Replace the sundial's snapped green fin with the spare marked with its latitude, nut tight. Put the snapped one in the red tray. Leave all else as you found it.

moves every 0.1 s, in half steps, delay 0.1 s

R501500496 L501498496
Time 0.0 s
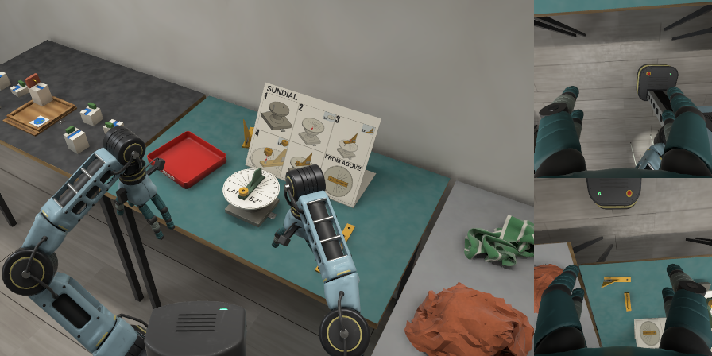C544 R513735432500600500418500558111t519434631i519566631m481566631r481434631e529714365 L420720446500600500582500442112t519566631i519434631m481434631r481566631e376701395

R501494496 L501494496
R501482496e496484501 L499482496e500484502
R499464496e498466500 L500464498e500466502
R499446496e496450501 L500446498e500448502
R501434496e484442501 L501432496e504438501
R501432496e482442501 L501432496e506438501
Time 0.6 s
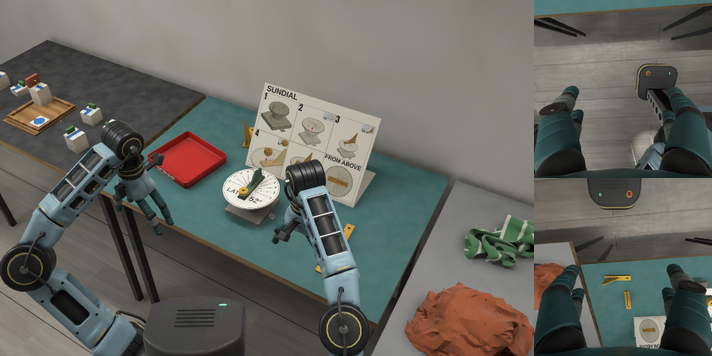C544 R513730432500600500418500558111t519434631i519566631m481566631r481434631e529709365 L420715446500600500582500442112t519566631i519434631m481434631r481566631e376697395

R501436496e484442501 L501434496e504440501
R499444496e494446501 L502444498e500444502
R499446496e498446500 L502444498e500446502
R501446496e498446500 L502446498e500446502
R501448496e502448502 L499446496e498448502
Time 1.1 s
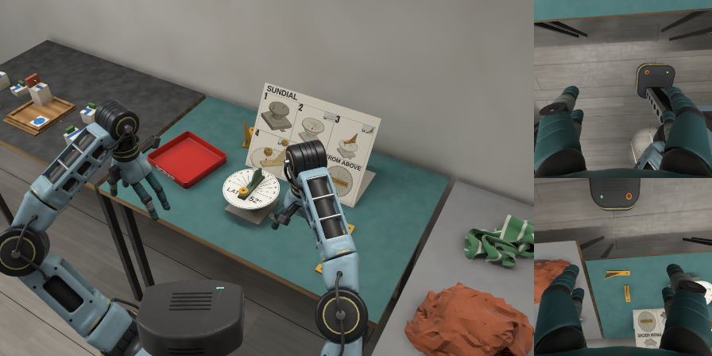C544 R513718432500600500418500557111t519434631i519566631m481566631r481434631e527697365 L420703446500600500582500442112t519566631i519434631m481434631r481566631e376685395

R501458496e516452501 L499458496e494452501
L499474496
hold
hold
hold
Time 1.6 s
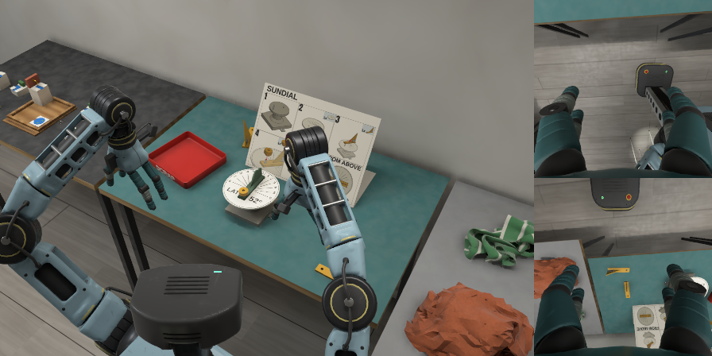C544 R513710432500600500418500558111t519434631i519566631m481566631r481434631e529689365 L420695446500600500582500442112t519566631i519434631m481434631r481566631e375676395

hold
hold
B504503500
B512508501
R500500500 B521513502
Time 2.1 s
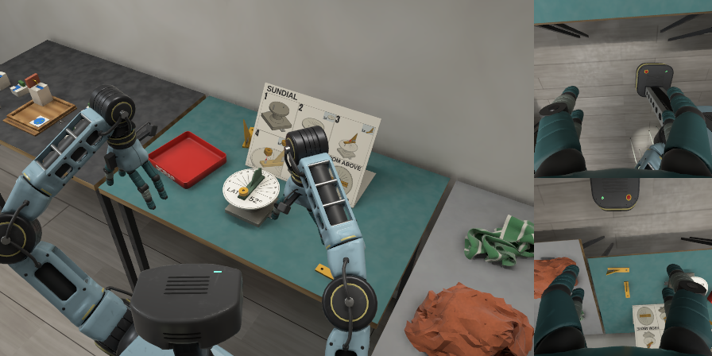C544 R513710432500600500418500557111t519434631i519566631m481566631r481434631e529689365 L420694446500600500582500442112t519566631i519434631m481434631r481566631e376676396

B529519503
B537524504
B544529505
B550532505
B554535505
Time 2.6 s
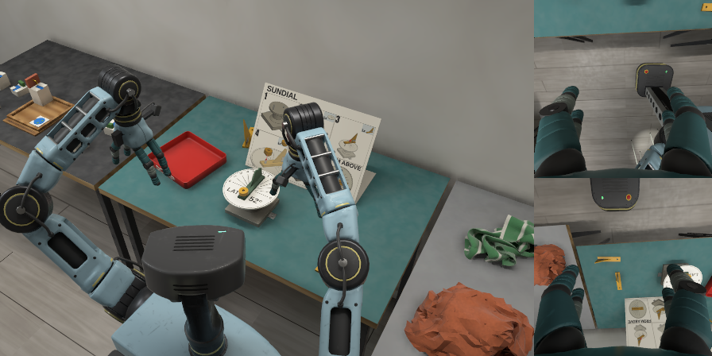C544 R513710455500600500417500556111t519434631i519566631m481566631r481434631e529689385 L419694468500600500583500444112t519566631i519434631m481434631r481566631e376676414

B557538506
B559539506
B561540506
B560539506
B558538506
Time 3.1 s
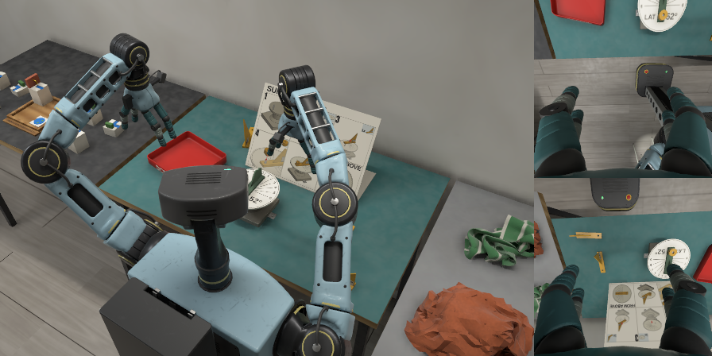C544 R511710492500600500416500555111t519434631i519566631m481566631r481434631e529689422 L417695503500600500584500445112t519566631i519434631m481434631r481566631e375676447

B554536506
B550533505
B545529505
B538524504
B530520503
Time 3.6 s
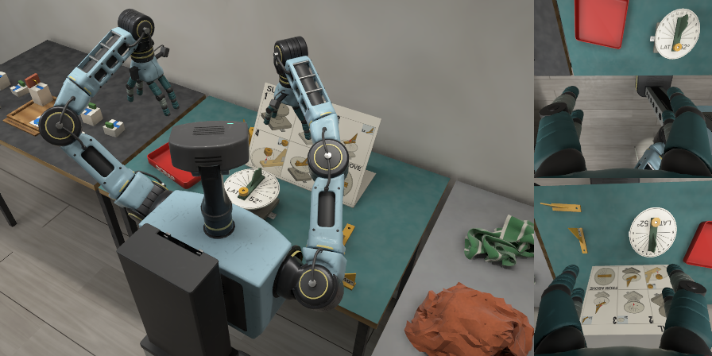C544 R508710525500600500415500553111t519434631i519566631m481566631r481434631e528689455 L414695533500600500585500447112t519566631i519434631m481434631r481566631e373676478

B522514502
B514509501
hold
hold
hold
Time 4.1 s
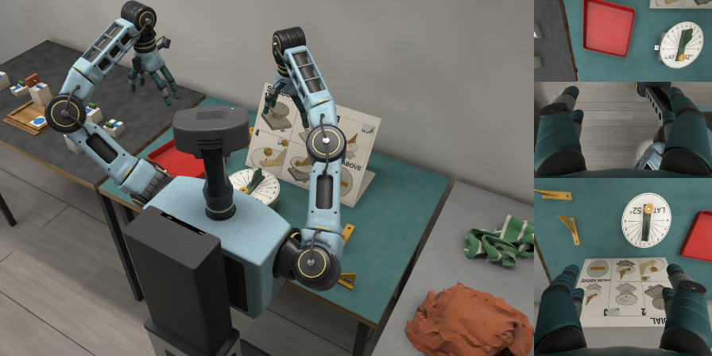C544 R508710535500600500415500553111t519434631i519566631m481566631r481434631e528688468 L414695543500600500585500447112t519566631i519434631m481434631r481566631e372676489

hold
hold
hold
hold
hold
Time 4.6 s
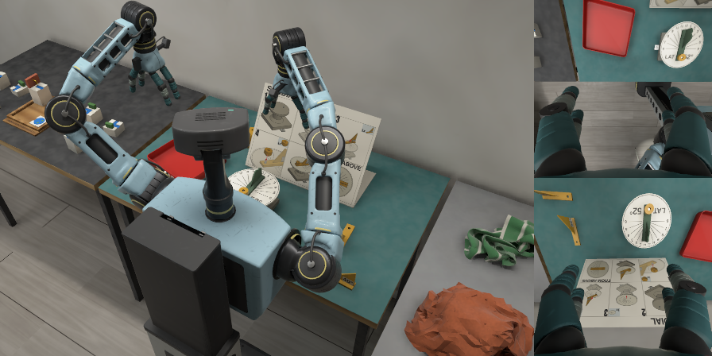C544 R508710534500600500415500553111t519434631i519566631m481566631r481434631e527689468 L414695543500600500585500447112t519566631i519434631m481434631r481566631e373676489

R488512488500494500500t500502500i500498500m500498500r500502500
R470528481500486500500t500512500i500488500m500488500r500512500e529500494
R448550471500476500500e541494490
R430566463500468500500t500511500i500489500m500489500r500511500e538488485
R420578456500464502500t500511499i500490499m500490499r500510499e531496492
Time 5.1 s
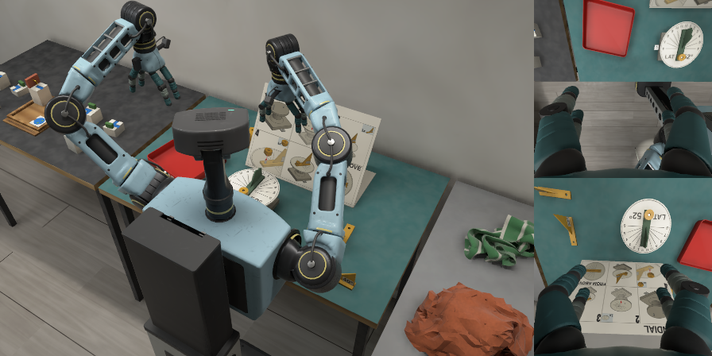C544 R502715532501600500411501545094t519445631i519556632m481556632r481444632e531689467 L414695543500600500585500447112t519566631i519434631m481434631r481566631e373676489

R416582453498462502500t500511500i500489500m500489500r500511500e518506499
R414582454498462502500t500511500i500489500m500489500r500511500
R412582456498462502500t500512500i500488500m500488500r500512500
R412582456500460502500t500512500i500489500m500489500r500511500
R414582456500462502500t500512500i500489500m500489500r500511500
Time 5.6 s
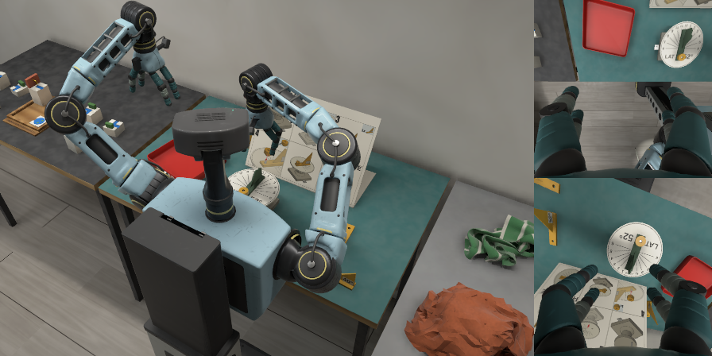C544 R485732523501600500402501520063t519461631i519541631m481541631r481459631e535689467 L414694542500600500585500447112t519566631i519434631m481434631r481566631e373676489

R429582461500468502500t500511500i500488500m500488500r500512500
R448580471498476502500t500505500i500489500m500489500r500511500
R470570481t500505500i500495500m500495500r500505500
R486554490500492500500t500501499
R497532494t500508498i500490497m500490497r500510497
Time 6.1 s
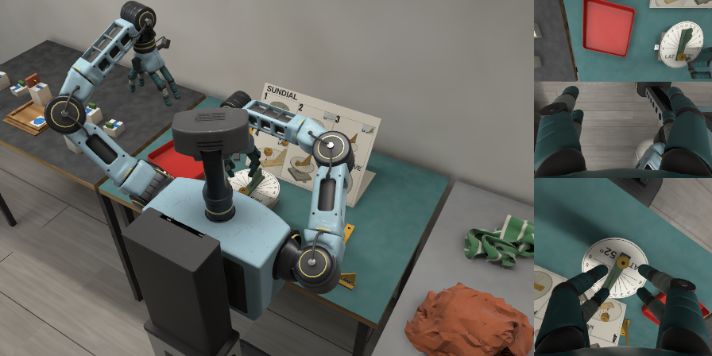C544 R473748518500600500400500501038t519473631i519528632m481528632r481472632e533695470 L414694542500600500585500447112t519566631i519434631m481434631r481566631e373676489

Rt500501500i500498500m500498500r500502500
Rt500506499i500489497m500489497r500511497
R502500498t500497501i500502501m500502501r500498501
hold
hold
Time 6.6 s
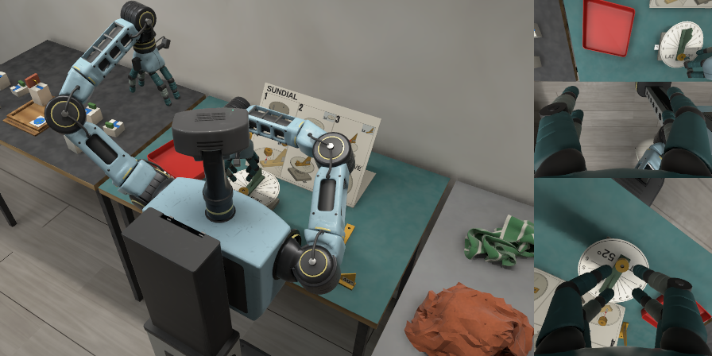C544 R472751517501600500400501500026t519478630i519521630m481521630r481479630e533696471 L414694542500600500585500447112t519566631i519434631m481434631r481566631e373676489

hold
hold
R501498494
hold
hold
hold
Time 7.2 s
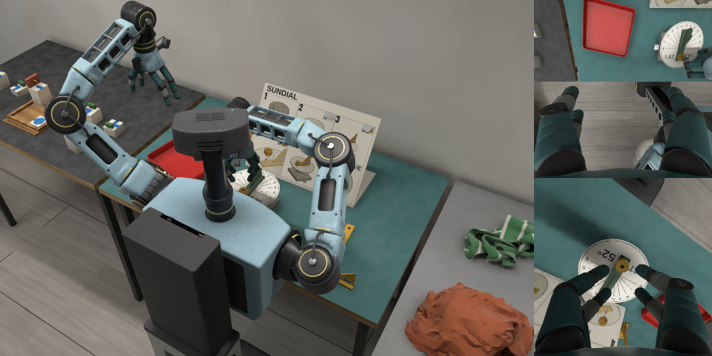C544 R472751517501600500400501500034t519475631i519525631m481525631r481475631e533696471 L414694542500600500585500447112t519566631i519434631m481434631r481566631e373676489

R502512498500510500500t500505500i500495500m500495500r500505500
R502526498500522500500
R502546498500536500500t500501500i500498500m500498500r500501500
R502560498500542502500t500504499i500493498m500493498r500507498
R504564497500536502500t500501500i500499500m500499500r500501500
R502558498500524502500t500505500i500495500m500495500r500505500
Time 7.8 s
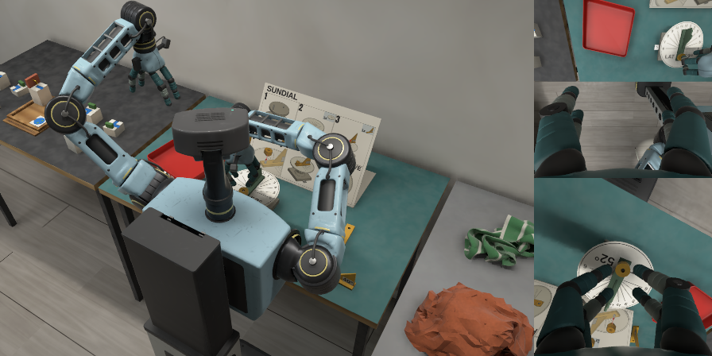C544 R473757517501600500401501516026t519478631i519521631m481521631r481479631e534698471 L414694542500600500585500447112t519566631i519434631m481434631r481566631e373676489

R502550498500512500500r500503501
R502544498t500504500i500496500m500496500r500504500
R501530496t500505500i500495500m500495500r500505500
R502516498i500495500m500495500r500505500
Rt500504500m500501500r500500501
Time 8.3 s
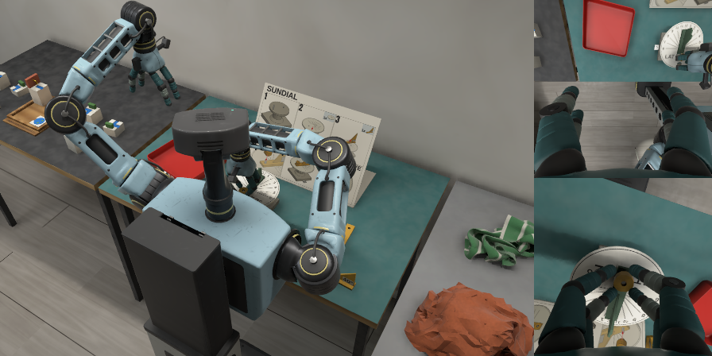C544 R473768517500600499404500527014t519484631i519515631m481516631r481485631e534701473 L414694542500600500585500447112t519566631i519434631m481434631r481566631e373676489

R501502496t500505500i500495500r500499500
Ri500495500m500500499
R499500496500496500500t500505500i500495500
R499498496500478500500t500505500i500495500
R499498496500452500500t500505500i500496500m500500501
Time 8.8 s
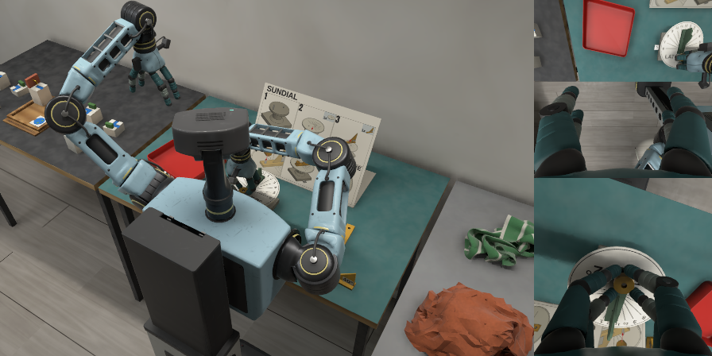C544 R473769517500600500404500527001t519491631i519508631m481517631r481485631e534702473 L414694543500600500585500447112t519566631i519434631m481434631r481566631e373676489

R501498496500414500500t500501499i500497498m500496499r500505498
R501500496500384500500t500505497i500491495m500490497r500512496
R502500498500366500500t500509494i500484490m500482492r500520491
R499498496500358500500t500512494i500481489m500480491r500522490
R499498496500356500500t500511494
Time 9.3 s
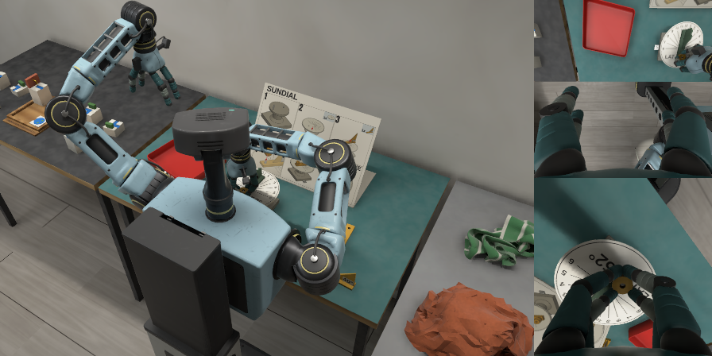C544 R473769517500600500405500469000t519494630i519505630m481513630r481485631e535704473 L414694543500600500585500447112t519566631i519434631m481434631r481566631e373676489

R499498494500356500500
R499498494500356500500m500486493
R499498494500356502500
R499496494500354502500
R498496492500354500500
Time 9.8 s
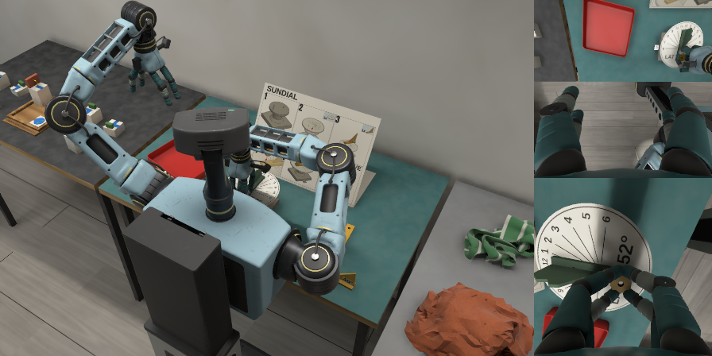C544 R473769518500600500477500403000t519494630i519505630m481508628r481487630e536708474 L414694543500600500585500447112t519566631i519434631m481434631r481566631e373676489

R498498492500354500500
R497498493500354500500
R497498493500354500500
R496498491500354502500
R496498491500356502500
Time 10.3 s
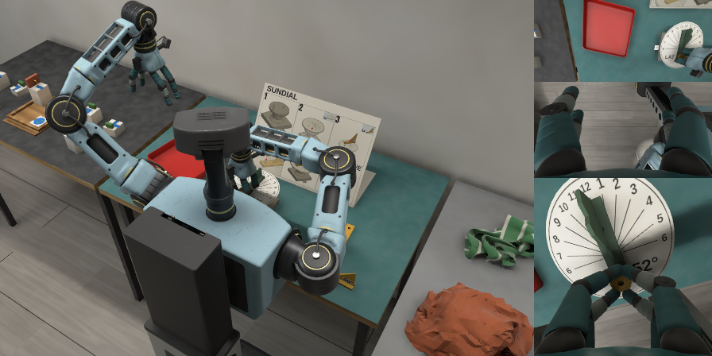C544 R473769518500600500572500430000t519494630i519505630m481506628r481489630e536711475 L414695543500600500585500447112t519566631i519434631m481434631r481566631e372676489

R496498491500354500500m500491495
R496496489500354500500
R498496488500354500500
R497496486498354500500
R497498486498354500500
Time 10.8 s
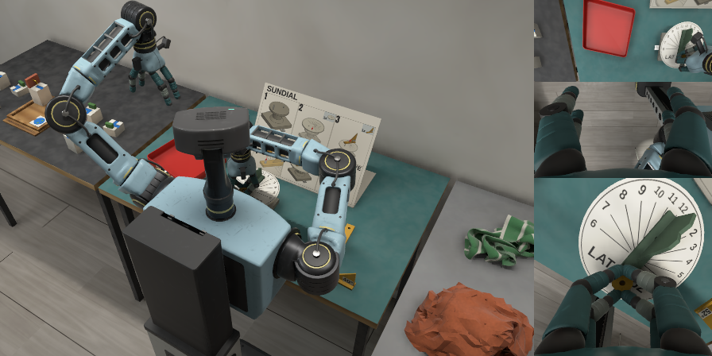C544 R473769519500600500597500525000t519495629i519506630m481504626r481492629e537714475 L414695543500600500585500447112t519566631i519434631m481434631r481566631e372676489

R499498486498354500500
R500498488500354500500
R500498488500356500500r500513493
R500498490500356500500i500481490m500491496
R500498490498356500500t499504497i500487493m500495498r500507496
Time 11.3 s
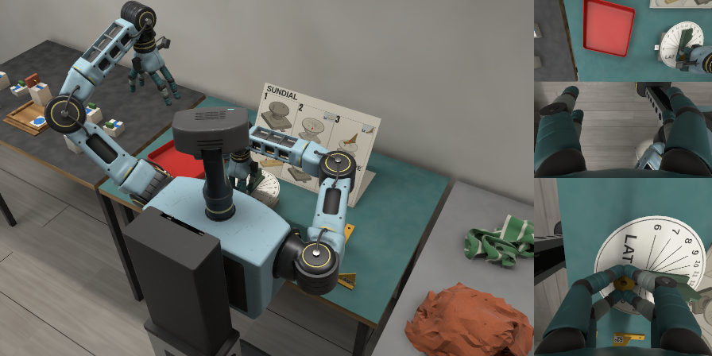C544 R473769518500600501529499596000t519496629i519507630m481506627r481494629e537715475 L413695543500600500585500447112t519566631i519434631m481434631r481566631e372676489

R500498490498362500500t500494500i500500498m500505502r500497500
R500498490498400500500t500487502i500510501m500511504r500489502
R500498490500444500500t500487502i500511501m500512504r500488502
Rt500490502i500510501m500512504r500489503
Rt500496500i500508500m500511503r500495501
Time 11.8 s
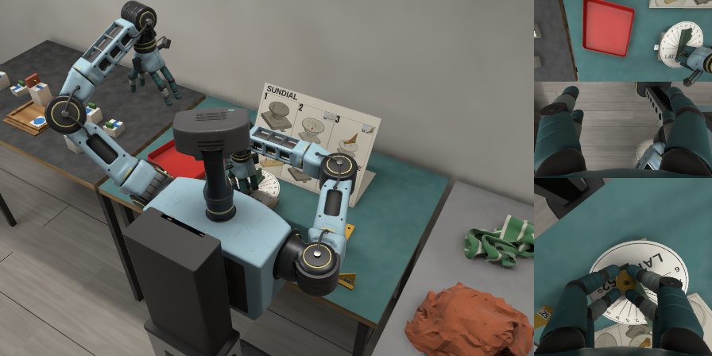C544 R473768517500600500449500586012t519486630i519514631m481512629r481487630e537716475 L414694542500600500585500447112t519566631i519434631m481434631r481566631e373676489

Rt500499501i500503500m500509503
Ri500499500m500507502
R500500498500524500500
R500500500500564500500m500498500
R500500502500604500500t500500499m500496499
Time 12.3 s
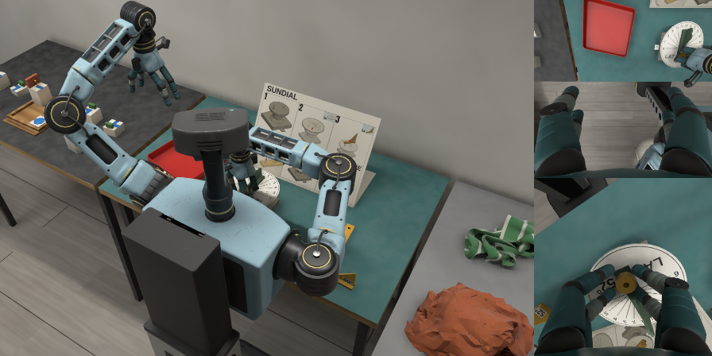C544 R473768517500600500449500586021t519482632i519519631m481523632r481482631e537717475 L413695542500600500585500447112t519566631i519434631m481434631r481566631e373676489

R501502504500628500500m500495499
R501502504500636500500
R501502504500638500500
R500500502500638500500
R500498500502638500500
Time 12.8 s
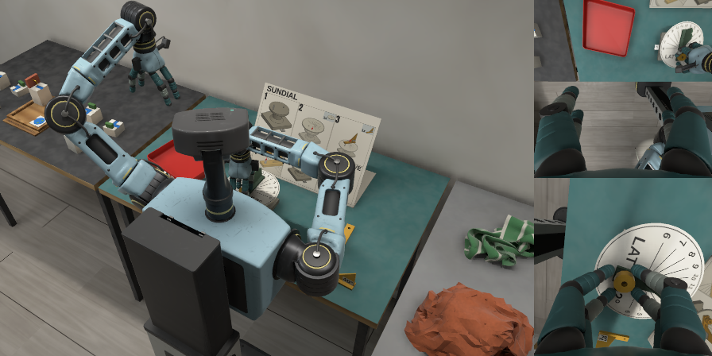C544 R473769518500600500529501596020t519482631i519518631m481519631r481482631e536716475 L414694543500600500585500447112t519566631i519434631m481434631r481566631e373676489

R500498498502638500500
R499498496502638500500
R501500496500638500500
R502500498500638500500
R502498498500638500500
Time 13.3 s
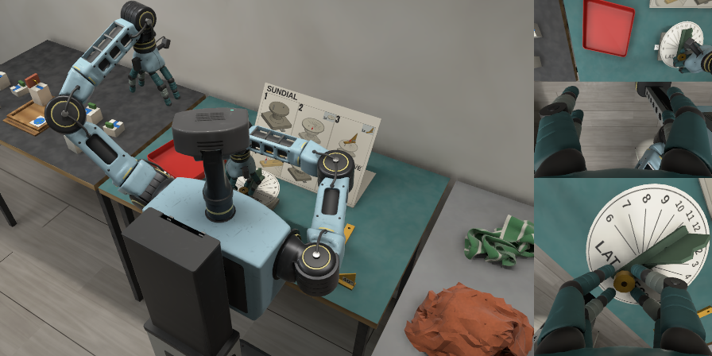C544 R472769519500600500593500538020t519482631i519518631m481518631r481482631e536714475 L414694542500600500585500447112t519566631i519434631m481434631r481566631e373676489

R502498498500638500500
R499498496500638500500
R499500496500638500500
R500498498500638500500
R502498498500638500500
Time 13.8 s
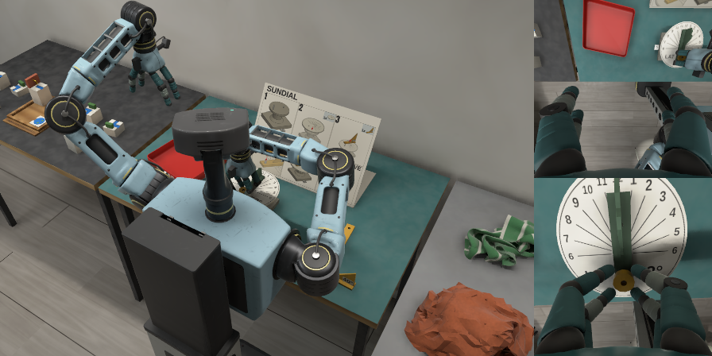C544 R473769519500600500583500444020t519482631i519518631m481518631r481482631e536712475 L414694542500600500585500447112t519566631i519434631m481434631r481566631e373676489

R502498498500638500500
R502500498500638500500
R502500498500638500500
R500498498500638500500
R499498496500638500500
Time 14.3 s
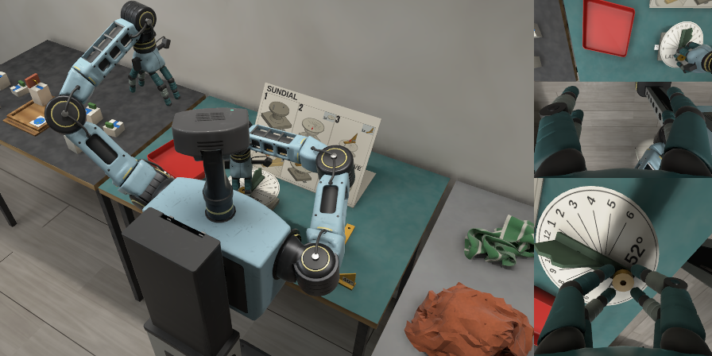C544 R473769519500600500489500401020t519482631i519518631m481518631r481482631e535709474 L414694542500600500585500447112t519566631i519434631m481434631r481566631e373676489

R499498496500638500500
R501498496500638500500
R502500498500638500500
R502500498500638500500t500504500i500495500m500494500r500505500
R502498498500638500500
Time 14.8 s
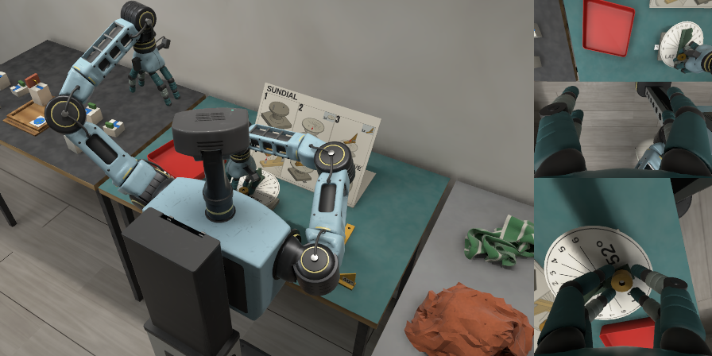C544 R473769518500600500411500454020t519482631i519518631m481518631r481482631e535706474 L414694542500600500585500447112t519566631i519434631m481434631r481566631e373676489

R500498498500614500500i500495500m500494500
R500498498500572500500t500504500i500495500m500494500r500505500
R500500498500508500500t500504501i500495500m500494500r500505500
R502498498500442500500t500504500i500495500m500494500r500505500
R502498498500392500500t500504500i500495500m500494500r500505500
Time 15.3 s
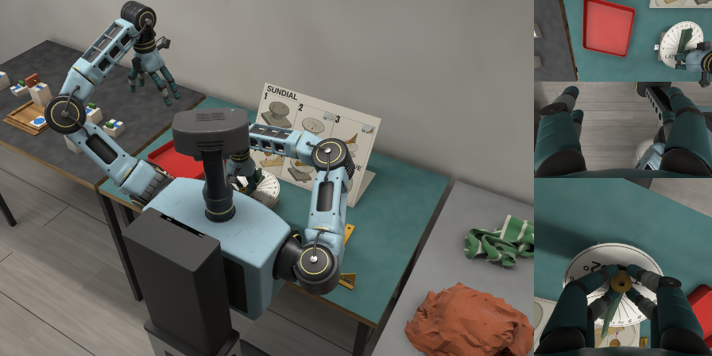C544 R472769519500600500402500521009t519487631i519512631m481511631r481487631e533703473 L414694542500600500585500447112t519566631i519434631m481434631r481566631e373676489

R501498496500366500500t500505500i500495500r500505500
R502498498500358500500t499505500i500499499r500500499
R502500498500356500500t499505500i500500499r500500499
R500500498500354500500t499505497i500491496m500490495r500509496
R500500498500354500500t499509495i500482492m500483491r500517493
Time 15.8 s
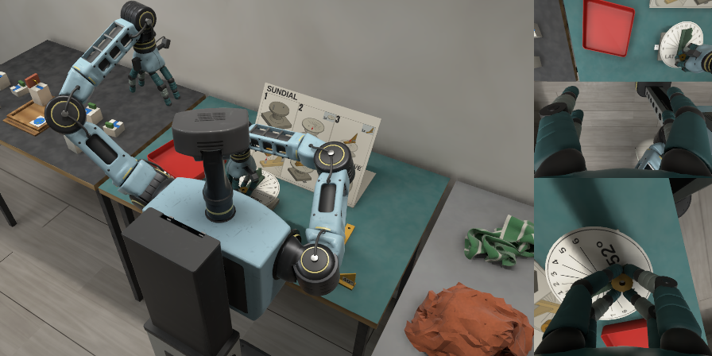C544 R473769519500600500421500438001t519492632i519510632m481507632r481489631e535707474 L414694542500600500585500447112t519566631i519434631m481434631r481566631e373676489

R500500498500356500500t499512493i500476488m500477487r500523489
R500498498500356500500
R500498498500356500500
R500498498500356500500
R498498498502356500500
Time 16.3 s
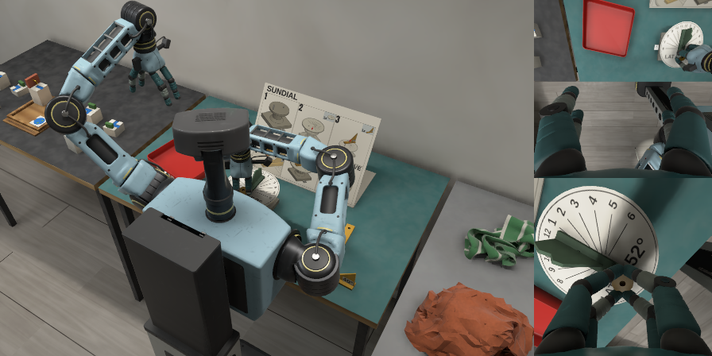C544 R473769518500600500512500401000t519494630i519506631m481504631r481493630e535710475 L414694542500600500585500447112t519566631i519434631m481434631r481566631e373676489

R498498498502354502500
R498498498500354502500
R500496498500354500500
R498496498500356500500
R498498498500356500500
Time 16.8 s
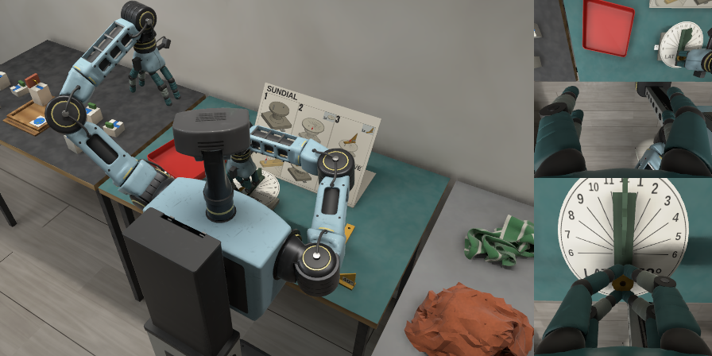C544 R473769518500600500591500460000t519494630i519506631m481502630r481495630e536713475 L414694542500600500585500447112t519566631i519434631m481434631r481566631e373676489

R498498498500356502500
R498496498500356502500
R498496498500354502500
R498496498500354500500
R498498498500354500500
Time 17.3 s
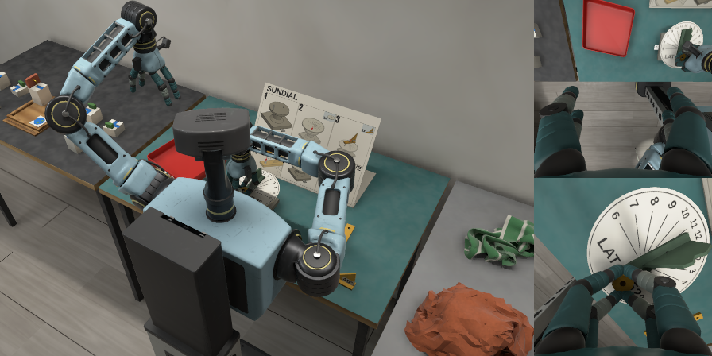C544 R473769518500600500582500557000t519495630i519507631m481502630r481495630e536715475 L414694542500600500585500447112t519566631i519434631m481434631r481566631e373676489

R498498498500356500500
R497496496500356500500
R497496496500356500500
R497496496500354500500t499508496i500483491m500485491r500516492
R497496496498354500500t499499499i500494496m500497497r500505497
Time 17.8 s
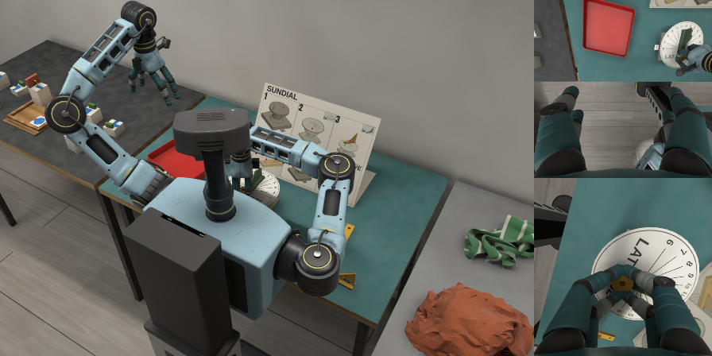C544 R473769519500600500493500600000t519495630i519505631m481502630r481494630e536716475 L414695543500600500585500447112t519566631i519434631m481434631r481566631e373676489

R497496496498380500500t499490501i500508500m500511500r500492500
R497498496500424500500t499487502i500512501m500516501r500488501
Rt499487502i500514501m500517501r500487501
R499498496t500490501m500515501r500489501
R501498496500498500500t500497500i500504500m500507500r500495500
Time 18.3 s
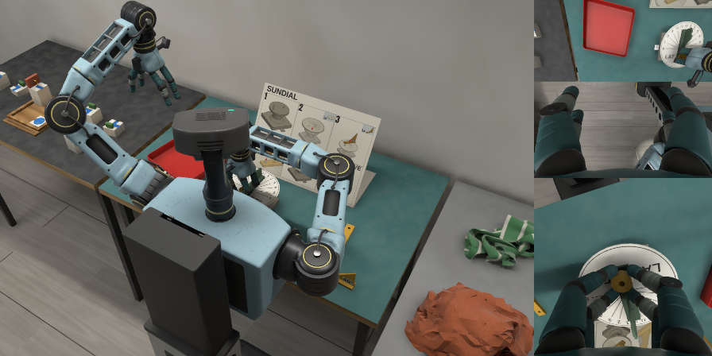C544 R473769519500600500429500570011t519486631i519513631m481511630r481487631e536717476 L414694543500600500585500447112t519566631i519434631m481434631r481566631e373676489

Rt500501500m500501500r500499500
R502498498500508500500i500499500m500498500r500502500
R502498498500546500500t500502500m500497500
R502498498500590500500
R501500496500624500500
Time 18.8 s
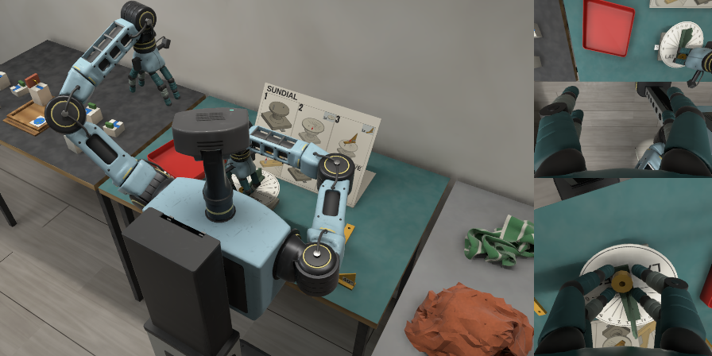C544 R473769519500600500431500573021t518481631i519519631m481519631r481481631e536717476 L414694543500600500585500447112t519566631i519434631m481434631r481566631e373676489

R503500495500638500500
R503498495500644500500
R504498497500644500500
R502498498502644500500
R502498498502644500500
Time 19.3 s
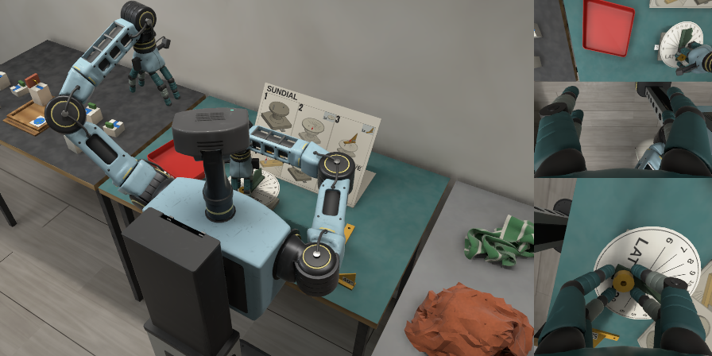C544 R473769518500600499519501598020t518482631i519518631m481518631r481482631e536716475 L414694542500600500585500447112t519566631i519434631m481434631r481566631e373676489

R502498498502644500500
R501498496500646500500
R501500496500644500500
R502500498500644500500
R502498498500644500500
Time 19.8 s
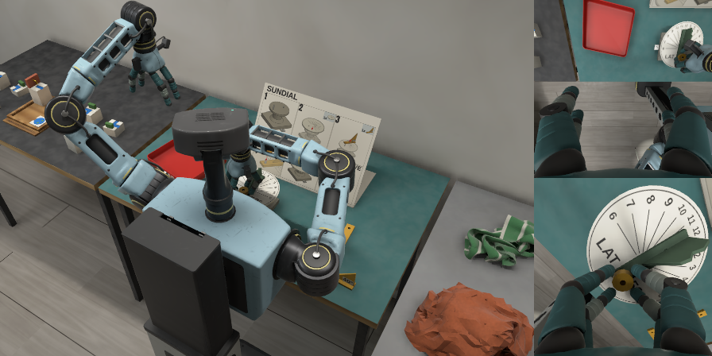C544 R473768518500600500590500544020t518482631i519518631m481518631r481482631e536714475 L414694542500600500585500447112t519566631i519434631m481434631r481566631e373676489

R500498498500644500500
R499498496500644500500
R499500496502644500500
R502498498502646500500
R502498498500646500500
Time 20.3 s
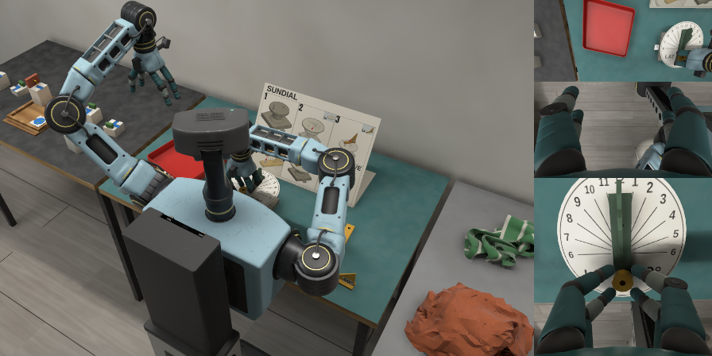C544 R473769518500600500578500438020t518482631i519518631m481518631r481482631e536712475 L414694542500600500585500447112t519566631i519434631m481434631r481566631e373676489

R502498498500644500500
R500500498500644500500
R500498498500644500500
R499498496500644500500
R502498498500644500500
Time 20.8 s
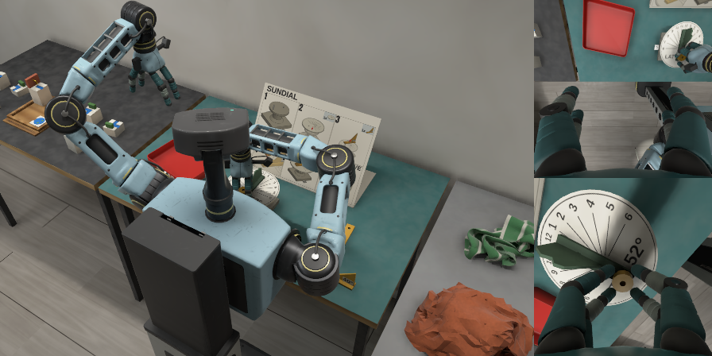C544 R473768518500600500487500401020t518482631i519518631m481518631r481482631e536709474 L414694542500600500585500447112t519566631i519434631m481434631r481566631e373676489

R502498498500644500500
R502500498500644500500
R502500498500644500500t500506500i500495500m500496500r500506500
R499498496500644500500
R499498496500638500500t500506500i500495500m500496500e495488497
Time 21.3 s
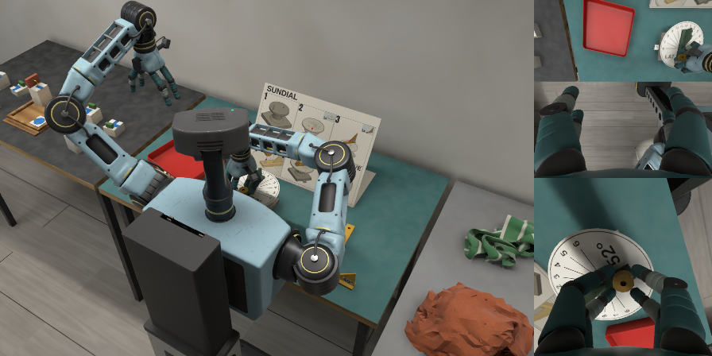C544 R473769519500600500408500460018t518483631i519518631m481517631r481483631e535705474 L414694542500600500585500447112t519566631i519434631m481434631r481566631e373676489

R500498498500600500500t500506500i500494500m500496501r500506500
R502500498500548502500t500506500i500495500m500496501r500506500
R502500498500474502500t500506500i500495500m500495500r500506500
R501498496500414500500t500505500i500494500m500494500r500506500
R499498496500376500500i500494499m500494499
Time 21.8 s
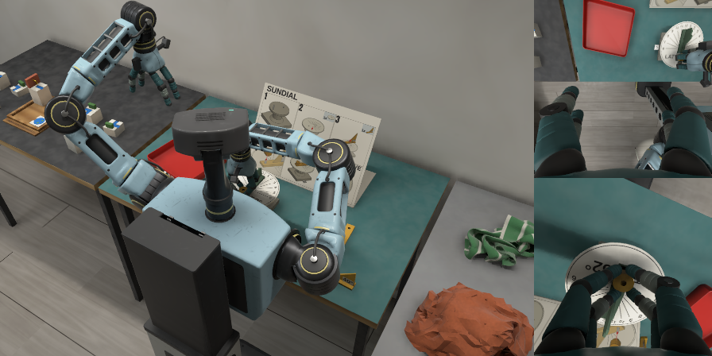C544 R473768518500600500401500517003t519492632i519511632m481512632r481491632e534704473 L414694542500600500585500447112t519566631i519434631m481434631r481566631e373676489

R500498498500360500500i500494499m500494499r500505499
R499500496500356500500t500506497i500493497m500493497r500509496
R501500496500356500500t500510495i500486493m500487494r500516492
R501500496500356500500t500515492i500479489m500480489r500522488
R501498496500356500500t499515492i500477487m500479488r500524486
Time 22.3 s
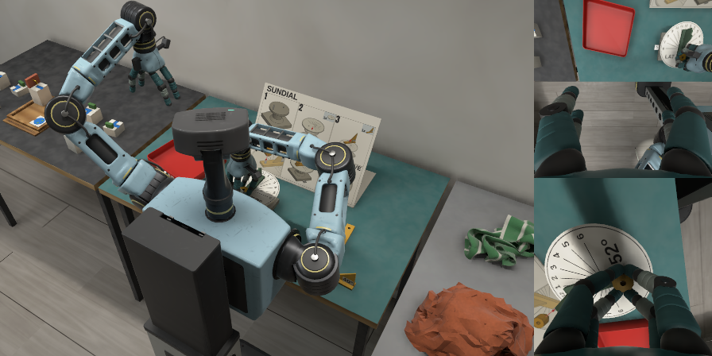C544 R473768519500600500428500430000t519495631i519508632m481508631r481493632e535707474 L414694543500600500585500447112t519566631i519434631m481434631r481566631e373676489

R501498496502354500500i500480489r500523487
R502496498502354500500
R502496498500356500500
R502496498500356500500
R501496496500356500500
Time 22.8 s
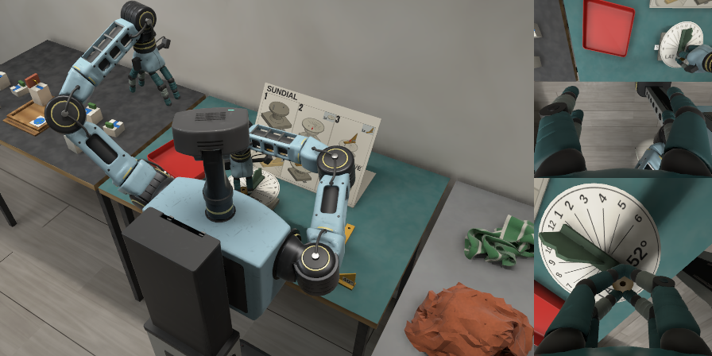C544 R473769519500600500523500403000t520499629i519505631m481506630r481494632e536710475 L414694543500600500585500447112t519566631i519434631m481434631r481566631e373676489

R501496496500356500500
R501496496500356500500
R501496496500356500500
R501496496500354502500
R501496496500354502500
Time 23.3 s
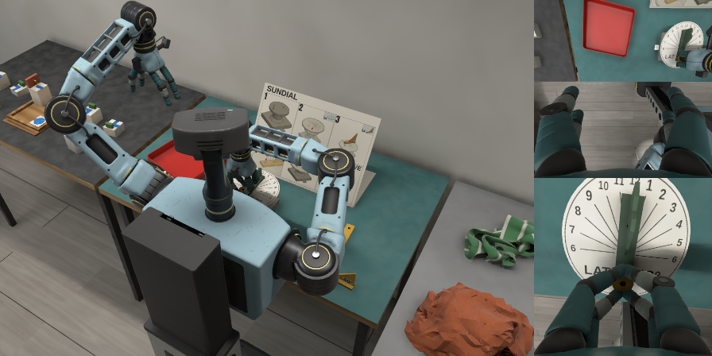C544 R473769519500600500591500459000t520499629i519505631m481506630r481494632e536713475 L414695543500600500585500447112t519566631i519434631m481434631r481566631e373676489

R501496496500354500500
R501496496502356500500
R501496496502356500500
R501496496500356500500
R501496496500356500500
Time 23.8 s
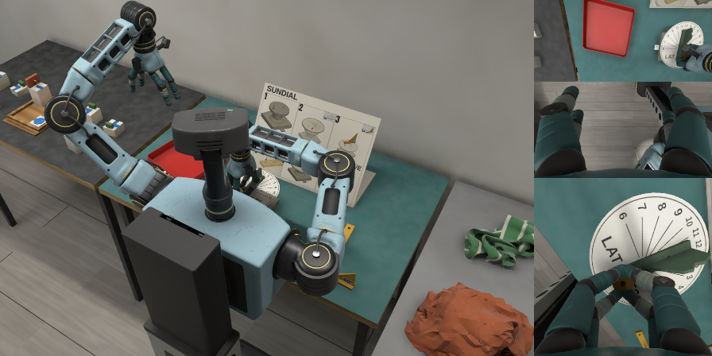C544 R473768519500600500576500565000t520500629i519506631m481506630r481494631e536715475 L413695543500600500585500447112t519566631i519434631m481434631r481566631e373676489

R501496496500356500500
R501496496500356500500i500480488
R502496498500356500500t499509495m500481490r500522488
R502496498500354500500t499503498i500487493m500488494r500515492
R502496498500362500500t499491501i500501498m500501498r500500497
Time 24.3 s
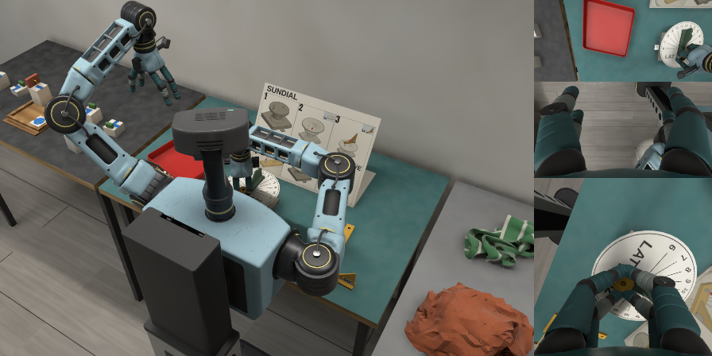C544 R473768518500600500483500599000t520500629i519506631m481506630r481494631e536716475 L414695543500600500585500447112t519566631i519434631m481434631r481566631e373676489

R501496496500400500500t499483502i500511500m500511500r500490499
Rt499482502i500513501m500512501r500488500
R501496496500480500500t499485501i500513500m500513501r500488500
Rt499493500i500508500m500510501r500493500
Rt500499500i500502500m500503500r500498500
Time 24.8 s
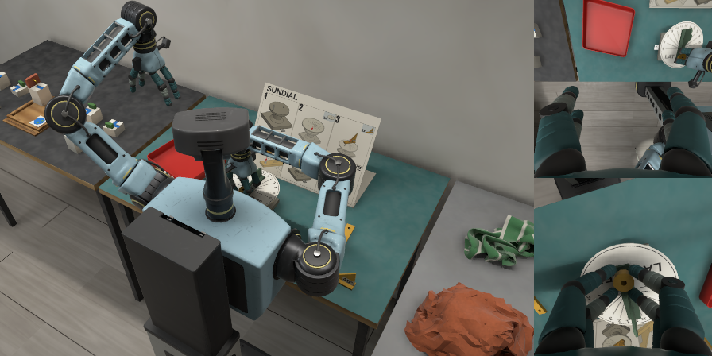C544 R473768518500600500428500569015t519484631i519515631m481515631r481485631e536717475 L414694542500600500585500447112t519566631i519434631m481434631r481566631e373676489

Rt500502500m500499500
R502500498500526500500r500501500
R502500498500568500500i500499500
R502500498500610500500
R500500498500634500500
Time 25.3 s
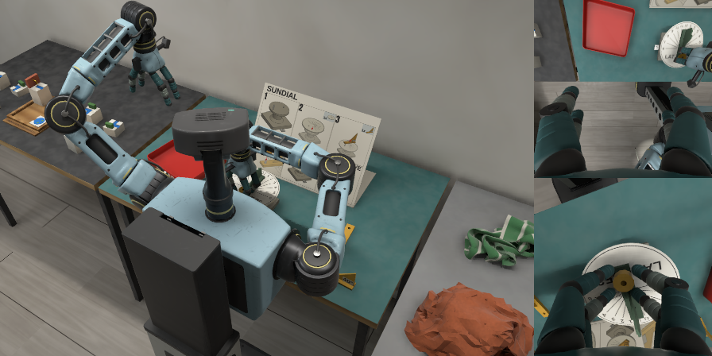C544 R473768518500600500436500577021t519481631i519519631m481519631r481481631e536717475 L414694542500600500585500447112t519566631i519434631m481434631r481566631e373676489

R500498498500642500500
R500498498502644500500
R502498498502644500500
R502500498502644500500
R502498498500644500500
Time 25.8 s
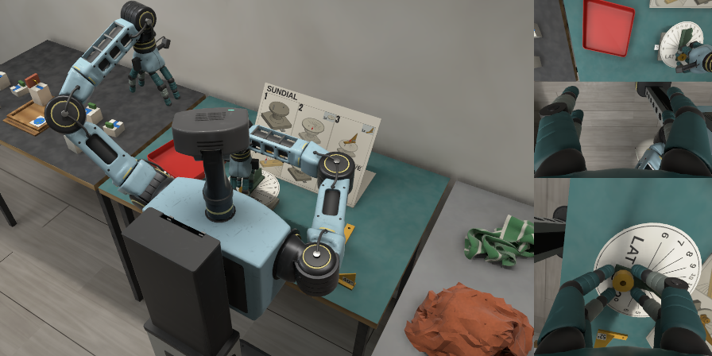C544 R473768519500600500519500598021t519482631i519519631m481518631r481481631e536715475 L414694542500600500585500447112t519566631i519434631m481434631r481566631e373676489

R502498498500644500500
R499498496500644500500
R499500496502644500500
R499500496502646500500
R502498498502646500500
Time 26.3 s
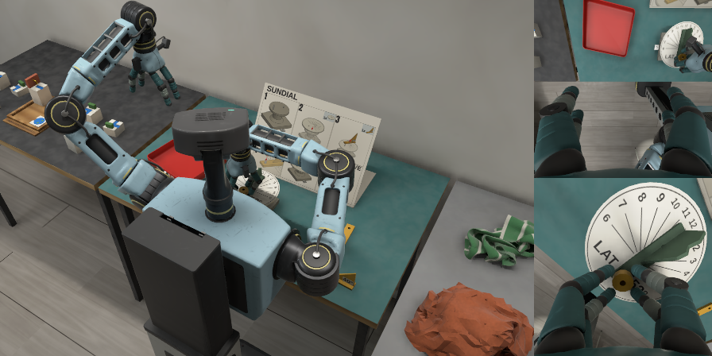C544 R473768519500600500597500525021t519482631i519519631m481518631r481481631e536714475 L414694542500600500585500447112t519566631i519434631m481434631r481566631e373676489

R502498498500644500500
R502498498500644500500
R502500498500644500500
R502498498500644500500
R501498496500644500500
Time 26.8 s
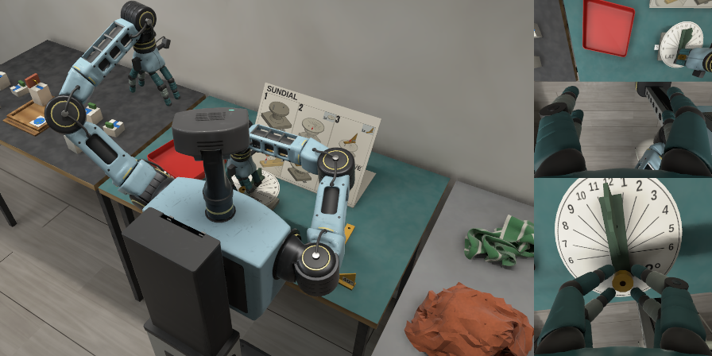C544 R473768519500600500578500438021t519482631i519519631m481518631r481481631e536712475 L414694542500600500585500447112t519566631i519434631m481434631r481566631e373676489

R499498496500644500500
R500500498500644500500
R500498498500644500500
R502498498500644500500
R502498498500644500500
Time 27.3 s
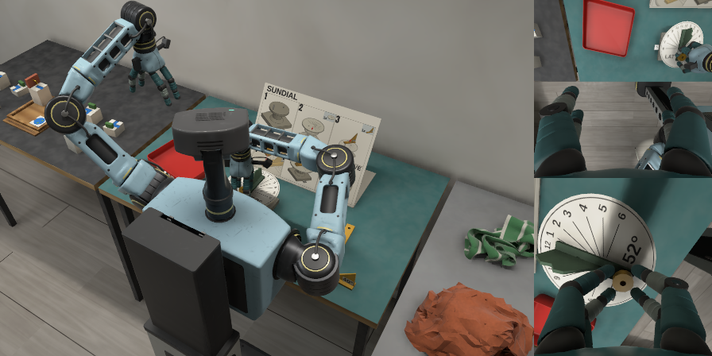C544 R473768519500600500477500403021t519482631i519519631m481518631r481481631e536709474 L414694542500600500585500447112t519566631i519434631m481434631r481566631e373676489

R501500496500646500500
R499500496500646500500
R499500496500644500500t500504500i500496500m500495500r500504500
R500498498500644500500
R502498498500620500500t500504500i500496500r500504500
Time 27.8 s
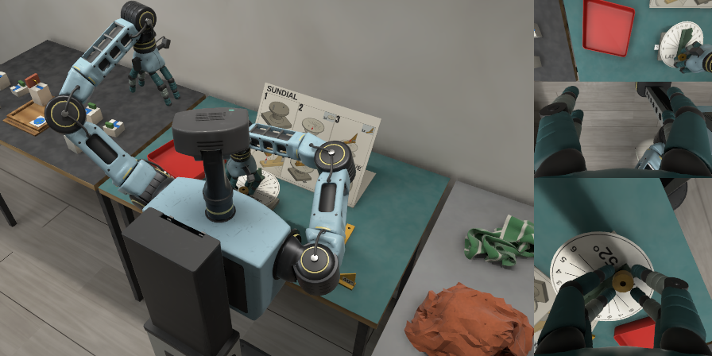C544 R473768518500600500405500470019t519482631i519518631m481518631r481482631e535705474 L414694542500600500585500447112t519566631i519434631m481434631r481566631e373676489

R502498498500576500500t500504500i500496500m500495500r500504500
R502498498500510500500t500504500i500496500m500495500r500504500
R502498498500442500500t500504500i500496500r500504500
R502498498500392500500t500504500i500496500m500495500r500504500
R501498496500366500500t500504500i500496500m500495500r500504500
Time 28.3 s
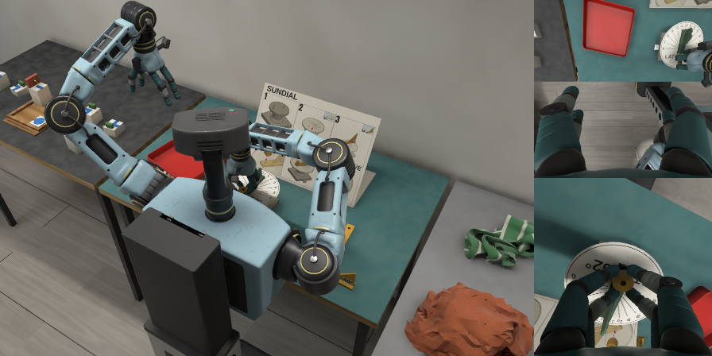C544 R473768519500600500401500511007t519489631i519512631m481511631r481488631e534703473 L414694542500600500585500447112t519566631i519434631m481434631r481566631e373676489

R499500496500358500500t500504500i500495500m500495500r500504500
R501500496500356500500t500505500i500501500m500495500r500505500
R502500498500356500500t500503498i500496498m500495497r500504498
R502500498500356500500t499507496i500488494m500488493r500511494
R501500496500356500500t499511494i500480490m500481489r500518490
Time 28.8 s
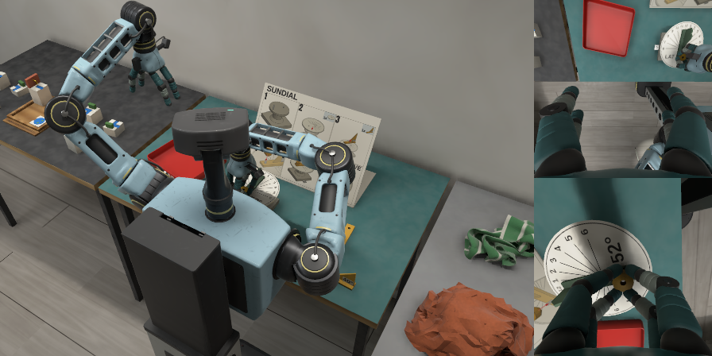C544 R473768519500600500435500424002t519492631i519511631m481508632r481491632e535707474 L414694543500600500585500447112t519566631i519434631m481434631r481566631e373676489

R501498496500354500500t499512494i500480490m500479489r500519490
R502498498500354500500r500518490
R502498498500356500500m500482490
R502498498502356502500
R502498498502356502500
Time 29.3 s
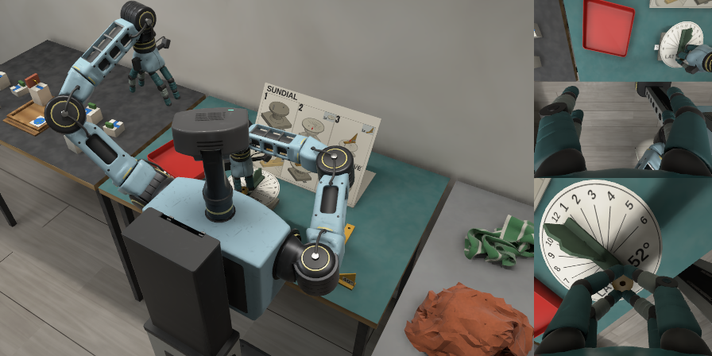C544 R473768518500600499532499405000t519495629i519507630m481505630r481493630e536710475 L414694542500600500585500447112t519566631i519434631m481434631r481566631e373676489

R502498498500356500500
R502496498500356500500
R502496498500356500500
R502498498500354502500
R502498498500354500500
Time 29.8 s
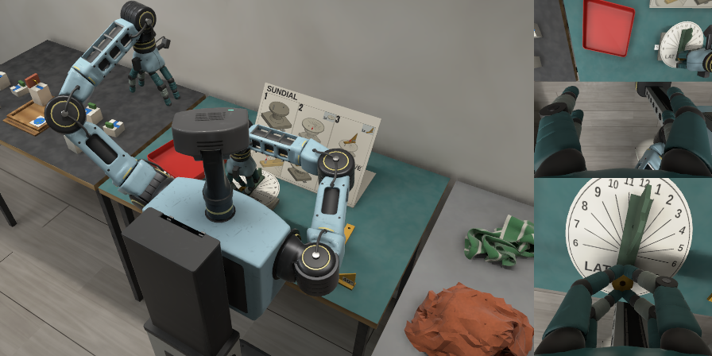C544 R473768518500600500598500478000t519495629i519507630m481505630r481493630e536713475 L414695543500600500585500447112t519566631i519434631m481434631r481566631e373676489

R500498498500354500500
R500496498500356500500
R500496498500356502500
R501498496500356502500
R501498496500356500500
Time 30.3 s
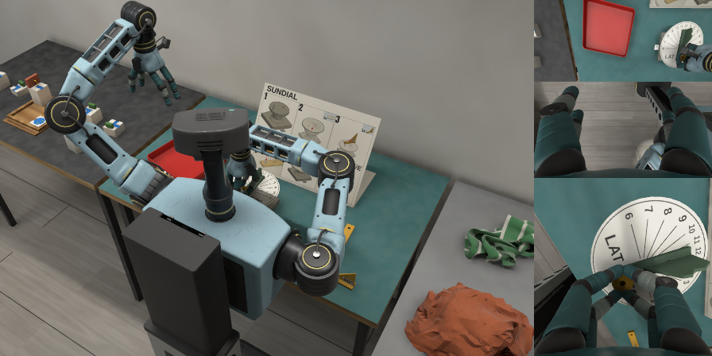C544 R473768519500600500576500565000t519495629i519507630m481505630r481493630e536715475 L414694542500600500585500447112t519566631i519434631m481434631r481566631e373676489

R501496496500356500500
R501496496500356500500
R501496496500354500500t499508496i500485492m500485492r500516492
R501498496500354500500t499500499i500495497m500496497r500505497
R501498496500380500500t499490501i500507500m500509500r500494500
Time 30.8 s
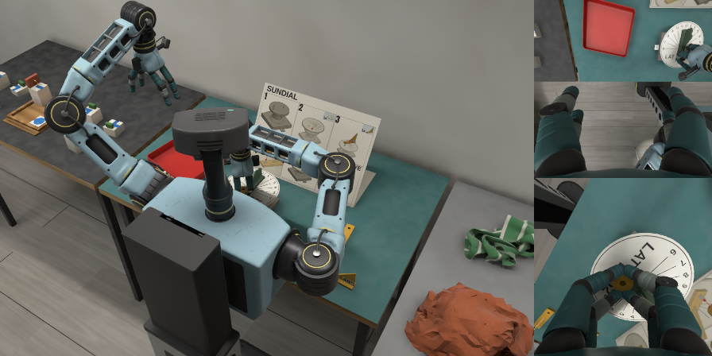C544 R473768519500600500474500596000t519495629i519507630m481505630r481493630e536716475 L413695543500600500585500447112t519566631i519434631m481434631r481566631e373676489

R501498496500424500500t499487502i500511501m500513501r500489501
Rt500487502i500512501m500514501r500488501
R500498498t500490501i500510501m500512501
Rt500497500i500503500m500506500r500497500
Rt500501500m500501500
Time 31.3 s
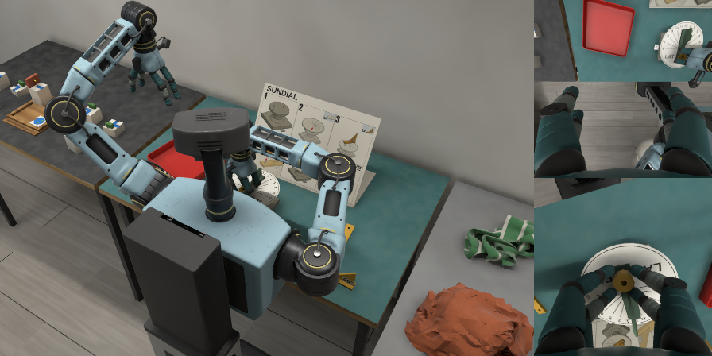C544 R473768518500600500428500569021t519481631i519518631m481518631r481482631e536717475 L414694542500600500585500447112t519566631i519434631m481434631r481566631e373676489

R502498498500508500500m500498500r500501500
R502498498500546500500
R502498498500590500500i500499500
R502500498500624500500
R501500496500638500500
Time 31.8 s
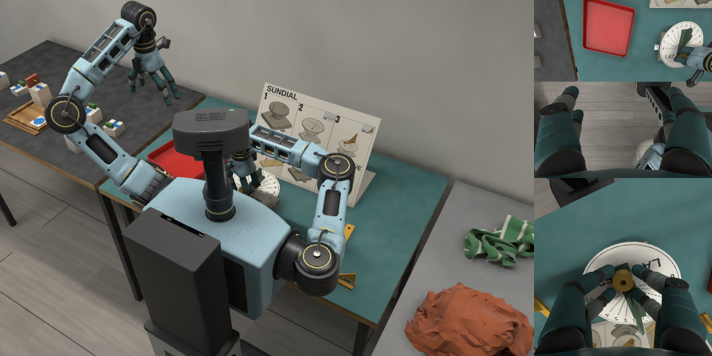C544 R473768519500600500443500582021t519482631i519519631m481519631r481482631e536717475 L414694542500600500585500447112t519566631i519434631m481434631r481566631e373676489

R501500496500642500500
R499498496502644500500
R500498498502646500500
R500498498502646500500
R502498498500644500500
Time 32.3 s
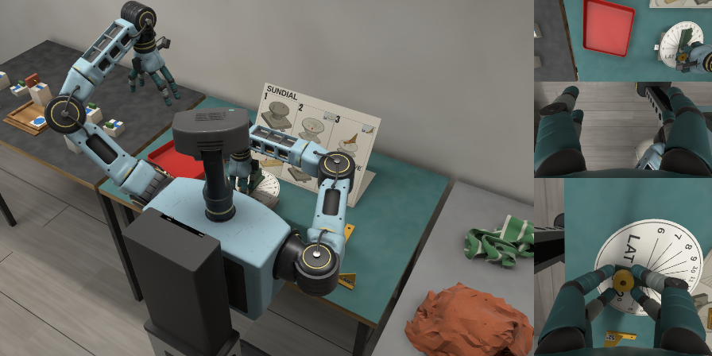C544 R473768518500600500539500592020t519482631i519518631m481518631r481482631e536715475 L414694542500600500585500447112t519566631i519434631m481434631r481566631e373676489

R502498498500644500500
R502498498500644500500
R502498498502644500500
R501498496502644500500
R501500496502644500500
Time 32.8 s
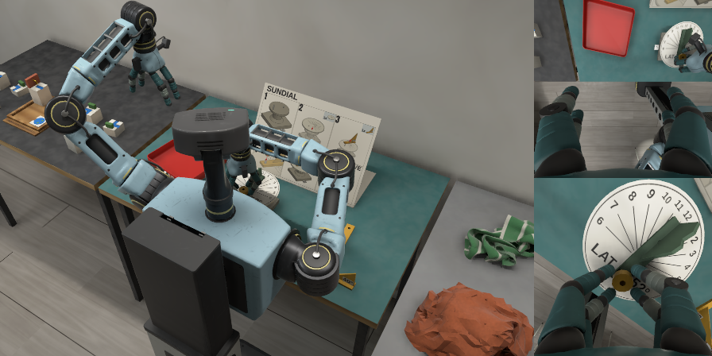C544 R473768519500600500599500515020t519482631i519518631m481518631r481482631e536713475 L414694542500600500585500447112t519566631i519434631m481434631r481566631e373676489

R499500496500644500500
R500500498500644500500
R500498498500644500500
R502498498500644500500
R501498496500644500500
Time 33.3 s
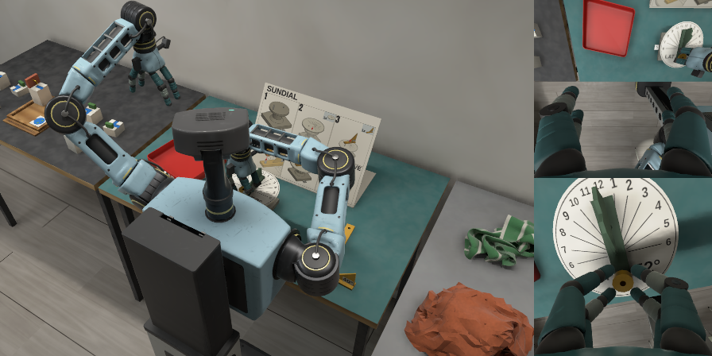C544 R473768519500600500564500423020t519482631i519518631m481518631r481482631e536711475 L414694542500600500585500447112t519566631i519434631m481434631r481566631e373676489

R502500498500646500500e500494498
R500498498500646500500
R500498498500644500500
R500498498500644500500
R501500496500644500500
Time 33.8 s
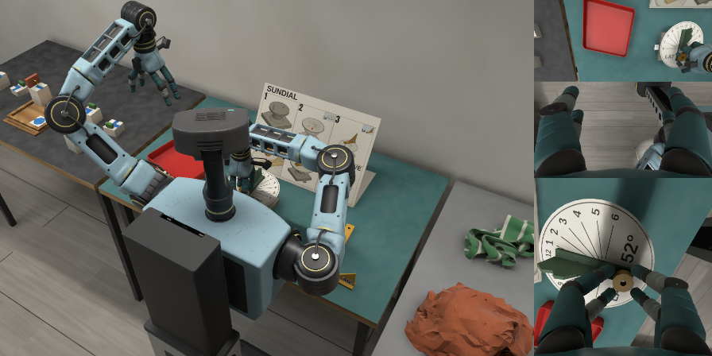C544 R473768519500600500476500403020t519482631i519518631m481518631r481482631e536709474 L414694542500600500585500447112t519566631i519434631m481434631r481566631e373676489

R501500496500644500500
R501498496500644500500t500505500i500496500m500495500r500504500
R502498498500644500500
R502498498500638500500t500505500i500496500r500504500
R500498498500600500500t500506500i500496500m500495500r500504500
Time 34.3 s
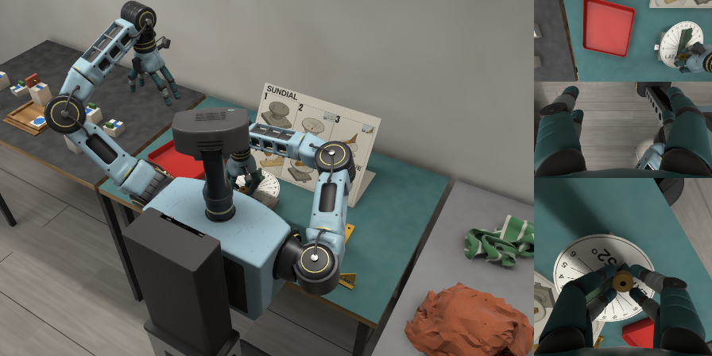C544 R473768518500600500402500480014t519485631i519516631m481516631r481484631e535705474 L414694542500600500585500447112t519566631i519434631m481434631r481566631e373676489

R500498498500548500500t500505500i500496500m500495500r500504500
R500500498500474500500t500506500i500496500r500504500
R502500498500414500500t500506500i500496500m500495500r500504500
R502500498500376500500i500496500m500495500r500504500
R502498498500360500500i500496500m500495500r500505500
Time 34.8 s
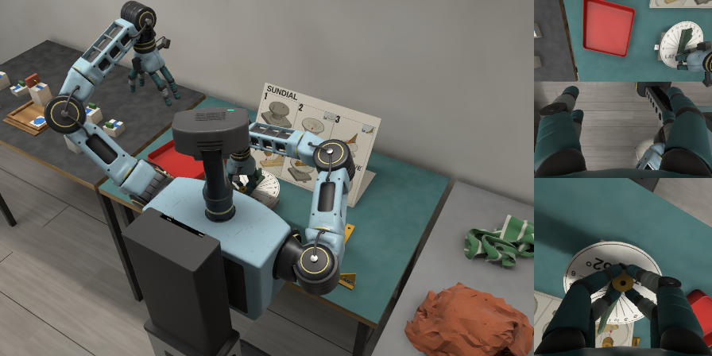C544 R473768519500600500400500504002t519492632i519511631m481509631r481489631e534704474 L414694542500600500585500447112t519566631i519434631m481434631r481566631e373676489

R499498496500356500500i500501500r500505500
R501500496500356500500t500505498i500495498m500495498r500505498
R501500496500356500500t499510495i500487494m500487493r500512494
R501500496500356500500t499514492i500480490m500480489r500519489
R501498496500354500500t499514492i500480489m500480488r500519489
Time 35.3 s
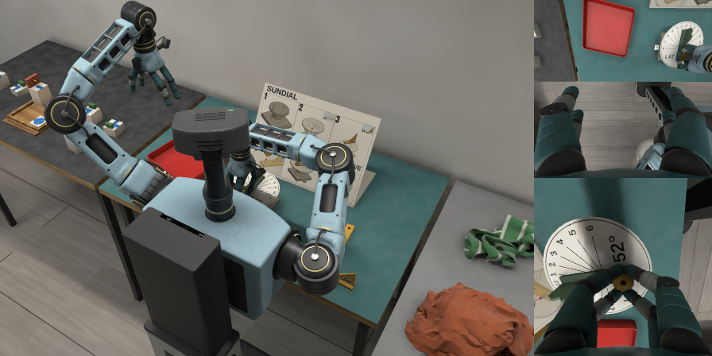C544 R473768519500600500443500418000t519495631i519510631m481507631r481492631e535708474 L414695543500600500585500447112t519566631i519434631m481434631r481566631e373676489

R501498496500354500500i500480489r500519489
R502498498500354500500i500482490
R502496498500356500500t499510495m500482490
R502496498500356500500
R502496498500356500500
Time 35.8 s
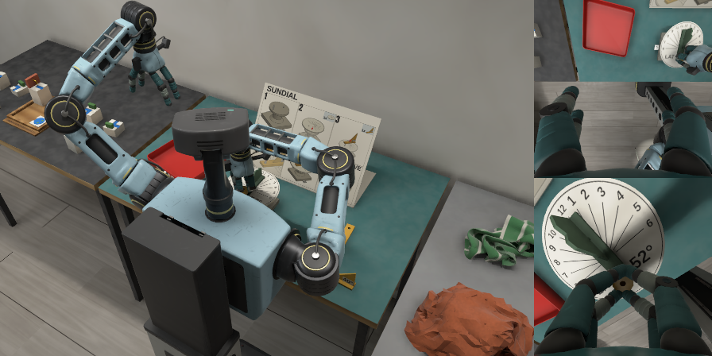C544 R473768519500600500532500405000t520500629i519507630m481505630r481493630e536711475 L414694543500600500585500447112t519566631i519434631m481434631r481566631e373676489

R502496498500356502500
R502496498500356502500
R502498498500356502500
R502498498502354500500
R500498498502354500500
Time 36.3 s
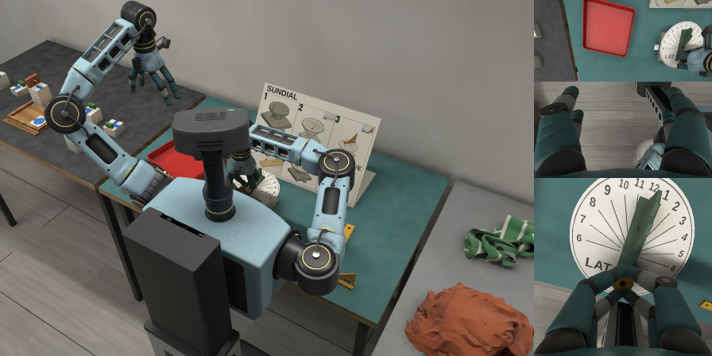C544 R473768519500600500598500478000t520501629i519507630m481505630r481493630e536713475 L414694542500600500585500447112t519566631i519434631m481434631r481566631e373676489

R499498496500356500500
R499498496500356500500
R501498496500356500500
R502498498500356500500
R502498498500356500500
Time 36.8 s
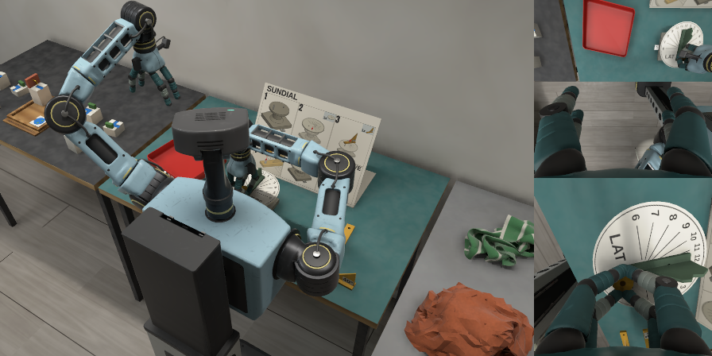C544 R473768519500600500561500579000t520501629i519507630m481505630r481493630e536715475 L414694543500600500585500447112t519566631i519434631m481434631r481566631e373676489

R500498498500356500500
R499498496500354500500
R501498496500354500500
R502498498500362500500
R502494498500402500500
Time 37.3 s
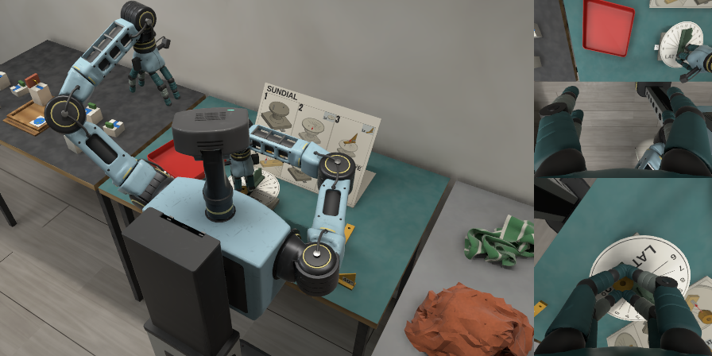C544 R473767518500600500463500593000t520501629i519507630m481505630r481493630e536716475 L414694542500600500585500447112t519566631i519434631m481434631r481566631e373676489

R502490498500446500500
R501484496
R500478498
R500470498
R500466498t498505498i500488494m500488494r500513494
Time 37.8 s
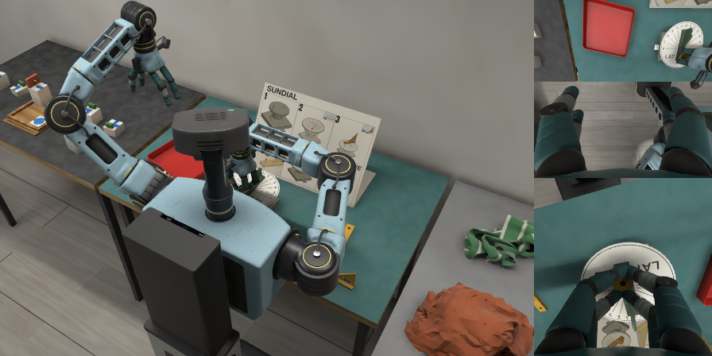C544 R473766519500600500427500569000t520501629i519507630m481505630r481493630e536716475 L414694542500600500585500447112t519566631i519434631m481434631r481566631e373676489

R501472496m500487494
Ri500487494m500487493r500514493
Rt499505497
hold
Rm500486493
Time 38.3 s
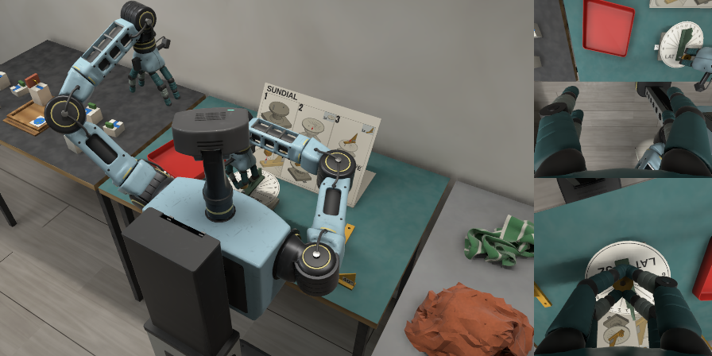C544 R473761518500600500427500569000t520501629i519507630m481505630r481493631e536714475 L414694542500600500585500447112t519566631i519434631m481434631r481566631e373676489

Rt498506497
R500488498i500487493 Lt500488500i500512500m500512500r500488500
R500466498
R515450491500504500500 Lt500489500i500511500m500511500r500489500
R540446476500512500500r500515492 Lt500489499i500510499m500510499r500490499
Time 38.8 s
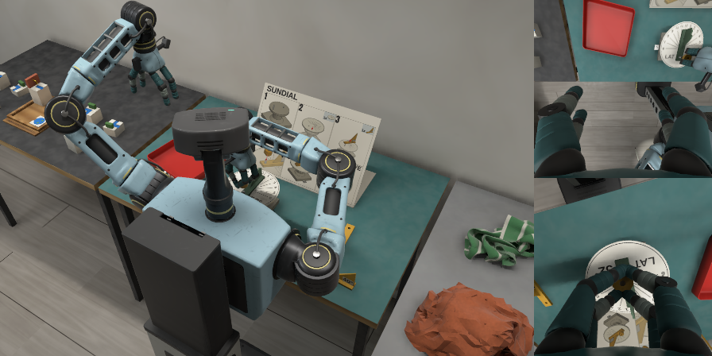C544 R473759519500600500428500569000t520500629i519507630m481505630r481493631e536713475 L414694543500600500585500447099t519557632i519442632m481442632r481558632e373676489

R572456460500522500500 Lt500489500i500511500m500511500r500489500
R598472446500530500500t499508496i500484492m500484491r500517491 Lt500489500i500511500m500511500r500489500
R615484439498536500500t499509495i500482491m500482490r500519490 Lt500488500i500512500m500512500r500488500
R622494436498538500500 Lt500488500i500511500m500511500r500489500
R624496433498538498500t498509495i500482490 Lt500488500i500511500m500511500r500489500
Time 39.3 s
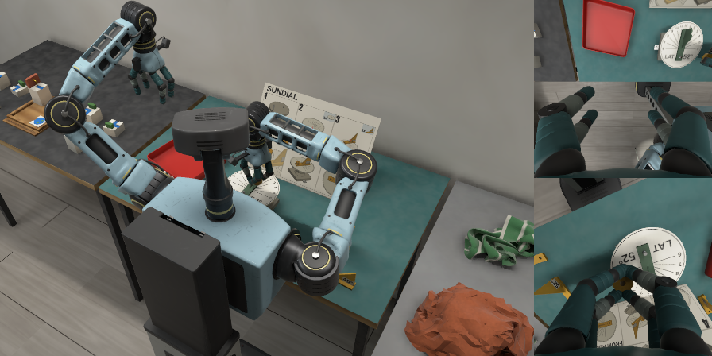C544 R487751511499600501439499579000t520501629i519507630m481505630r481493630e550710469 L414694542500600500585500447069t519541631i519457631m481457631r481543631e373676489

R622498434498538498500 Lt500488500i500512500m500512500r500488500
R622498434498540498500 Lt500488500i500512500m500512500r500488500
R624498433498540498500 Lt500495500i500512500m500512500r500488500
R624498433498540498500 Lt500495500i500506500m500506500r500494500
R624498433498538498500 Lt500497500i500506500m500506500r500494500
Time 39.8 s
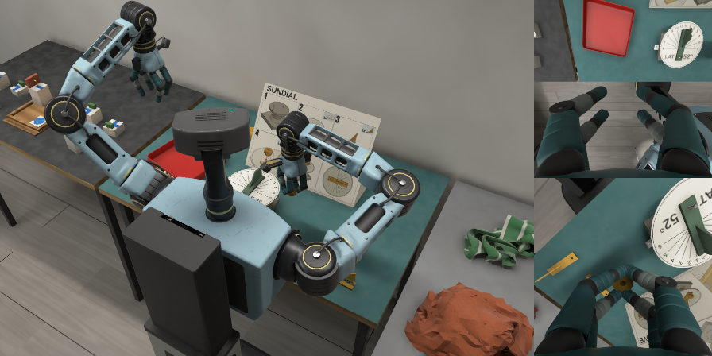C544 R512751499499600501462499593000t520501629i519507630m481505630r481493630e572712453 L414694542500600500585500447035t519524631i519473631m481473631r481527631e372676489

R622498434498538500500 Lt500495499i500506498m500506498r500494498
R624498433498538498500 Lt500488496i500518494m500518494r500482494
R624496433498540498500 Lt500499500i500501500m500501500r500499500
R624496433498540498500 Lt500503501
R622496434498540500500e525508375
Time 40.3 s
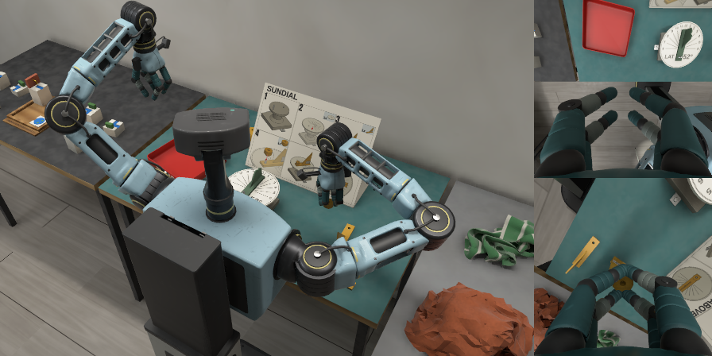C544 R537750486500600501488499599000t520501629i519507630m481505630r481493630e585716429 L414694542500600500585500447013t519515629i519486628m481486628r481514628e372676490

R621498432498538498500
R622498434498538498500
R622498434498538498500
R622498434498540498500
R622498434498540498500
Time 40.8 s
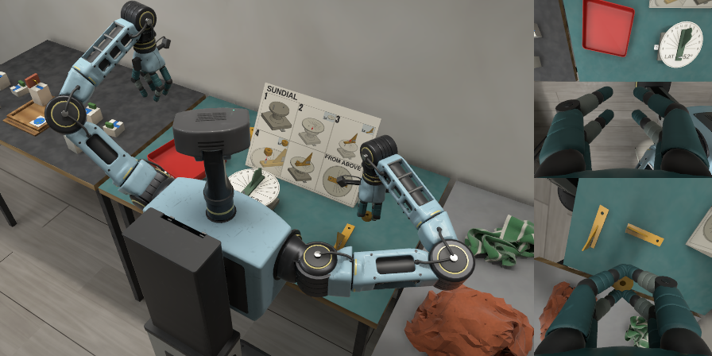C544 R562750473499600500515500599000t520501629i519507630m481505630r481493630e588718405 L414694542500600500585500447026t519521631i519479631m481479631r481521631e372676490

R622496434500538498500
R624496433500538498500
R612498438500536498500
R594498449500530498500
R564498463500522498500
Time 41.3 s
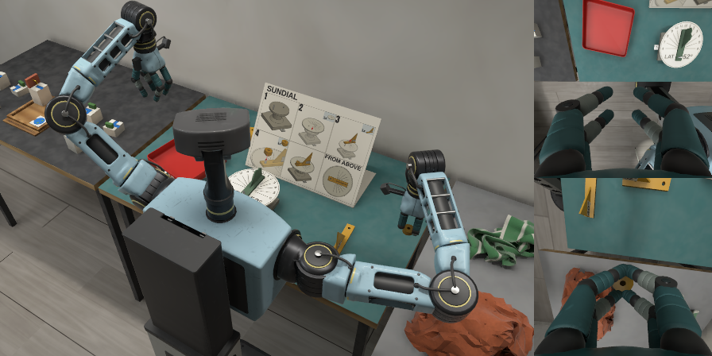C544 R584749461499600500539500592000t520501629i519507631m481505630r481493630e585720388 L414694542500600500585500447026t519521631i519479631m481479631r481521631e372676490

R535498479
hold
hold
hold
hold
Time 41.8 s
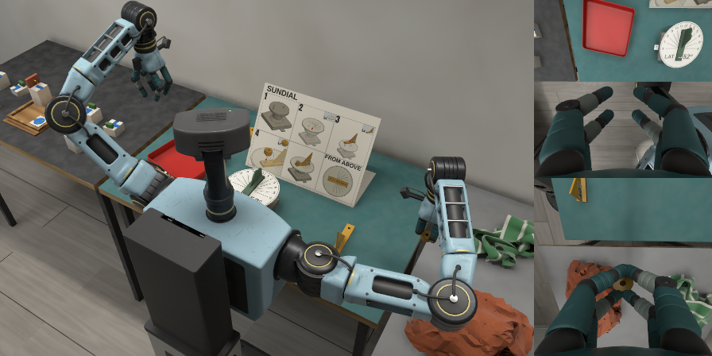C544 R595749455500600500550500587000t520501629i519507631m481505630r481493630e584720384 L414694542500600500585500447026t519521631i519479631m481479631r481521631e373676490

hold
hold
R498498500 L497500496
hold
hold
hold
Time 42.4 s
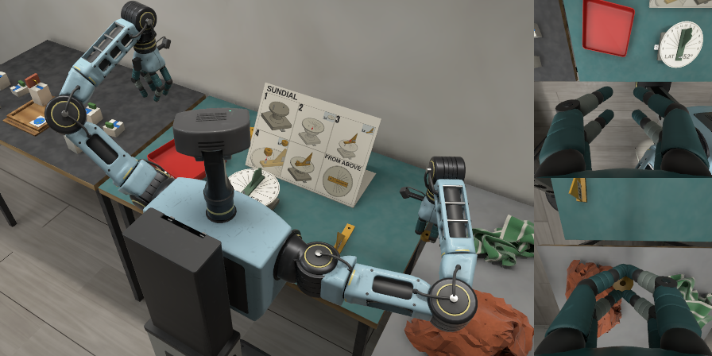C544 R595749455500600500550500587000t520501629i519507631m481505630r481493630e584720384 L414694542500600500585500447026t519521631i519479631m481479631r481521631e372676489

hold
L498502498500498498500
L498510498498496492500
L498522500495490485500
L502538500491484475500
L508552500487478466500
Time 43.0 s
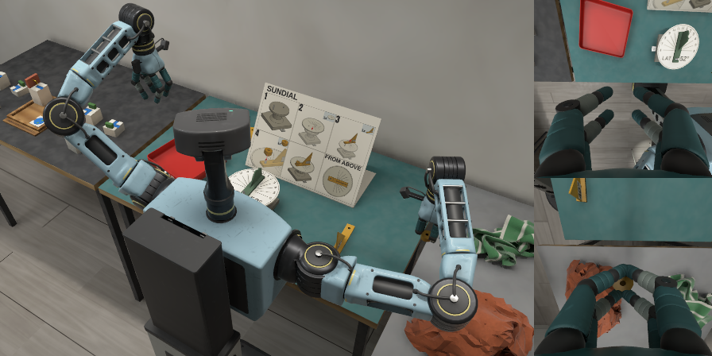C544 R595749456500600500550500587000t520501629i519507631m481505630r481493630e584720384 L414697542505600499587495450026t519521631i519479631m481479631r481521631e371678490

L522564498481474457500
L544572494472472448500
L570574484462472442500e456604537
L600570470452474440500e466622554
L626560455438474445500e483628570
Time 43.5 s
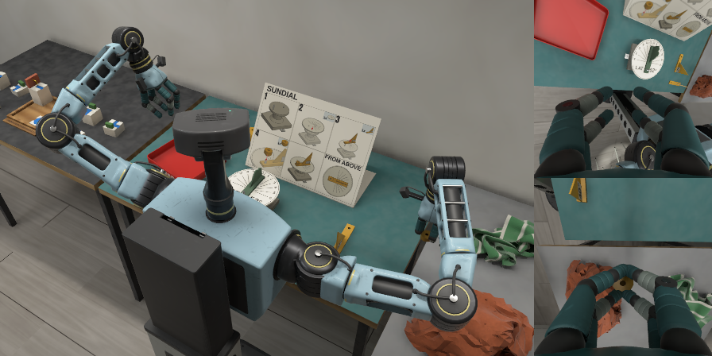C544 R595749456500600500550500587000t520501629i519507631m481505630r481493630e584720384 L423710541539591486586459471026t519521631i519479631m481479631r481521631e362692493

L633550450427468461500e503624581
L618544459422458487500e520606584
R500500498 L593542476421446515500e534584579
Rm500482490 L574544492422436538500e542564571
Re500500500 L563546500425430553500e547546566
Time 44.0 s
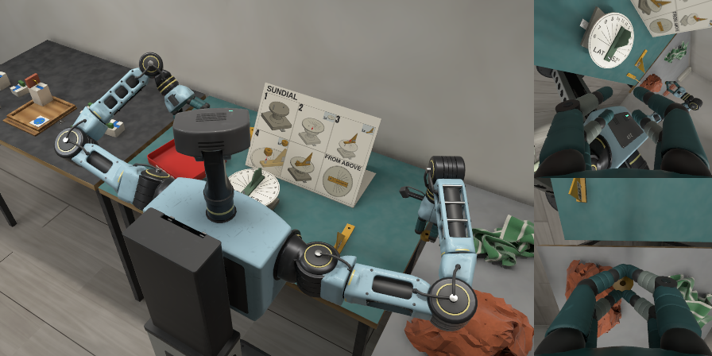C544 R595749456500600500550500587000t520501629i519507631m481505630r481493630e584720384 L447720533560570461580444522026t519521631i519479631m481479631r481521631e362716508

Re500502500 L564548502431426562500e553534565
Re500504502 L567548499436424569500e559522564
Re500506502 L573546496443420576500e567512564
Re501506504 L574542492452418579500e571500562
Re501506504 L573538490460416579500e574488557
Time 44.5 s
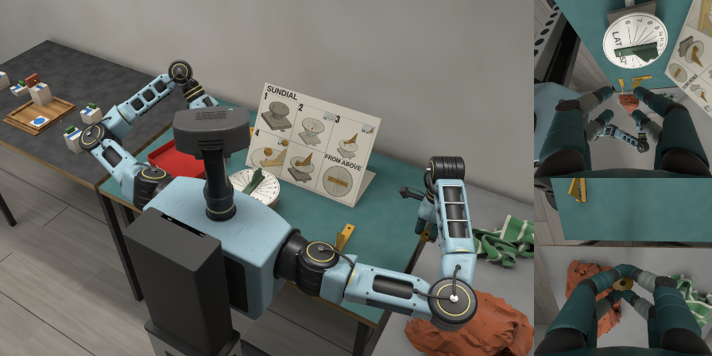C544 R595749456500600500550500587000t520501629i519507631m481505630r481493630e584721384 L459729533551574455568498573026t519521631i519479631m481479631r481521631e373723522

Re501506504 L569536489470414579500e575478551
L565534487480412577500e576470544
Re501494504 L557532489492412573500e574464537
Re498494502 L551528492501412567500e571458529
Re498486500 L544524496507412560500e567454522
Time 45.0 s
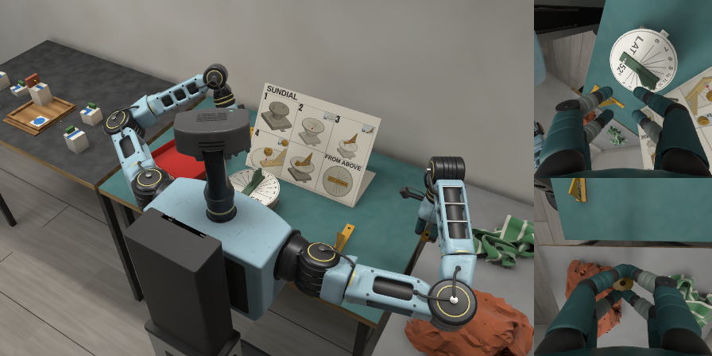C544 R595750456500600500550500587000t520501629i519507631m481505630r481493630e584722385 L474738532528589464496538592026t519521631i519479631m481479631r481521631e389719532

L536520499514416552500e562450516
L529516503519420543500e555452510
L523512506521426537500e548452505
L520510506522434528500e543456502
L514508508523442522500e539464501
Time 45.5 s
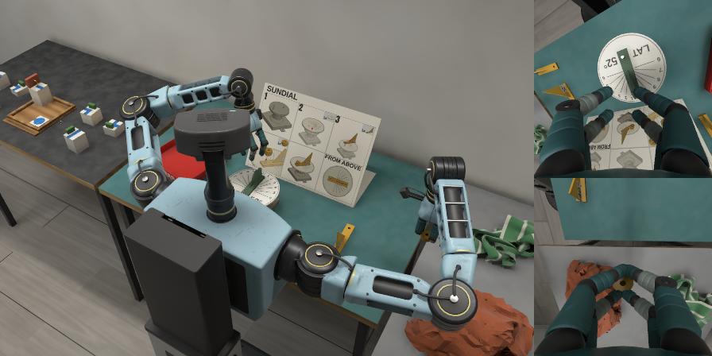C544 R595750456500600500550500587000t520501629i519507631m481504630r481493630e584721384 L481742532511598483440520578026t519521631i519479631m481479631r481521631e401710536

L510504508521452516500e530470498
L505502507517462513500e524474497
L503500506512474508500
L500500502507486505500
hold
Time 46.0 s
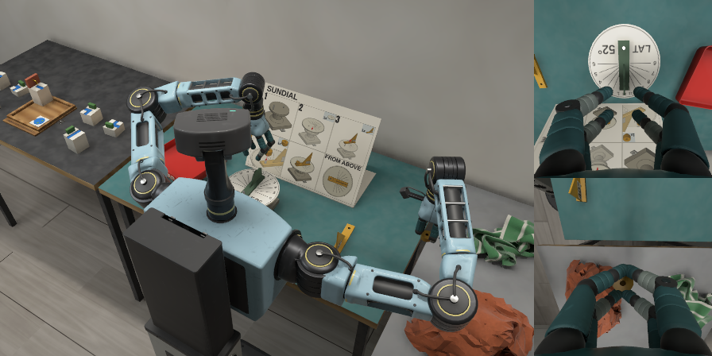C544 R595750456500600500550500587000t520501629i519507631m481504630r481493630e584720384 L483744535500600499415501553026t519521631i519479631m481479631r481521631e407703536

hold
hold
L496516501i500501500m500501500r500499500
L496536501t500495499i500508498m500508498r500492498
L494564501t500499500i500501500m500501500r500499500
L496582501t500492497i500511496m500511496r500489496
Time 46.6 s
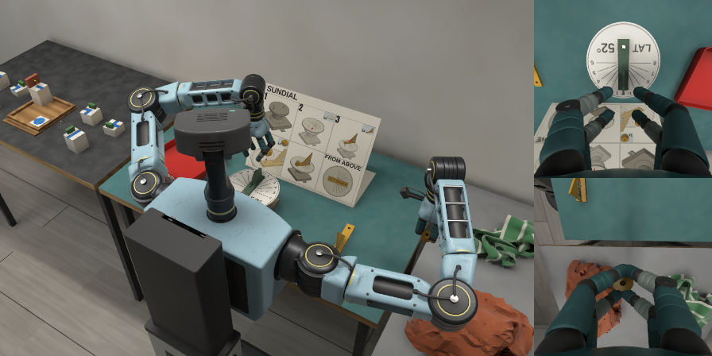C544 R595750456500600500550500587000t520501629i519507631m481504630r481493630e584720384 L483746535500600500415500552024t519520631i519480631m481480631r481520631e408703536

L496594499t500501501i500498501m500498501r500502501
L498594498t500497501i500503501m500503501r500497501
L498582498t500498502i500501502m500501502r500499502
L498564498t500495500i500503501m500503501r500497501
L498538498t500494500i500505500m500505500r500495500
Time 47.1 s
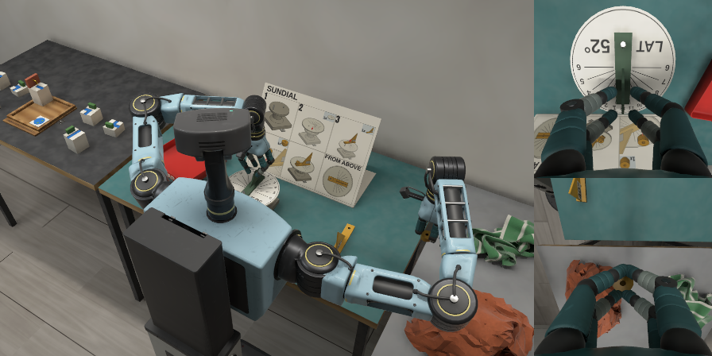C544 R595750456500600500550500587000t520501629i519507631m481504630r481493630e584720384 L483764535499600500415500552015t519516631i519485631m481485631r481515631e407710537

L496518499t500494500i500505500m500505500r500495500
Lt500495500i500505500m500505500r500495500
Lt500494500i500505500m500505500r500495500
L498500498t500495500i500505500m500505500r500495500
L498498498t500494497i500509496m500509496r500492496
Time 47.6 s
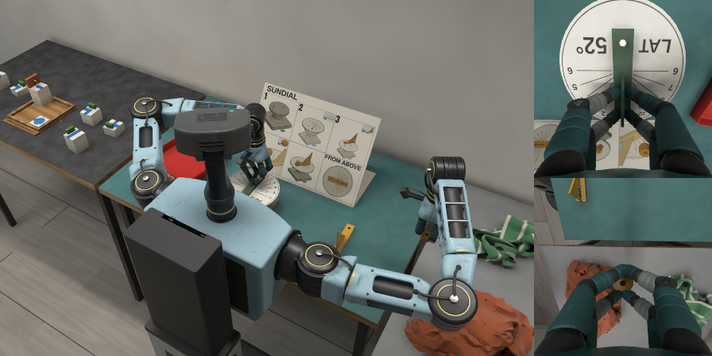C544 R595750456500600500550500587000t520501629i519507631m481504630r481493630e584720384 L483769535500600500415500552002t519508632i519490631m481490631r481509631e406712538

L498492498t500483489i500526484m500526484r500475484
L498484498t500473480i500539468m500539468r500462469
L498470498t500471478i500542463m500541463r500459464
L498460498t500472480i500541464m500540464r500460465
L498452500m500540465
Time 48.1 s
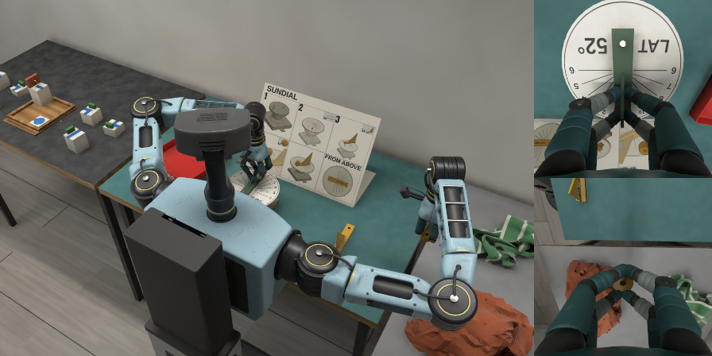C544 R595750456500600500550500587000t520501629i519507631m481504630r481493630e584720384 L483767535500600500415500552000t519506630i519493631m481493631r481506630e406712537

L498454500
L500466498
L498482498
hold
hold
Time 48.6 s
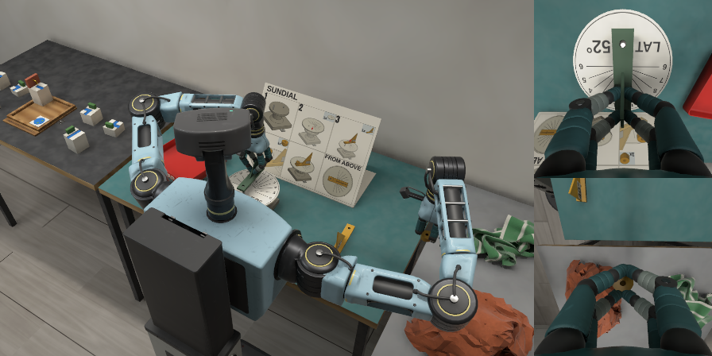C544 R595750456500600500550500587000t520501629i519507631m481504630r481493630e584720384 L483759535500600500415500552000t519506630i519493631m481493630r481506630e406709537

L498498498500498500500
hold
hold
hold
L498482500
L491470506500502500500
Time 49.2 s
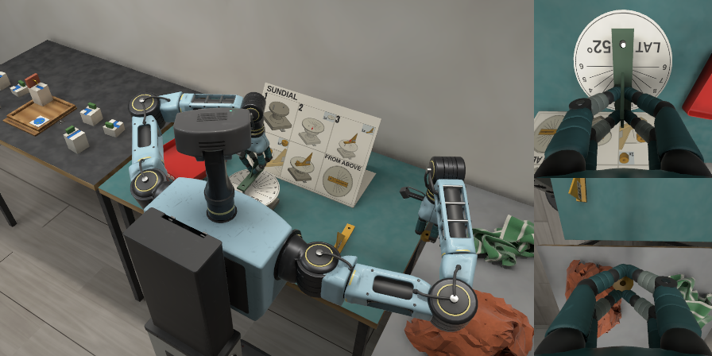C544 R595750456500600500550500587000t520501629i519507631m481504630r481493630e584720384 L483759535500600500414500552000t519506630i519493631m481493630r481506630e406709537

L468466525500504500500
L438476549500506500500e446498486
L414486572500508500500
L398496585500510500500
L393500590500510500500
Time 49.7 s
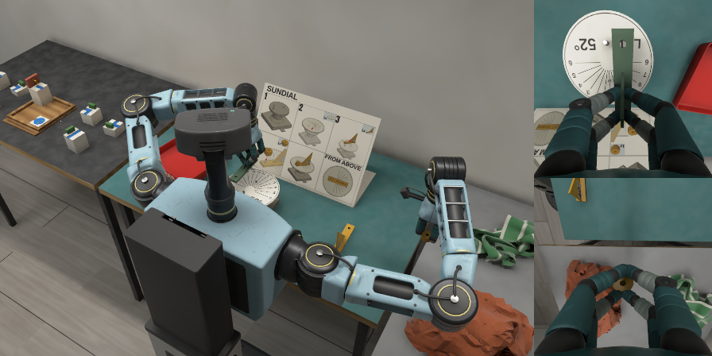C544 R595750456500600500550500587000t520501629i519507631m481504630r481493630e584720384 L476755541500600500416500554000t519506630i519493631m481493630r481506630e399709535

L392502592500510502500
L392502592500510502500
L390502593500510502500
L390502593500510502500
L391504590500510502500
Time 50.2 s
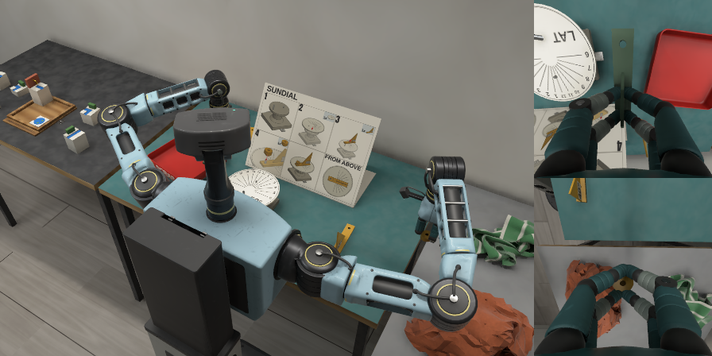C544 R595749456500600500550500587000t520501629i519507631m481504630r481493630e584720384 L456755559501600500420501560000t519506630i519493631m481493630r481506630e385714530

L397508587502510502500
L403516580502510502500
L419532567502508502500t500473481i500541463m500540464
L438552551500506502500
L461576530e493512495
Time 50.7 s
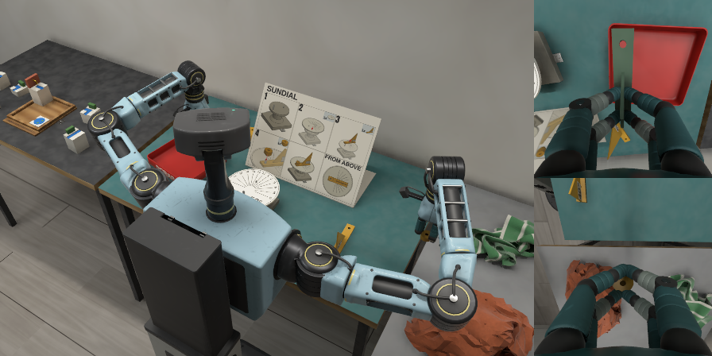C544 R595749456500600500550500587000t520501629i519507631m481504630r481493630e584720384 L435757577501600499424501565000t519506630i519493631m481493630r481506630e379717526

L478592514e493514495
L491590504502502502500e493514495
L498574498
L500544498
hold
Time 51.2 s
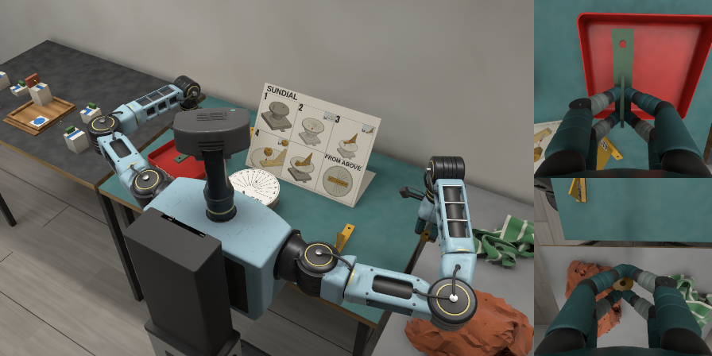C544 R595749456500600500550500587000t520501629i519507631m481504630r481493630e584720384 L428775582500600499426500567000t519506630i519493631m481493630r481506630e377720525

L500504498
hold
hold
hold
L500510498
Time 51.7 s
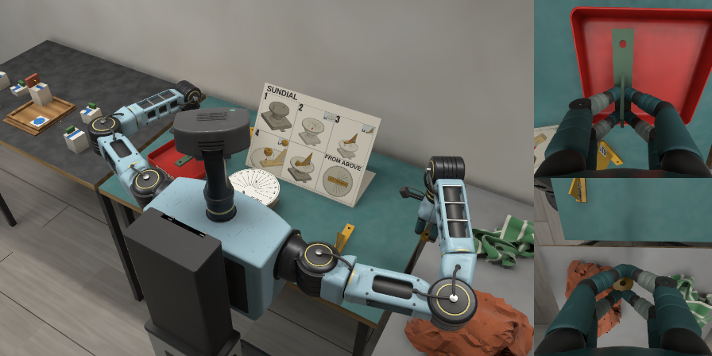C544 R595749456500600500550500587000t520501629i519507631m481504630r481493630e584720384 L428778582500600500426500567000t519506630i519493631m481493630r481506630e377720525

L500526498
L500546498
L500558498t500473482
L500556498
L499544496
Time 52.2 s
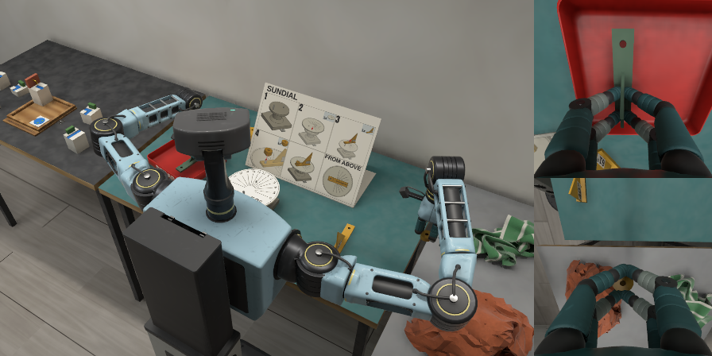C544 R595749456500600500550500587000t520501629i519507631m481502629r481494630e584720384 L429786583500600500426500567000t519506630i519493631m481493630r481506630e378722526

L499524496
L499510496t500479488i500534474m500533475r500468476
L500500498t500493497i500513494m500513494r500488494
L498496498t500501500i500499500m500499500r500501500
Lt500503500i500497500m500497500r500503500
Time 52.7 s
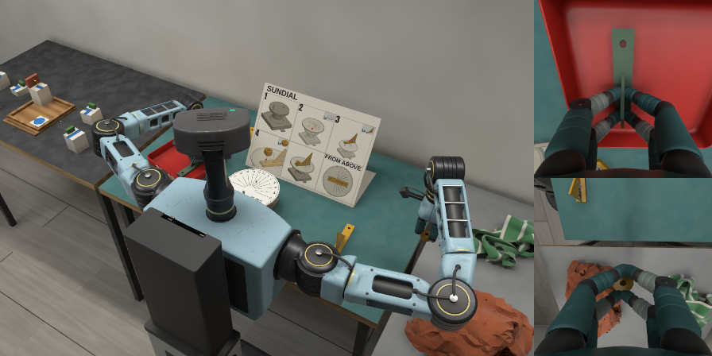C544 R595749456500600500550500587000t520501629i519508631m481502629r481494630e584720384 L429790582500600500426500567000t519507630i519492631m481493631r481507631e378723526

Lt500504500i500495500m500495500r500504500
Lt500510500i500490500m500490500r500510500
L500498498m500491500r500509500
Lt500506500i500494500m500494500r500506500
Li500498500m500498500
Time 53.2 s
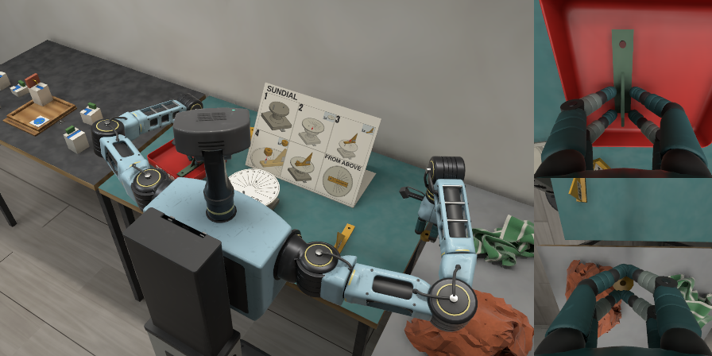C544 R595749456500600500550500587000t520502629i519508631m481502629r481494630e584720384 L428790582500600500426500567018t519517631i519483631m481483631r481517631e378723526

hold
L500496498
L500484498
L500466498
L500436498
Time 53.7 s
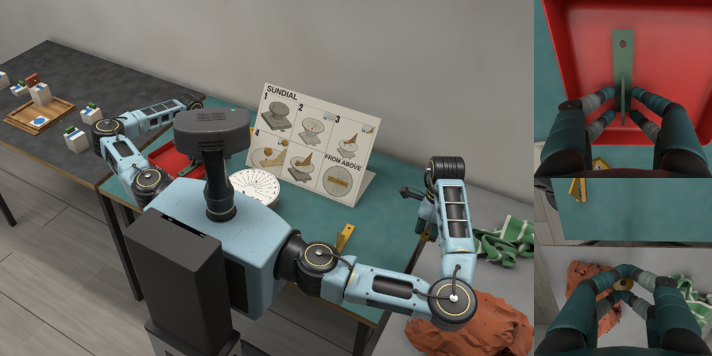C544 R595749456500600500550500587000t520502628i519508631m481501629r481494630e584720384 L429789582500600500426500567020t519518631i519482631m481482631r481518631e378723526

L500408498
L500384498
L503374495500502500500
L512380488500510500500
L526394477500520500500t500503500i500497500m500497500r500504500e514470508
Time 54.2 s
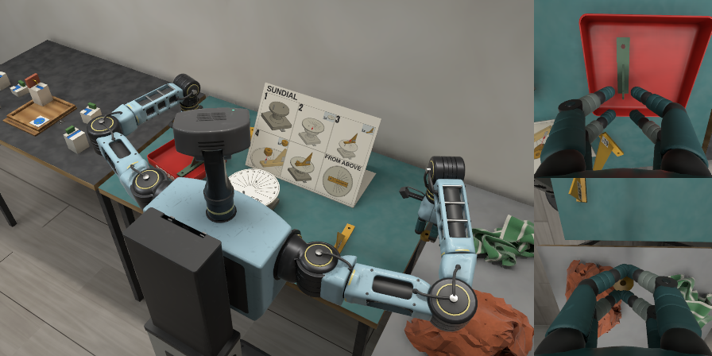C544 R595749456500600500550500587000t520502628i519508631m481501629r481494630e584720384 L429769582500600500426500568020t519518631i519482631m481482631r481518631e377720525

Rt498507496 L547420460498534500500
L566446442498548500500
L584470427498560500500r500501500
L596486418500570500500
L603494411500574500500
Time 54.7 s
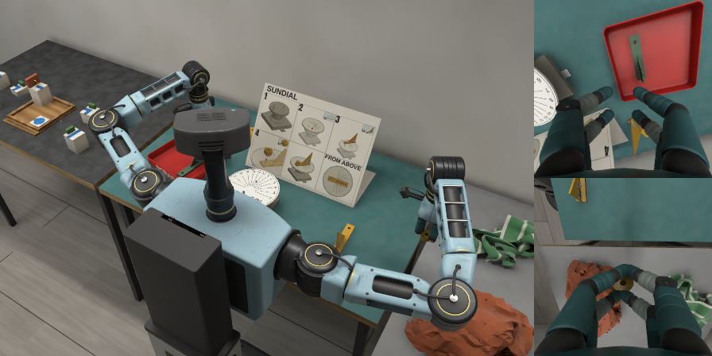C544 R595749456500600500550500587000t520502628i519508631m481501629r481494630e584720384 L441755572500600500449500586026t519521631i519479631m481479631r481521631e380715527

L606498408498578500500
L606500408498578498500e552482527
L606500408498578498500
L606500408498578498500
L606500408498578498500
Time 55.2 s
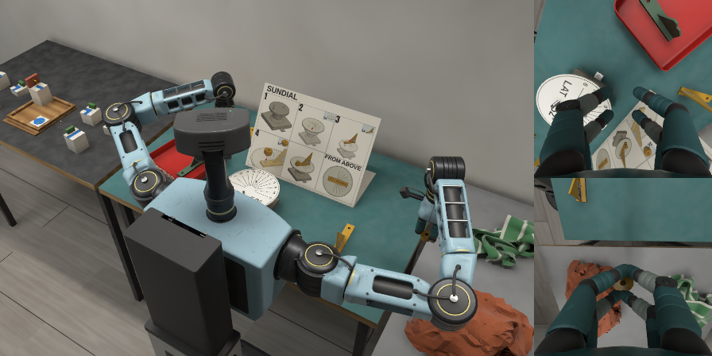C544 R595749456500600500550500587000t520503628i519508631m481501629r481493630e584720384 L462755554499600501501499600026t519521631i519479631m481479631r481521631e389712532

L606500408498578498500
L606500408498578498500
L606500406498578498500e600484519
L606500406498578498500e607486514
L606500408499578496500e611488507
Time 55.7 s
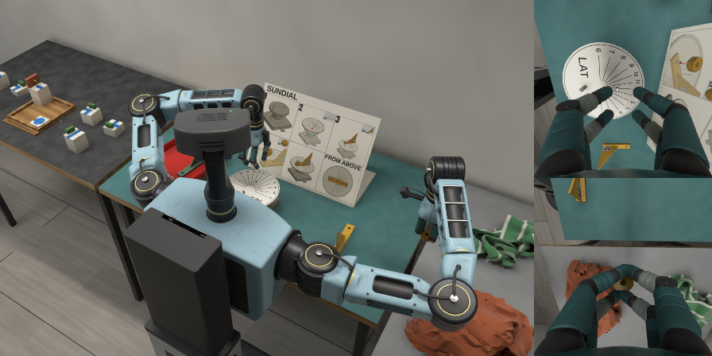C544 R595749456500600500550500587000t520503628i519508631m481500628r481493631e584720384 L484755536499600500553500585026t519521631i519479631m481479631r481521631e407709537

L606500408499578496500e616492500
L606500408499578496500e619492491
L606500408498578498500
L606502408498578498500
L606500408498578498500
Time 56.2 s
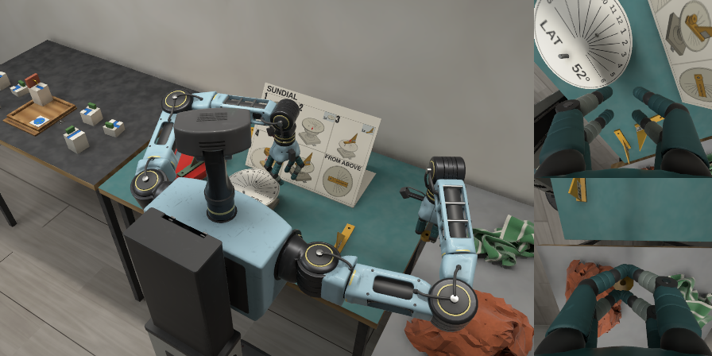C544 R595750456500600500550500587000t520503628i519509631m481500628r481493631e584720384 L507755518499600500590501544026t519521631i519479631m481479631r481521631e431706537

Rm500487492 L606500406499576496500
L606500406499578496500
L606500406499578496500
L605502408499578496500
L601506413499574496500
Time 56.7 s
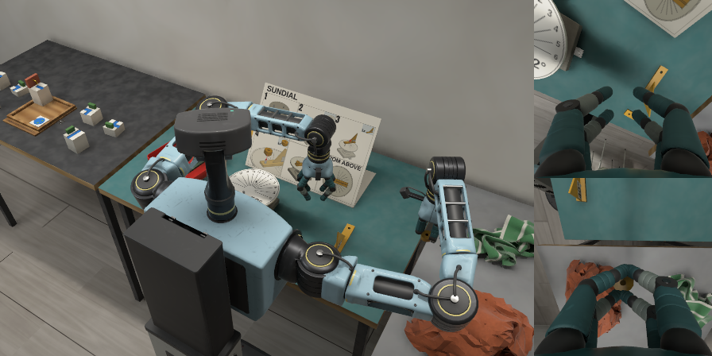C544 R595750456500600500550500587000t520503628i519509631m481500628r481493631e584720384 L529755499499600500600501490026t519521631i519479631m481479631r481521631e455707527

L590514419499566496500
L569536438500550498500
L545556459500534498500
L522564479499518496500
L509558492499508496500
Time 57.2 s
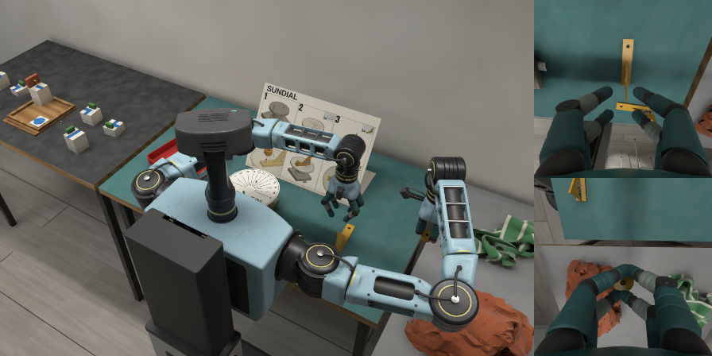C544 R595750455500600500550500587000t520503628i519509631m481500628r481493631e584720384 L544761486498600500588502453026t519521631i519479631m481479631r481521631e473710513

L500540498
hold
hold
hold
hold
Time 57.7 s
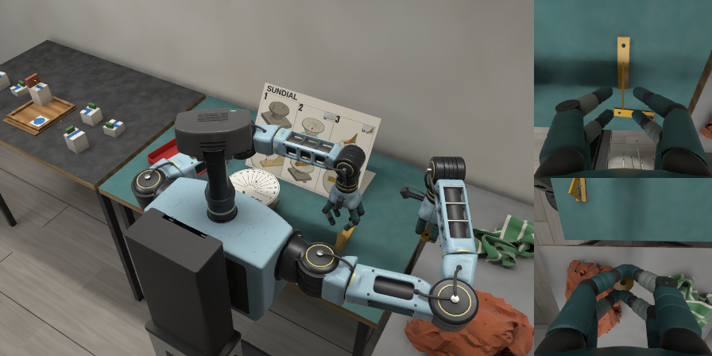C544 R595750456500600500550500587000t520503628i519509631m481500628r481493631e584720384 L545768485500600500587500452026t519521631i519479631m481479631r481521631e473714513

hold
hold
L496498501
Rr500519489
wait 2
L498514502t500501500i500501500m500501500
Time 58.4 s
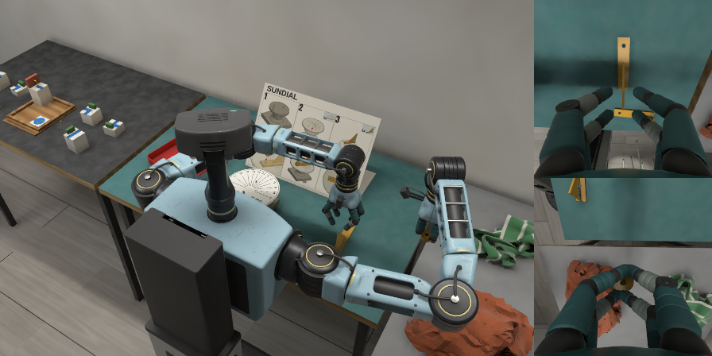C544 R595750456500600500550500587000t520503628i519509631m481500628r481493631e584720384 L545768485500600500588500452026t519521631i519479631m481479631r481521631e473714513

L499532504t500495499i500510497m500509497r500491498
L497558505t500498500i500502500m500502500r500498500
L496576503t500492498i500513496m500513496r500488496
L496586501t500501501i500497501m500497501r500502501
L498586498t500497501i500503501m500502501r500498501
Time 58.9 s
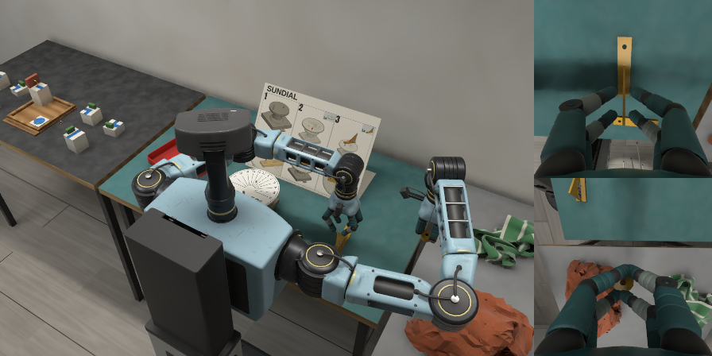C544 R595750456500600500550500587000t520503627i519509631m481500628r481493631e584720384 L545777486500600500588500452014t519516630i519486630m481486629r481514629e473717513

L498574498i500501502m500501502r500500502
L496558499t500496501m500502501r500498501
L496534501t500495500i500505500m500504500r500496500
Lt500495500i500505500m500505500r500496500
Lt500494500i500505500r500495500
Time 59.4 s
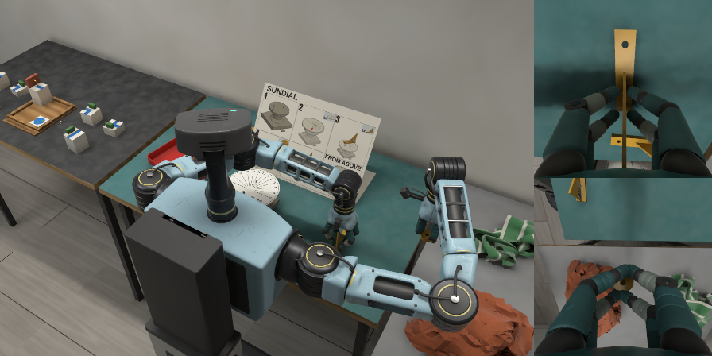C544 R595750456500600500550500587000t520503627i519509631m481500628r481493631e584720384 L545790486500600500587500452009t519513631i519488631m481487631r481513631e474724513

Lt500497500i500505500m500504500r500496500
Lt500501500i500505500m500505500r500496500
Li500500499m500505500r500501500
L498492498t500487494i500517491m500516492r500483492
L498484498t500475486i500533477m500531478r500467478
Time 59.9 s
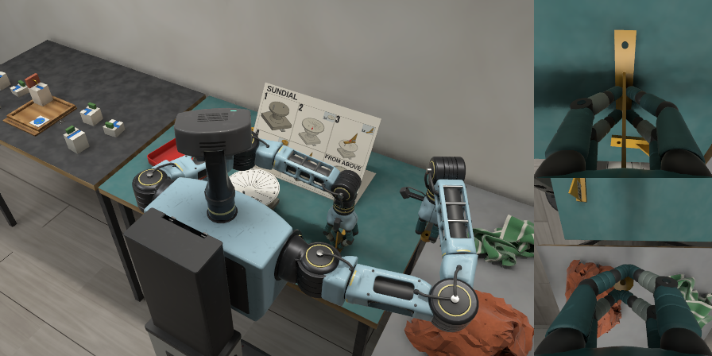C544 R595750456500600500550500587000t520504627i519509631m481500628r481492631e584720384 L545790486500600500588500452003t519511631i519492631m481493632r481510631e474724513

L498472498t500468478i500541463m500540463r500457463
L498460498t500470479r500459464
L496454499m500539465r500459465
L496452499t500471480
L498464498
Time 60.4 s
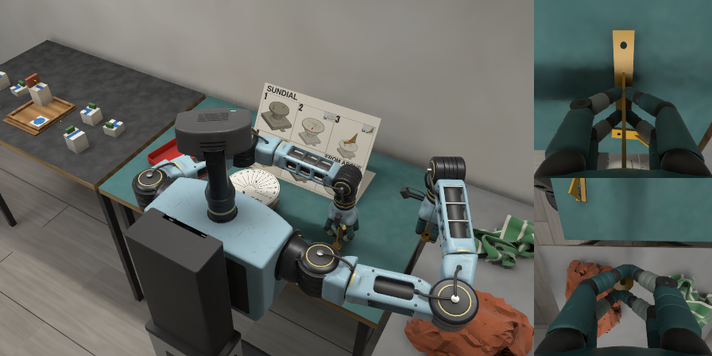C544 R595750456500600500550500587000t520504627i519509631m481500628r481492631e584720384 L545784486500600500588500452000t519507630i519494630m481495630r481508630e474722513

L498478500
hold
hold
hold
L498476498
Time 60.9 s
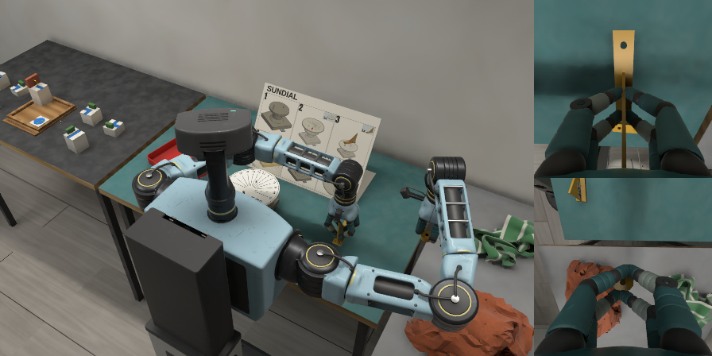C544 R595750456500600500550500587000t520504627i519509631m481500628r481492631e584720384 L545781486500600500588500452000t519507630i519494630m481495630r481508630e474720513

Ri500479488 L498450498
L498414498
L494390499500498500500
L487384507500488500500
Rm500487493 L478394514500474500500
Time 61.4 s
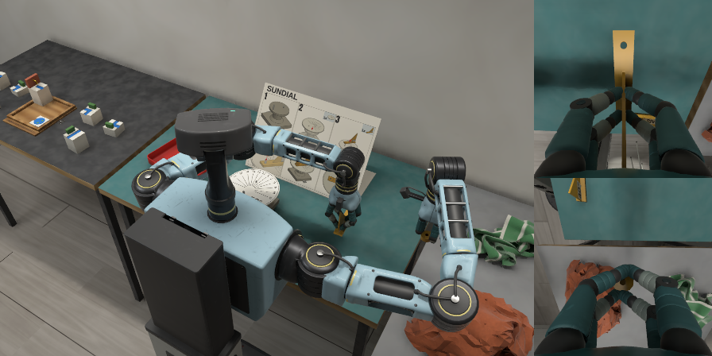C544 R595750456500600500550500587000t520504627i519509631m481500628r481492631e584720384 L545770486500600500588500452000t519507630i519494630m481495630r481508630e473715513

L463420528500452500500
L448444539500430500500
L432468550500410500500
Rr500521489 L424484558500396502500
L418494561500388502500
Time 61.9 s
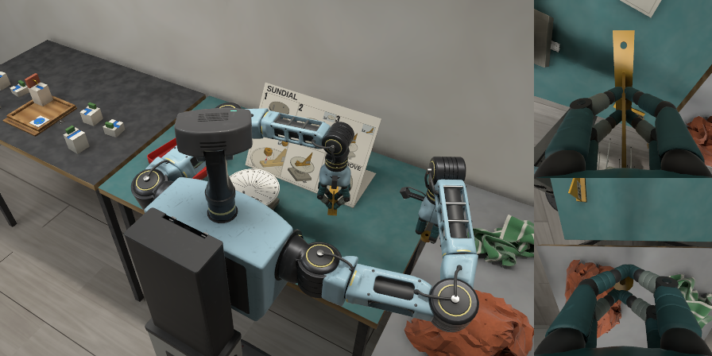C544 R595750456500600500550500587000t520504627i519509631m481499628r481492631e584720384 L537754493501600500600499492000t519507630i519494630m481495630r481508630e466707519

L416498563500384502500
L414498563500384502500
L414498563500384502500
L414498561500384502500
Rr500522488 L414500561500384502500
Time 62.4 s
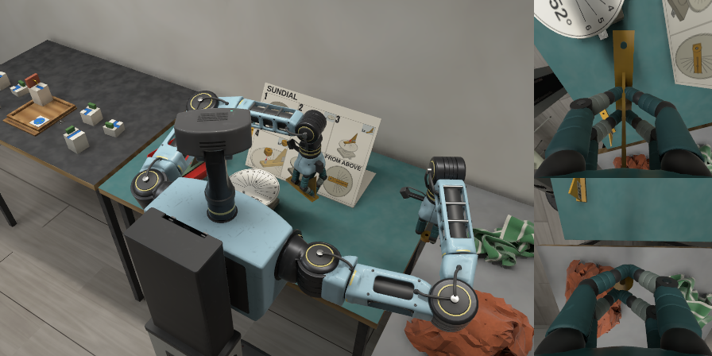C544 R595750456500600500550500587000t520504627i519509631m481499628r481491632e584720384 L522754505501600500580499561000t519507630i519494630m481495630r481508630e449704530

Ri500478488 L416500561498384502500
L414500563498384502500e410488519
L414498563498384502500
L414498563500384502500
L416498561500384502500
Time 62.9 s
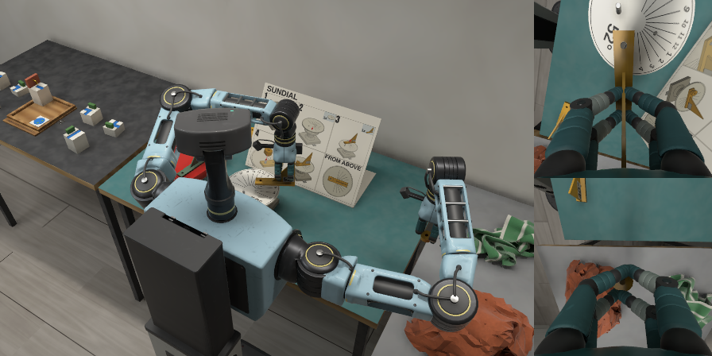C544 R595750456500600500550500587000t520504627i519510631m481498627r481491632e584720384 L503754519501600500502500600000t519507630i519494630m481495630r481508630e430702536

L416498561500384502500
L416500561500384502500
L420502560500390502500
L434516547498410502500
L452528534498434500500
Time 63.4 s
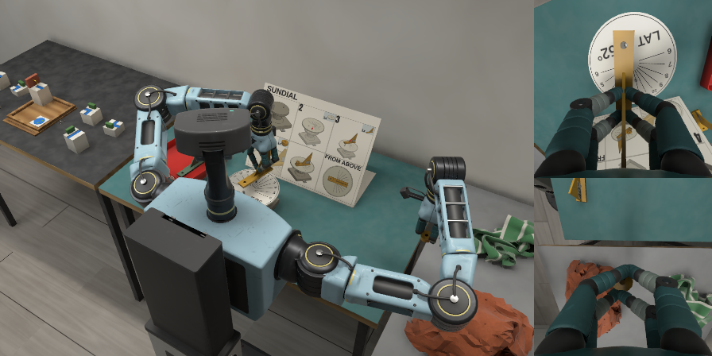C544 R595750456500600500550500587000t520504627i519510632m481498627r481491632e584720384 L487754531500600500429500571000t519507630i519494630m481495630r481508630e412702536

L471536518500462500500
L485534509
Rt499506497 L494522501
hold
hold
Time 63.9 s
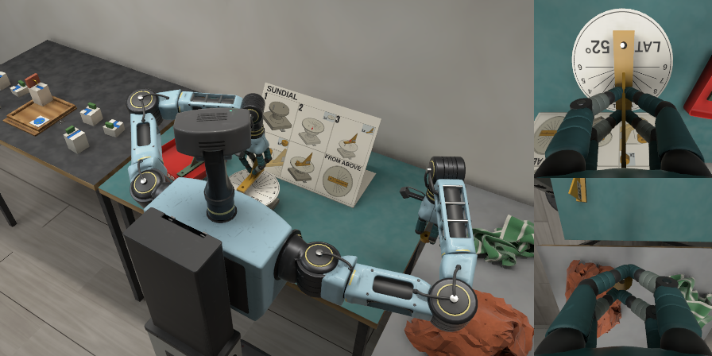C544 R595750456500600500550500587000t520503627i519510632m481498627r481489632e584720384 L483761535500600500415500553000t519507630i519494630m481495630r481508630e406705536

hold
hold
Rt499506497 L500500498
L499504496
L499508496
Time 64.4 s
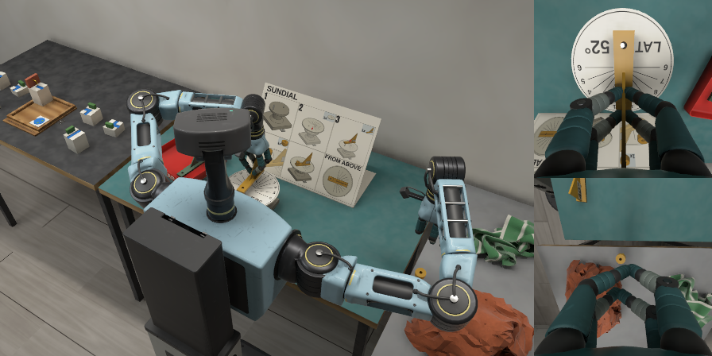C544 R595749456500600500550500587000t519503627i519512633m481498627r481489632e584720384 L483761535500600500415500553000t519507630i519494630m481495630r481508630e406706536

L499512496e504500501
L498512498e506500501
L498512498e506500501
Le502500500
hold
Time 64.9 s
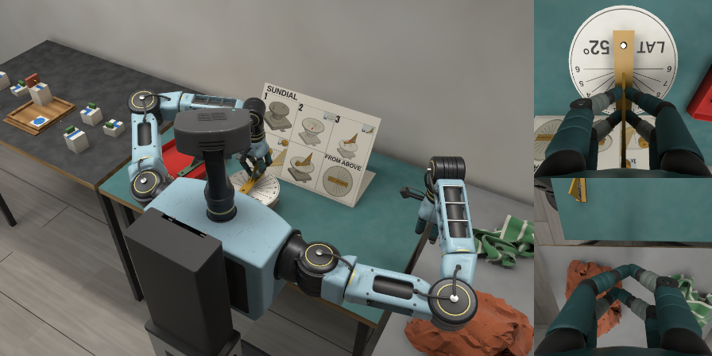C544 R595749456500600500550500587000t519503627i519512633m481498627r481489632e584720384 L483764534500600500415500553000t519507630i519494630m481495630r481508630e406706536

hold
hold
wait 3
L498506498
L498514498
L498520498t500472481i500541463r500459464
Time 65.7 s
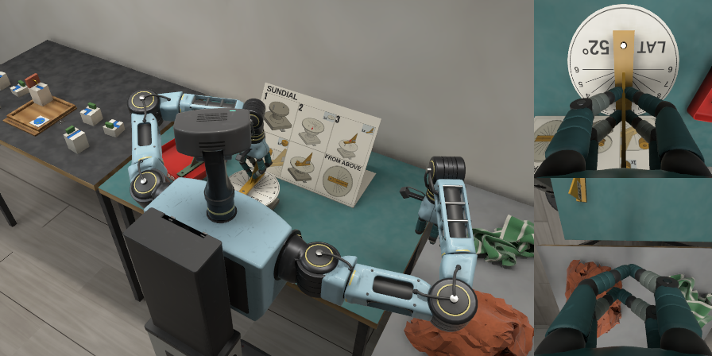C544 R595749456500600500550500587000t519503627i519512633m481498627r481489632e584721384 L483765534500600500415500553000t519507630i519494630m481495630r481508630e406706536

L498520500
L498514498498500500500
L498508498t500478487i500534474m500532476r500466475
Lt500492497i500513494m500512494r500487494
L498498498t500501500i500499500m500499500r500501500
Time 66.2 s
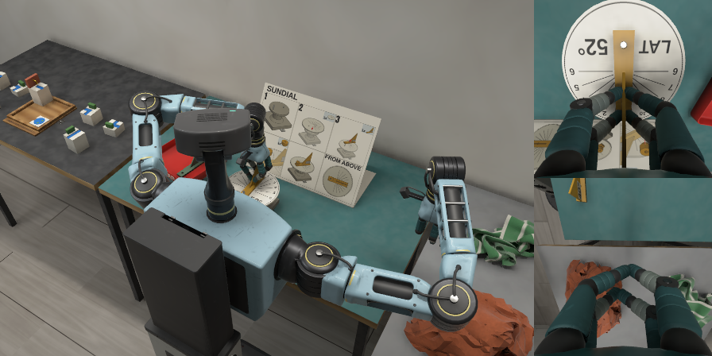C544 R595749456500600500550500587000t519503627i519512633m481498627r481489632e584721384 L483768535500600500415500553000t519507630i519494630m481495630r481508630e406707537

Lt500503500i500497500m500497500r500503500
Lt500505500i500495500m500495500r500505500
Lt500509500i500489500m500489500r500509500
Lt500508500
Lt500505500i500493500m500493500r500505500
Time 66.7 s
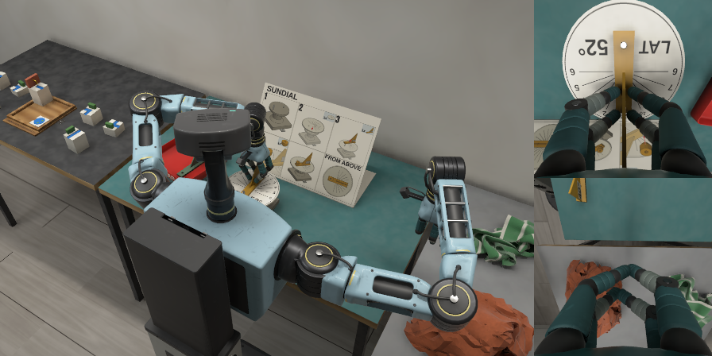C544 R595749456500600500550500587000t519503627i519512633m481498627r481489632e584721384 L483768534500600500415500553009t519513631i519489631m481489631r481513631e406707537

hold
R502502500500506500500t499502498i500479489m500492495r500520489 L498494500t500503500i500496500m500496500r500503500
R508510500500514500500t499488502i500494495m500508501r500505495 L498486498i500497500
R516520501500530500500t499477504i500512499m500525504r500487499 L495466493
R527528503500544500500t499474504i500519499m500531504r500480499 L486444482
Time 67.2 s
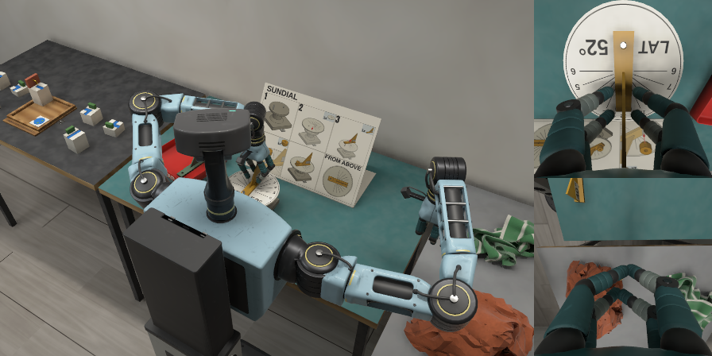C544 R596750456500600500554500584000t519498628i519510631m481502628r481490631e584721384 L483767534500600500415500553025t519521631i519480631m481480631r481520631e406707537

R535536503500556500500t500477502 L478424472
R539538503500562500500r500488500 L469416467
R539540503500564498500t500493500 L452424483
R540540505500564498500m500502500 L427446514
R538540505500562498500e502502508 L406468543
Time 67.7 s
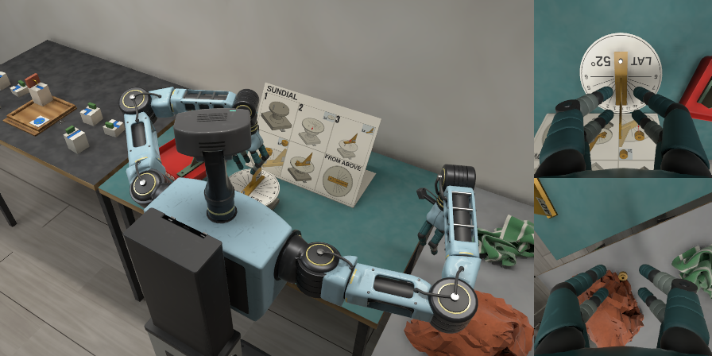C544 R604758456499600500582501557042t519471631i519529631m481530631r481470631e584722385 L477752530501600500415500553026t519521631i519479631m481479631r481521631e402703534

R538540505502562498500e503500507 L391482560
R535542501502558498500e501502504 L387486567
R530546498502554498500e500504502 L385488569500500502500
R525550493502546500500 L385488569
R517554491500536500500 L385488569
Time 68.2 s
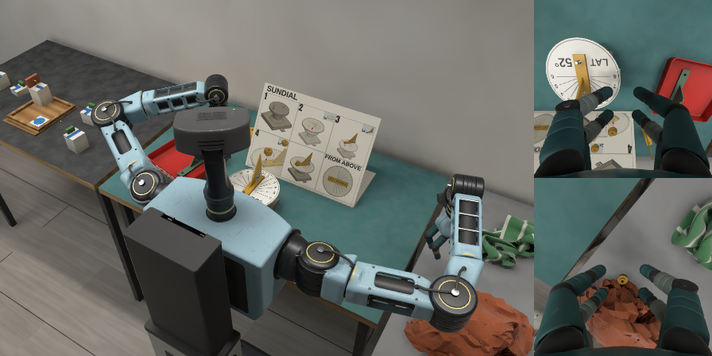C544 R611766457499600500598501521043t518470631i519530631m481530631r481470631e585722386 L458748541501600499415501553026t519521631i519479631m481479631r481521631e384708528

R512552488500528498500 L385488569
R506544489500520498500 L385488569
R502530491502514498500 L394488561
L410490552
L437494535
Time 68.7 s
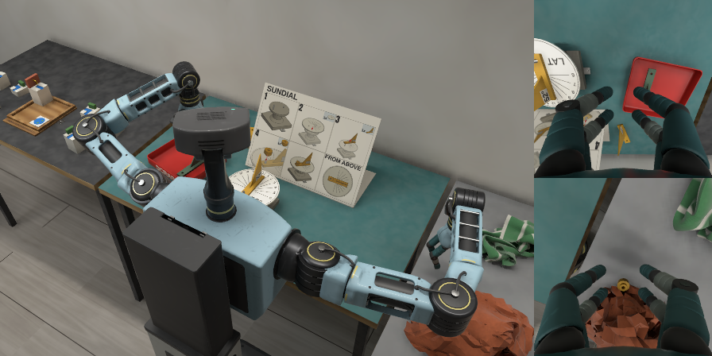C544 R613776456500600500600500501043t518470631i519530631m481530631r481470631e584723385 L436746555501600499415501553026t519521631i519479631m481479631r481521631e372715520

R500500498500500500500 L465496519
hold
hold
hold
L498500498
hold
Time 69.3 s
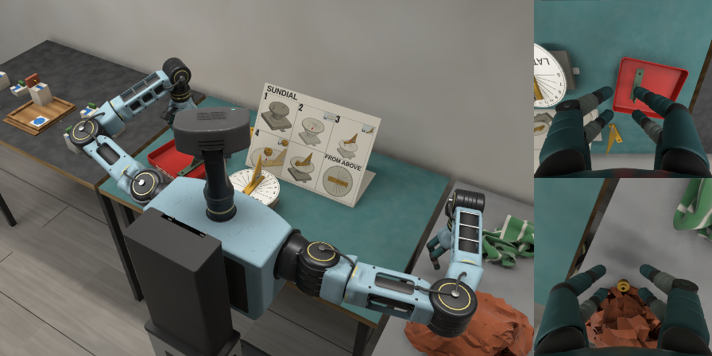C544 R614777455500600500600500500043t518470631i519530631m481530631r481470631e584723385 L428745560500600500415500553026t519521631i519479631m481479631r481521631e369716518

hold
hold
L500500498
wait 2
R498510492500502500500t500503499i500496499m500496499r500504499
R500524488500504500500t500507499i500490498m500490498r500510498
R502542479500506500500t500503499i500495499m500495499r500505499
R503554473500508500500t500499501i500502501m500502501r500498501
R502560469500510500500i500505501
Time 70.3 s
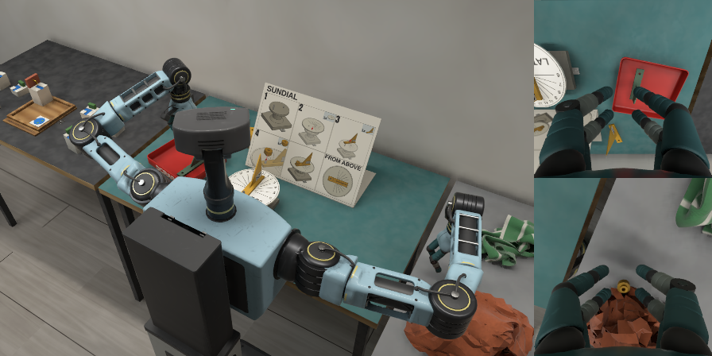C544 R614780454500600500600500498032t518475630i519524630m481524630r481476630e584724384 L428745560500600500415500553026t519521631i519479631m481479631r481521631e369716518

R502558469500510500500m500504501r500496501
R501546471t500499500
R499534476
R498524478
R496520480
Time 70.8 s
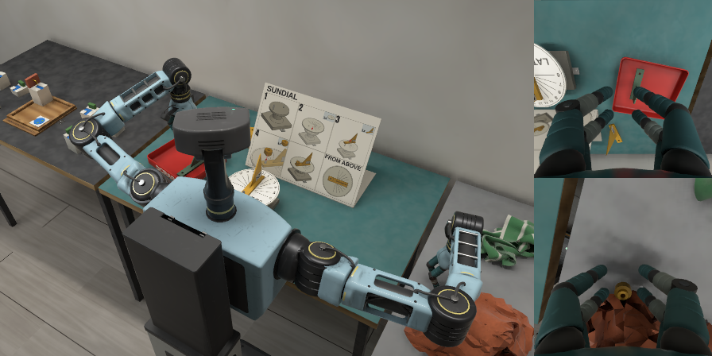C544 R614791448500600500600500493040t518472631i519528631m481528631r481472631e582724380 L428745560500600500415500553026t519521631i519479631m481479631r481521631e369716518

R497514486
hold
hold
hold
Rt500506500i500494500m500494500r500506500
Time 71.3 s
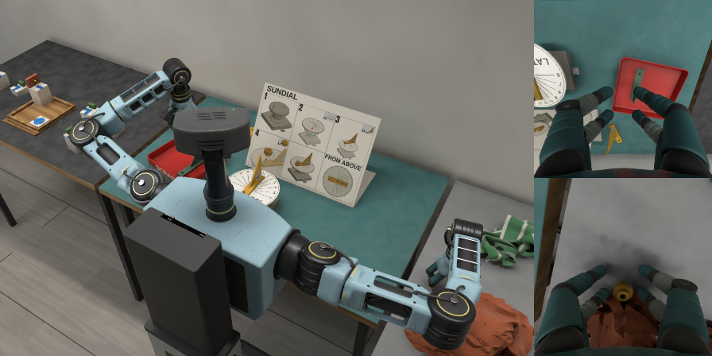C544 R614794446500600500600500493040t518472631i519528631m481528631r481472631e582724379 L428745560500600500415500553026t519521631i519479631m481479631r481521631e369716518

Rt500512500i500488500m500488500r500512500
Rt500512500m500488500r500512500
Rt500503500i500497500m500497500r500503500
Rt500506497i500489496m500487495r500513495
Rt500516492i500475487m500471485r500529485
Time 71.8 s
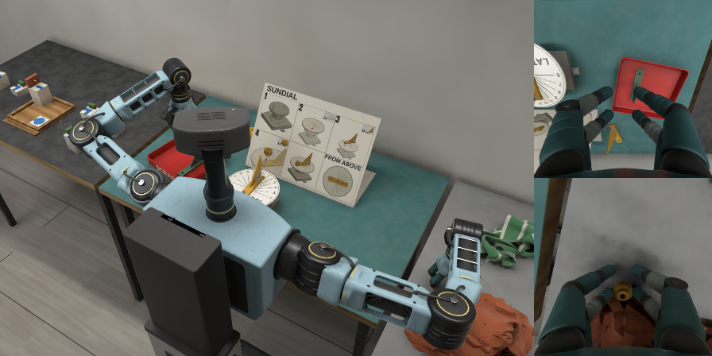C544 R614794446500600500600500493020t518482631i519519631m481521632r481479632e582724379 L428745560500600500415500553026t519521631i519479631m481479631r481521631e369716518

Rt500526485i500461474m500457472r500543472
Rt500523486i500467476m500456469r500544469
Rt500516490i500476483m500457470r500543470
Ri500477483
hold
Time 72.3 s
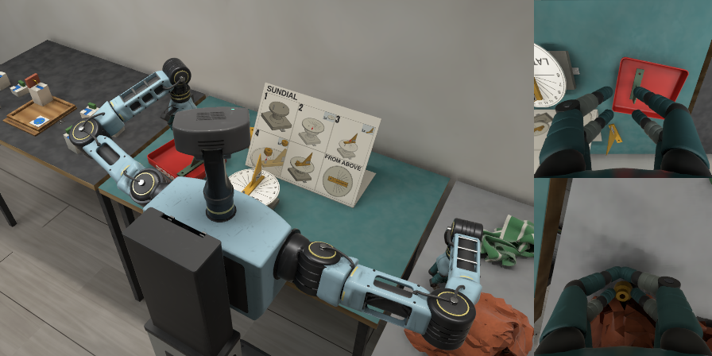C544 R614793446500600500600500493000t518493626i519503624m481516630r481486629e582724379 L428745560500600500415500553026t519521631i519479631m481479631r481521631e369716518

R500504498m500465475r500535475
hold
hold
hold
hold
hold
Rr500536474
hold
hold
hold
hold
hold
hold
hold
hold
hold
hold
hold
hold
hold
hold
hold
hold
hold
Rm500464474
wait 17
R500504502
R500500508
R500498512
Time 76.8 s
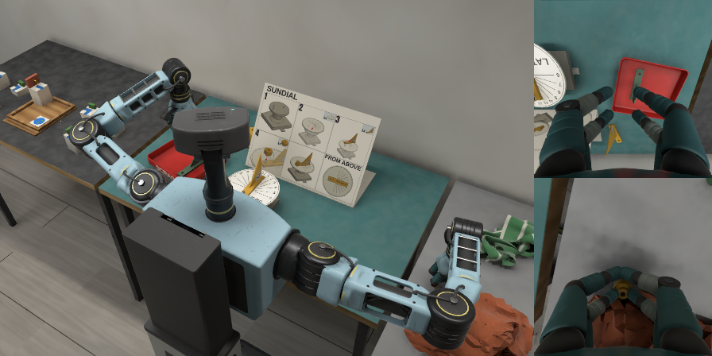C544 R614793446500600499600500493000t518493626i519503624m481513629r481486629e582724379 L427745560500600500415500553026t519521631i519479631m481479631r481521631e369716518

R501494516r500537473
R499486516
R499480518
R499474518
R499476518
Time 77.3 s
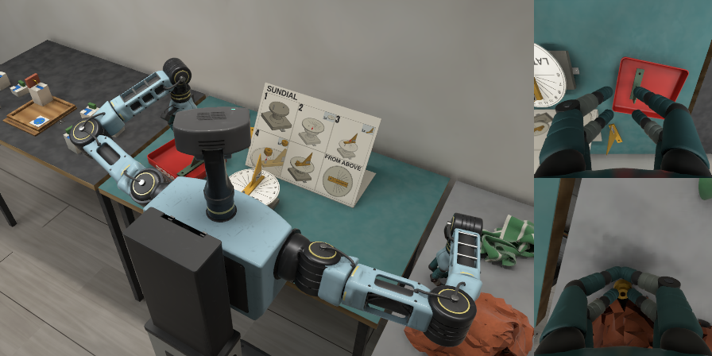C544 R614792449500600500600500493000t518493626i519503624m481513629r481486629e583724381 L428745560500600500415500553026t519521631i519479631m481479631r481521631e369716518

R501482514
R499490506
hold
hold
hold
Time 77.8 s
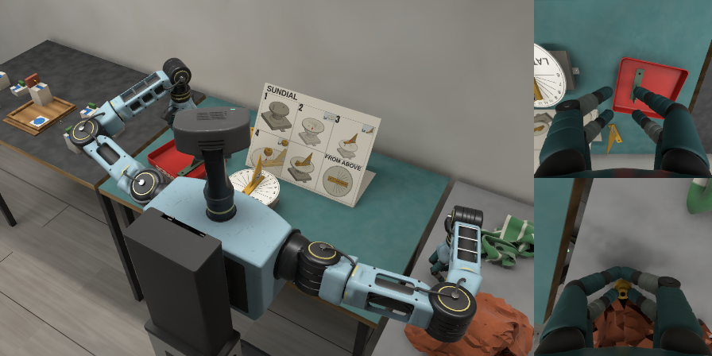C544 R614788452500600500600500493000t518493626i519503624m481513629r481486629e583724383 L428745560500600500415500553026t519521631i519479631m481479631r481521631e369716518

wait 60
R493492505500500502500 Li500501500m500501500r500499500
R489484514501502504500 Lt500497499i500506498m500506498r500494498
R479474527501504506500 Lt500501500i500501500m500501500r500499500
R472466534502504508500 L500498498t500500501i500499500r500501500
R465462539502506512500 L509496494497500496500t500501501
R459462542501506518500 L522492488497500493500
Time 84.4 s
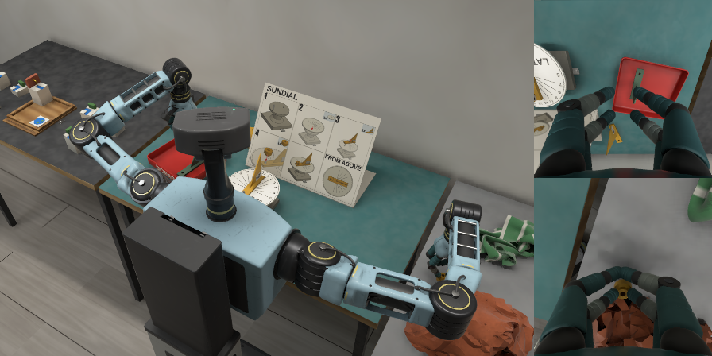C544 R612785456497600500600503491000t518493626i519503624m481513629r481486629e584725385 L428745560500600500415500553024t519521631i519481630m481481631r481519631e369716518

R454464546503508528500 L541488480491500485500m500499500
R448466549505508536500 L556484473488500482500
R446468547506510542500 L567480469486500478500
R444470547506510544500 L569480468486500478500
R442472546507510546500 L571480468485500476500
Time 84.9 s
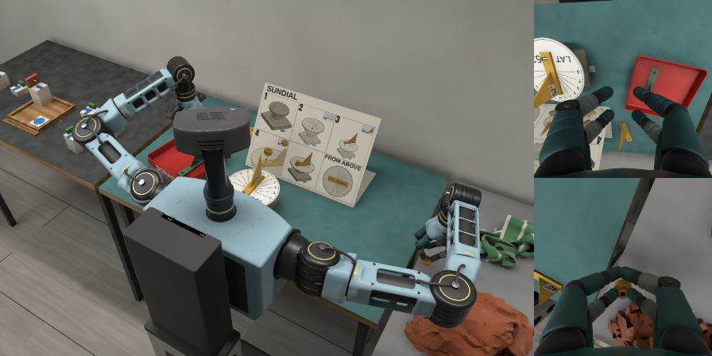C544 R602778465478597503596522486000t518493626i519503624m481513629r481486629e586726392 L436743556509599494416511553025t519521631i519479631m481480631r481520631e372715520

R440472546509510545500 L569480468485500476500
R440472548509512545500 L569480466485500474500
R442470548511512545500 L569478466485500474500
R440472548511512547500 L571480466485500474500
R442472546513510546500 L571480468485500476500
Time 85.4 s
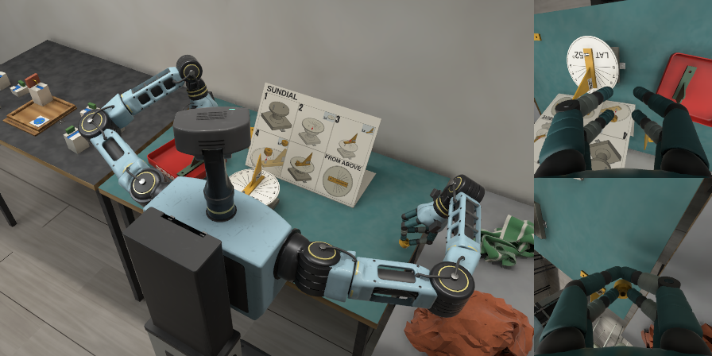C544 R589772476449585511583552481000t518493626i519503624m481513629r481486629e588728399 L451739550524596484419529551025t519521631i519479631m481480631r481521631e375713523

R440472546513510544500 L571482468485500476500
R440474546513510544500 L571484468485500476500e519490513
R440474546513512544500 L571488468485500474500e518488511
R440474546515512544500e499514515 L571490468485498474500e518492511
R440472546515512544500e498516511 L572492470485498476500
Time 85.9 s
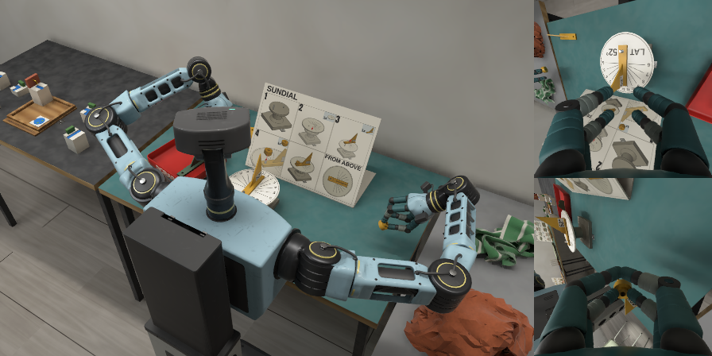C544 R577766486426564522561577481000t518493626i519503624m481513629r481486629e588731403 L467735543539589475425546547025t519521631i519479631m481480631r481521631e379711526

R440474546517512544500e498518511 L572496470485500476500
R440474546517512546500e498520513 L572498472487500476500
R438474549519512545500e496526513 L572502472485500474500
R438474547519512543500 L572504472487498474500
R438474547519512543500 L572506472485498476500
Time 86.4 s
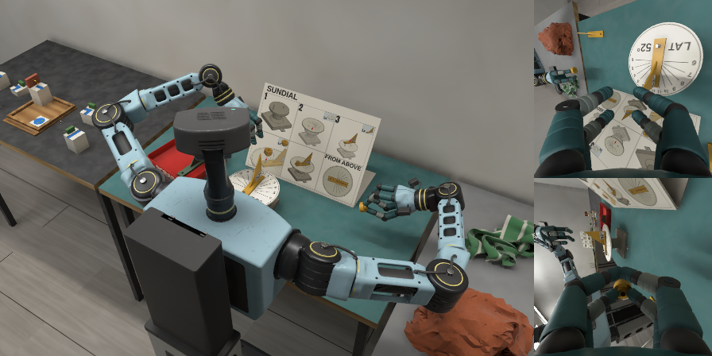C544 R564760496413535534533594487000t518493626i519503624m481513629r481486629e587735405 L482734537552578466434562542025t519521631i519479631m481480631r481521631e384711529

R438474547519512543500 L572508472487500476500
R436476547521512543500 L574512473485500476500
R436474547520512541500 L574516473485500476500
R436476547520512541500 L574518473485498476500
R436474547522512541500 L574518473487498476500
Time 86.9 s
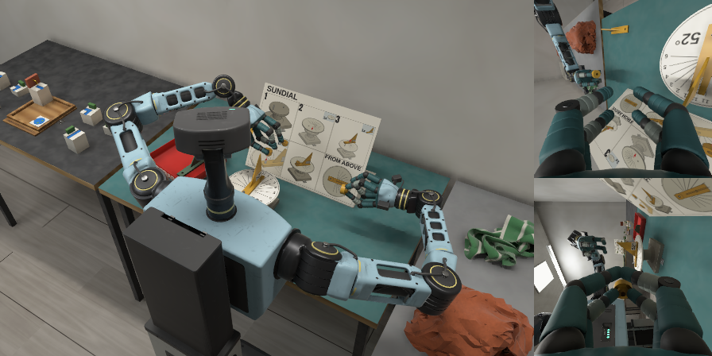C544 R551754507410503543503600499000t518493626i519503624m481513629r481486629e586742408 L498736531564565459445576534025t519521631i519479631m481480631r481521631e390713532

R436476547522512541500 L572518474487498476500
R436474547522512541500 L573518476487498476500
R436476547522512541500e469558541 L571520476485500476500
R444480539521510535500 L563516478488500478500
R457484531516508528500 L550514482491500483500
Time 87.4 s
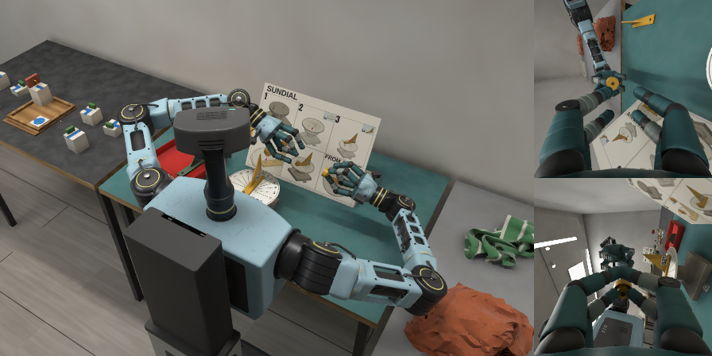C544 R539748517417471548475596514000t518493626i519503624m481513629r481486629e581753415 L513740526573550454457587526025t519521631i519479631m481480631r481521631e398717536

R473490517509506517500 L530508488
R485494507 L513504493497498494500
hold
hold
hold
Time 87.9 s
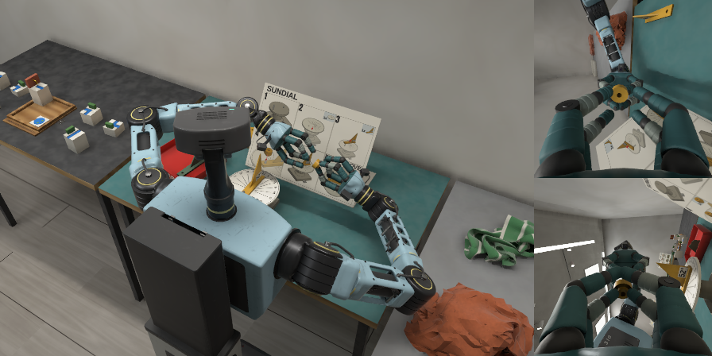C544 R534746521423458548464591522000t518493626i519503624m481513629r481486629e578758419 L520741524576543451464591522025t519521631i519479631m481480631r481521631e402720538

hold
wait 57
L501498496t500499500
L510500490i500501500
L519502484
L525506481
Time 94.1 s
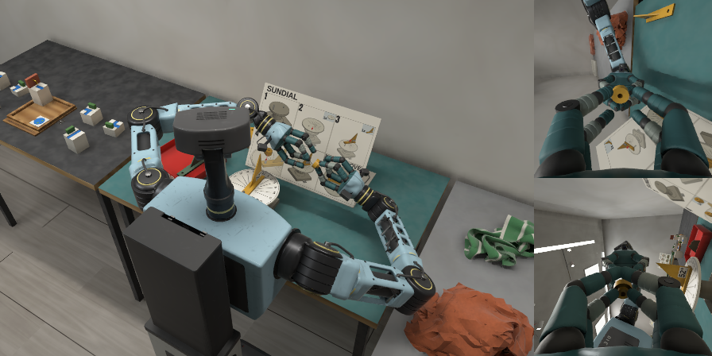C544 R533746521423458548464591522000t518493626i519503624m481513629r481486629e578758419 L521741524577542452464591522024t519520631i519480631m481480631r481521631e403720538

L525508481
L523510481
L521510484
hold
L507504493
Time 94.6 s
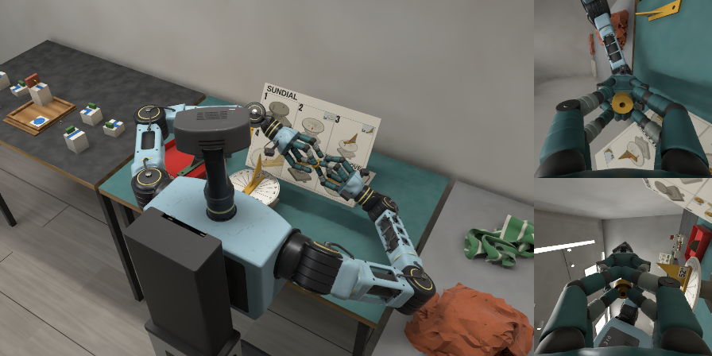C544 R533746521423458548464591522000t518493626i519503624m481513629r481486629e578758419 L526743521577542452464591522024t519520631i519480631m481480631r481521631e407721539

hold
Lt500495500i500504500m500504500r500496500
hold
Lt500495500m500504500r500496500
Lt500495500i500504500m500504500r500496500
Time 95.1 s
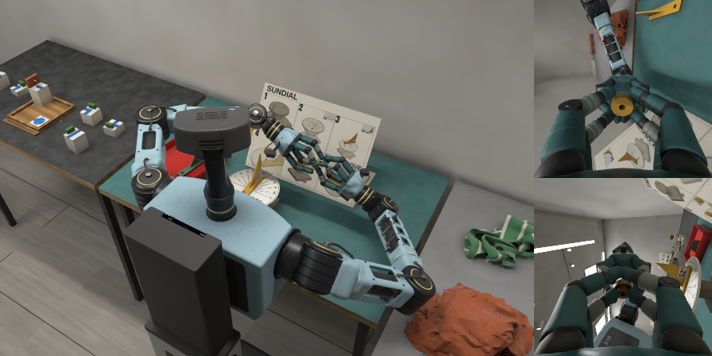C544 R533746521423458548464591522000t518493626i519503624m481513629r481486629e578758419 L527744520577542452464591522017t519516631i519483631m481483631r481518631e408721539

Lt500495500i500504500m500504500r500496500
Lt500495500m500504500r500496500
Lt500495500i500504500m500504500r500496500
Lt500495500i500504500m500504500r500496500
Lt500499500m500502500r500496500
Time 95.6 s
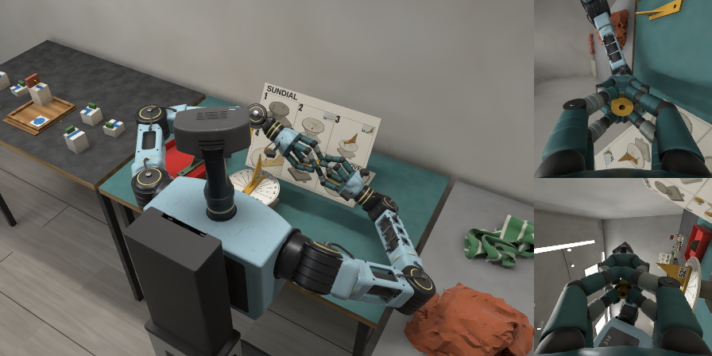C544 R533746521423458548464591522000t518493626i519503624m481513629r481486629e578758419 L527744520577542452464591522005t519509632i519488631m481487631r481512631e408721539

Li500499500m500499500r500496500
Lt500498499i500501500m500501500r500501500
Lt500492497i500509497m500510496r500492497
Lt500487495i500517493m500518492r500485493
Lt500488494i500517492m500518491r500484492
Lm500517492
hold
Lm500515493
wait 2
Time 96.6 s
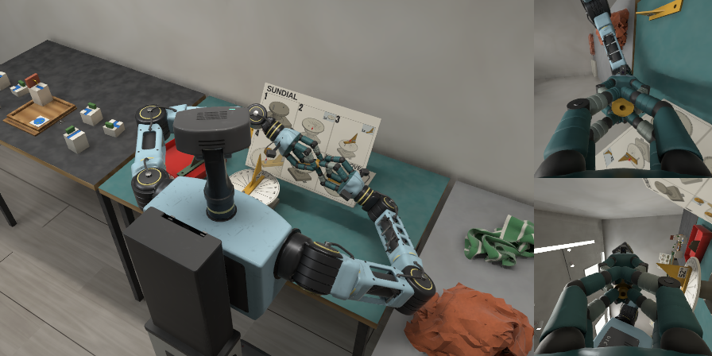C544 R533746521423458548464591522000t518493626i519503624m481513629r481487629e578758419 L527744520577542452464591522000t519503629i519492630m481490630r481509630e408721539

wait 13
Rt500515492i500478485m500465475r500536475
Rt500506497i500489494m500476486r500524486
Rt500491503i500509504m500498498r500503498
Rt500483505i500522507m500511502r500489502
Rt500484505m500513503r500487503
Rm500514503r500486503
Rm500508501r500493501
Rm500502500r500498500
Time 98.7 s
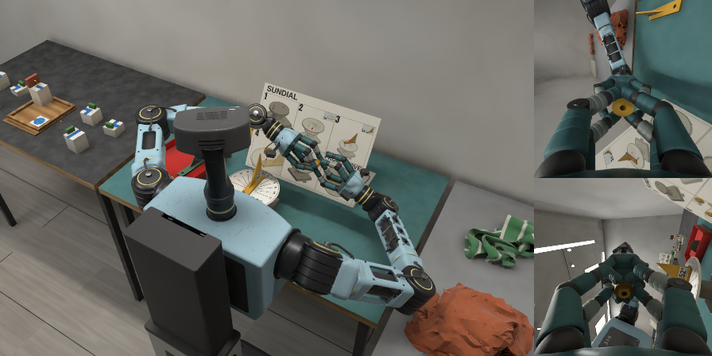C544 R533746521423458548464591522030t518476631i519523631m481525631r481475631e578758419 L527744520577542452464591522000t519504629i519492630m481490630r481509630e408721539

R501500496m500499500
R510502490499500496500
R521502484497500493500
R528504478494500489500
R530502476491500485500t500492500i500508500m500507500r500493500 L496498499502500502500
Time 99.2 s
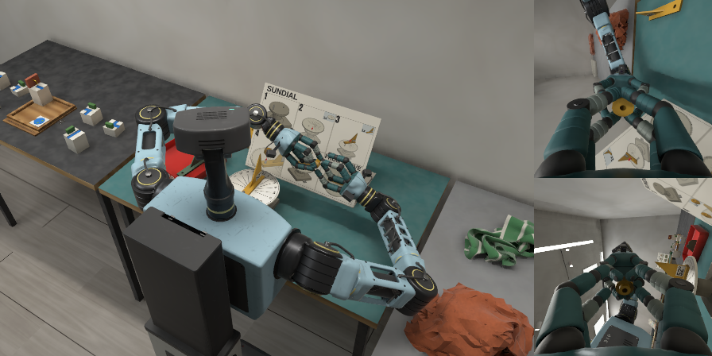C544 R536746520422460549466592521032t518475631i519524631m481526631r481474631e578758417 L527744520577542452464591522000t519504629i519492630m481490630r481509630e408721539

R526500475488498478500i500509500 L484500499505500507500
R521496473484496470500 L469504498511502516500
R519492474479496465500i500504500 L449508498517502525500
R519492472476496462500r500498500 L434512494521504533500
R517490472476496458500t500499500 L426514496524504538500t499491496i500515492m500517492r500484492
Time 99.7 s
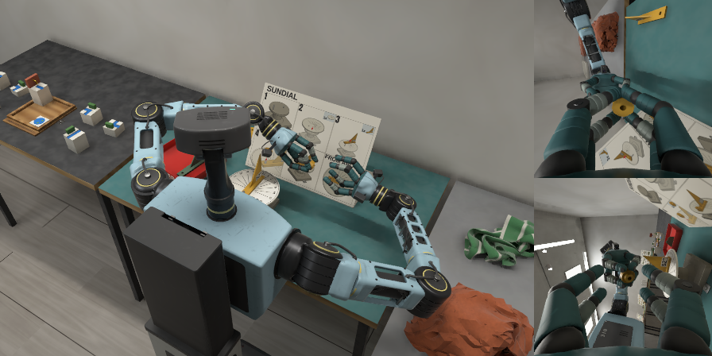C544 R541747515416480551483598510048t518468631i519533631m481532631r481468631e583750411 L521745520572552454456585528000t519504629i519492630m481490630r481509630e406717538

R517490472476494458500 L424514494526504540500t499490495i500517491m500519490r500482490
R517490472476494458500 L424514496526504542500t499488494i500520489m500521489r500479489e479448486
R517490474476494458500 L424516496526504542500
R515490473477496456500 L424516496526502542500r500480489
R515490473477496456500 L422516495528502541500
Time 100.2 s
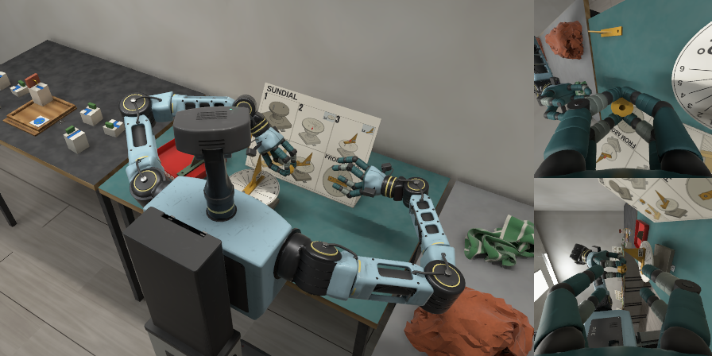C544 R544746510414514548512599493049t518467631i519533631m481532631r481467631e587737407 L506749519553577464436564542000t519503629i519492630m481494629r481506629e400708535

R515490473477496456500 L422514495528504539500
R515490475478496457500 L422516495528504541500
R515492475478496457500 L424516494526504542500
R515492475477496456500 L424518494528504541500
R513492475477494456500 L424516494528504539500
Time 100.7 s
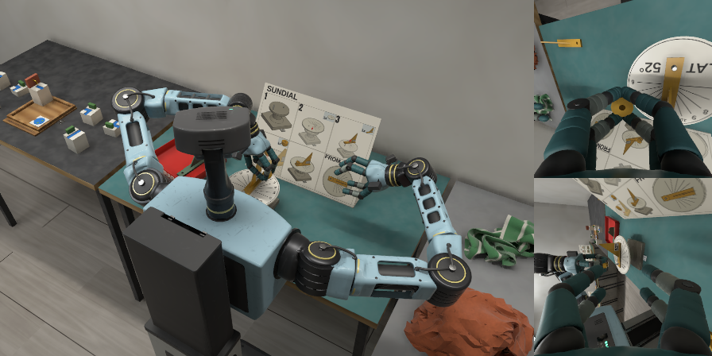C544 R548745504422547541541588478049t518467631i519533631m481532631r481467631e588729405 L490753519529594480423535553000t519503629i519492630m481494629r481506629e397702533

R513492475477494456500 L426518494528504539500
R513490475477496456500e502464520 L430520495526504538500e509484496
R513490475477496456500 L440526495523502532500e509482496
R513492475479496455500 L456536496515502524500e510490498
R511492473479494455500 L473540495509502515500i500519490m500517491r500483491
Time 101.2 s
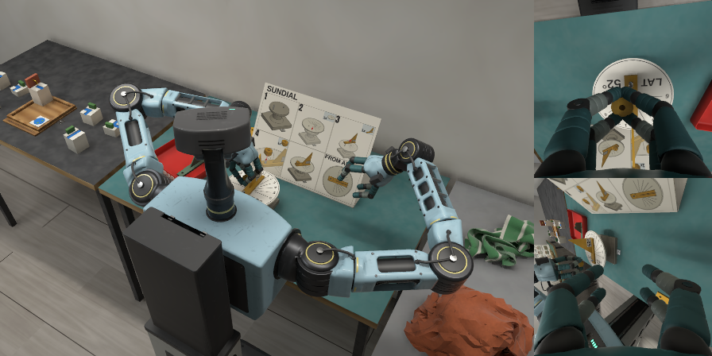C544 R552744499440574529567567467049t518467631i519533631m481532631r481467631e589722408 L475757519505600497419506559000t519503629i519492630m481494629r481506629e397698531

R513492475479496455500 L485540497t499493496i500513493m500511494r500489494
R513492475479496455500 L493530497
R513492475479496455500 L498518498
R511494473479494455500 Lm500512494
R511494473479494455500
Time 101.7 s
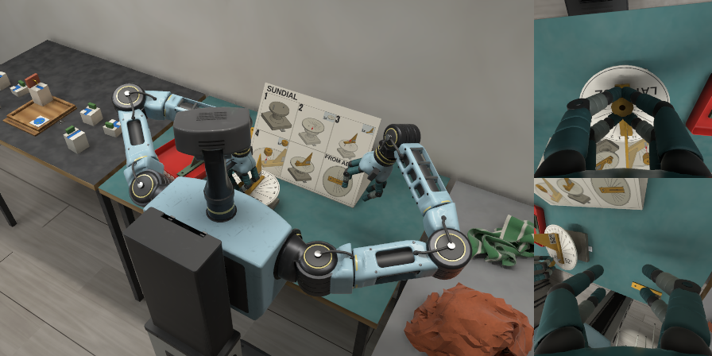C544 R555743494466593515585537462049t518467631i519533631m481532631r481467631e588716413 L473764518500600500420500560000t519504629i519493630m481493629r481506629e398698532

R511494473481496455500
R512494475481496455500
R510494478484496458500
R507496484488496472500
R502498491493498485500
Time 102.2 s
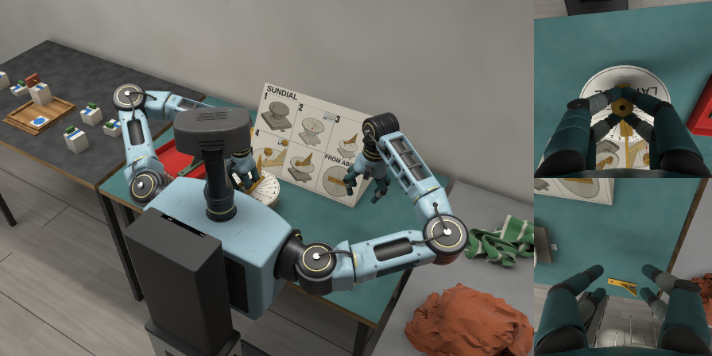C544 R559743489496600502592505462049t518467631i519533631m481532631r481467631e587711419 L473764518500600500420500560000t519504629i519493630m481493629r481507629e398698532

hold
hold
hold
L498506498i500513494
L498512500t500493497i500512494m500511495r500489495
L498514500
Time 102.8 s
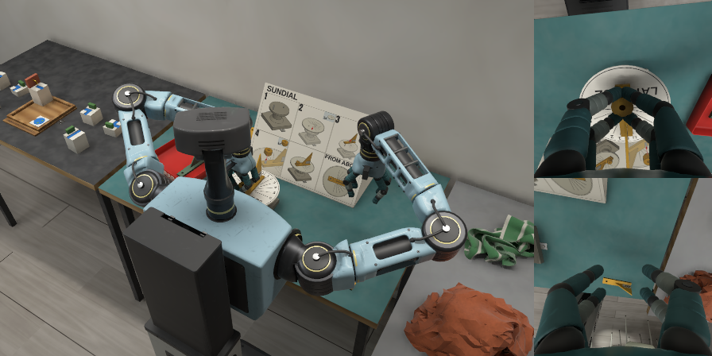C544 R559743488500600500593500462049t518467631i519533631m481532631r481467631e587710420 L473764518500600500420500560000t519504629i519493630m481493629r481507629e398698532

L498514500r500490495
L500512498i500511495m500510495
L500512498t499493497
L500508498
hold
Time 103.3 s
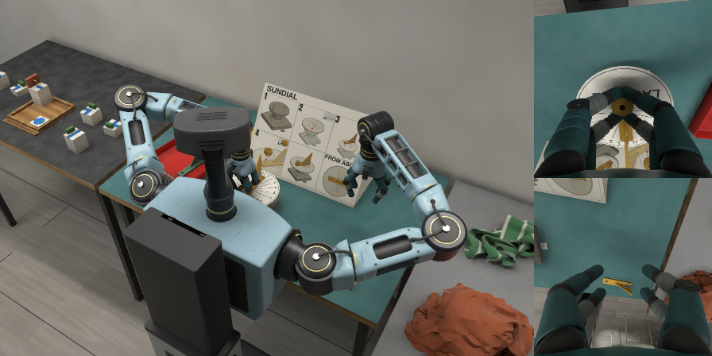C544 R559743488500600500593500462049t518467631i519533631m481532631r481467631e587710420 L473768519500600500420500560000t519504629i519492630m481493629r481507629e399699532

hold
L498500498
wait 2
L500502498
L500506498500504500500
L500506498500522500500
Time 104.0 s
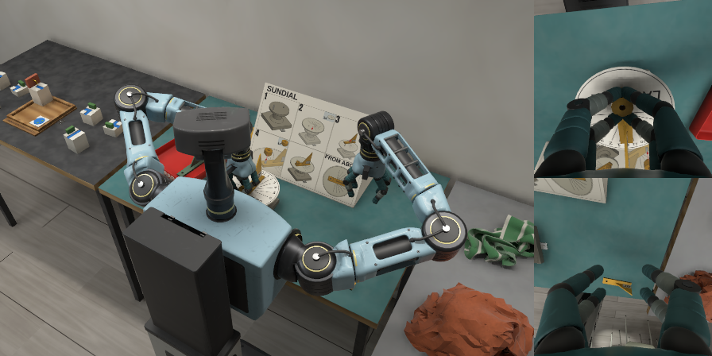C544 R559743488500600500593500462049t518467631i519533631m481532631r481467631e587710420 L473769519500600500420500560000t519504629i519492630m481493629r481507629e399700532

L498504498500548500500
L498502498500582500500t499492496i500513493m500512494r500488494
L498502498500610500500t499491495i500515492m500514493r500486493e501508504
L498500498500628500500t499490495i500517491m500515492r500484492
L498500498500636500500
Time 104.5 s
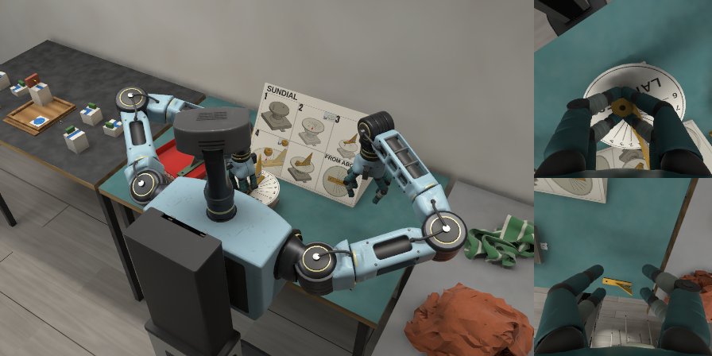C544 R559743488500600500593500462049t518467631i519533631m481532631r481467631e587710420 L473769519500600500455500589000t519504629i519492630m481494629r481507629e399701533

L497500496500638500500m500515492
L497500496500638498500e498510502
L497500496500638498500
L497500496500638498500
L495500497500636500500
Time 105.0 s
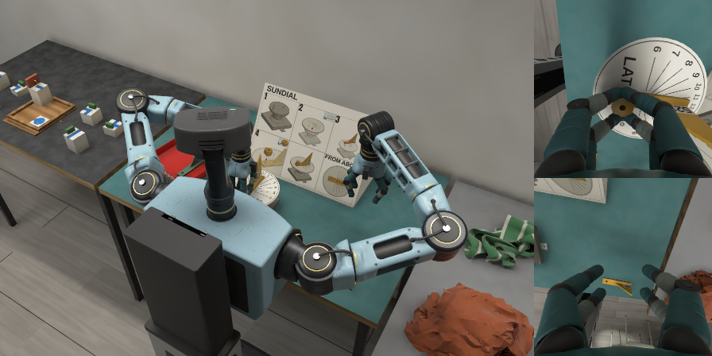C544 R559743488500600500593500462049t518467631i519533631m481532631r481467631e587710420 L473769519500600500549500587000t519504629i519493630m481494629r481507629e399703534

L496500499500636500500e500506502
L496500499500636500500
L496500499500638498500
L496500499500638498500
L496500499500638498500
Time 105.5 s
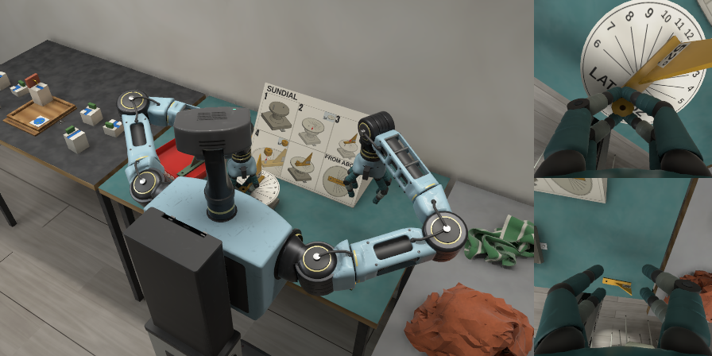C544 R559743488500600500593500462049t518467631i519533631m481532631r481467631e587710420 L473769519500600500600500509000t519504629i519493630m481494629r481507629e399705534

L496500499500638500500e500506502
L496500499500636500500
L496500499500636500500
L496500499500636500500
L496500499500638500500e500508502
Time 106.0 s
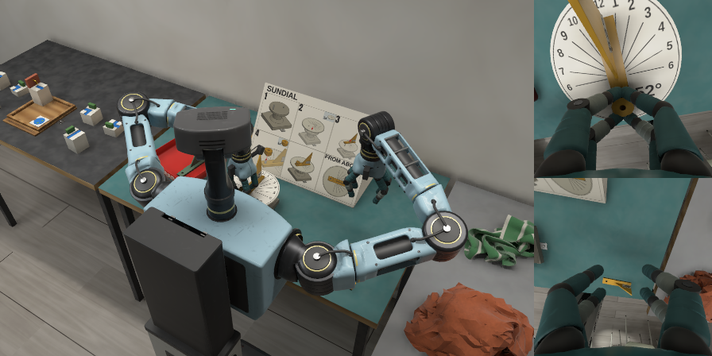C544 R559743488500600500593500462049t518467631i519533631m481532631r481467631e587710420 L473769519500600500564500423000t519504629i519493630m481494629r481507629e399707535

L496500499500638500500
L496500499498638500500
L496500499498638500500
L496498501498636500500e498504500
L496498501500636500500
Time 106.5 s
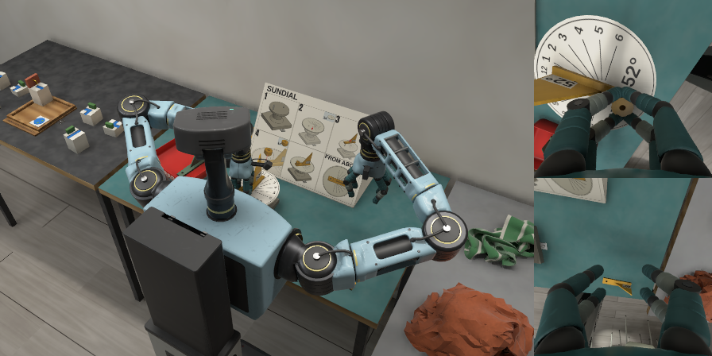C544 R559743488500600500593500462049t518467631i519533631m481532631r481467631e587710420 L473769519500600500482500402000t519504629i519493630m481494629r481507629e398709535

L496498501500636500500
L498498500500638500500r500485492
L498500500500638500500t500496498i500510495m500509496r500491495e498504502
L498498498500630500500t500506500i500499499m500497500r500502499
L498498498500594500500t499513502i500491502m500489502r500510502
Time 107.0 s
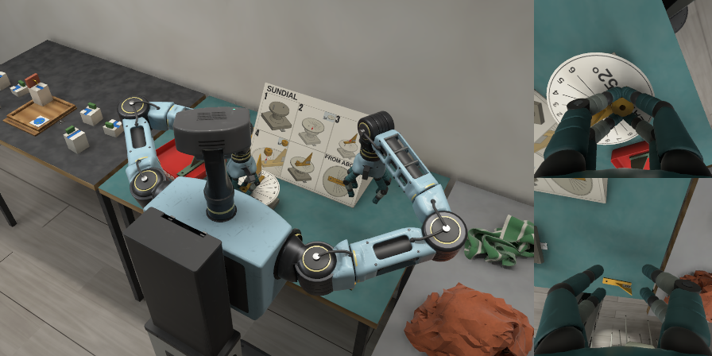C544 R559743488500600500593500462049t518467631i519533631m481532631r481467631e587710420 L473769519500600500409500459000t519504629i519492630m481494629r481507629e398710535

Lt499514502i500489502m500488502r500511502
Lt499513502i500489502m500488502r500512502
Lt500506501m500490502r500506501
Lt500501500i500498500m500497500r500502500
Lm500501500
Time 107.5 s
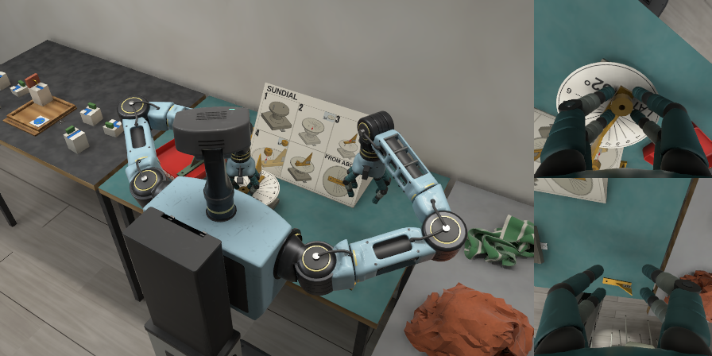C544 R559743488500600500593500462049t518467631i519533631m481532631r481467631e587710420 L473769519500600500400500500023t518520631i519481631m481480631r481519631e398710535

L498500500500476500500r500499500
L498500500500432500500t500499500i500501500
L500500500500392500500
L500500498502368500500e502494500
L500498498502360500500
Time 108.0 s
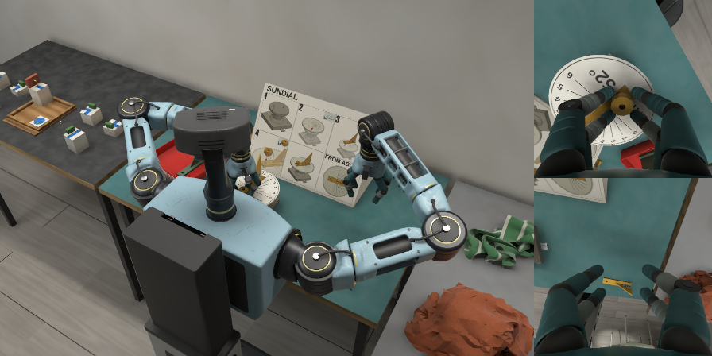C544 R559743488500600500593500462049t518467631i519533631m481532631r481467631e587710420 L473769519500600500408500462021t518518631i519482631m481482631r481518631e398711535

L500498498502356500500e500488498
L498498498500356500500
L498500498500356500500
L500498498500358500500e498488498
L500498498500358500500
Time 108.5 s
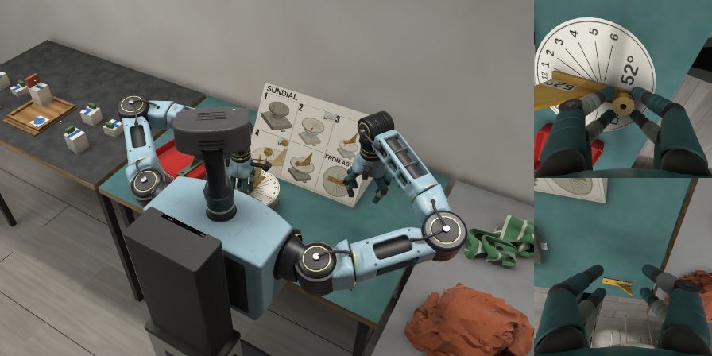C544 R559743488500600500593500462049t518467631i519533631m481532631r481467631e587710420 L473769519500600500474500403020t518518631i519482631m481482631r481518631e398709535

L500498498500356500500
L500500498502356500500
L498500498502356500500e502490498
L498500498502358500500
L498498498500358500500
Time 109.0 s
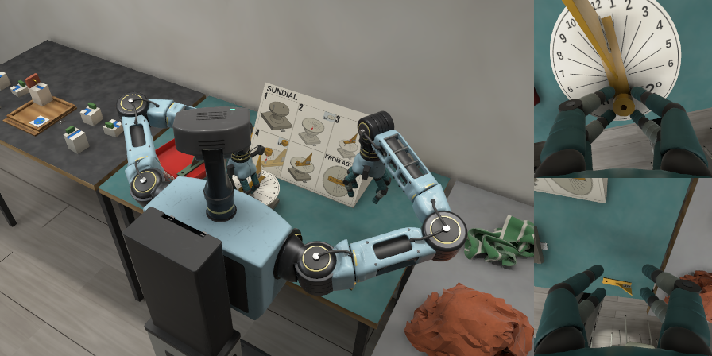C544 R559743488500600500593500462049t518467631i519533631m481532631r481467631e587710420 L473769519500600500576500435020t518518631i519482631m481482631r481518631e398707535

L500498498500356500500
L500498498500356500500e504488497
L500500498500356502500
L500500498500358502500
L500500498500358500500e504488497
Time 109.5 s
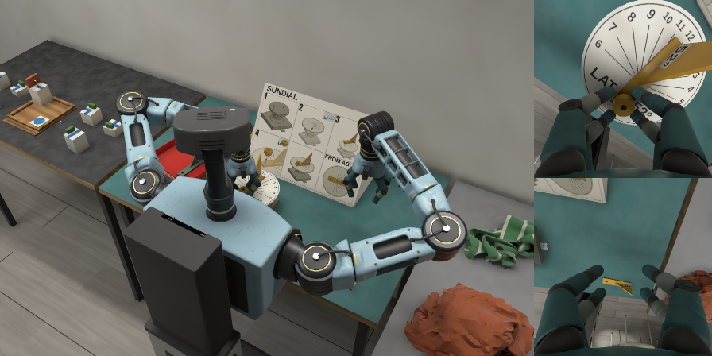C544 R559743488500600500593500462049t518467631i519533631m481532631r481467631e587710420 L473769519500600500595500530020t518518631i519482631m481482631r481518631e398705534

L500500498500356500500
L498498498500356500500
L498498498500356500500
L498498498500358500500e503484495
L500500500500358500500
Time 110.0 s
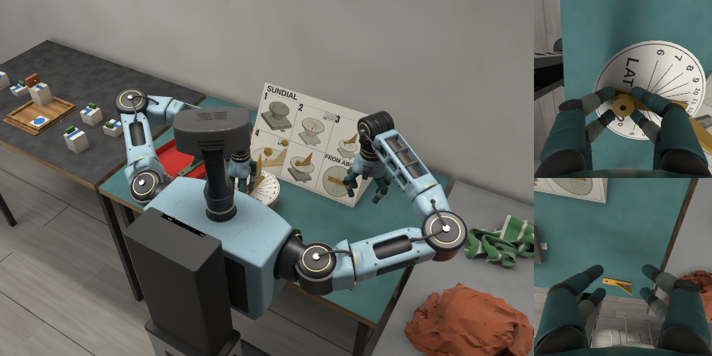C544 R559743488500600500593500462049t518467631i519533631m481532631r481467631e587710420 L473769519500600500524500597020t518518631i519482631m481482631r481518631e398703534

L500500500500356500500
L500500498500356500500t500494500i500506500m500505500r500495500
L498498498500356502500
L498498498500382500500t500494500m500505500r500495500e504490497
L500498498500424500500t500494500i500506500m500505500r500495500
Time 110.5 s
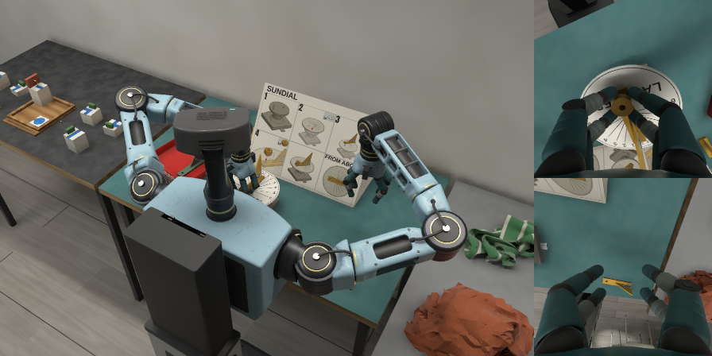C544 R559743488500600500593500462049t518467631i519533631m481532631r481467631e587710420 L473769519500600500430500572011t518513631i519486631m481486631r481514631e399701533

L500500498500490500500t500494500i500506500m500506500r500495500
L500500498500558500500t500494500i500506500r500495500
L498500498500608500500t500495500i500506500m500506500r500495500e500508502
L498500498500634500500i500506499m500506499r500494499
L498500498500642500500t500496498i500506497m500505498r500495498
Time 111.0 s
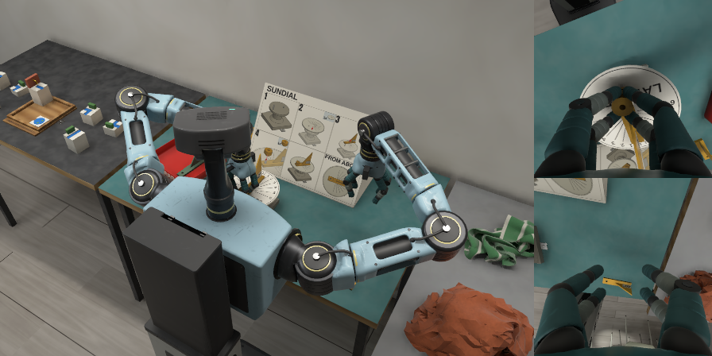C544 R559743488500600500593500462049t518467631i519533631m481532631r481467631e587710420 L473769519500600500442500581000t519507632i519491632m481491632r481509632e399700533

L498500498500644500500t500491495i500514493m500513494r500488494
L498500498500644500500t500486492i500521488m500519489r500481489e501510504
L498500498500646500500i500522487m500521488r500480488
L498498498500646500500i500521488m500519489r500481489
L498498500500646500500t499491495
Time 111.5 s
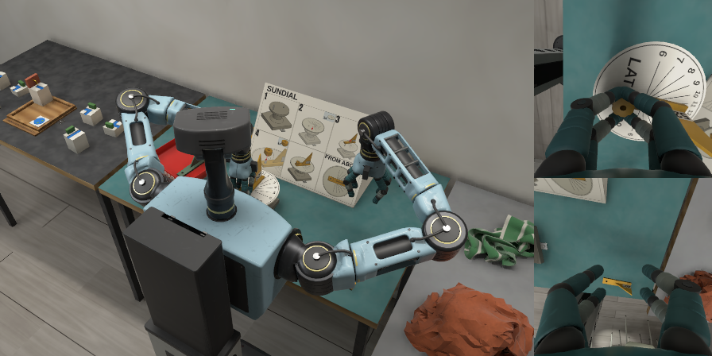C544 R559743488500600500593500462049t518467631i519533631m481532631r481467631e587710420 L473769519500600500540500592000t520501629i519495630m481494630r481507630e399703534

L498498500500644500500r500481490e498508502
L498498500500644500500
L498498500500644498500
L498498500500644498500
L498498498500644498500e498504500
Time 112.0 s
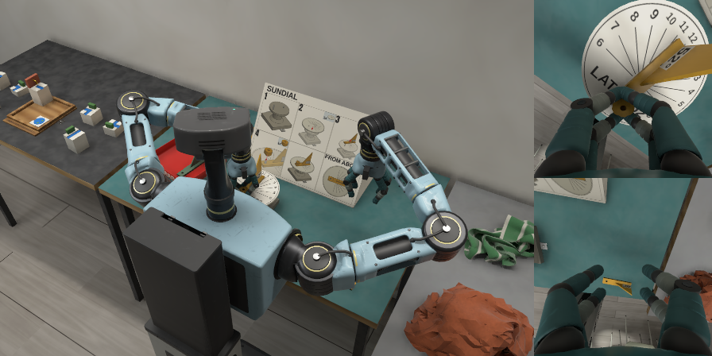C544 R559743488500600500593500462049t518467631i519533631m481532631r481467631e587710420 L473770519500600500599500514000t520501628i519495630m481494630r481507630e399705534

L498498498500644500500
L498498498500646500500
L498498498500646500500
L498498498500646498500
L498498498500644498500e498506500
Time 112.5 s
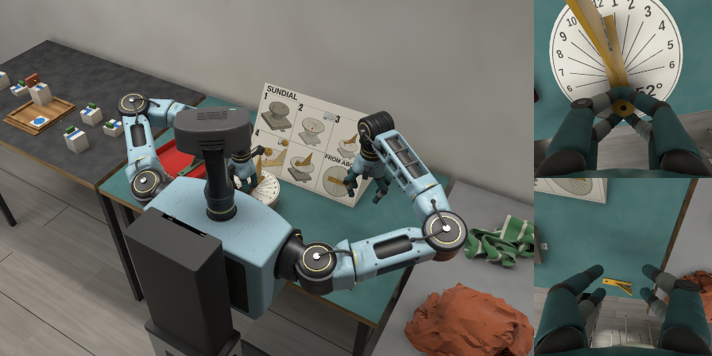C544 R559743488500600500593500462049t518467631i519533631m481532631r481467631e587710420 L473770519499600500570500429000t520501629i519495630m481494630r481507630e399707535

L498498498500644498500
L498498498500644500500
L498498498500644500500
L498498498500644500500e500504502
L496498499500644500500
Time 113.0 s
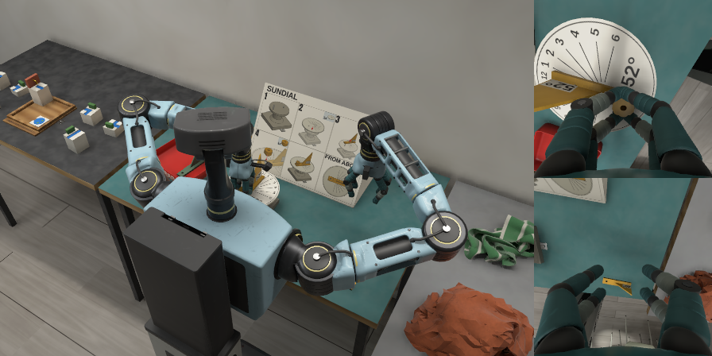C544 R559743488500600500593500462049t518467631i519533631m481532631r481467631e587710420 L473770519500600500466500406000t520501628i519495630m481494630r481507630e399709535

L496498499500646498500
L496498499500646500500t499494497i500516491m500516492r500483491
L496498499500646500500t499503500i500505496m500505496r500494496
L496498501500620500500t499514502i500492500m500492500r500506500e504506501
L496498501498576500500t499517503i500487501m500488501r500511501
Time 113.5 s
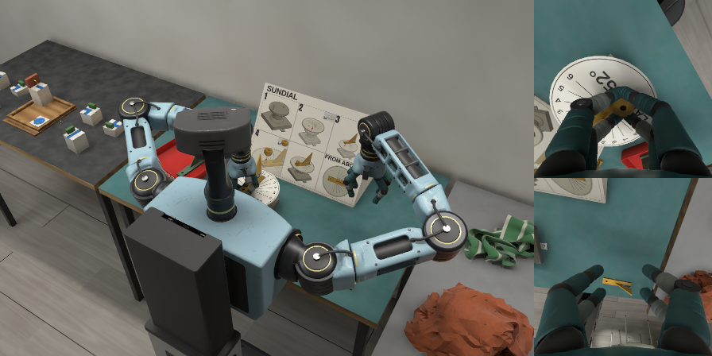C544 R559743488500600500593500462049t518467631i519533631m481532631r481467631e587710420 L473770519500600500404500471000t520501628i519495630m481494630r481507630e398711535

Lt499517503i500487501m500487501r500512501
L500498498500510500500t499512502i500489501m500488502
Lt499504500i500495500m500494501r500503500
Lt500499500i500499500m500499500
Li500502500m500502500
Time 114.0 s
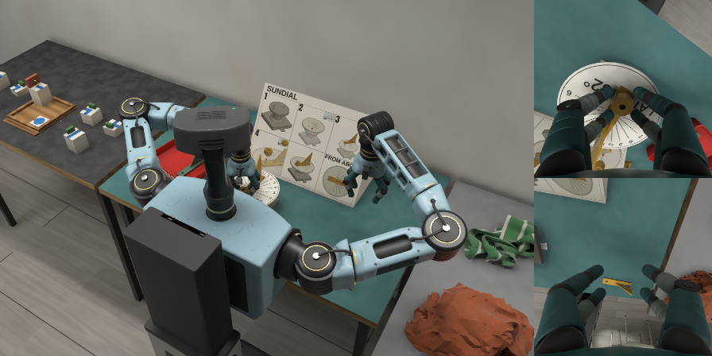C544 R559743488500600500593500462049t518467631i519533631m481532631r481467631e587710420 L473769519500600500400500504025t518521631i519480631m481480631r481519631e398711536

L498500498
L498500498500476500500
L498500498500432500500
L498498498500390500500e500492498
L498498498500366500500
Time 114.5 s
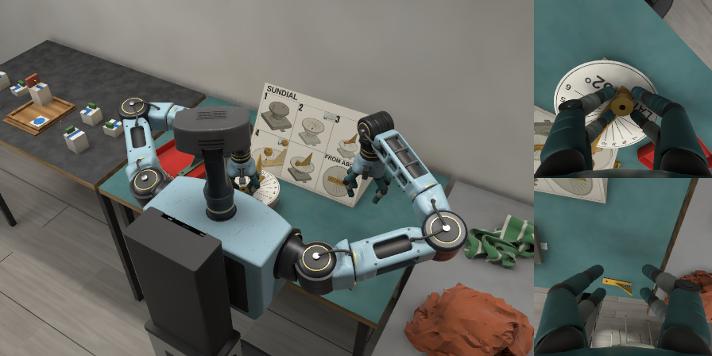C544 R559743488500600500593500462049t518467631i519533631m481532631r481467631e587710420 L473770519500600500401500484020t519518631i519482631m481482631r481518631e398711536

L498498498500358500500
L500498498500356500500e502490498
L500498500500356500500
L500498500502356500500
L500500498502356500500
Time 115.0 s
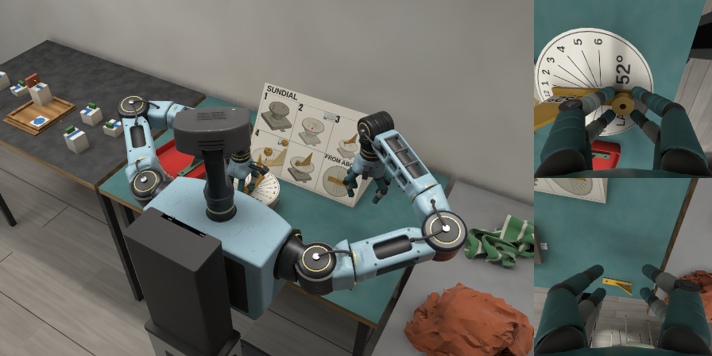C544 R559743488500600500593500462049t518467631i519533631m481532631r481467631e587710420 L473769519500600500460500408020t519518631i519482631m481482631r481518631e398709535

L498500498500356500500e502490498
L498500498500356500500
L498498498500354500500
L500498498500354500500
L500500498500356500500e504490497
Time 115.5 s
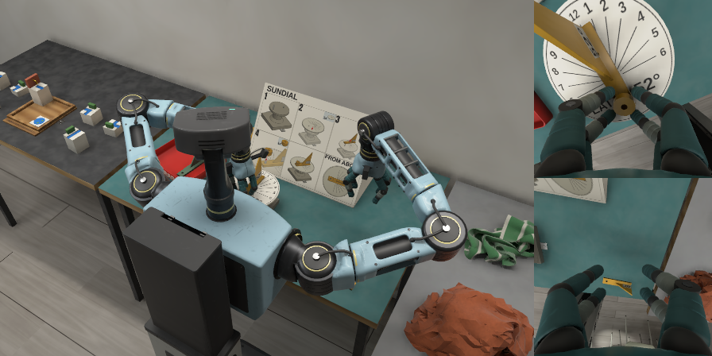C544 R559743488500600500593500462049t518467631i519533631m481532631r481467631e587710420 L473769519500600500558500419020t519518631i519482631m481482631r481518631e398708535

L500500498500356502500
L498500498500356502500
L498498498502356502500
L498498498502356500500e502488498
L500498498502356500500
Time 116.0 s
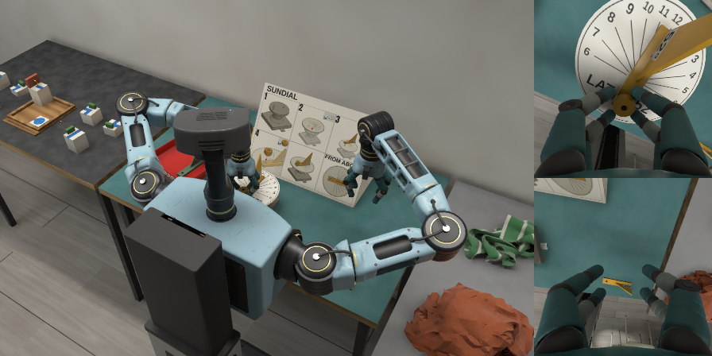C544 R559743488500600500593500462049t518467631i519533631m481532631r481467631e587711420 L473769519500600500600500508020t519518631i519482631m481482631r481518631e398706534

L500498498500356500500
L500500498500356500500e504488497
L500500498500356500500
L500500498500356500500
L500498498500354500500
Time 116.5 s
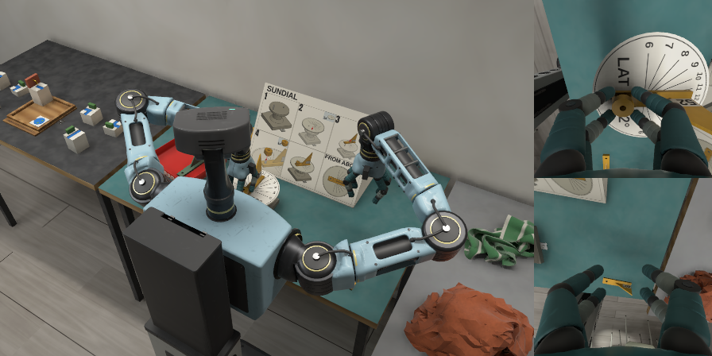C544 R559743488500600500593500462049t518467631i519533631m481532631r481467631e587710420 L473769519500600500554500584020t519518631i519482631m481482631r481518631e398704534

L498498498500354500500e503484495
L498498498500356500500
L498500498500356500500t500494500i500505500m500506500r500495500
L500500498500356500500
L500500498500380500500t500494500i500505500r500495500
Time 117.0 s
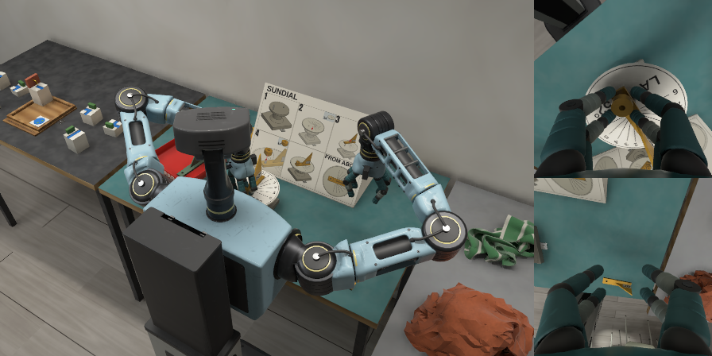C544 R559743488500600500593500462049t518467631i519533631m481532631r481467631e587710420 L473769519500600500446500584016t519516632i519484631m481484631r481517631e399701533

L500498498500424500500t500494500i500505500m500506500r500495500
L498498498500490500500t500494500i500505500m500501500r500495500
L498500498498558500500t500494500i500505500r500495500e500498500
L498500498498608500500t500495500i500505500r500495500
L500500498500634500500i500506500r500495500
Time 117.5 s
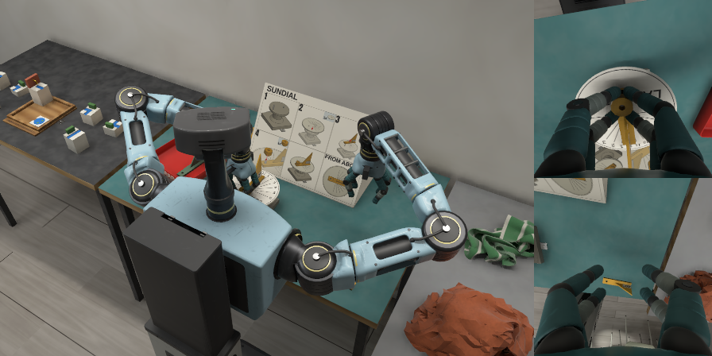C544 R559743488500600500593500462049t518467631i519533631m481532631r481467631e587710420 L473769519500600500423500564002t519508632i519490631m481488632r481510631e399701533

L500500498500642500500t500498499i500504499m500502499
L500500498500644500500t500493496i500510495m500510496r500491496
L498500498500644500500t500488494i500517491m500518492r500483491e499510504
L498500498500644498500t500485492i500522488m500523489r500478488
L498498498500644498500m500520490
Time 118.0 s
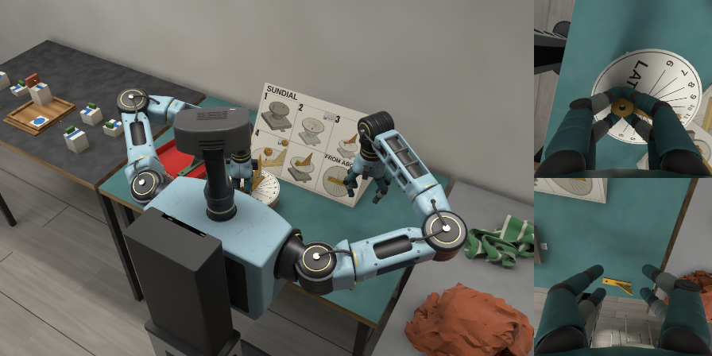C544 R559743488500600500593500462049t518467631i519533631m481532631r481467631e587710420 L473770519500600500510500600000t519504630i519493631m481491630r481507631e399703534

L498498498500646500500
L498498498500646500500e498506502
L498498498500646500500
L498498498500644498500
L496498499500644498500
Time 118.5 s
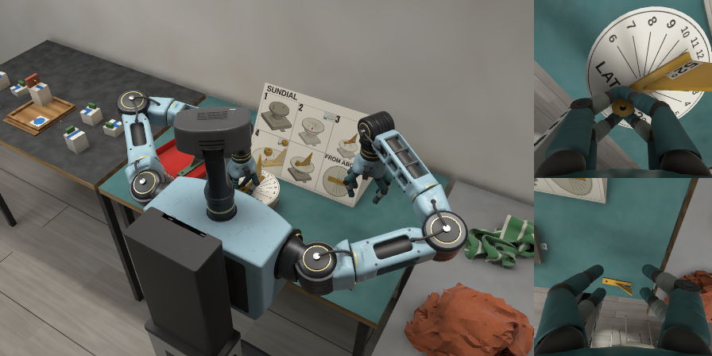C544 R559743488500600500593500462049t518467631i519533631m481532631r481467631e587710420 L473770519499600500594501533000t520500629i519494631m481494630r481507631e399705534

L496498499500644498500e496508501
L498498498500644500500
L498498498500644500500t498490495
L498498498500644500500
L496498499500646498500e500508500
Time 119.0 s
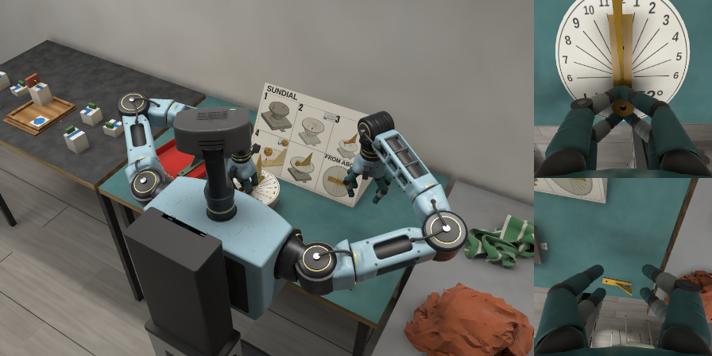C544 R559743488500600500593500462049t518467631i519533631m481532631r481467631e587710420 L473770519500600500577500437000t520500629i519494631m481494629r481507631e399707535

L496498499500646498500
L496498499500646500500
L496498499500644500500
L496498499500644500500e502508502
L496498499500644500500
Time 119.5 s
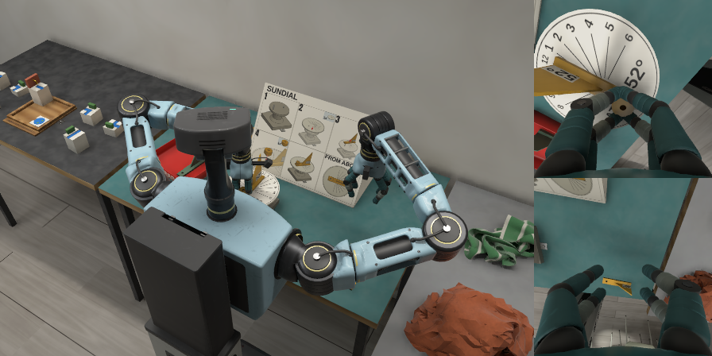C544 R559743488500600500593500462049t518467631i519533631m481532631r481467631e587710420 L473770519500600500496500400000t520500629i519494631m481494629r481507631e398709535

L496498499500644500500
L496498501500644500500e500504500
L496498501500644500500t499493496i500518490m500514492r500483490
L498498500500644500500t499503500i500507495m500504497r500494496
L498498500500620500500t499515502i500494499m500492501r500507500
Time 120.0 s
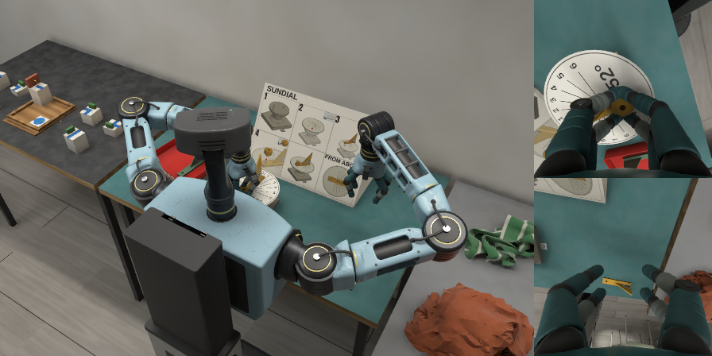C544 R559743488500600500593500462049t518467631i519533631m481532631r481467631e587711420 L473770519500600500408500461000t520499629i519493631m481494630r481506631e398710535

L498498500500578500500t499518502i500488500m500489501r500511500
Lt499518502i500487501m500487502r500512501
Lt499513501i500489501m500488502
Lt499504501i500495501m500494501r500504501
Lt500499500i500499500m500499500r500501500
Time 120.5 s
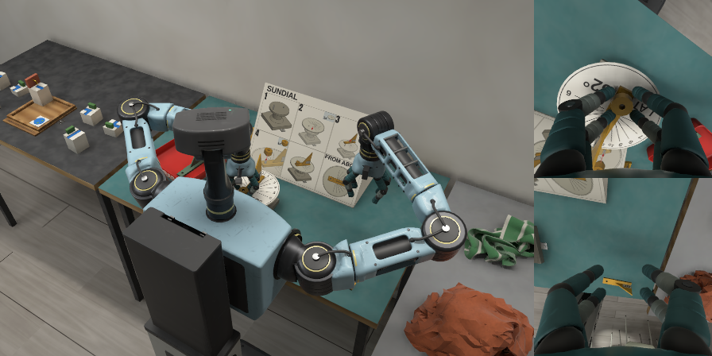C544 R559743488500600500593500462049t518467631i519533631m481532631r481467631e587711420 L473770519500600500400500505024t519521631i519481631m481481631r481518631e398711535

L498500498t500497500i500502500m500502500
Li500502500r500499500
L498500498500474500500
L500498498500432500500e502490500
L500498498500390500500
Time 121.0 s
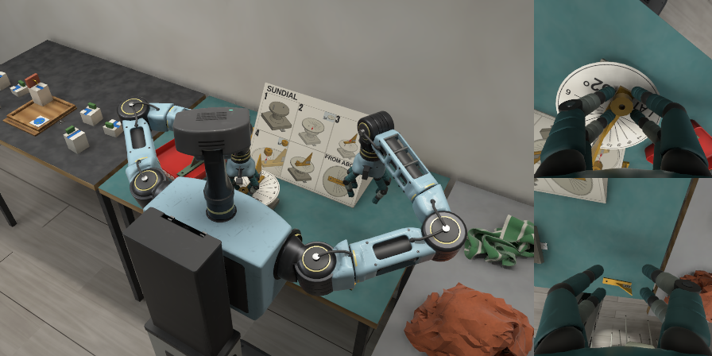C544 R559743488500600500593500462049t518467631i519533631m481532631r481467631e587711420 L473770519500600500400500502021t519518631i519482631m481482631r481518631e398712535

L500498498500366500500
L498500498500358500500
L498500498500356500500e502490498
L498500498500356500500
L500498498500356500500
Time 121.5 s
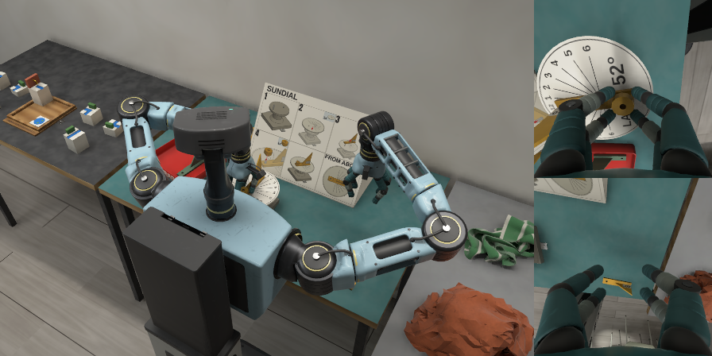C544 R559743488500600500593500462049t518467631i519533631m481532631r481467631e587710420 L473770519500600500435500424020t519518631i519482631m481482631r481518631e398710535

L500498498500356500500
L498498498500356502500e500488498
L498498498500356502500
L498498498502356502500
L500500498502356500500
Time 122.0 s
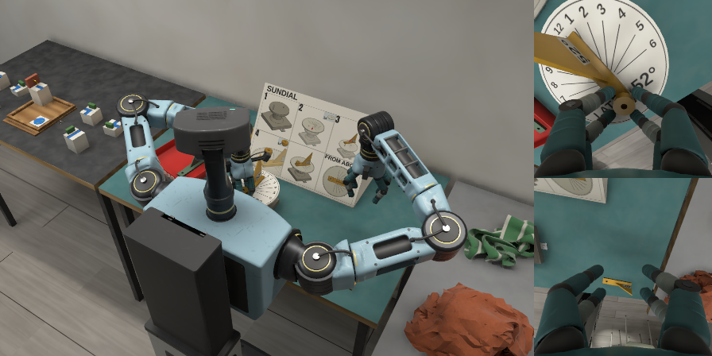C544 R559743488500600500593500462049t518467631i519533631m481532631r481467631e587710420 L473770519500600499531500405020t519518631i519482631m481482631r481518631e398708535

L500500498502356500500e502488498
L500500498500356500500
L500498498500354500500
L500498498500354500500
L500498498500356500500
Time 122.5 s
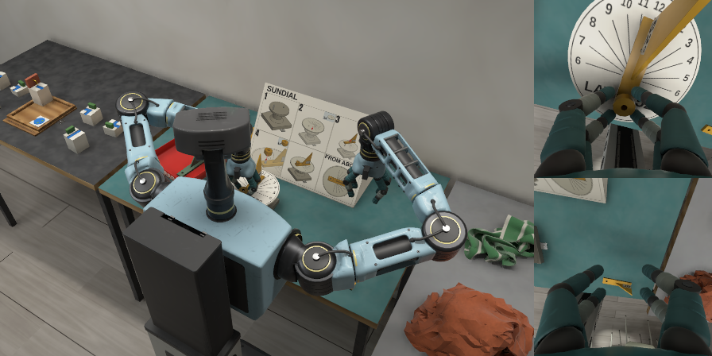C544 R559743488500600500593500462049t518467631i519533631m481532631r481467631e587710420 L473770519500600500599500488020t519518631i519482631m481482631r481518631e398706534

L498500498500356502500e506490499
L498500498500356502500
L500500498500356502500
L500498498500356500500e506488497
L500498498500356500500
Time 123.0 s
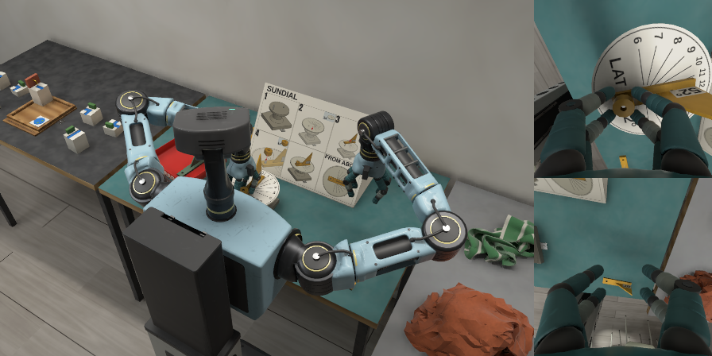C544 R559743488500600500593500462049t518467631i519533631m481532631r481467631e587710420 L473770519500600500562500578020t519518631i519482631m481482631r481518631e398705534

L498498498500356500500
L498500498500356500500e503486495
L500500498500356500500
L500500498500354502500t500495500i500505500m500506500r500494500
L500498498500354502500
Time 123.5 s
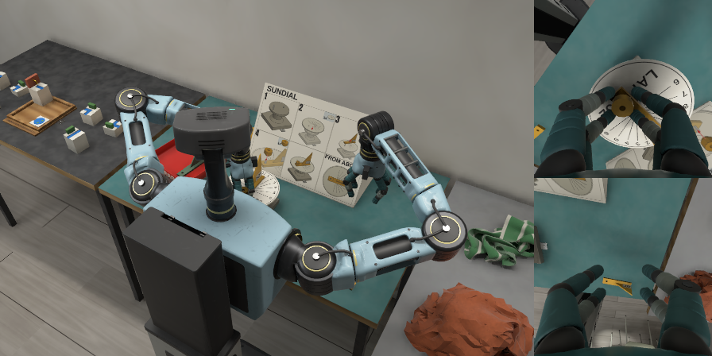C544 R559743488500600500593500462049t518467631i519533631m481532631r481467631e587710420 L473770519500600500465500594020t519518631i519482631m481482631r481518631e398702533

L498498498500380500500t500495500i500505500m500506500r500494500
L498498498500424500500t500495500i500505500m500506500r500494500
L498500498500490500500t500495500i500505500m500501500r500494500e502498500
L498500498500558500500t500495500i500505500r500494500e504502501
L500500498500608500500t500495500i500506500m500499499r500494499
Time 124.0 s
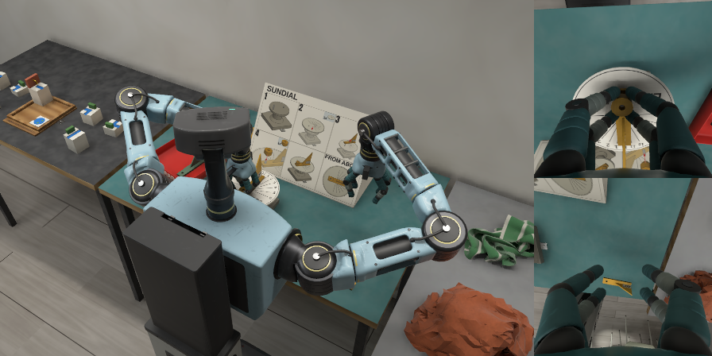C544 R559743488500600500593500462049t518467631i519533631m481532631r481467631e587710420 L473770519500600500419500559005t519510631i519489631m481488632r481510632e399701533

L500500498500634500500t500495500i500506499
L500500498500642500500t500497499i500506498m500507498r500493497e501510504
L498500498500644500500t500492496i500514493m500516494r500485493
L497500496500644498500t500487493i500521489m500523490r500477488
L497500496500646498500t500487493i500522488m500522489r500476487e498510502
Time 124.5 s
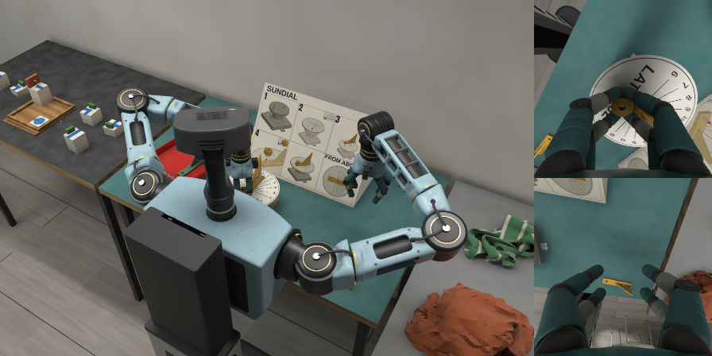C544 R559743488500600500593500462049t518467631i519533631m481532631r481467631e587710420 L473770519500600500499500600000t519505630i519493631m481491630r481507631e399702533

L498498498500646498500i500519489
L498498498500646500500
L498498498500644500500
L498498498500644500500e498506502
L498498498500644500500
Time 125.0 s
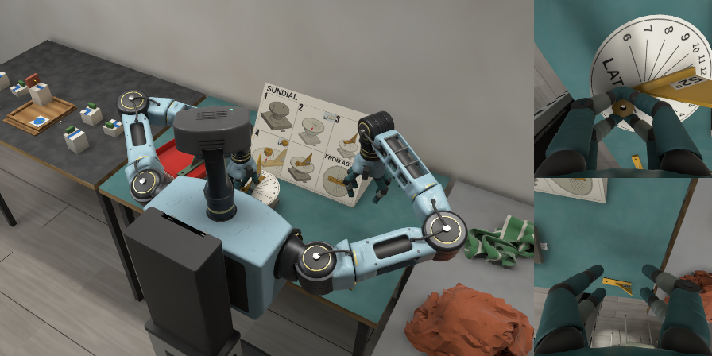C544 R559743488500600500593500462049t518467631i519533631m481532631r481467631e587710420 L473770519500600499585500552000t520502629i519496630m481495630r481506631e399705534

L498498498502644498500
L498498498500644498500
L496498499500644498500e496508501
L498498498500646500500
L498498498502646500500
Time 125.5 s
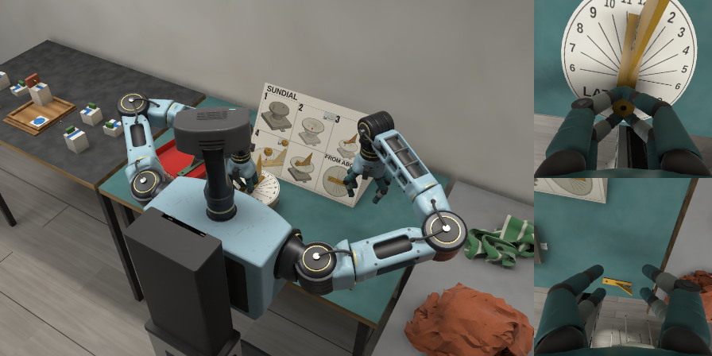C544 R559743488500600500593500462049t518467631i519533631m481532631r481467631e587710420 L473770519500600499589500454000t520502629i519496630m481495630r481506631e398707535

L498498498500646500500
L496498499500644500500e500508502
L496498499500644500500
L496498499500644498500
L496498499500644498500e500508500
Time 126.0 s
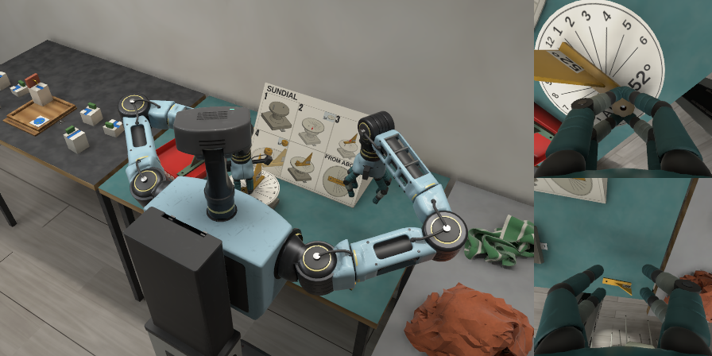C544 R559743488500600500593500462049t518467631i519533631m481532631r481467631e587710420 L473770519500600500506500400000t520502629i519496630m481495629r481505631e399708535

L496498499500644500500
L496498499500644500500
L496498499500646500500e500504500
L496498499498646500500t499494496i500516491m500514492r500482489
L496498499500644500500t499502499i500504496m500504497r500494495
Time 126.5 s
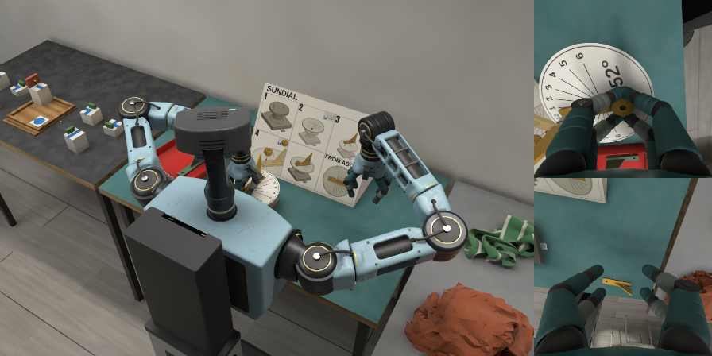C544 R559743488500600500593500462049t518467631i519533631m481532631r481467631e587710420 L473770519500600500418500443000t520502629i519495630m481495629r481505631e398710535

L496498499500620500500t499513502i500492500m500492501r500508499
L496498499500576500500t499515503i500487501m500488502r500513501
Lt499516503i500487501m500487502r500513501
L500498498i500489501m500487502
Lt500503500i500494500m500490501r500504500
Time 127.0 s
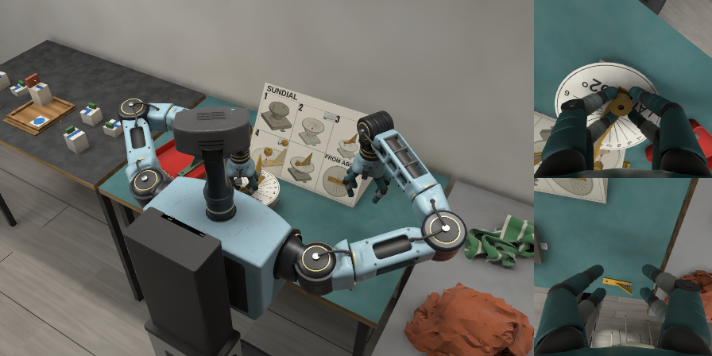C544 R559742488500600500593500462049t518467631i519533631m481532631r481467631e587710420 L472770519500600500400500504018t519518631i519483631m481484631r481516631e398711535

L502498498500500500500t500499500i500499500m500497500
L500498500500492500500i500502500m500501500r500499500
L498498500500454500500m500503500e502494500
L498500500500410500500
L500500498500376500500m500502500
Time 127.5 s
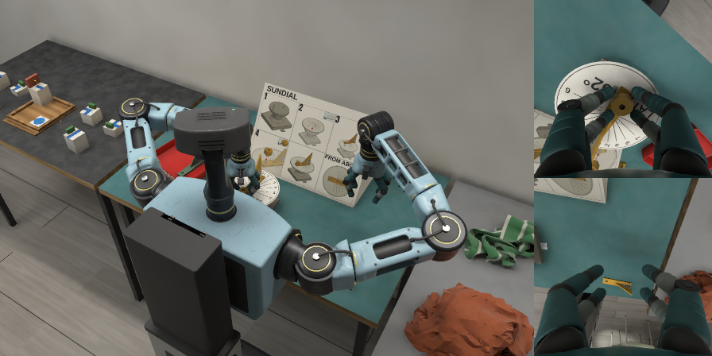C544 R559743488500600500593500462049t518467631i519533631m481532631r481467631e587710420 L473770519500600500400500492021t519518631i519481631m481480631r481518631e398711535

L500498498500362500500e502490498
L500498498500358500500
L500498498502356500500
L500498498502356500500
L500500498502356500500e502492500
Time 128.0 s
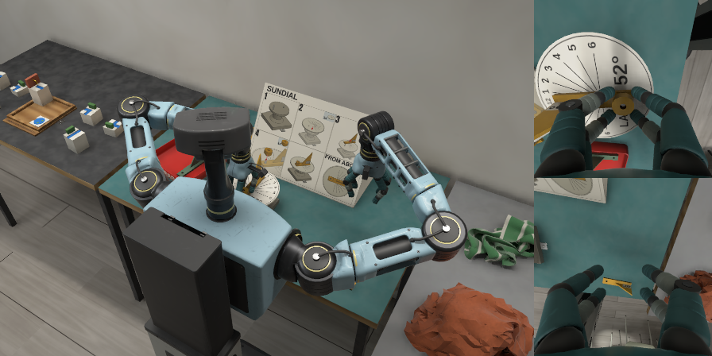C544 R559743488500600500593500462049t518467631i519533631m481532631r481467631e587711420 L473770519500600500442500418020t519518631i519482631m481482631r481518631e398710535

L498500498500356500500
L498500498500354500500
L498498498500354500500e504490497
L500498498500356500500
L500498498502356500500
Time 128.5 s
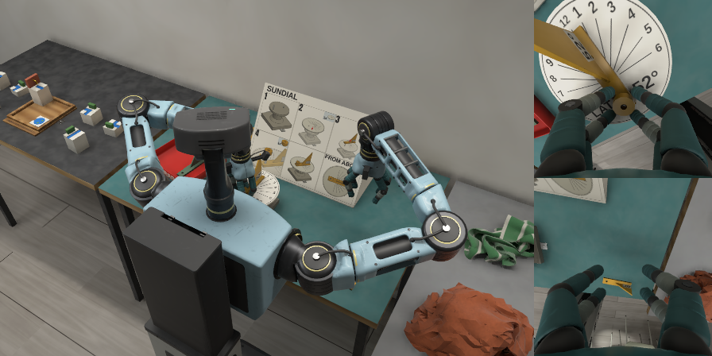C544 R559743488500600500593500462049t518467631i519533631m481532631r481467631e587710420 L473770519500600500550500413020t519518631i519482631m481482631r481518631e398708535

L500500498500356500500e504488497
L500498498500356500500
L500498498500356500500
L498498498500356502500
L498500498500356502500e504486497
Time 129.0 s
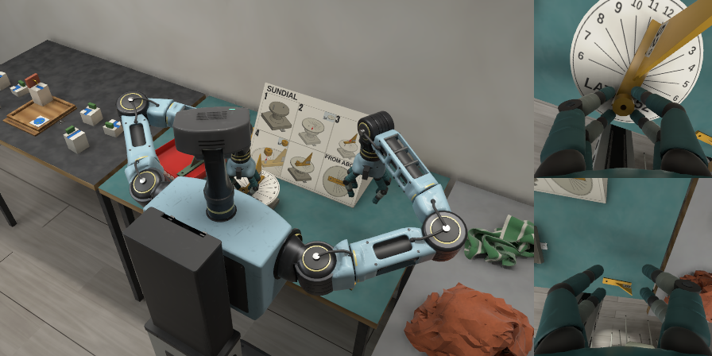C544 R559743488500600500593500462049t518467631i519533631m481532631r481467631e587710420 L473770519500600500599500487020t519518631i519482631m481482631r481518631e398706534

L498500498500356502500
L500500498500356500500
L500498498500356500500
L500498498500356500500
L498498500500354502500e502486498
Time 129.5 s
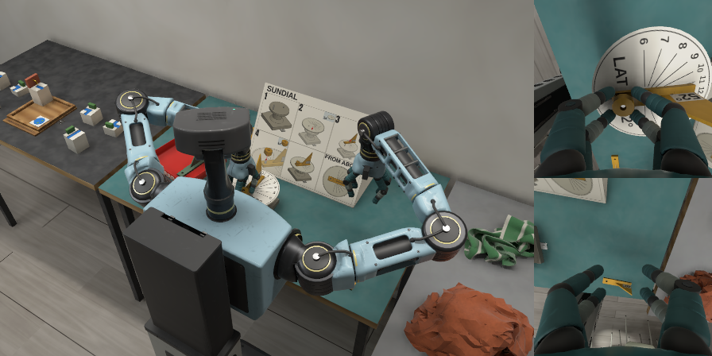C544 R559743488500600500593500462049t518467631i519533631m481532631r481467631e587710420 L473770519500600500554500584020t519518631i519482631m481482631r481518631e398704534

L500500498500354502500
L500500498500356502500
L500500498500356500500t500494500i500505500m500506500r500495500
L498498498500356500500e501486496
L498498498500364500500t500494500i500505500m500506500r500495500
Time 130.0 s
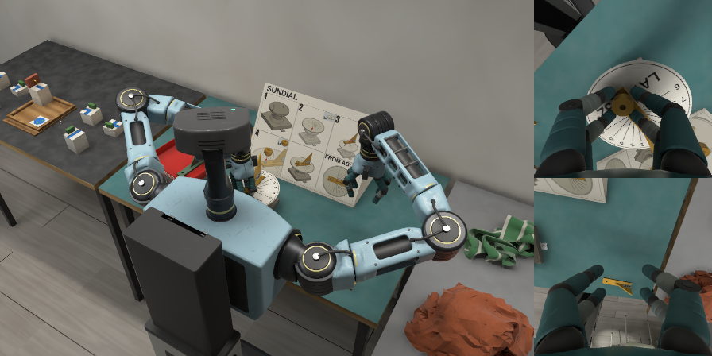C544 R559743488500600500593500462049t518467631i519533631m481532631r481467631e587710420 L473770519500600500455500590016t519516631i519484631m481484631r481516631e399702533

L498498498500402500500t500494500i500505500m500506500r500495500
L500500498500452500500t500494500i500505500m500501500r500495500
L500500500500524500500t500494500i500505500m500500499r500495500
L498500500500582500500t500495500i500505500r500494500
L498500498500618500500i500505500r500494500
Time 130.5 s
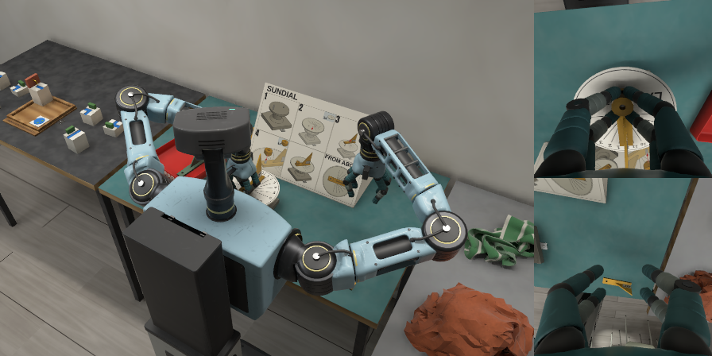C544 R559743488500600500593500462049t518467631i519533631m481532631r481467631e587710420 L473770519500600500423500563001t519507632i519490631m481488631r481510631e399700533

L500500498500634500500m500501500r500497499e501510504
L500500498500638500500t500493497i500510496m500510497r500491496
L500500498500640500500t500488494i500518491m500518493r500483491
L500500498500638498500t500485491i500523487m500522489r500478487e500508502
L498500498500638498500t499487493r500479488
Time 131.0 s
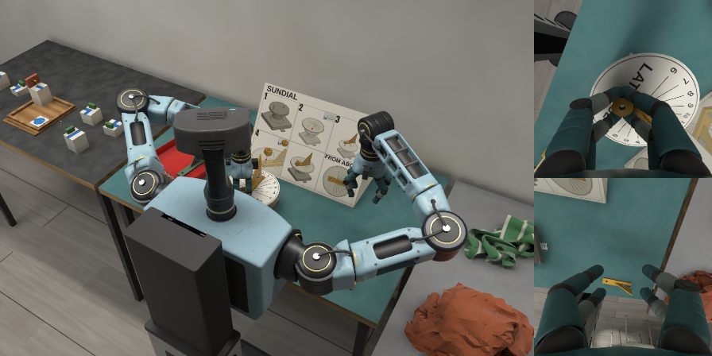C544 R559743488500600500593500462049t518467631i519533631m481532631r481467631e587710420 L473770519500600500506500600000t520502630i519493631m481492630r481506631e399703534

L498498498500638498500
L498498498500638500500i500520489m500518491
L498498498500640500500e501510504
L498498498500640500500
L498498498500640498500
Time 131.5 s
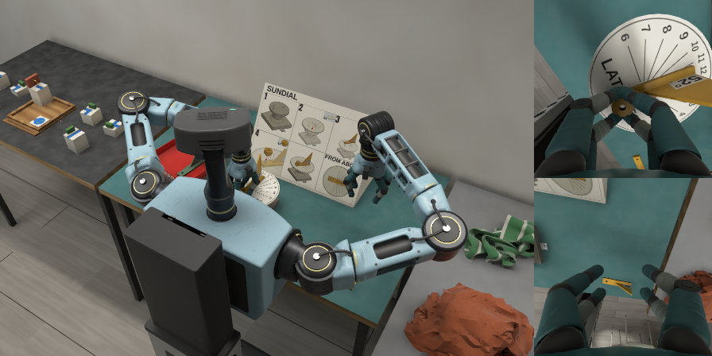C544 R559743488500600500593500462049t518467631i519533631m481532631r481467631e587710420 L473770519500600500586501550000t520500629i519494631m481493630r481506631e399705534

L496498499500638498500e498506500
L496498499500638498500
L496498499500638500500
L498498498500638500500
L496498499500638500500e500506502
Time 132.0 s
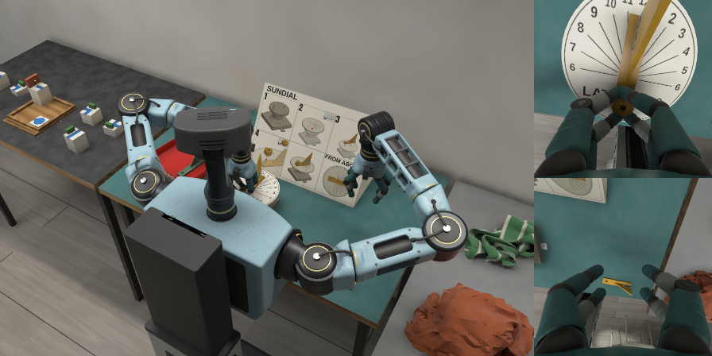C544 R559743488500600500593500462049t518467631i519533631m481532631r481467631e587710420 L473770519500600500590500456000t520500629i519494631m481494630r481506631e399707535

L498498498500640498500
L496498499500640498500
L496498499500640498500
L496498501500638500500e498504500
L498498500500638500500
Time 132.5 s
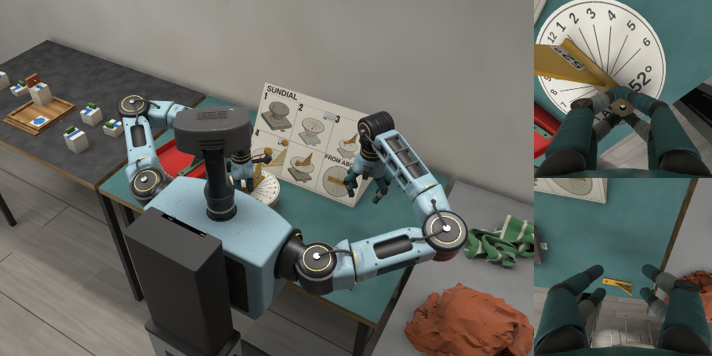C544 R559743488500600500593500462049t518467631i519533631m481532631r481467631e587710420 L473770519500600500522500402000t520500629i519494631m481494630r481506631e398709535

L498498500500638500500
L498498500500640500500
L498498500500636500500t499493497i500519490m500513493r500481491e500506502
L498498500500620500500t498493496i500521488m500514492r500479489
L498498498500600500500t498493496i500523487m500515491r500478488
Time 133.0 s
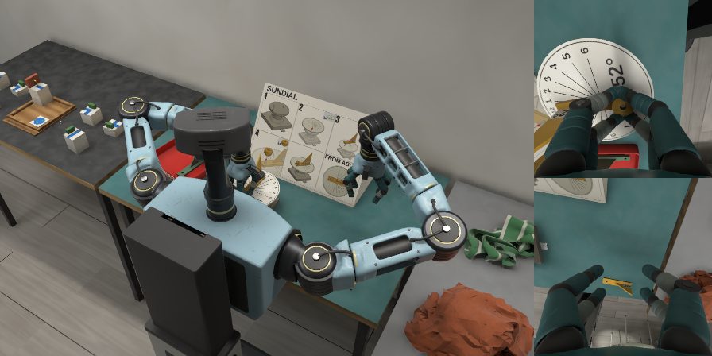C544 R559743488500600500593500462049t518467631i519533631m481532631r481467631e587710420 L473770519500600500425500434000t521497628i519490632m481496629r481508632e398710535

L498500498500584500500t497493496i500525486r500477487
L496500499500578500500t497494497
L495498497500576500500e500500500
L495498497500572500500t496498498i500527486m500512493r500477488
L493500497500552500500t497499499i500526488m500510495r500482491
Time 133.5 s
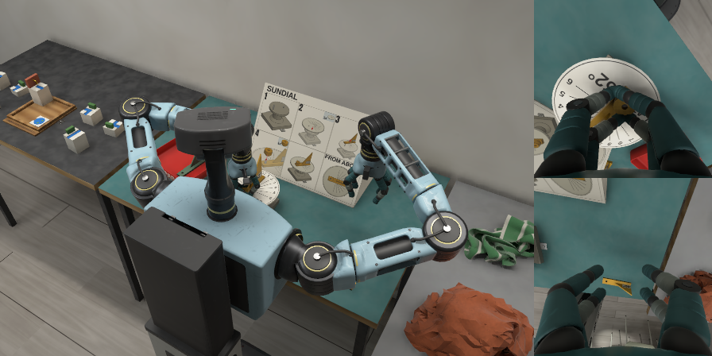C544 R559743488500600500593500462049t518467631i519533631m481532631r481467631e587710420 L474770519500600500401500487000t522493626i519486633m481500627r481506631e399711536

Lm500508496r500480490
Lt497497499i500529486m500510494r500476487
hold
hold
L494500499500496500500
R496498499 L494500499500490500500t497503501i500522490m500503498r500483491
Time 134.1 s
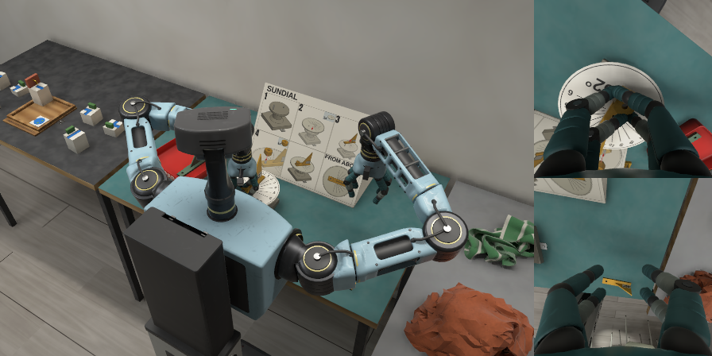C544 R559743488500600500593500462049t518467631i519533631m481532631r481467631e587710420 L474770519500600500400500503000t522493626i519486633m481501627r481508632e399711536

L494500499500486500500t498515504i500508496m500491502r500498497
L494498499500484500500t498522505i500497498m500482504r500509499
L491488498t497525505i500496498m500480504r500511499
L491476498t497526505m500480503r500511499
L496462499t498515502m500487502r500506500
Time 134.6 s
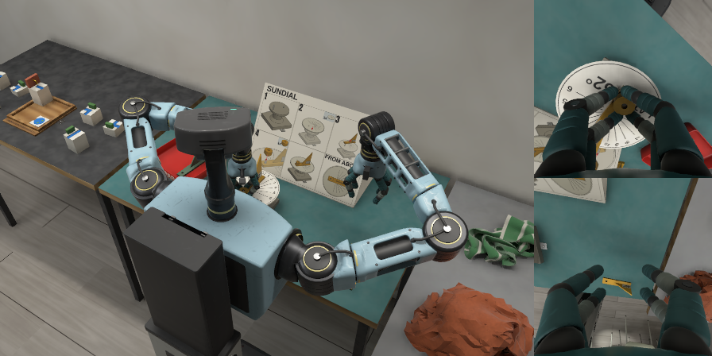C544 R559743488500600500593500462049t518467631i519533631m481532631r481467631e587710420 L473769519500600500400500495009t520510630i519485632m481489630r481514631e398711535

L498450500500498500500t499503500m500497500r500501500
L493438503500492500500t500497500m500502500
L481432508500484500500t500504500i500491500m500495500r500507501
L461434518500470500500t500512500i500485500m500488500r500514500
L442440527500456500500r500514500e442490473
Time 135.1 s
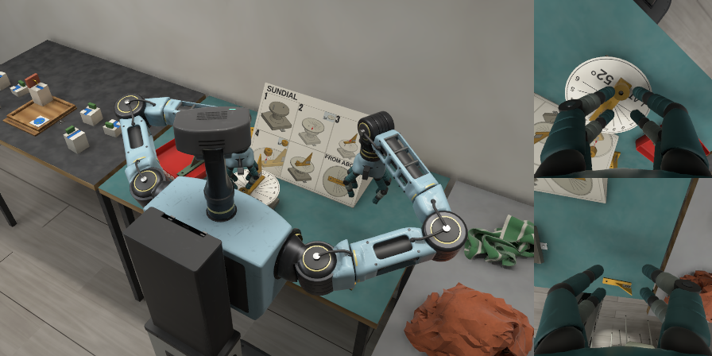C544 R559743488500600500593500462049t518467631i519533631m481532631r481467631e587710420 L472761519500600500400500492022t519520631i519482631m481480631r481519631e396708534

L429444534500446500500
L426448537500442502500
L435456531500450502500
L448466524500460502500
L468480514500474502500
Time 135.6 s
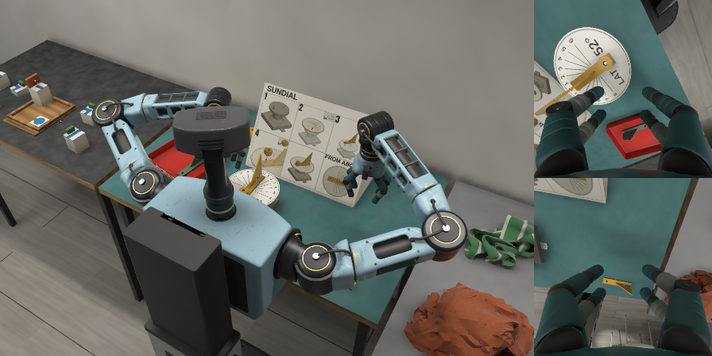C544 R559743488500600500593500462049t518467631i519533631m481532631r481467631e587710420 L460749525501600500408501461049t519533631i519467631m481468631r481533631e384708528

hold
hold
L500498498
hold
hold
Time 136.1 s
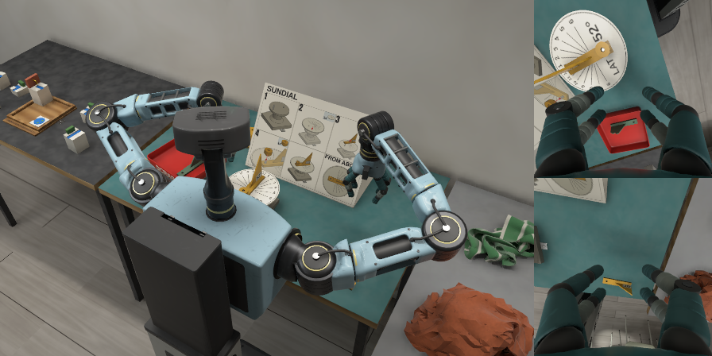C544 R559743488500600500593500462049t518467631i519533631m481532631r481467631e587710420 L455745528500600500415500448050t519533631i519467631m481467631r481533631e381708526

hold
hold
L500498498
hold
hold
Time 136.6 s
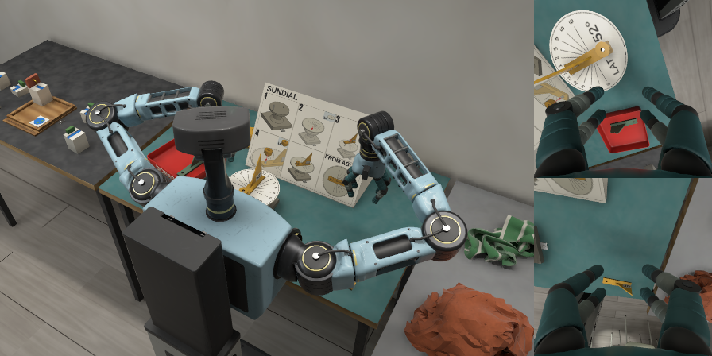C544 R559743488500600500593500462049t518467631i519533631m481532631r481467631e587710420 L455745528500600500415500448050t519533631i519467631m481467631r481533631e381708526

hold
hold
hold
hold
hold
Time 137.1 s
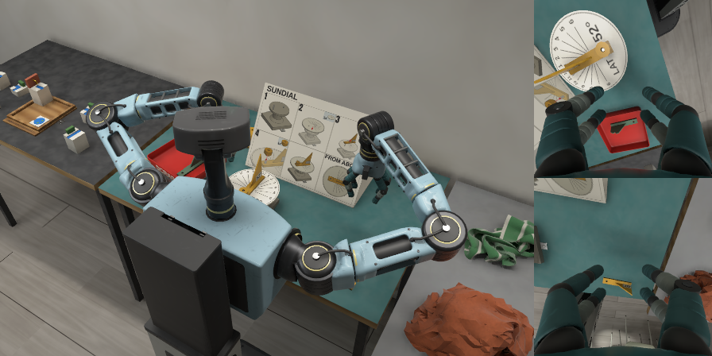C544 R559743488500600500593500462049t518467631i519533631m481532631r481467631e587710420 L455745528500600500415500448050t519533631i519467631m481467631r481533631e381708526

done
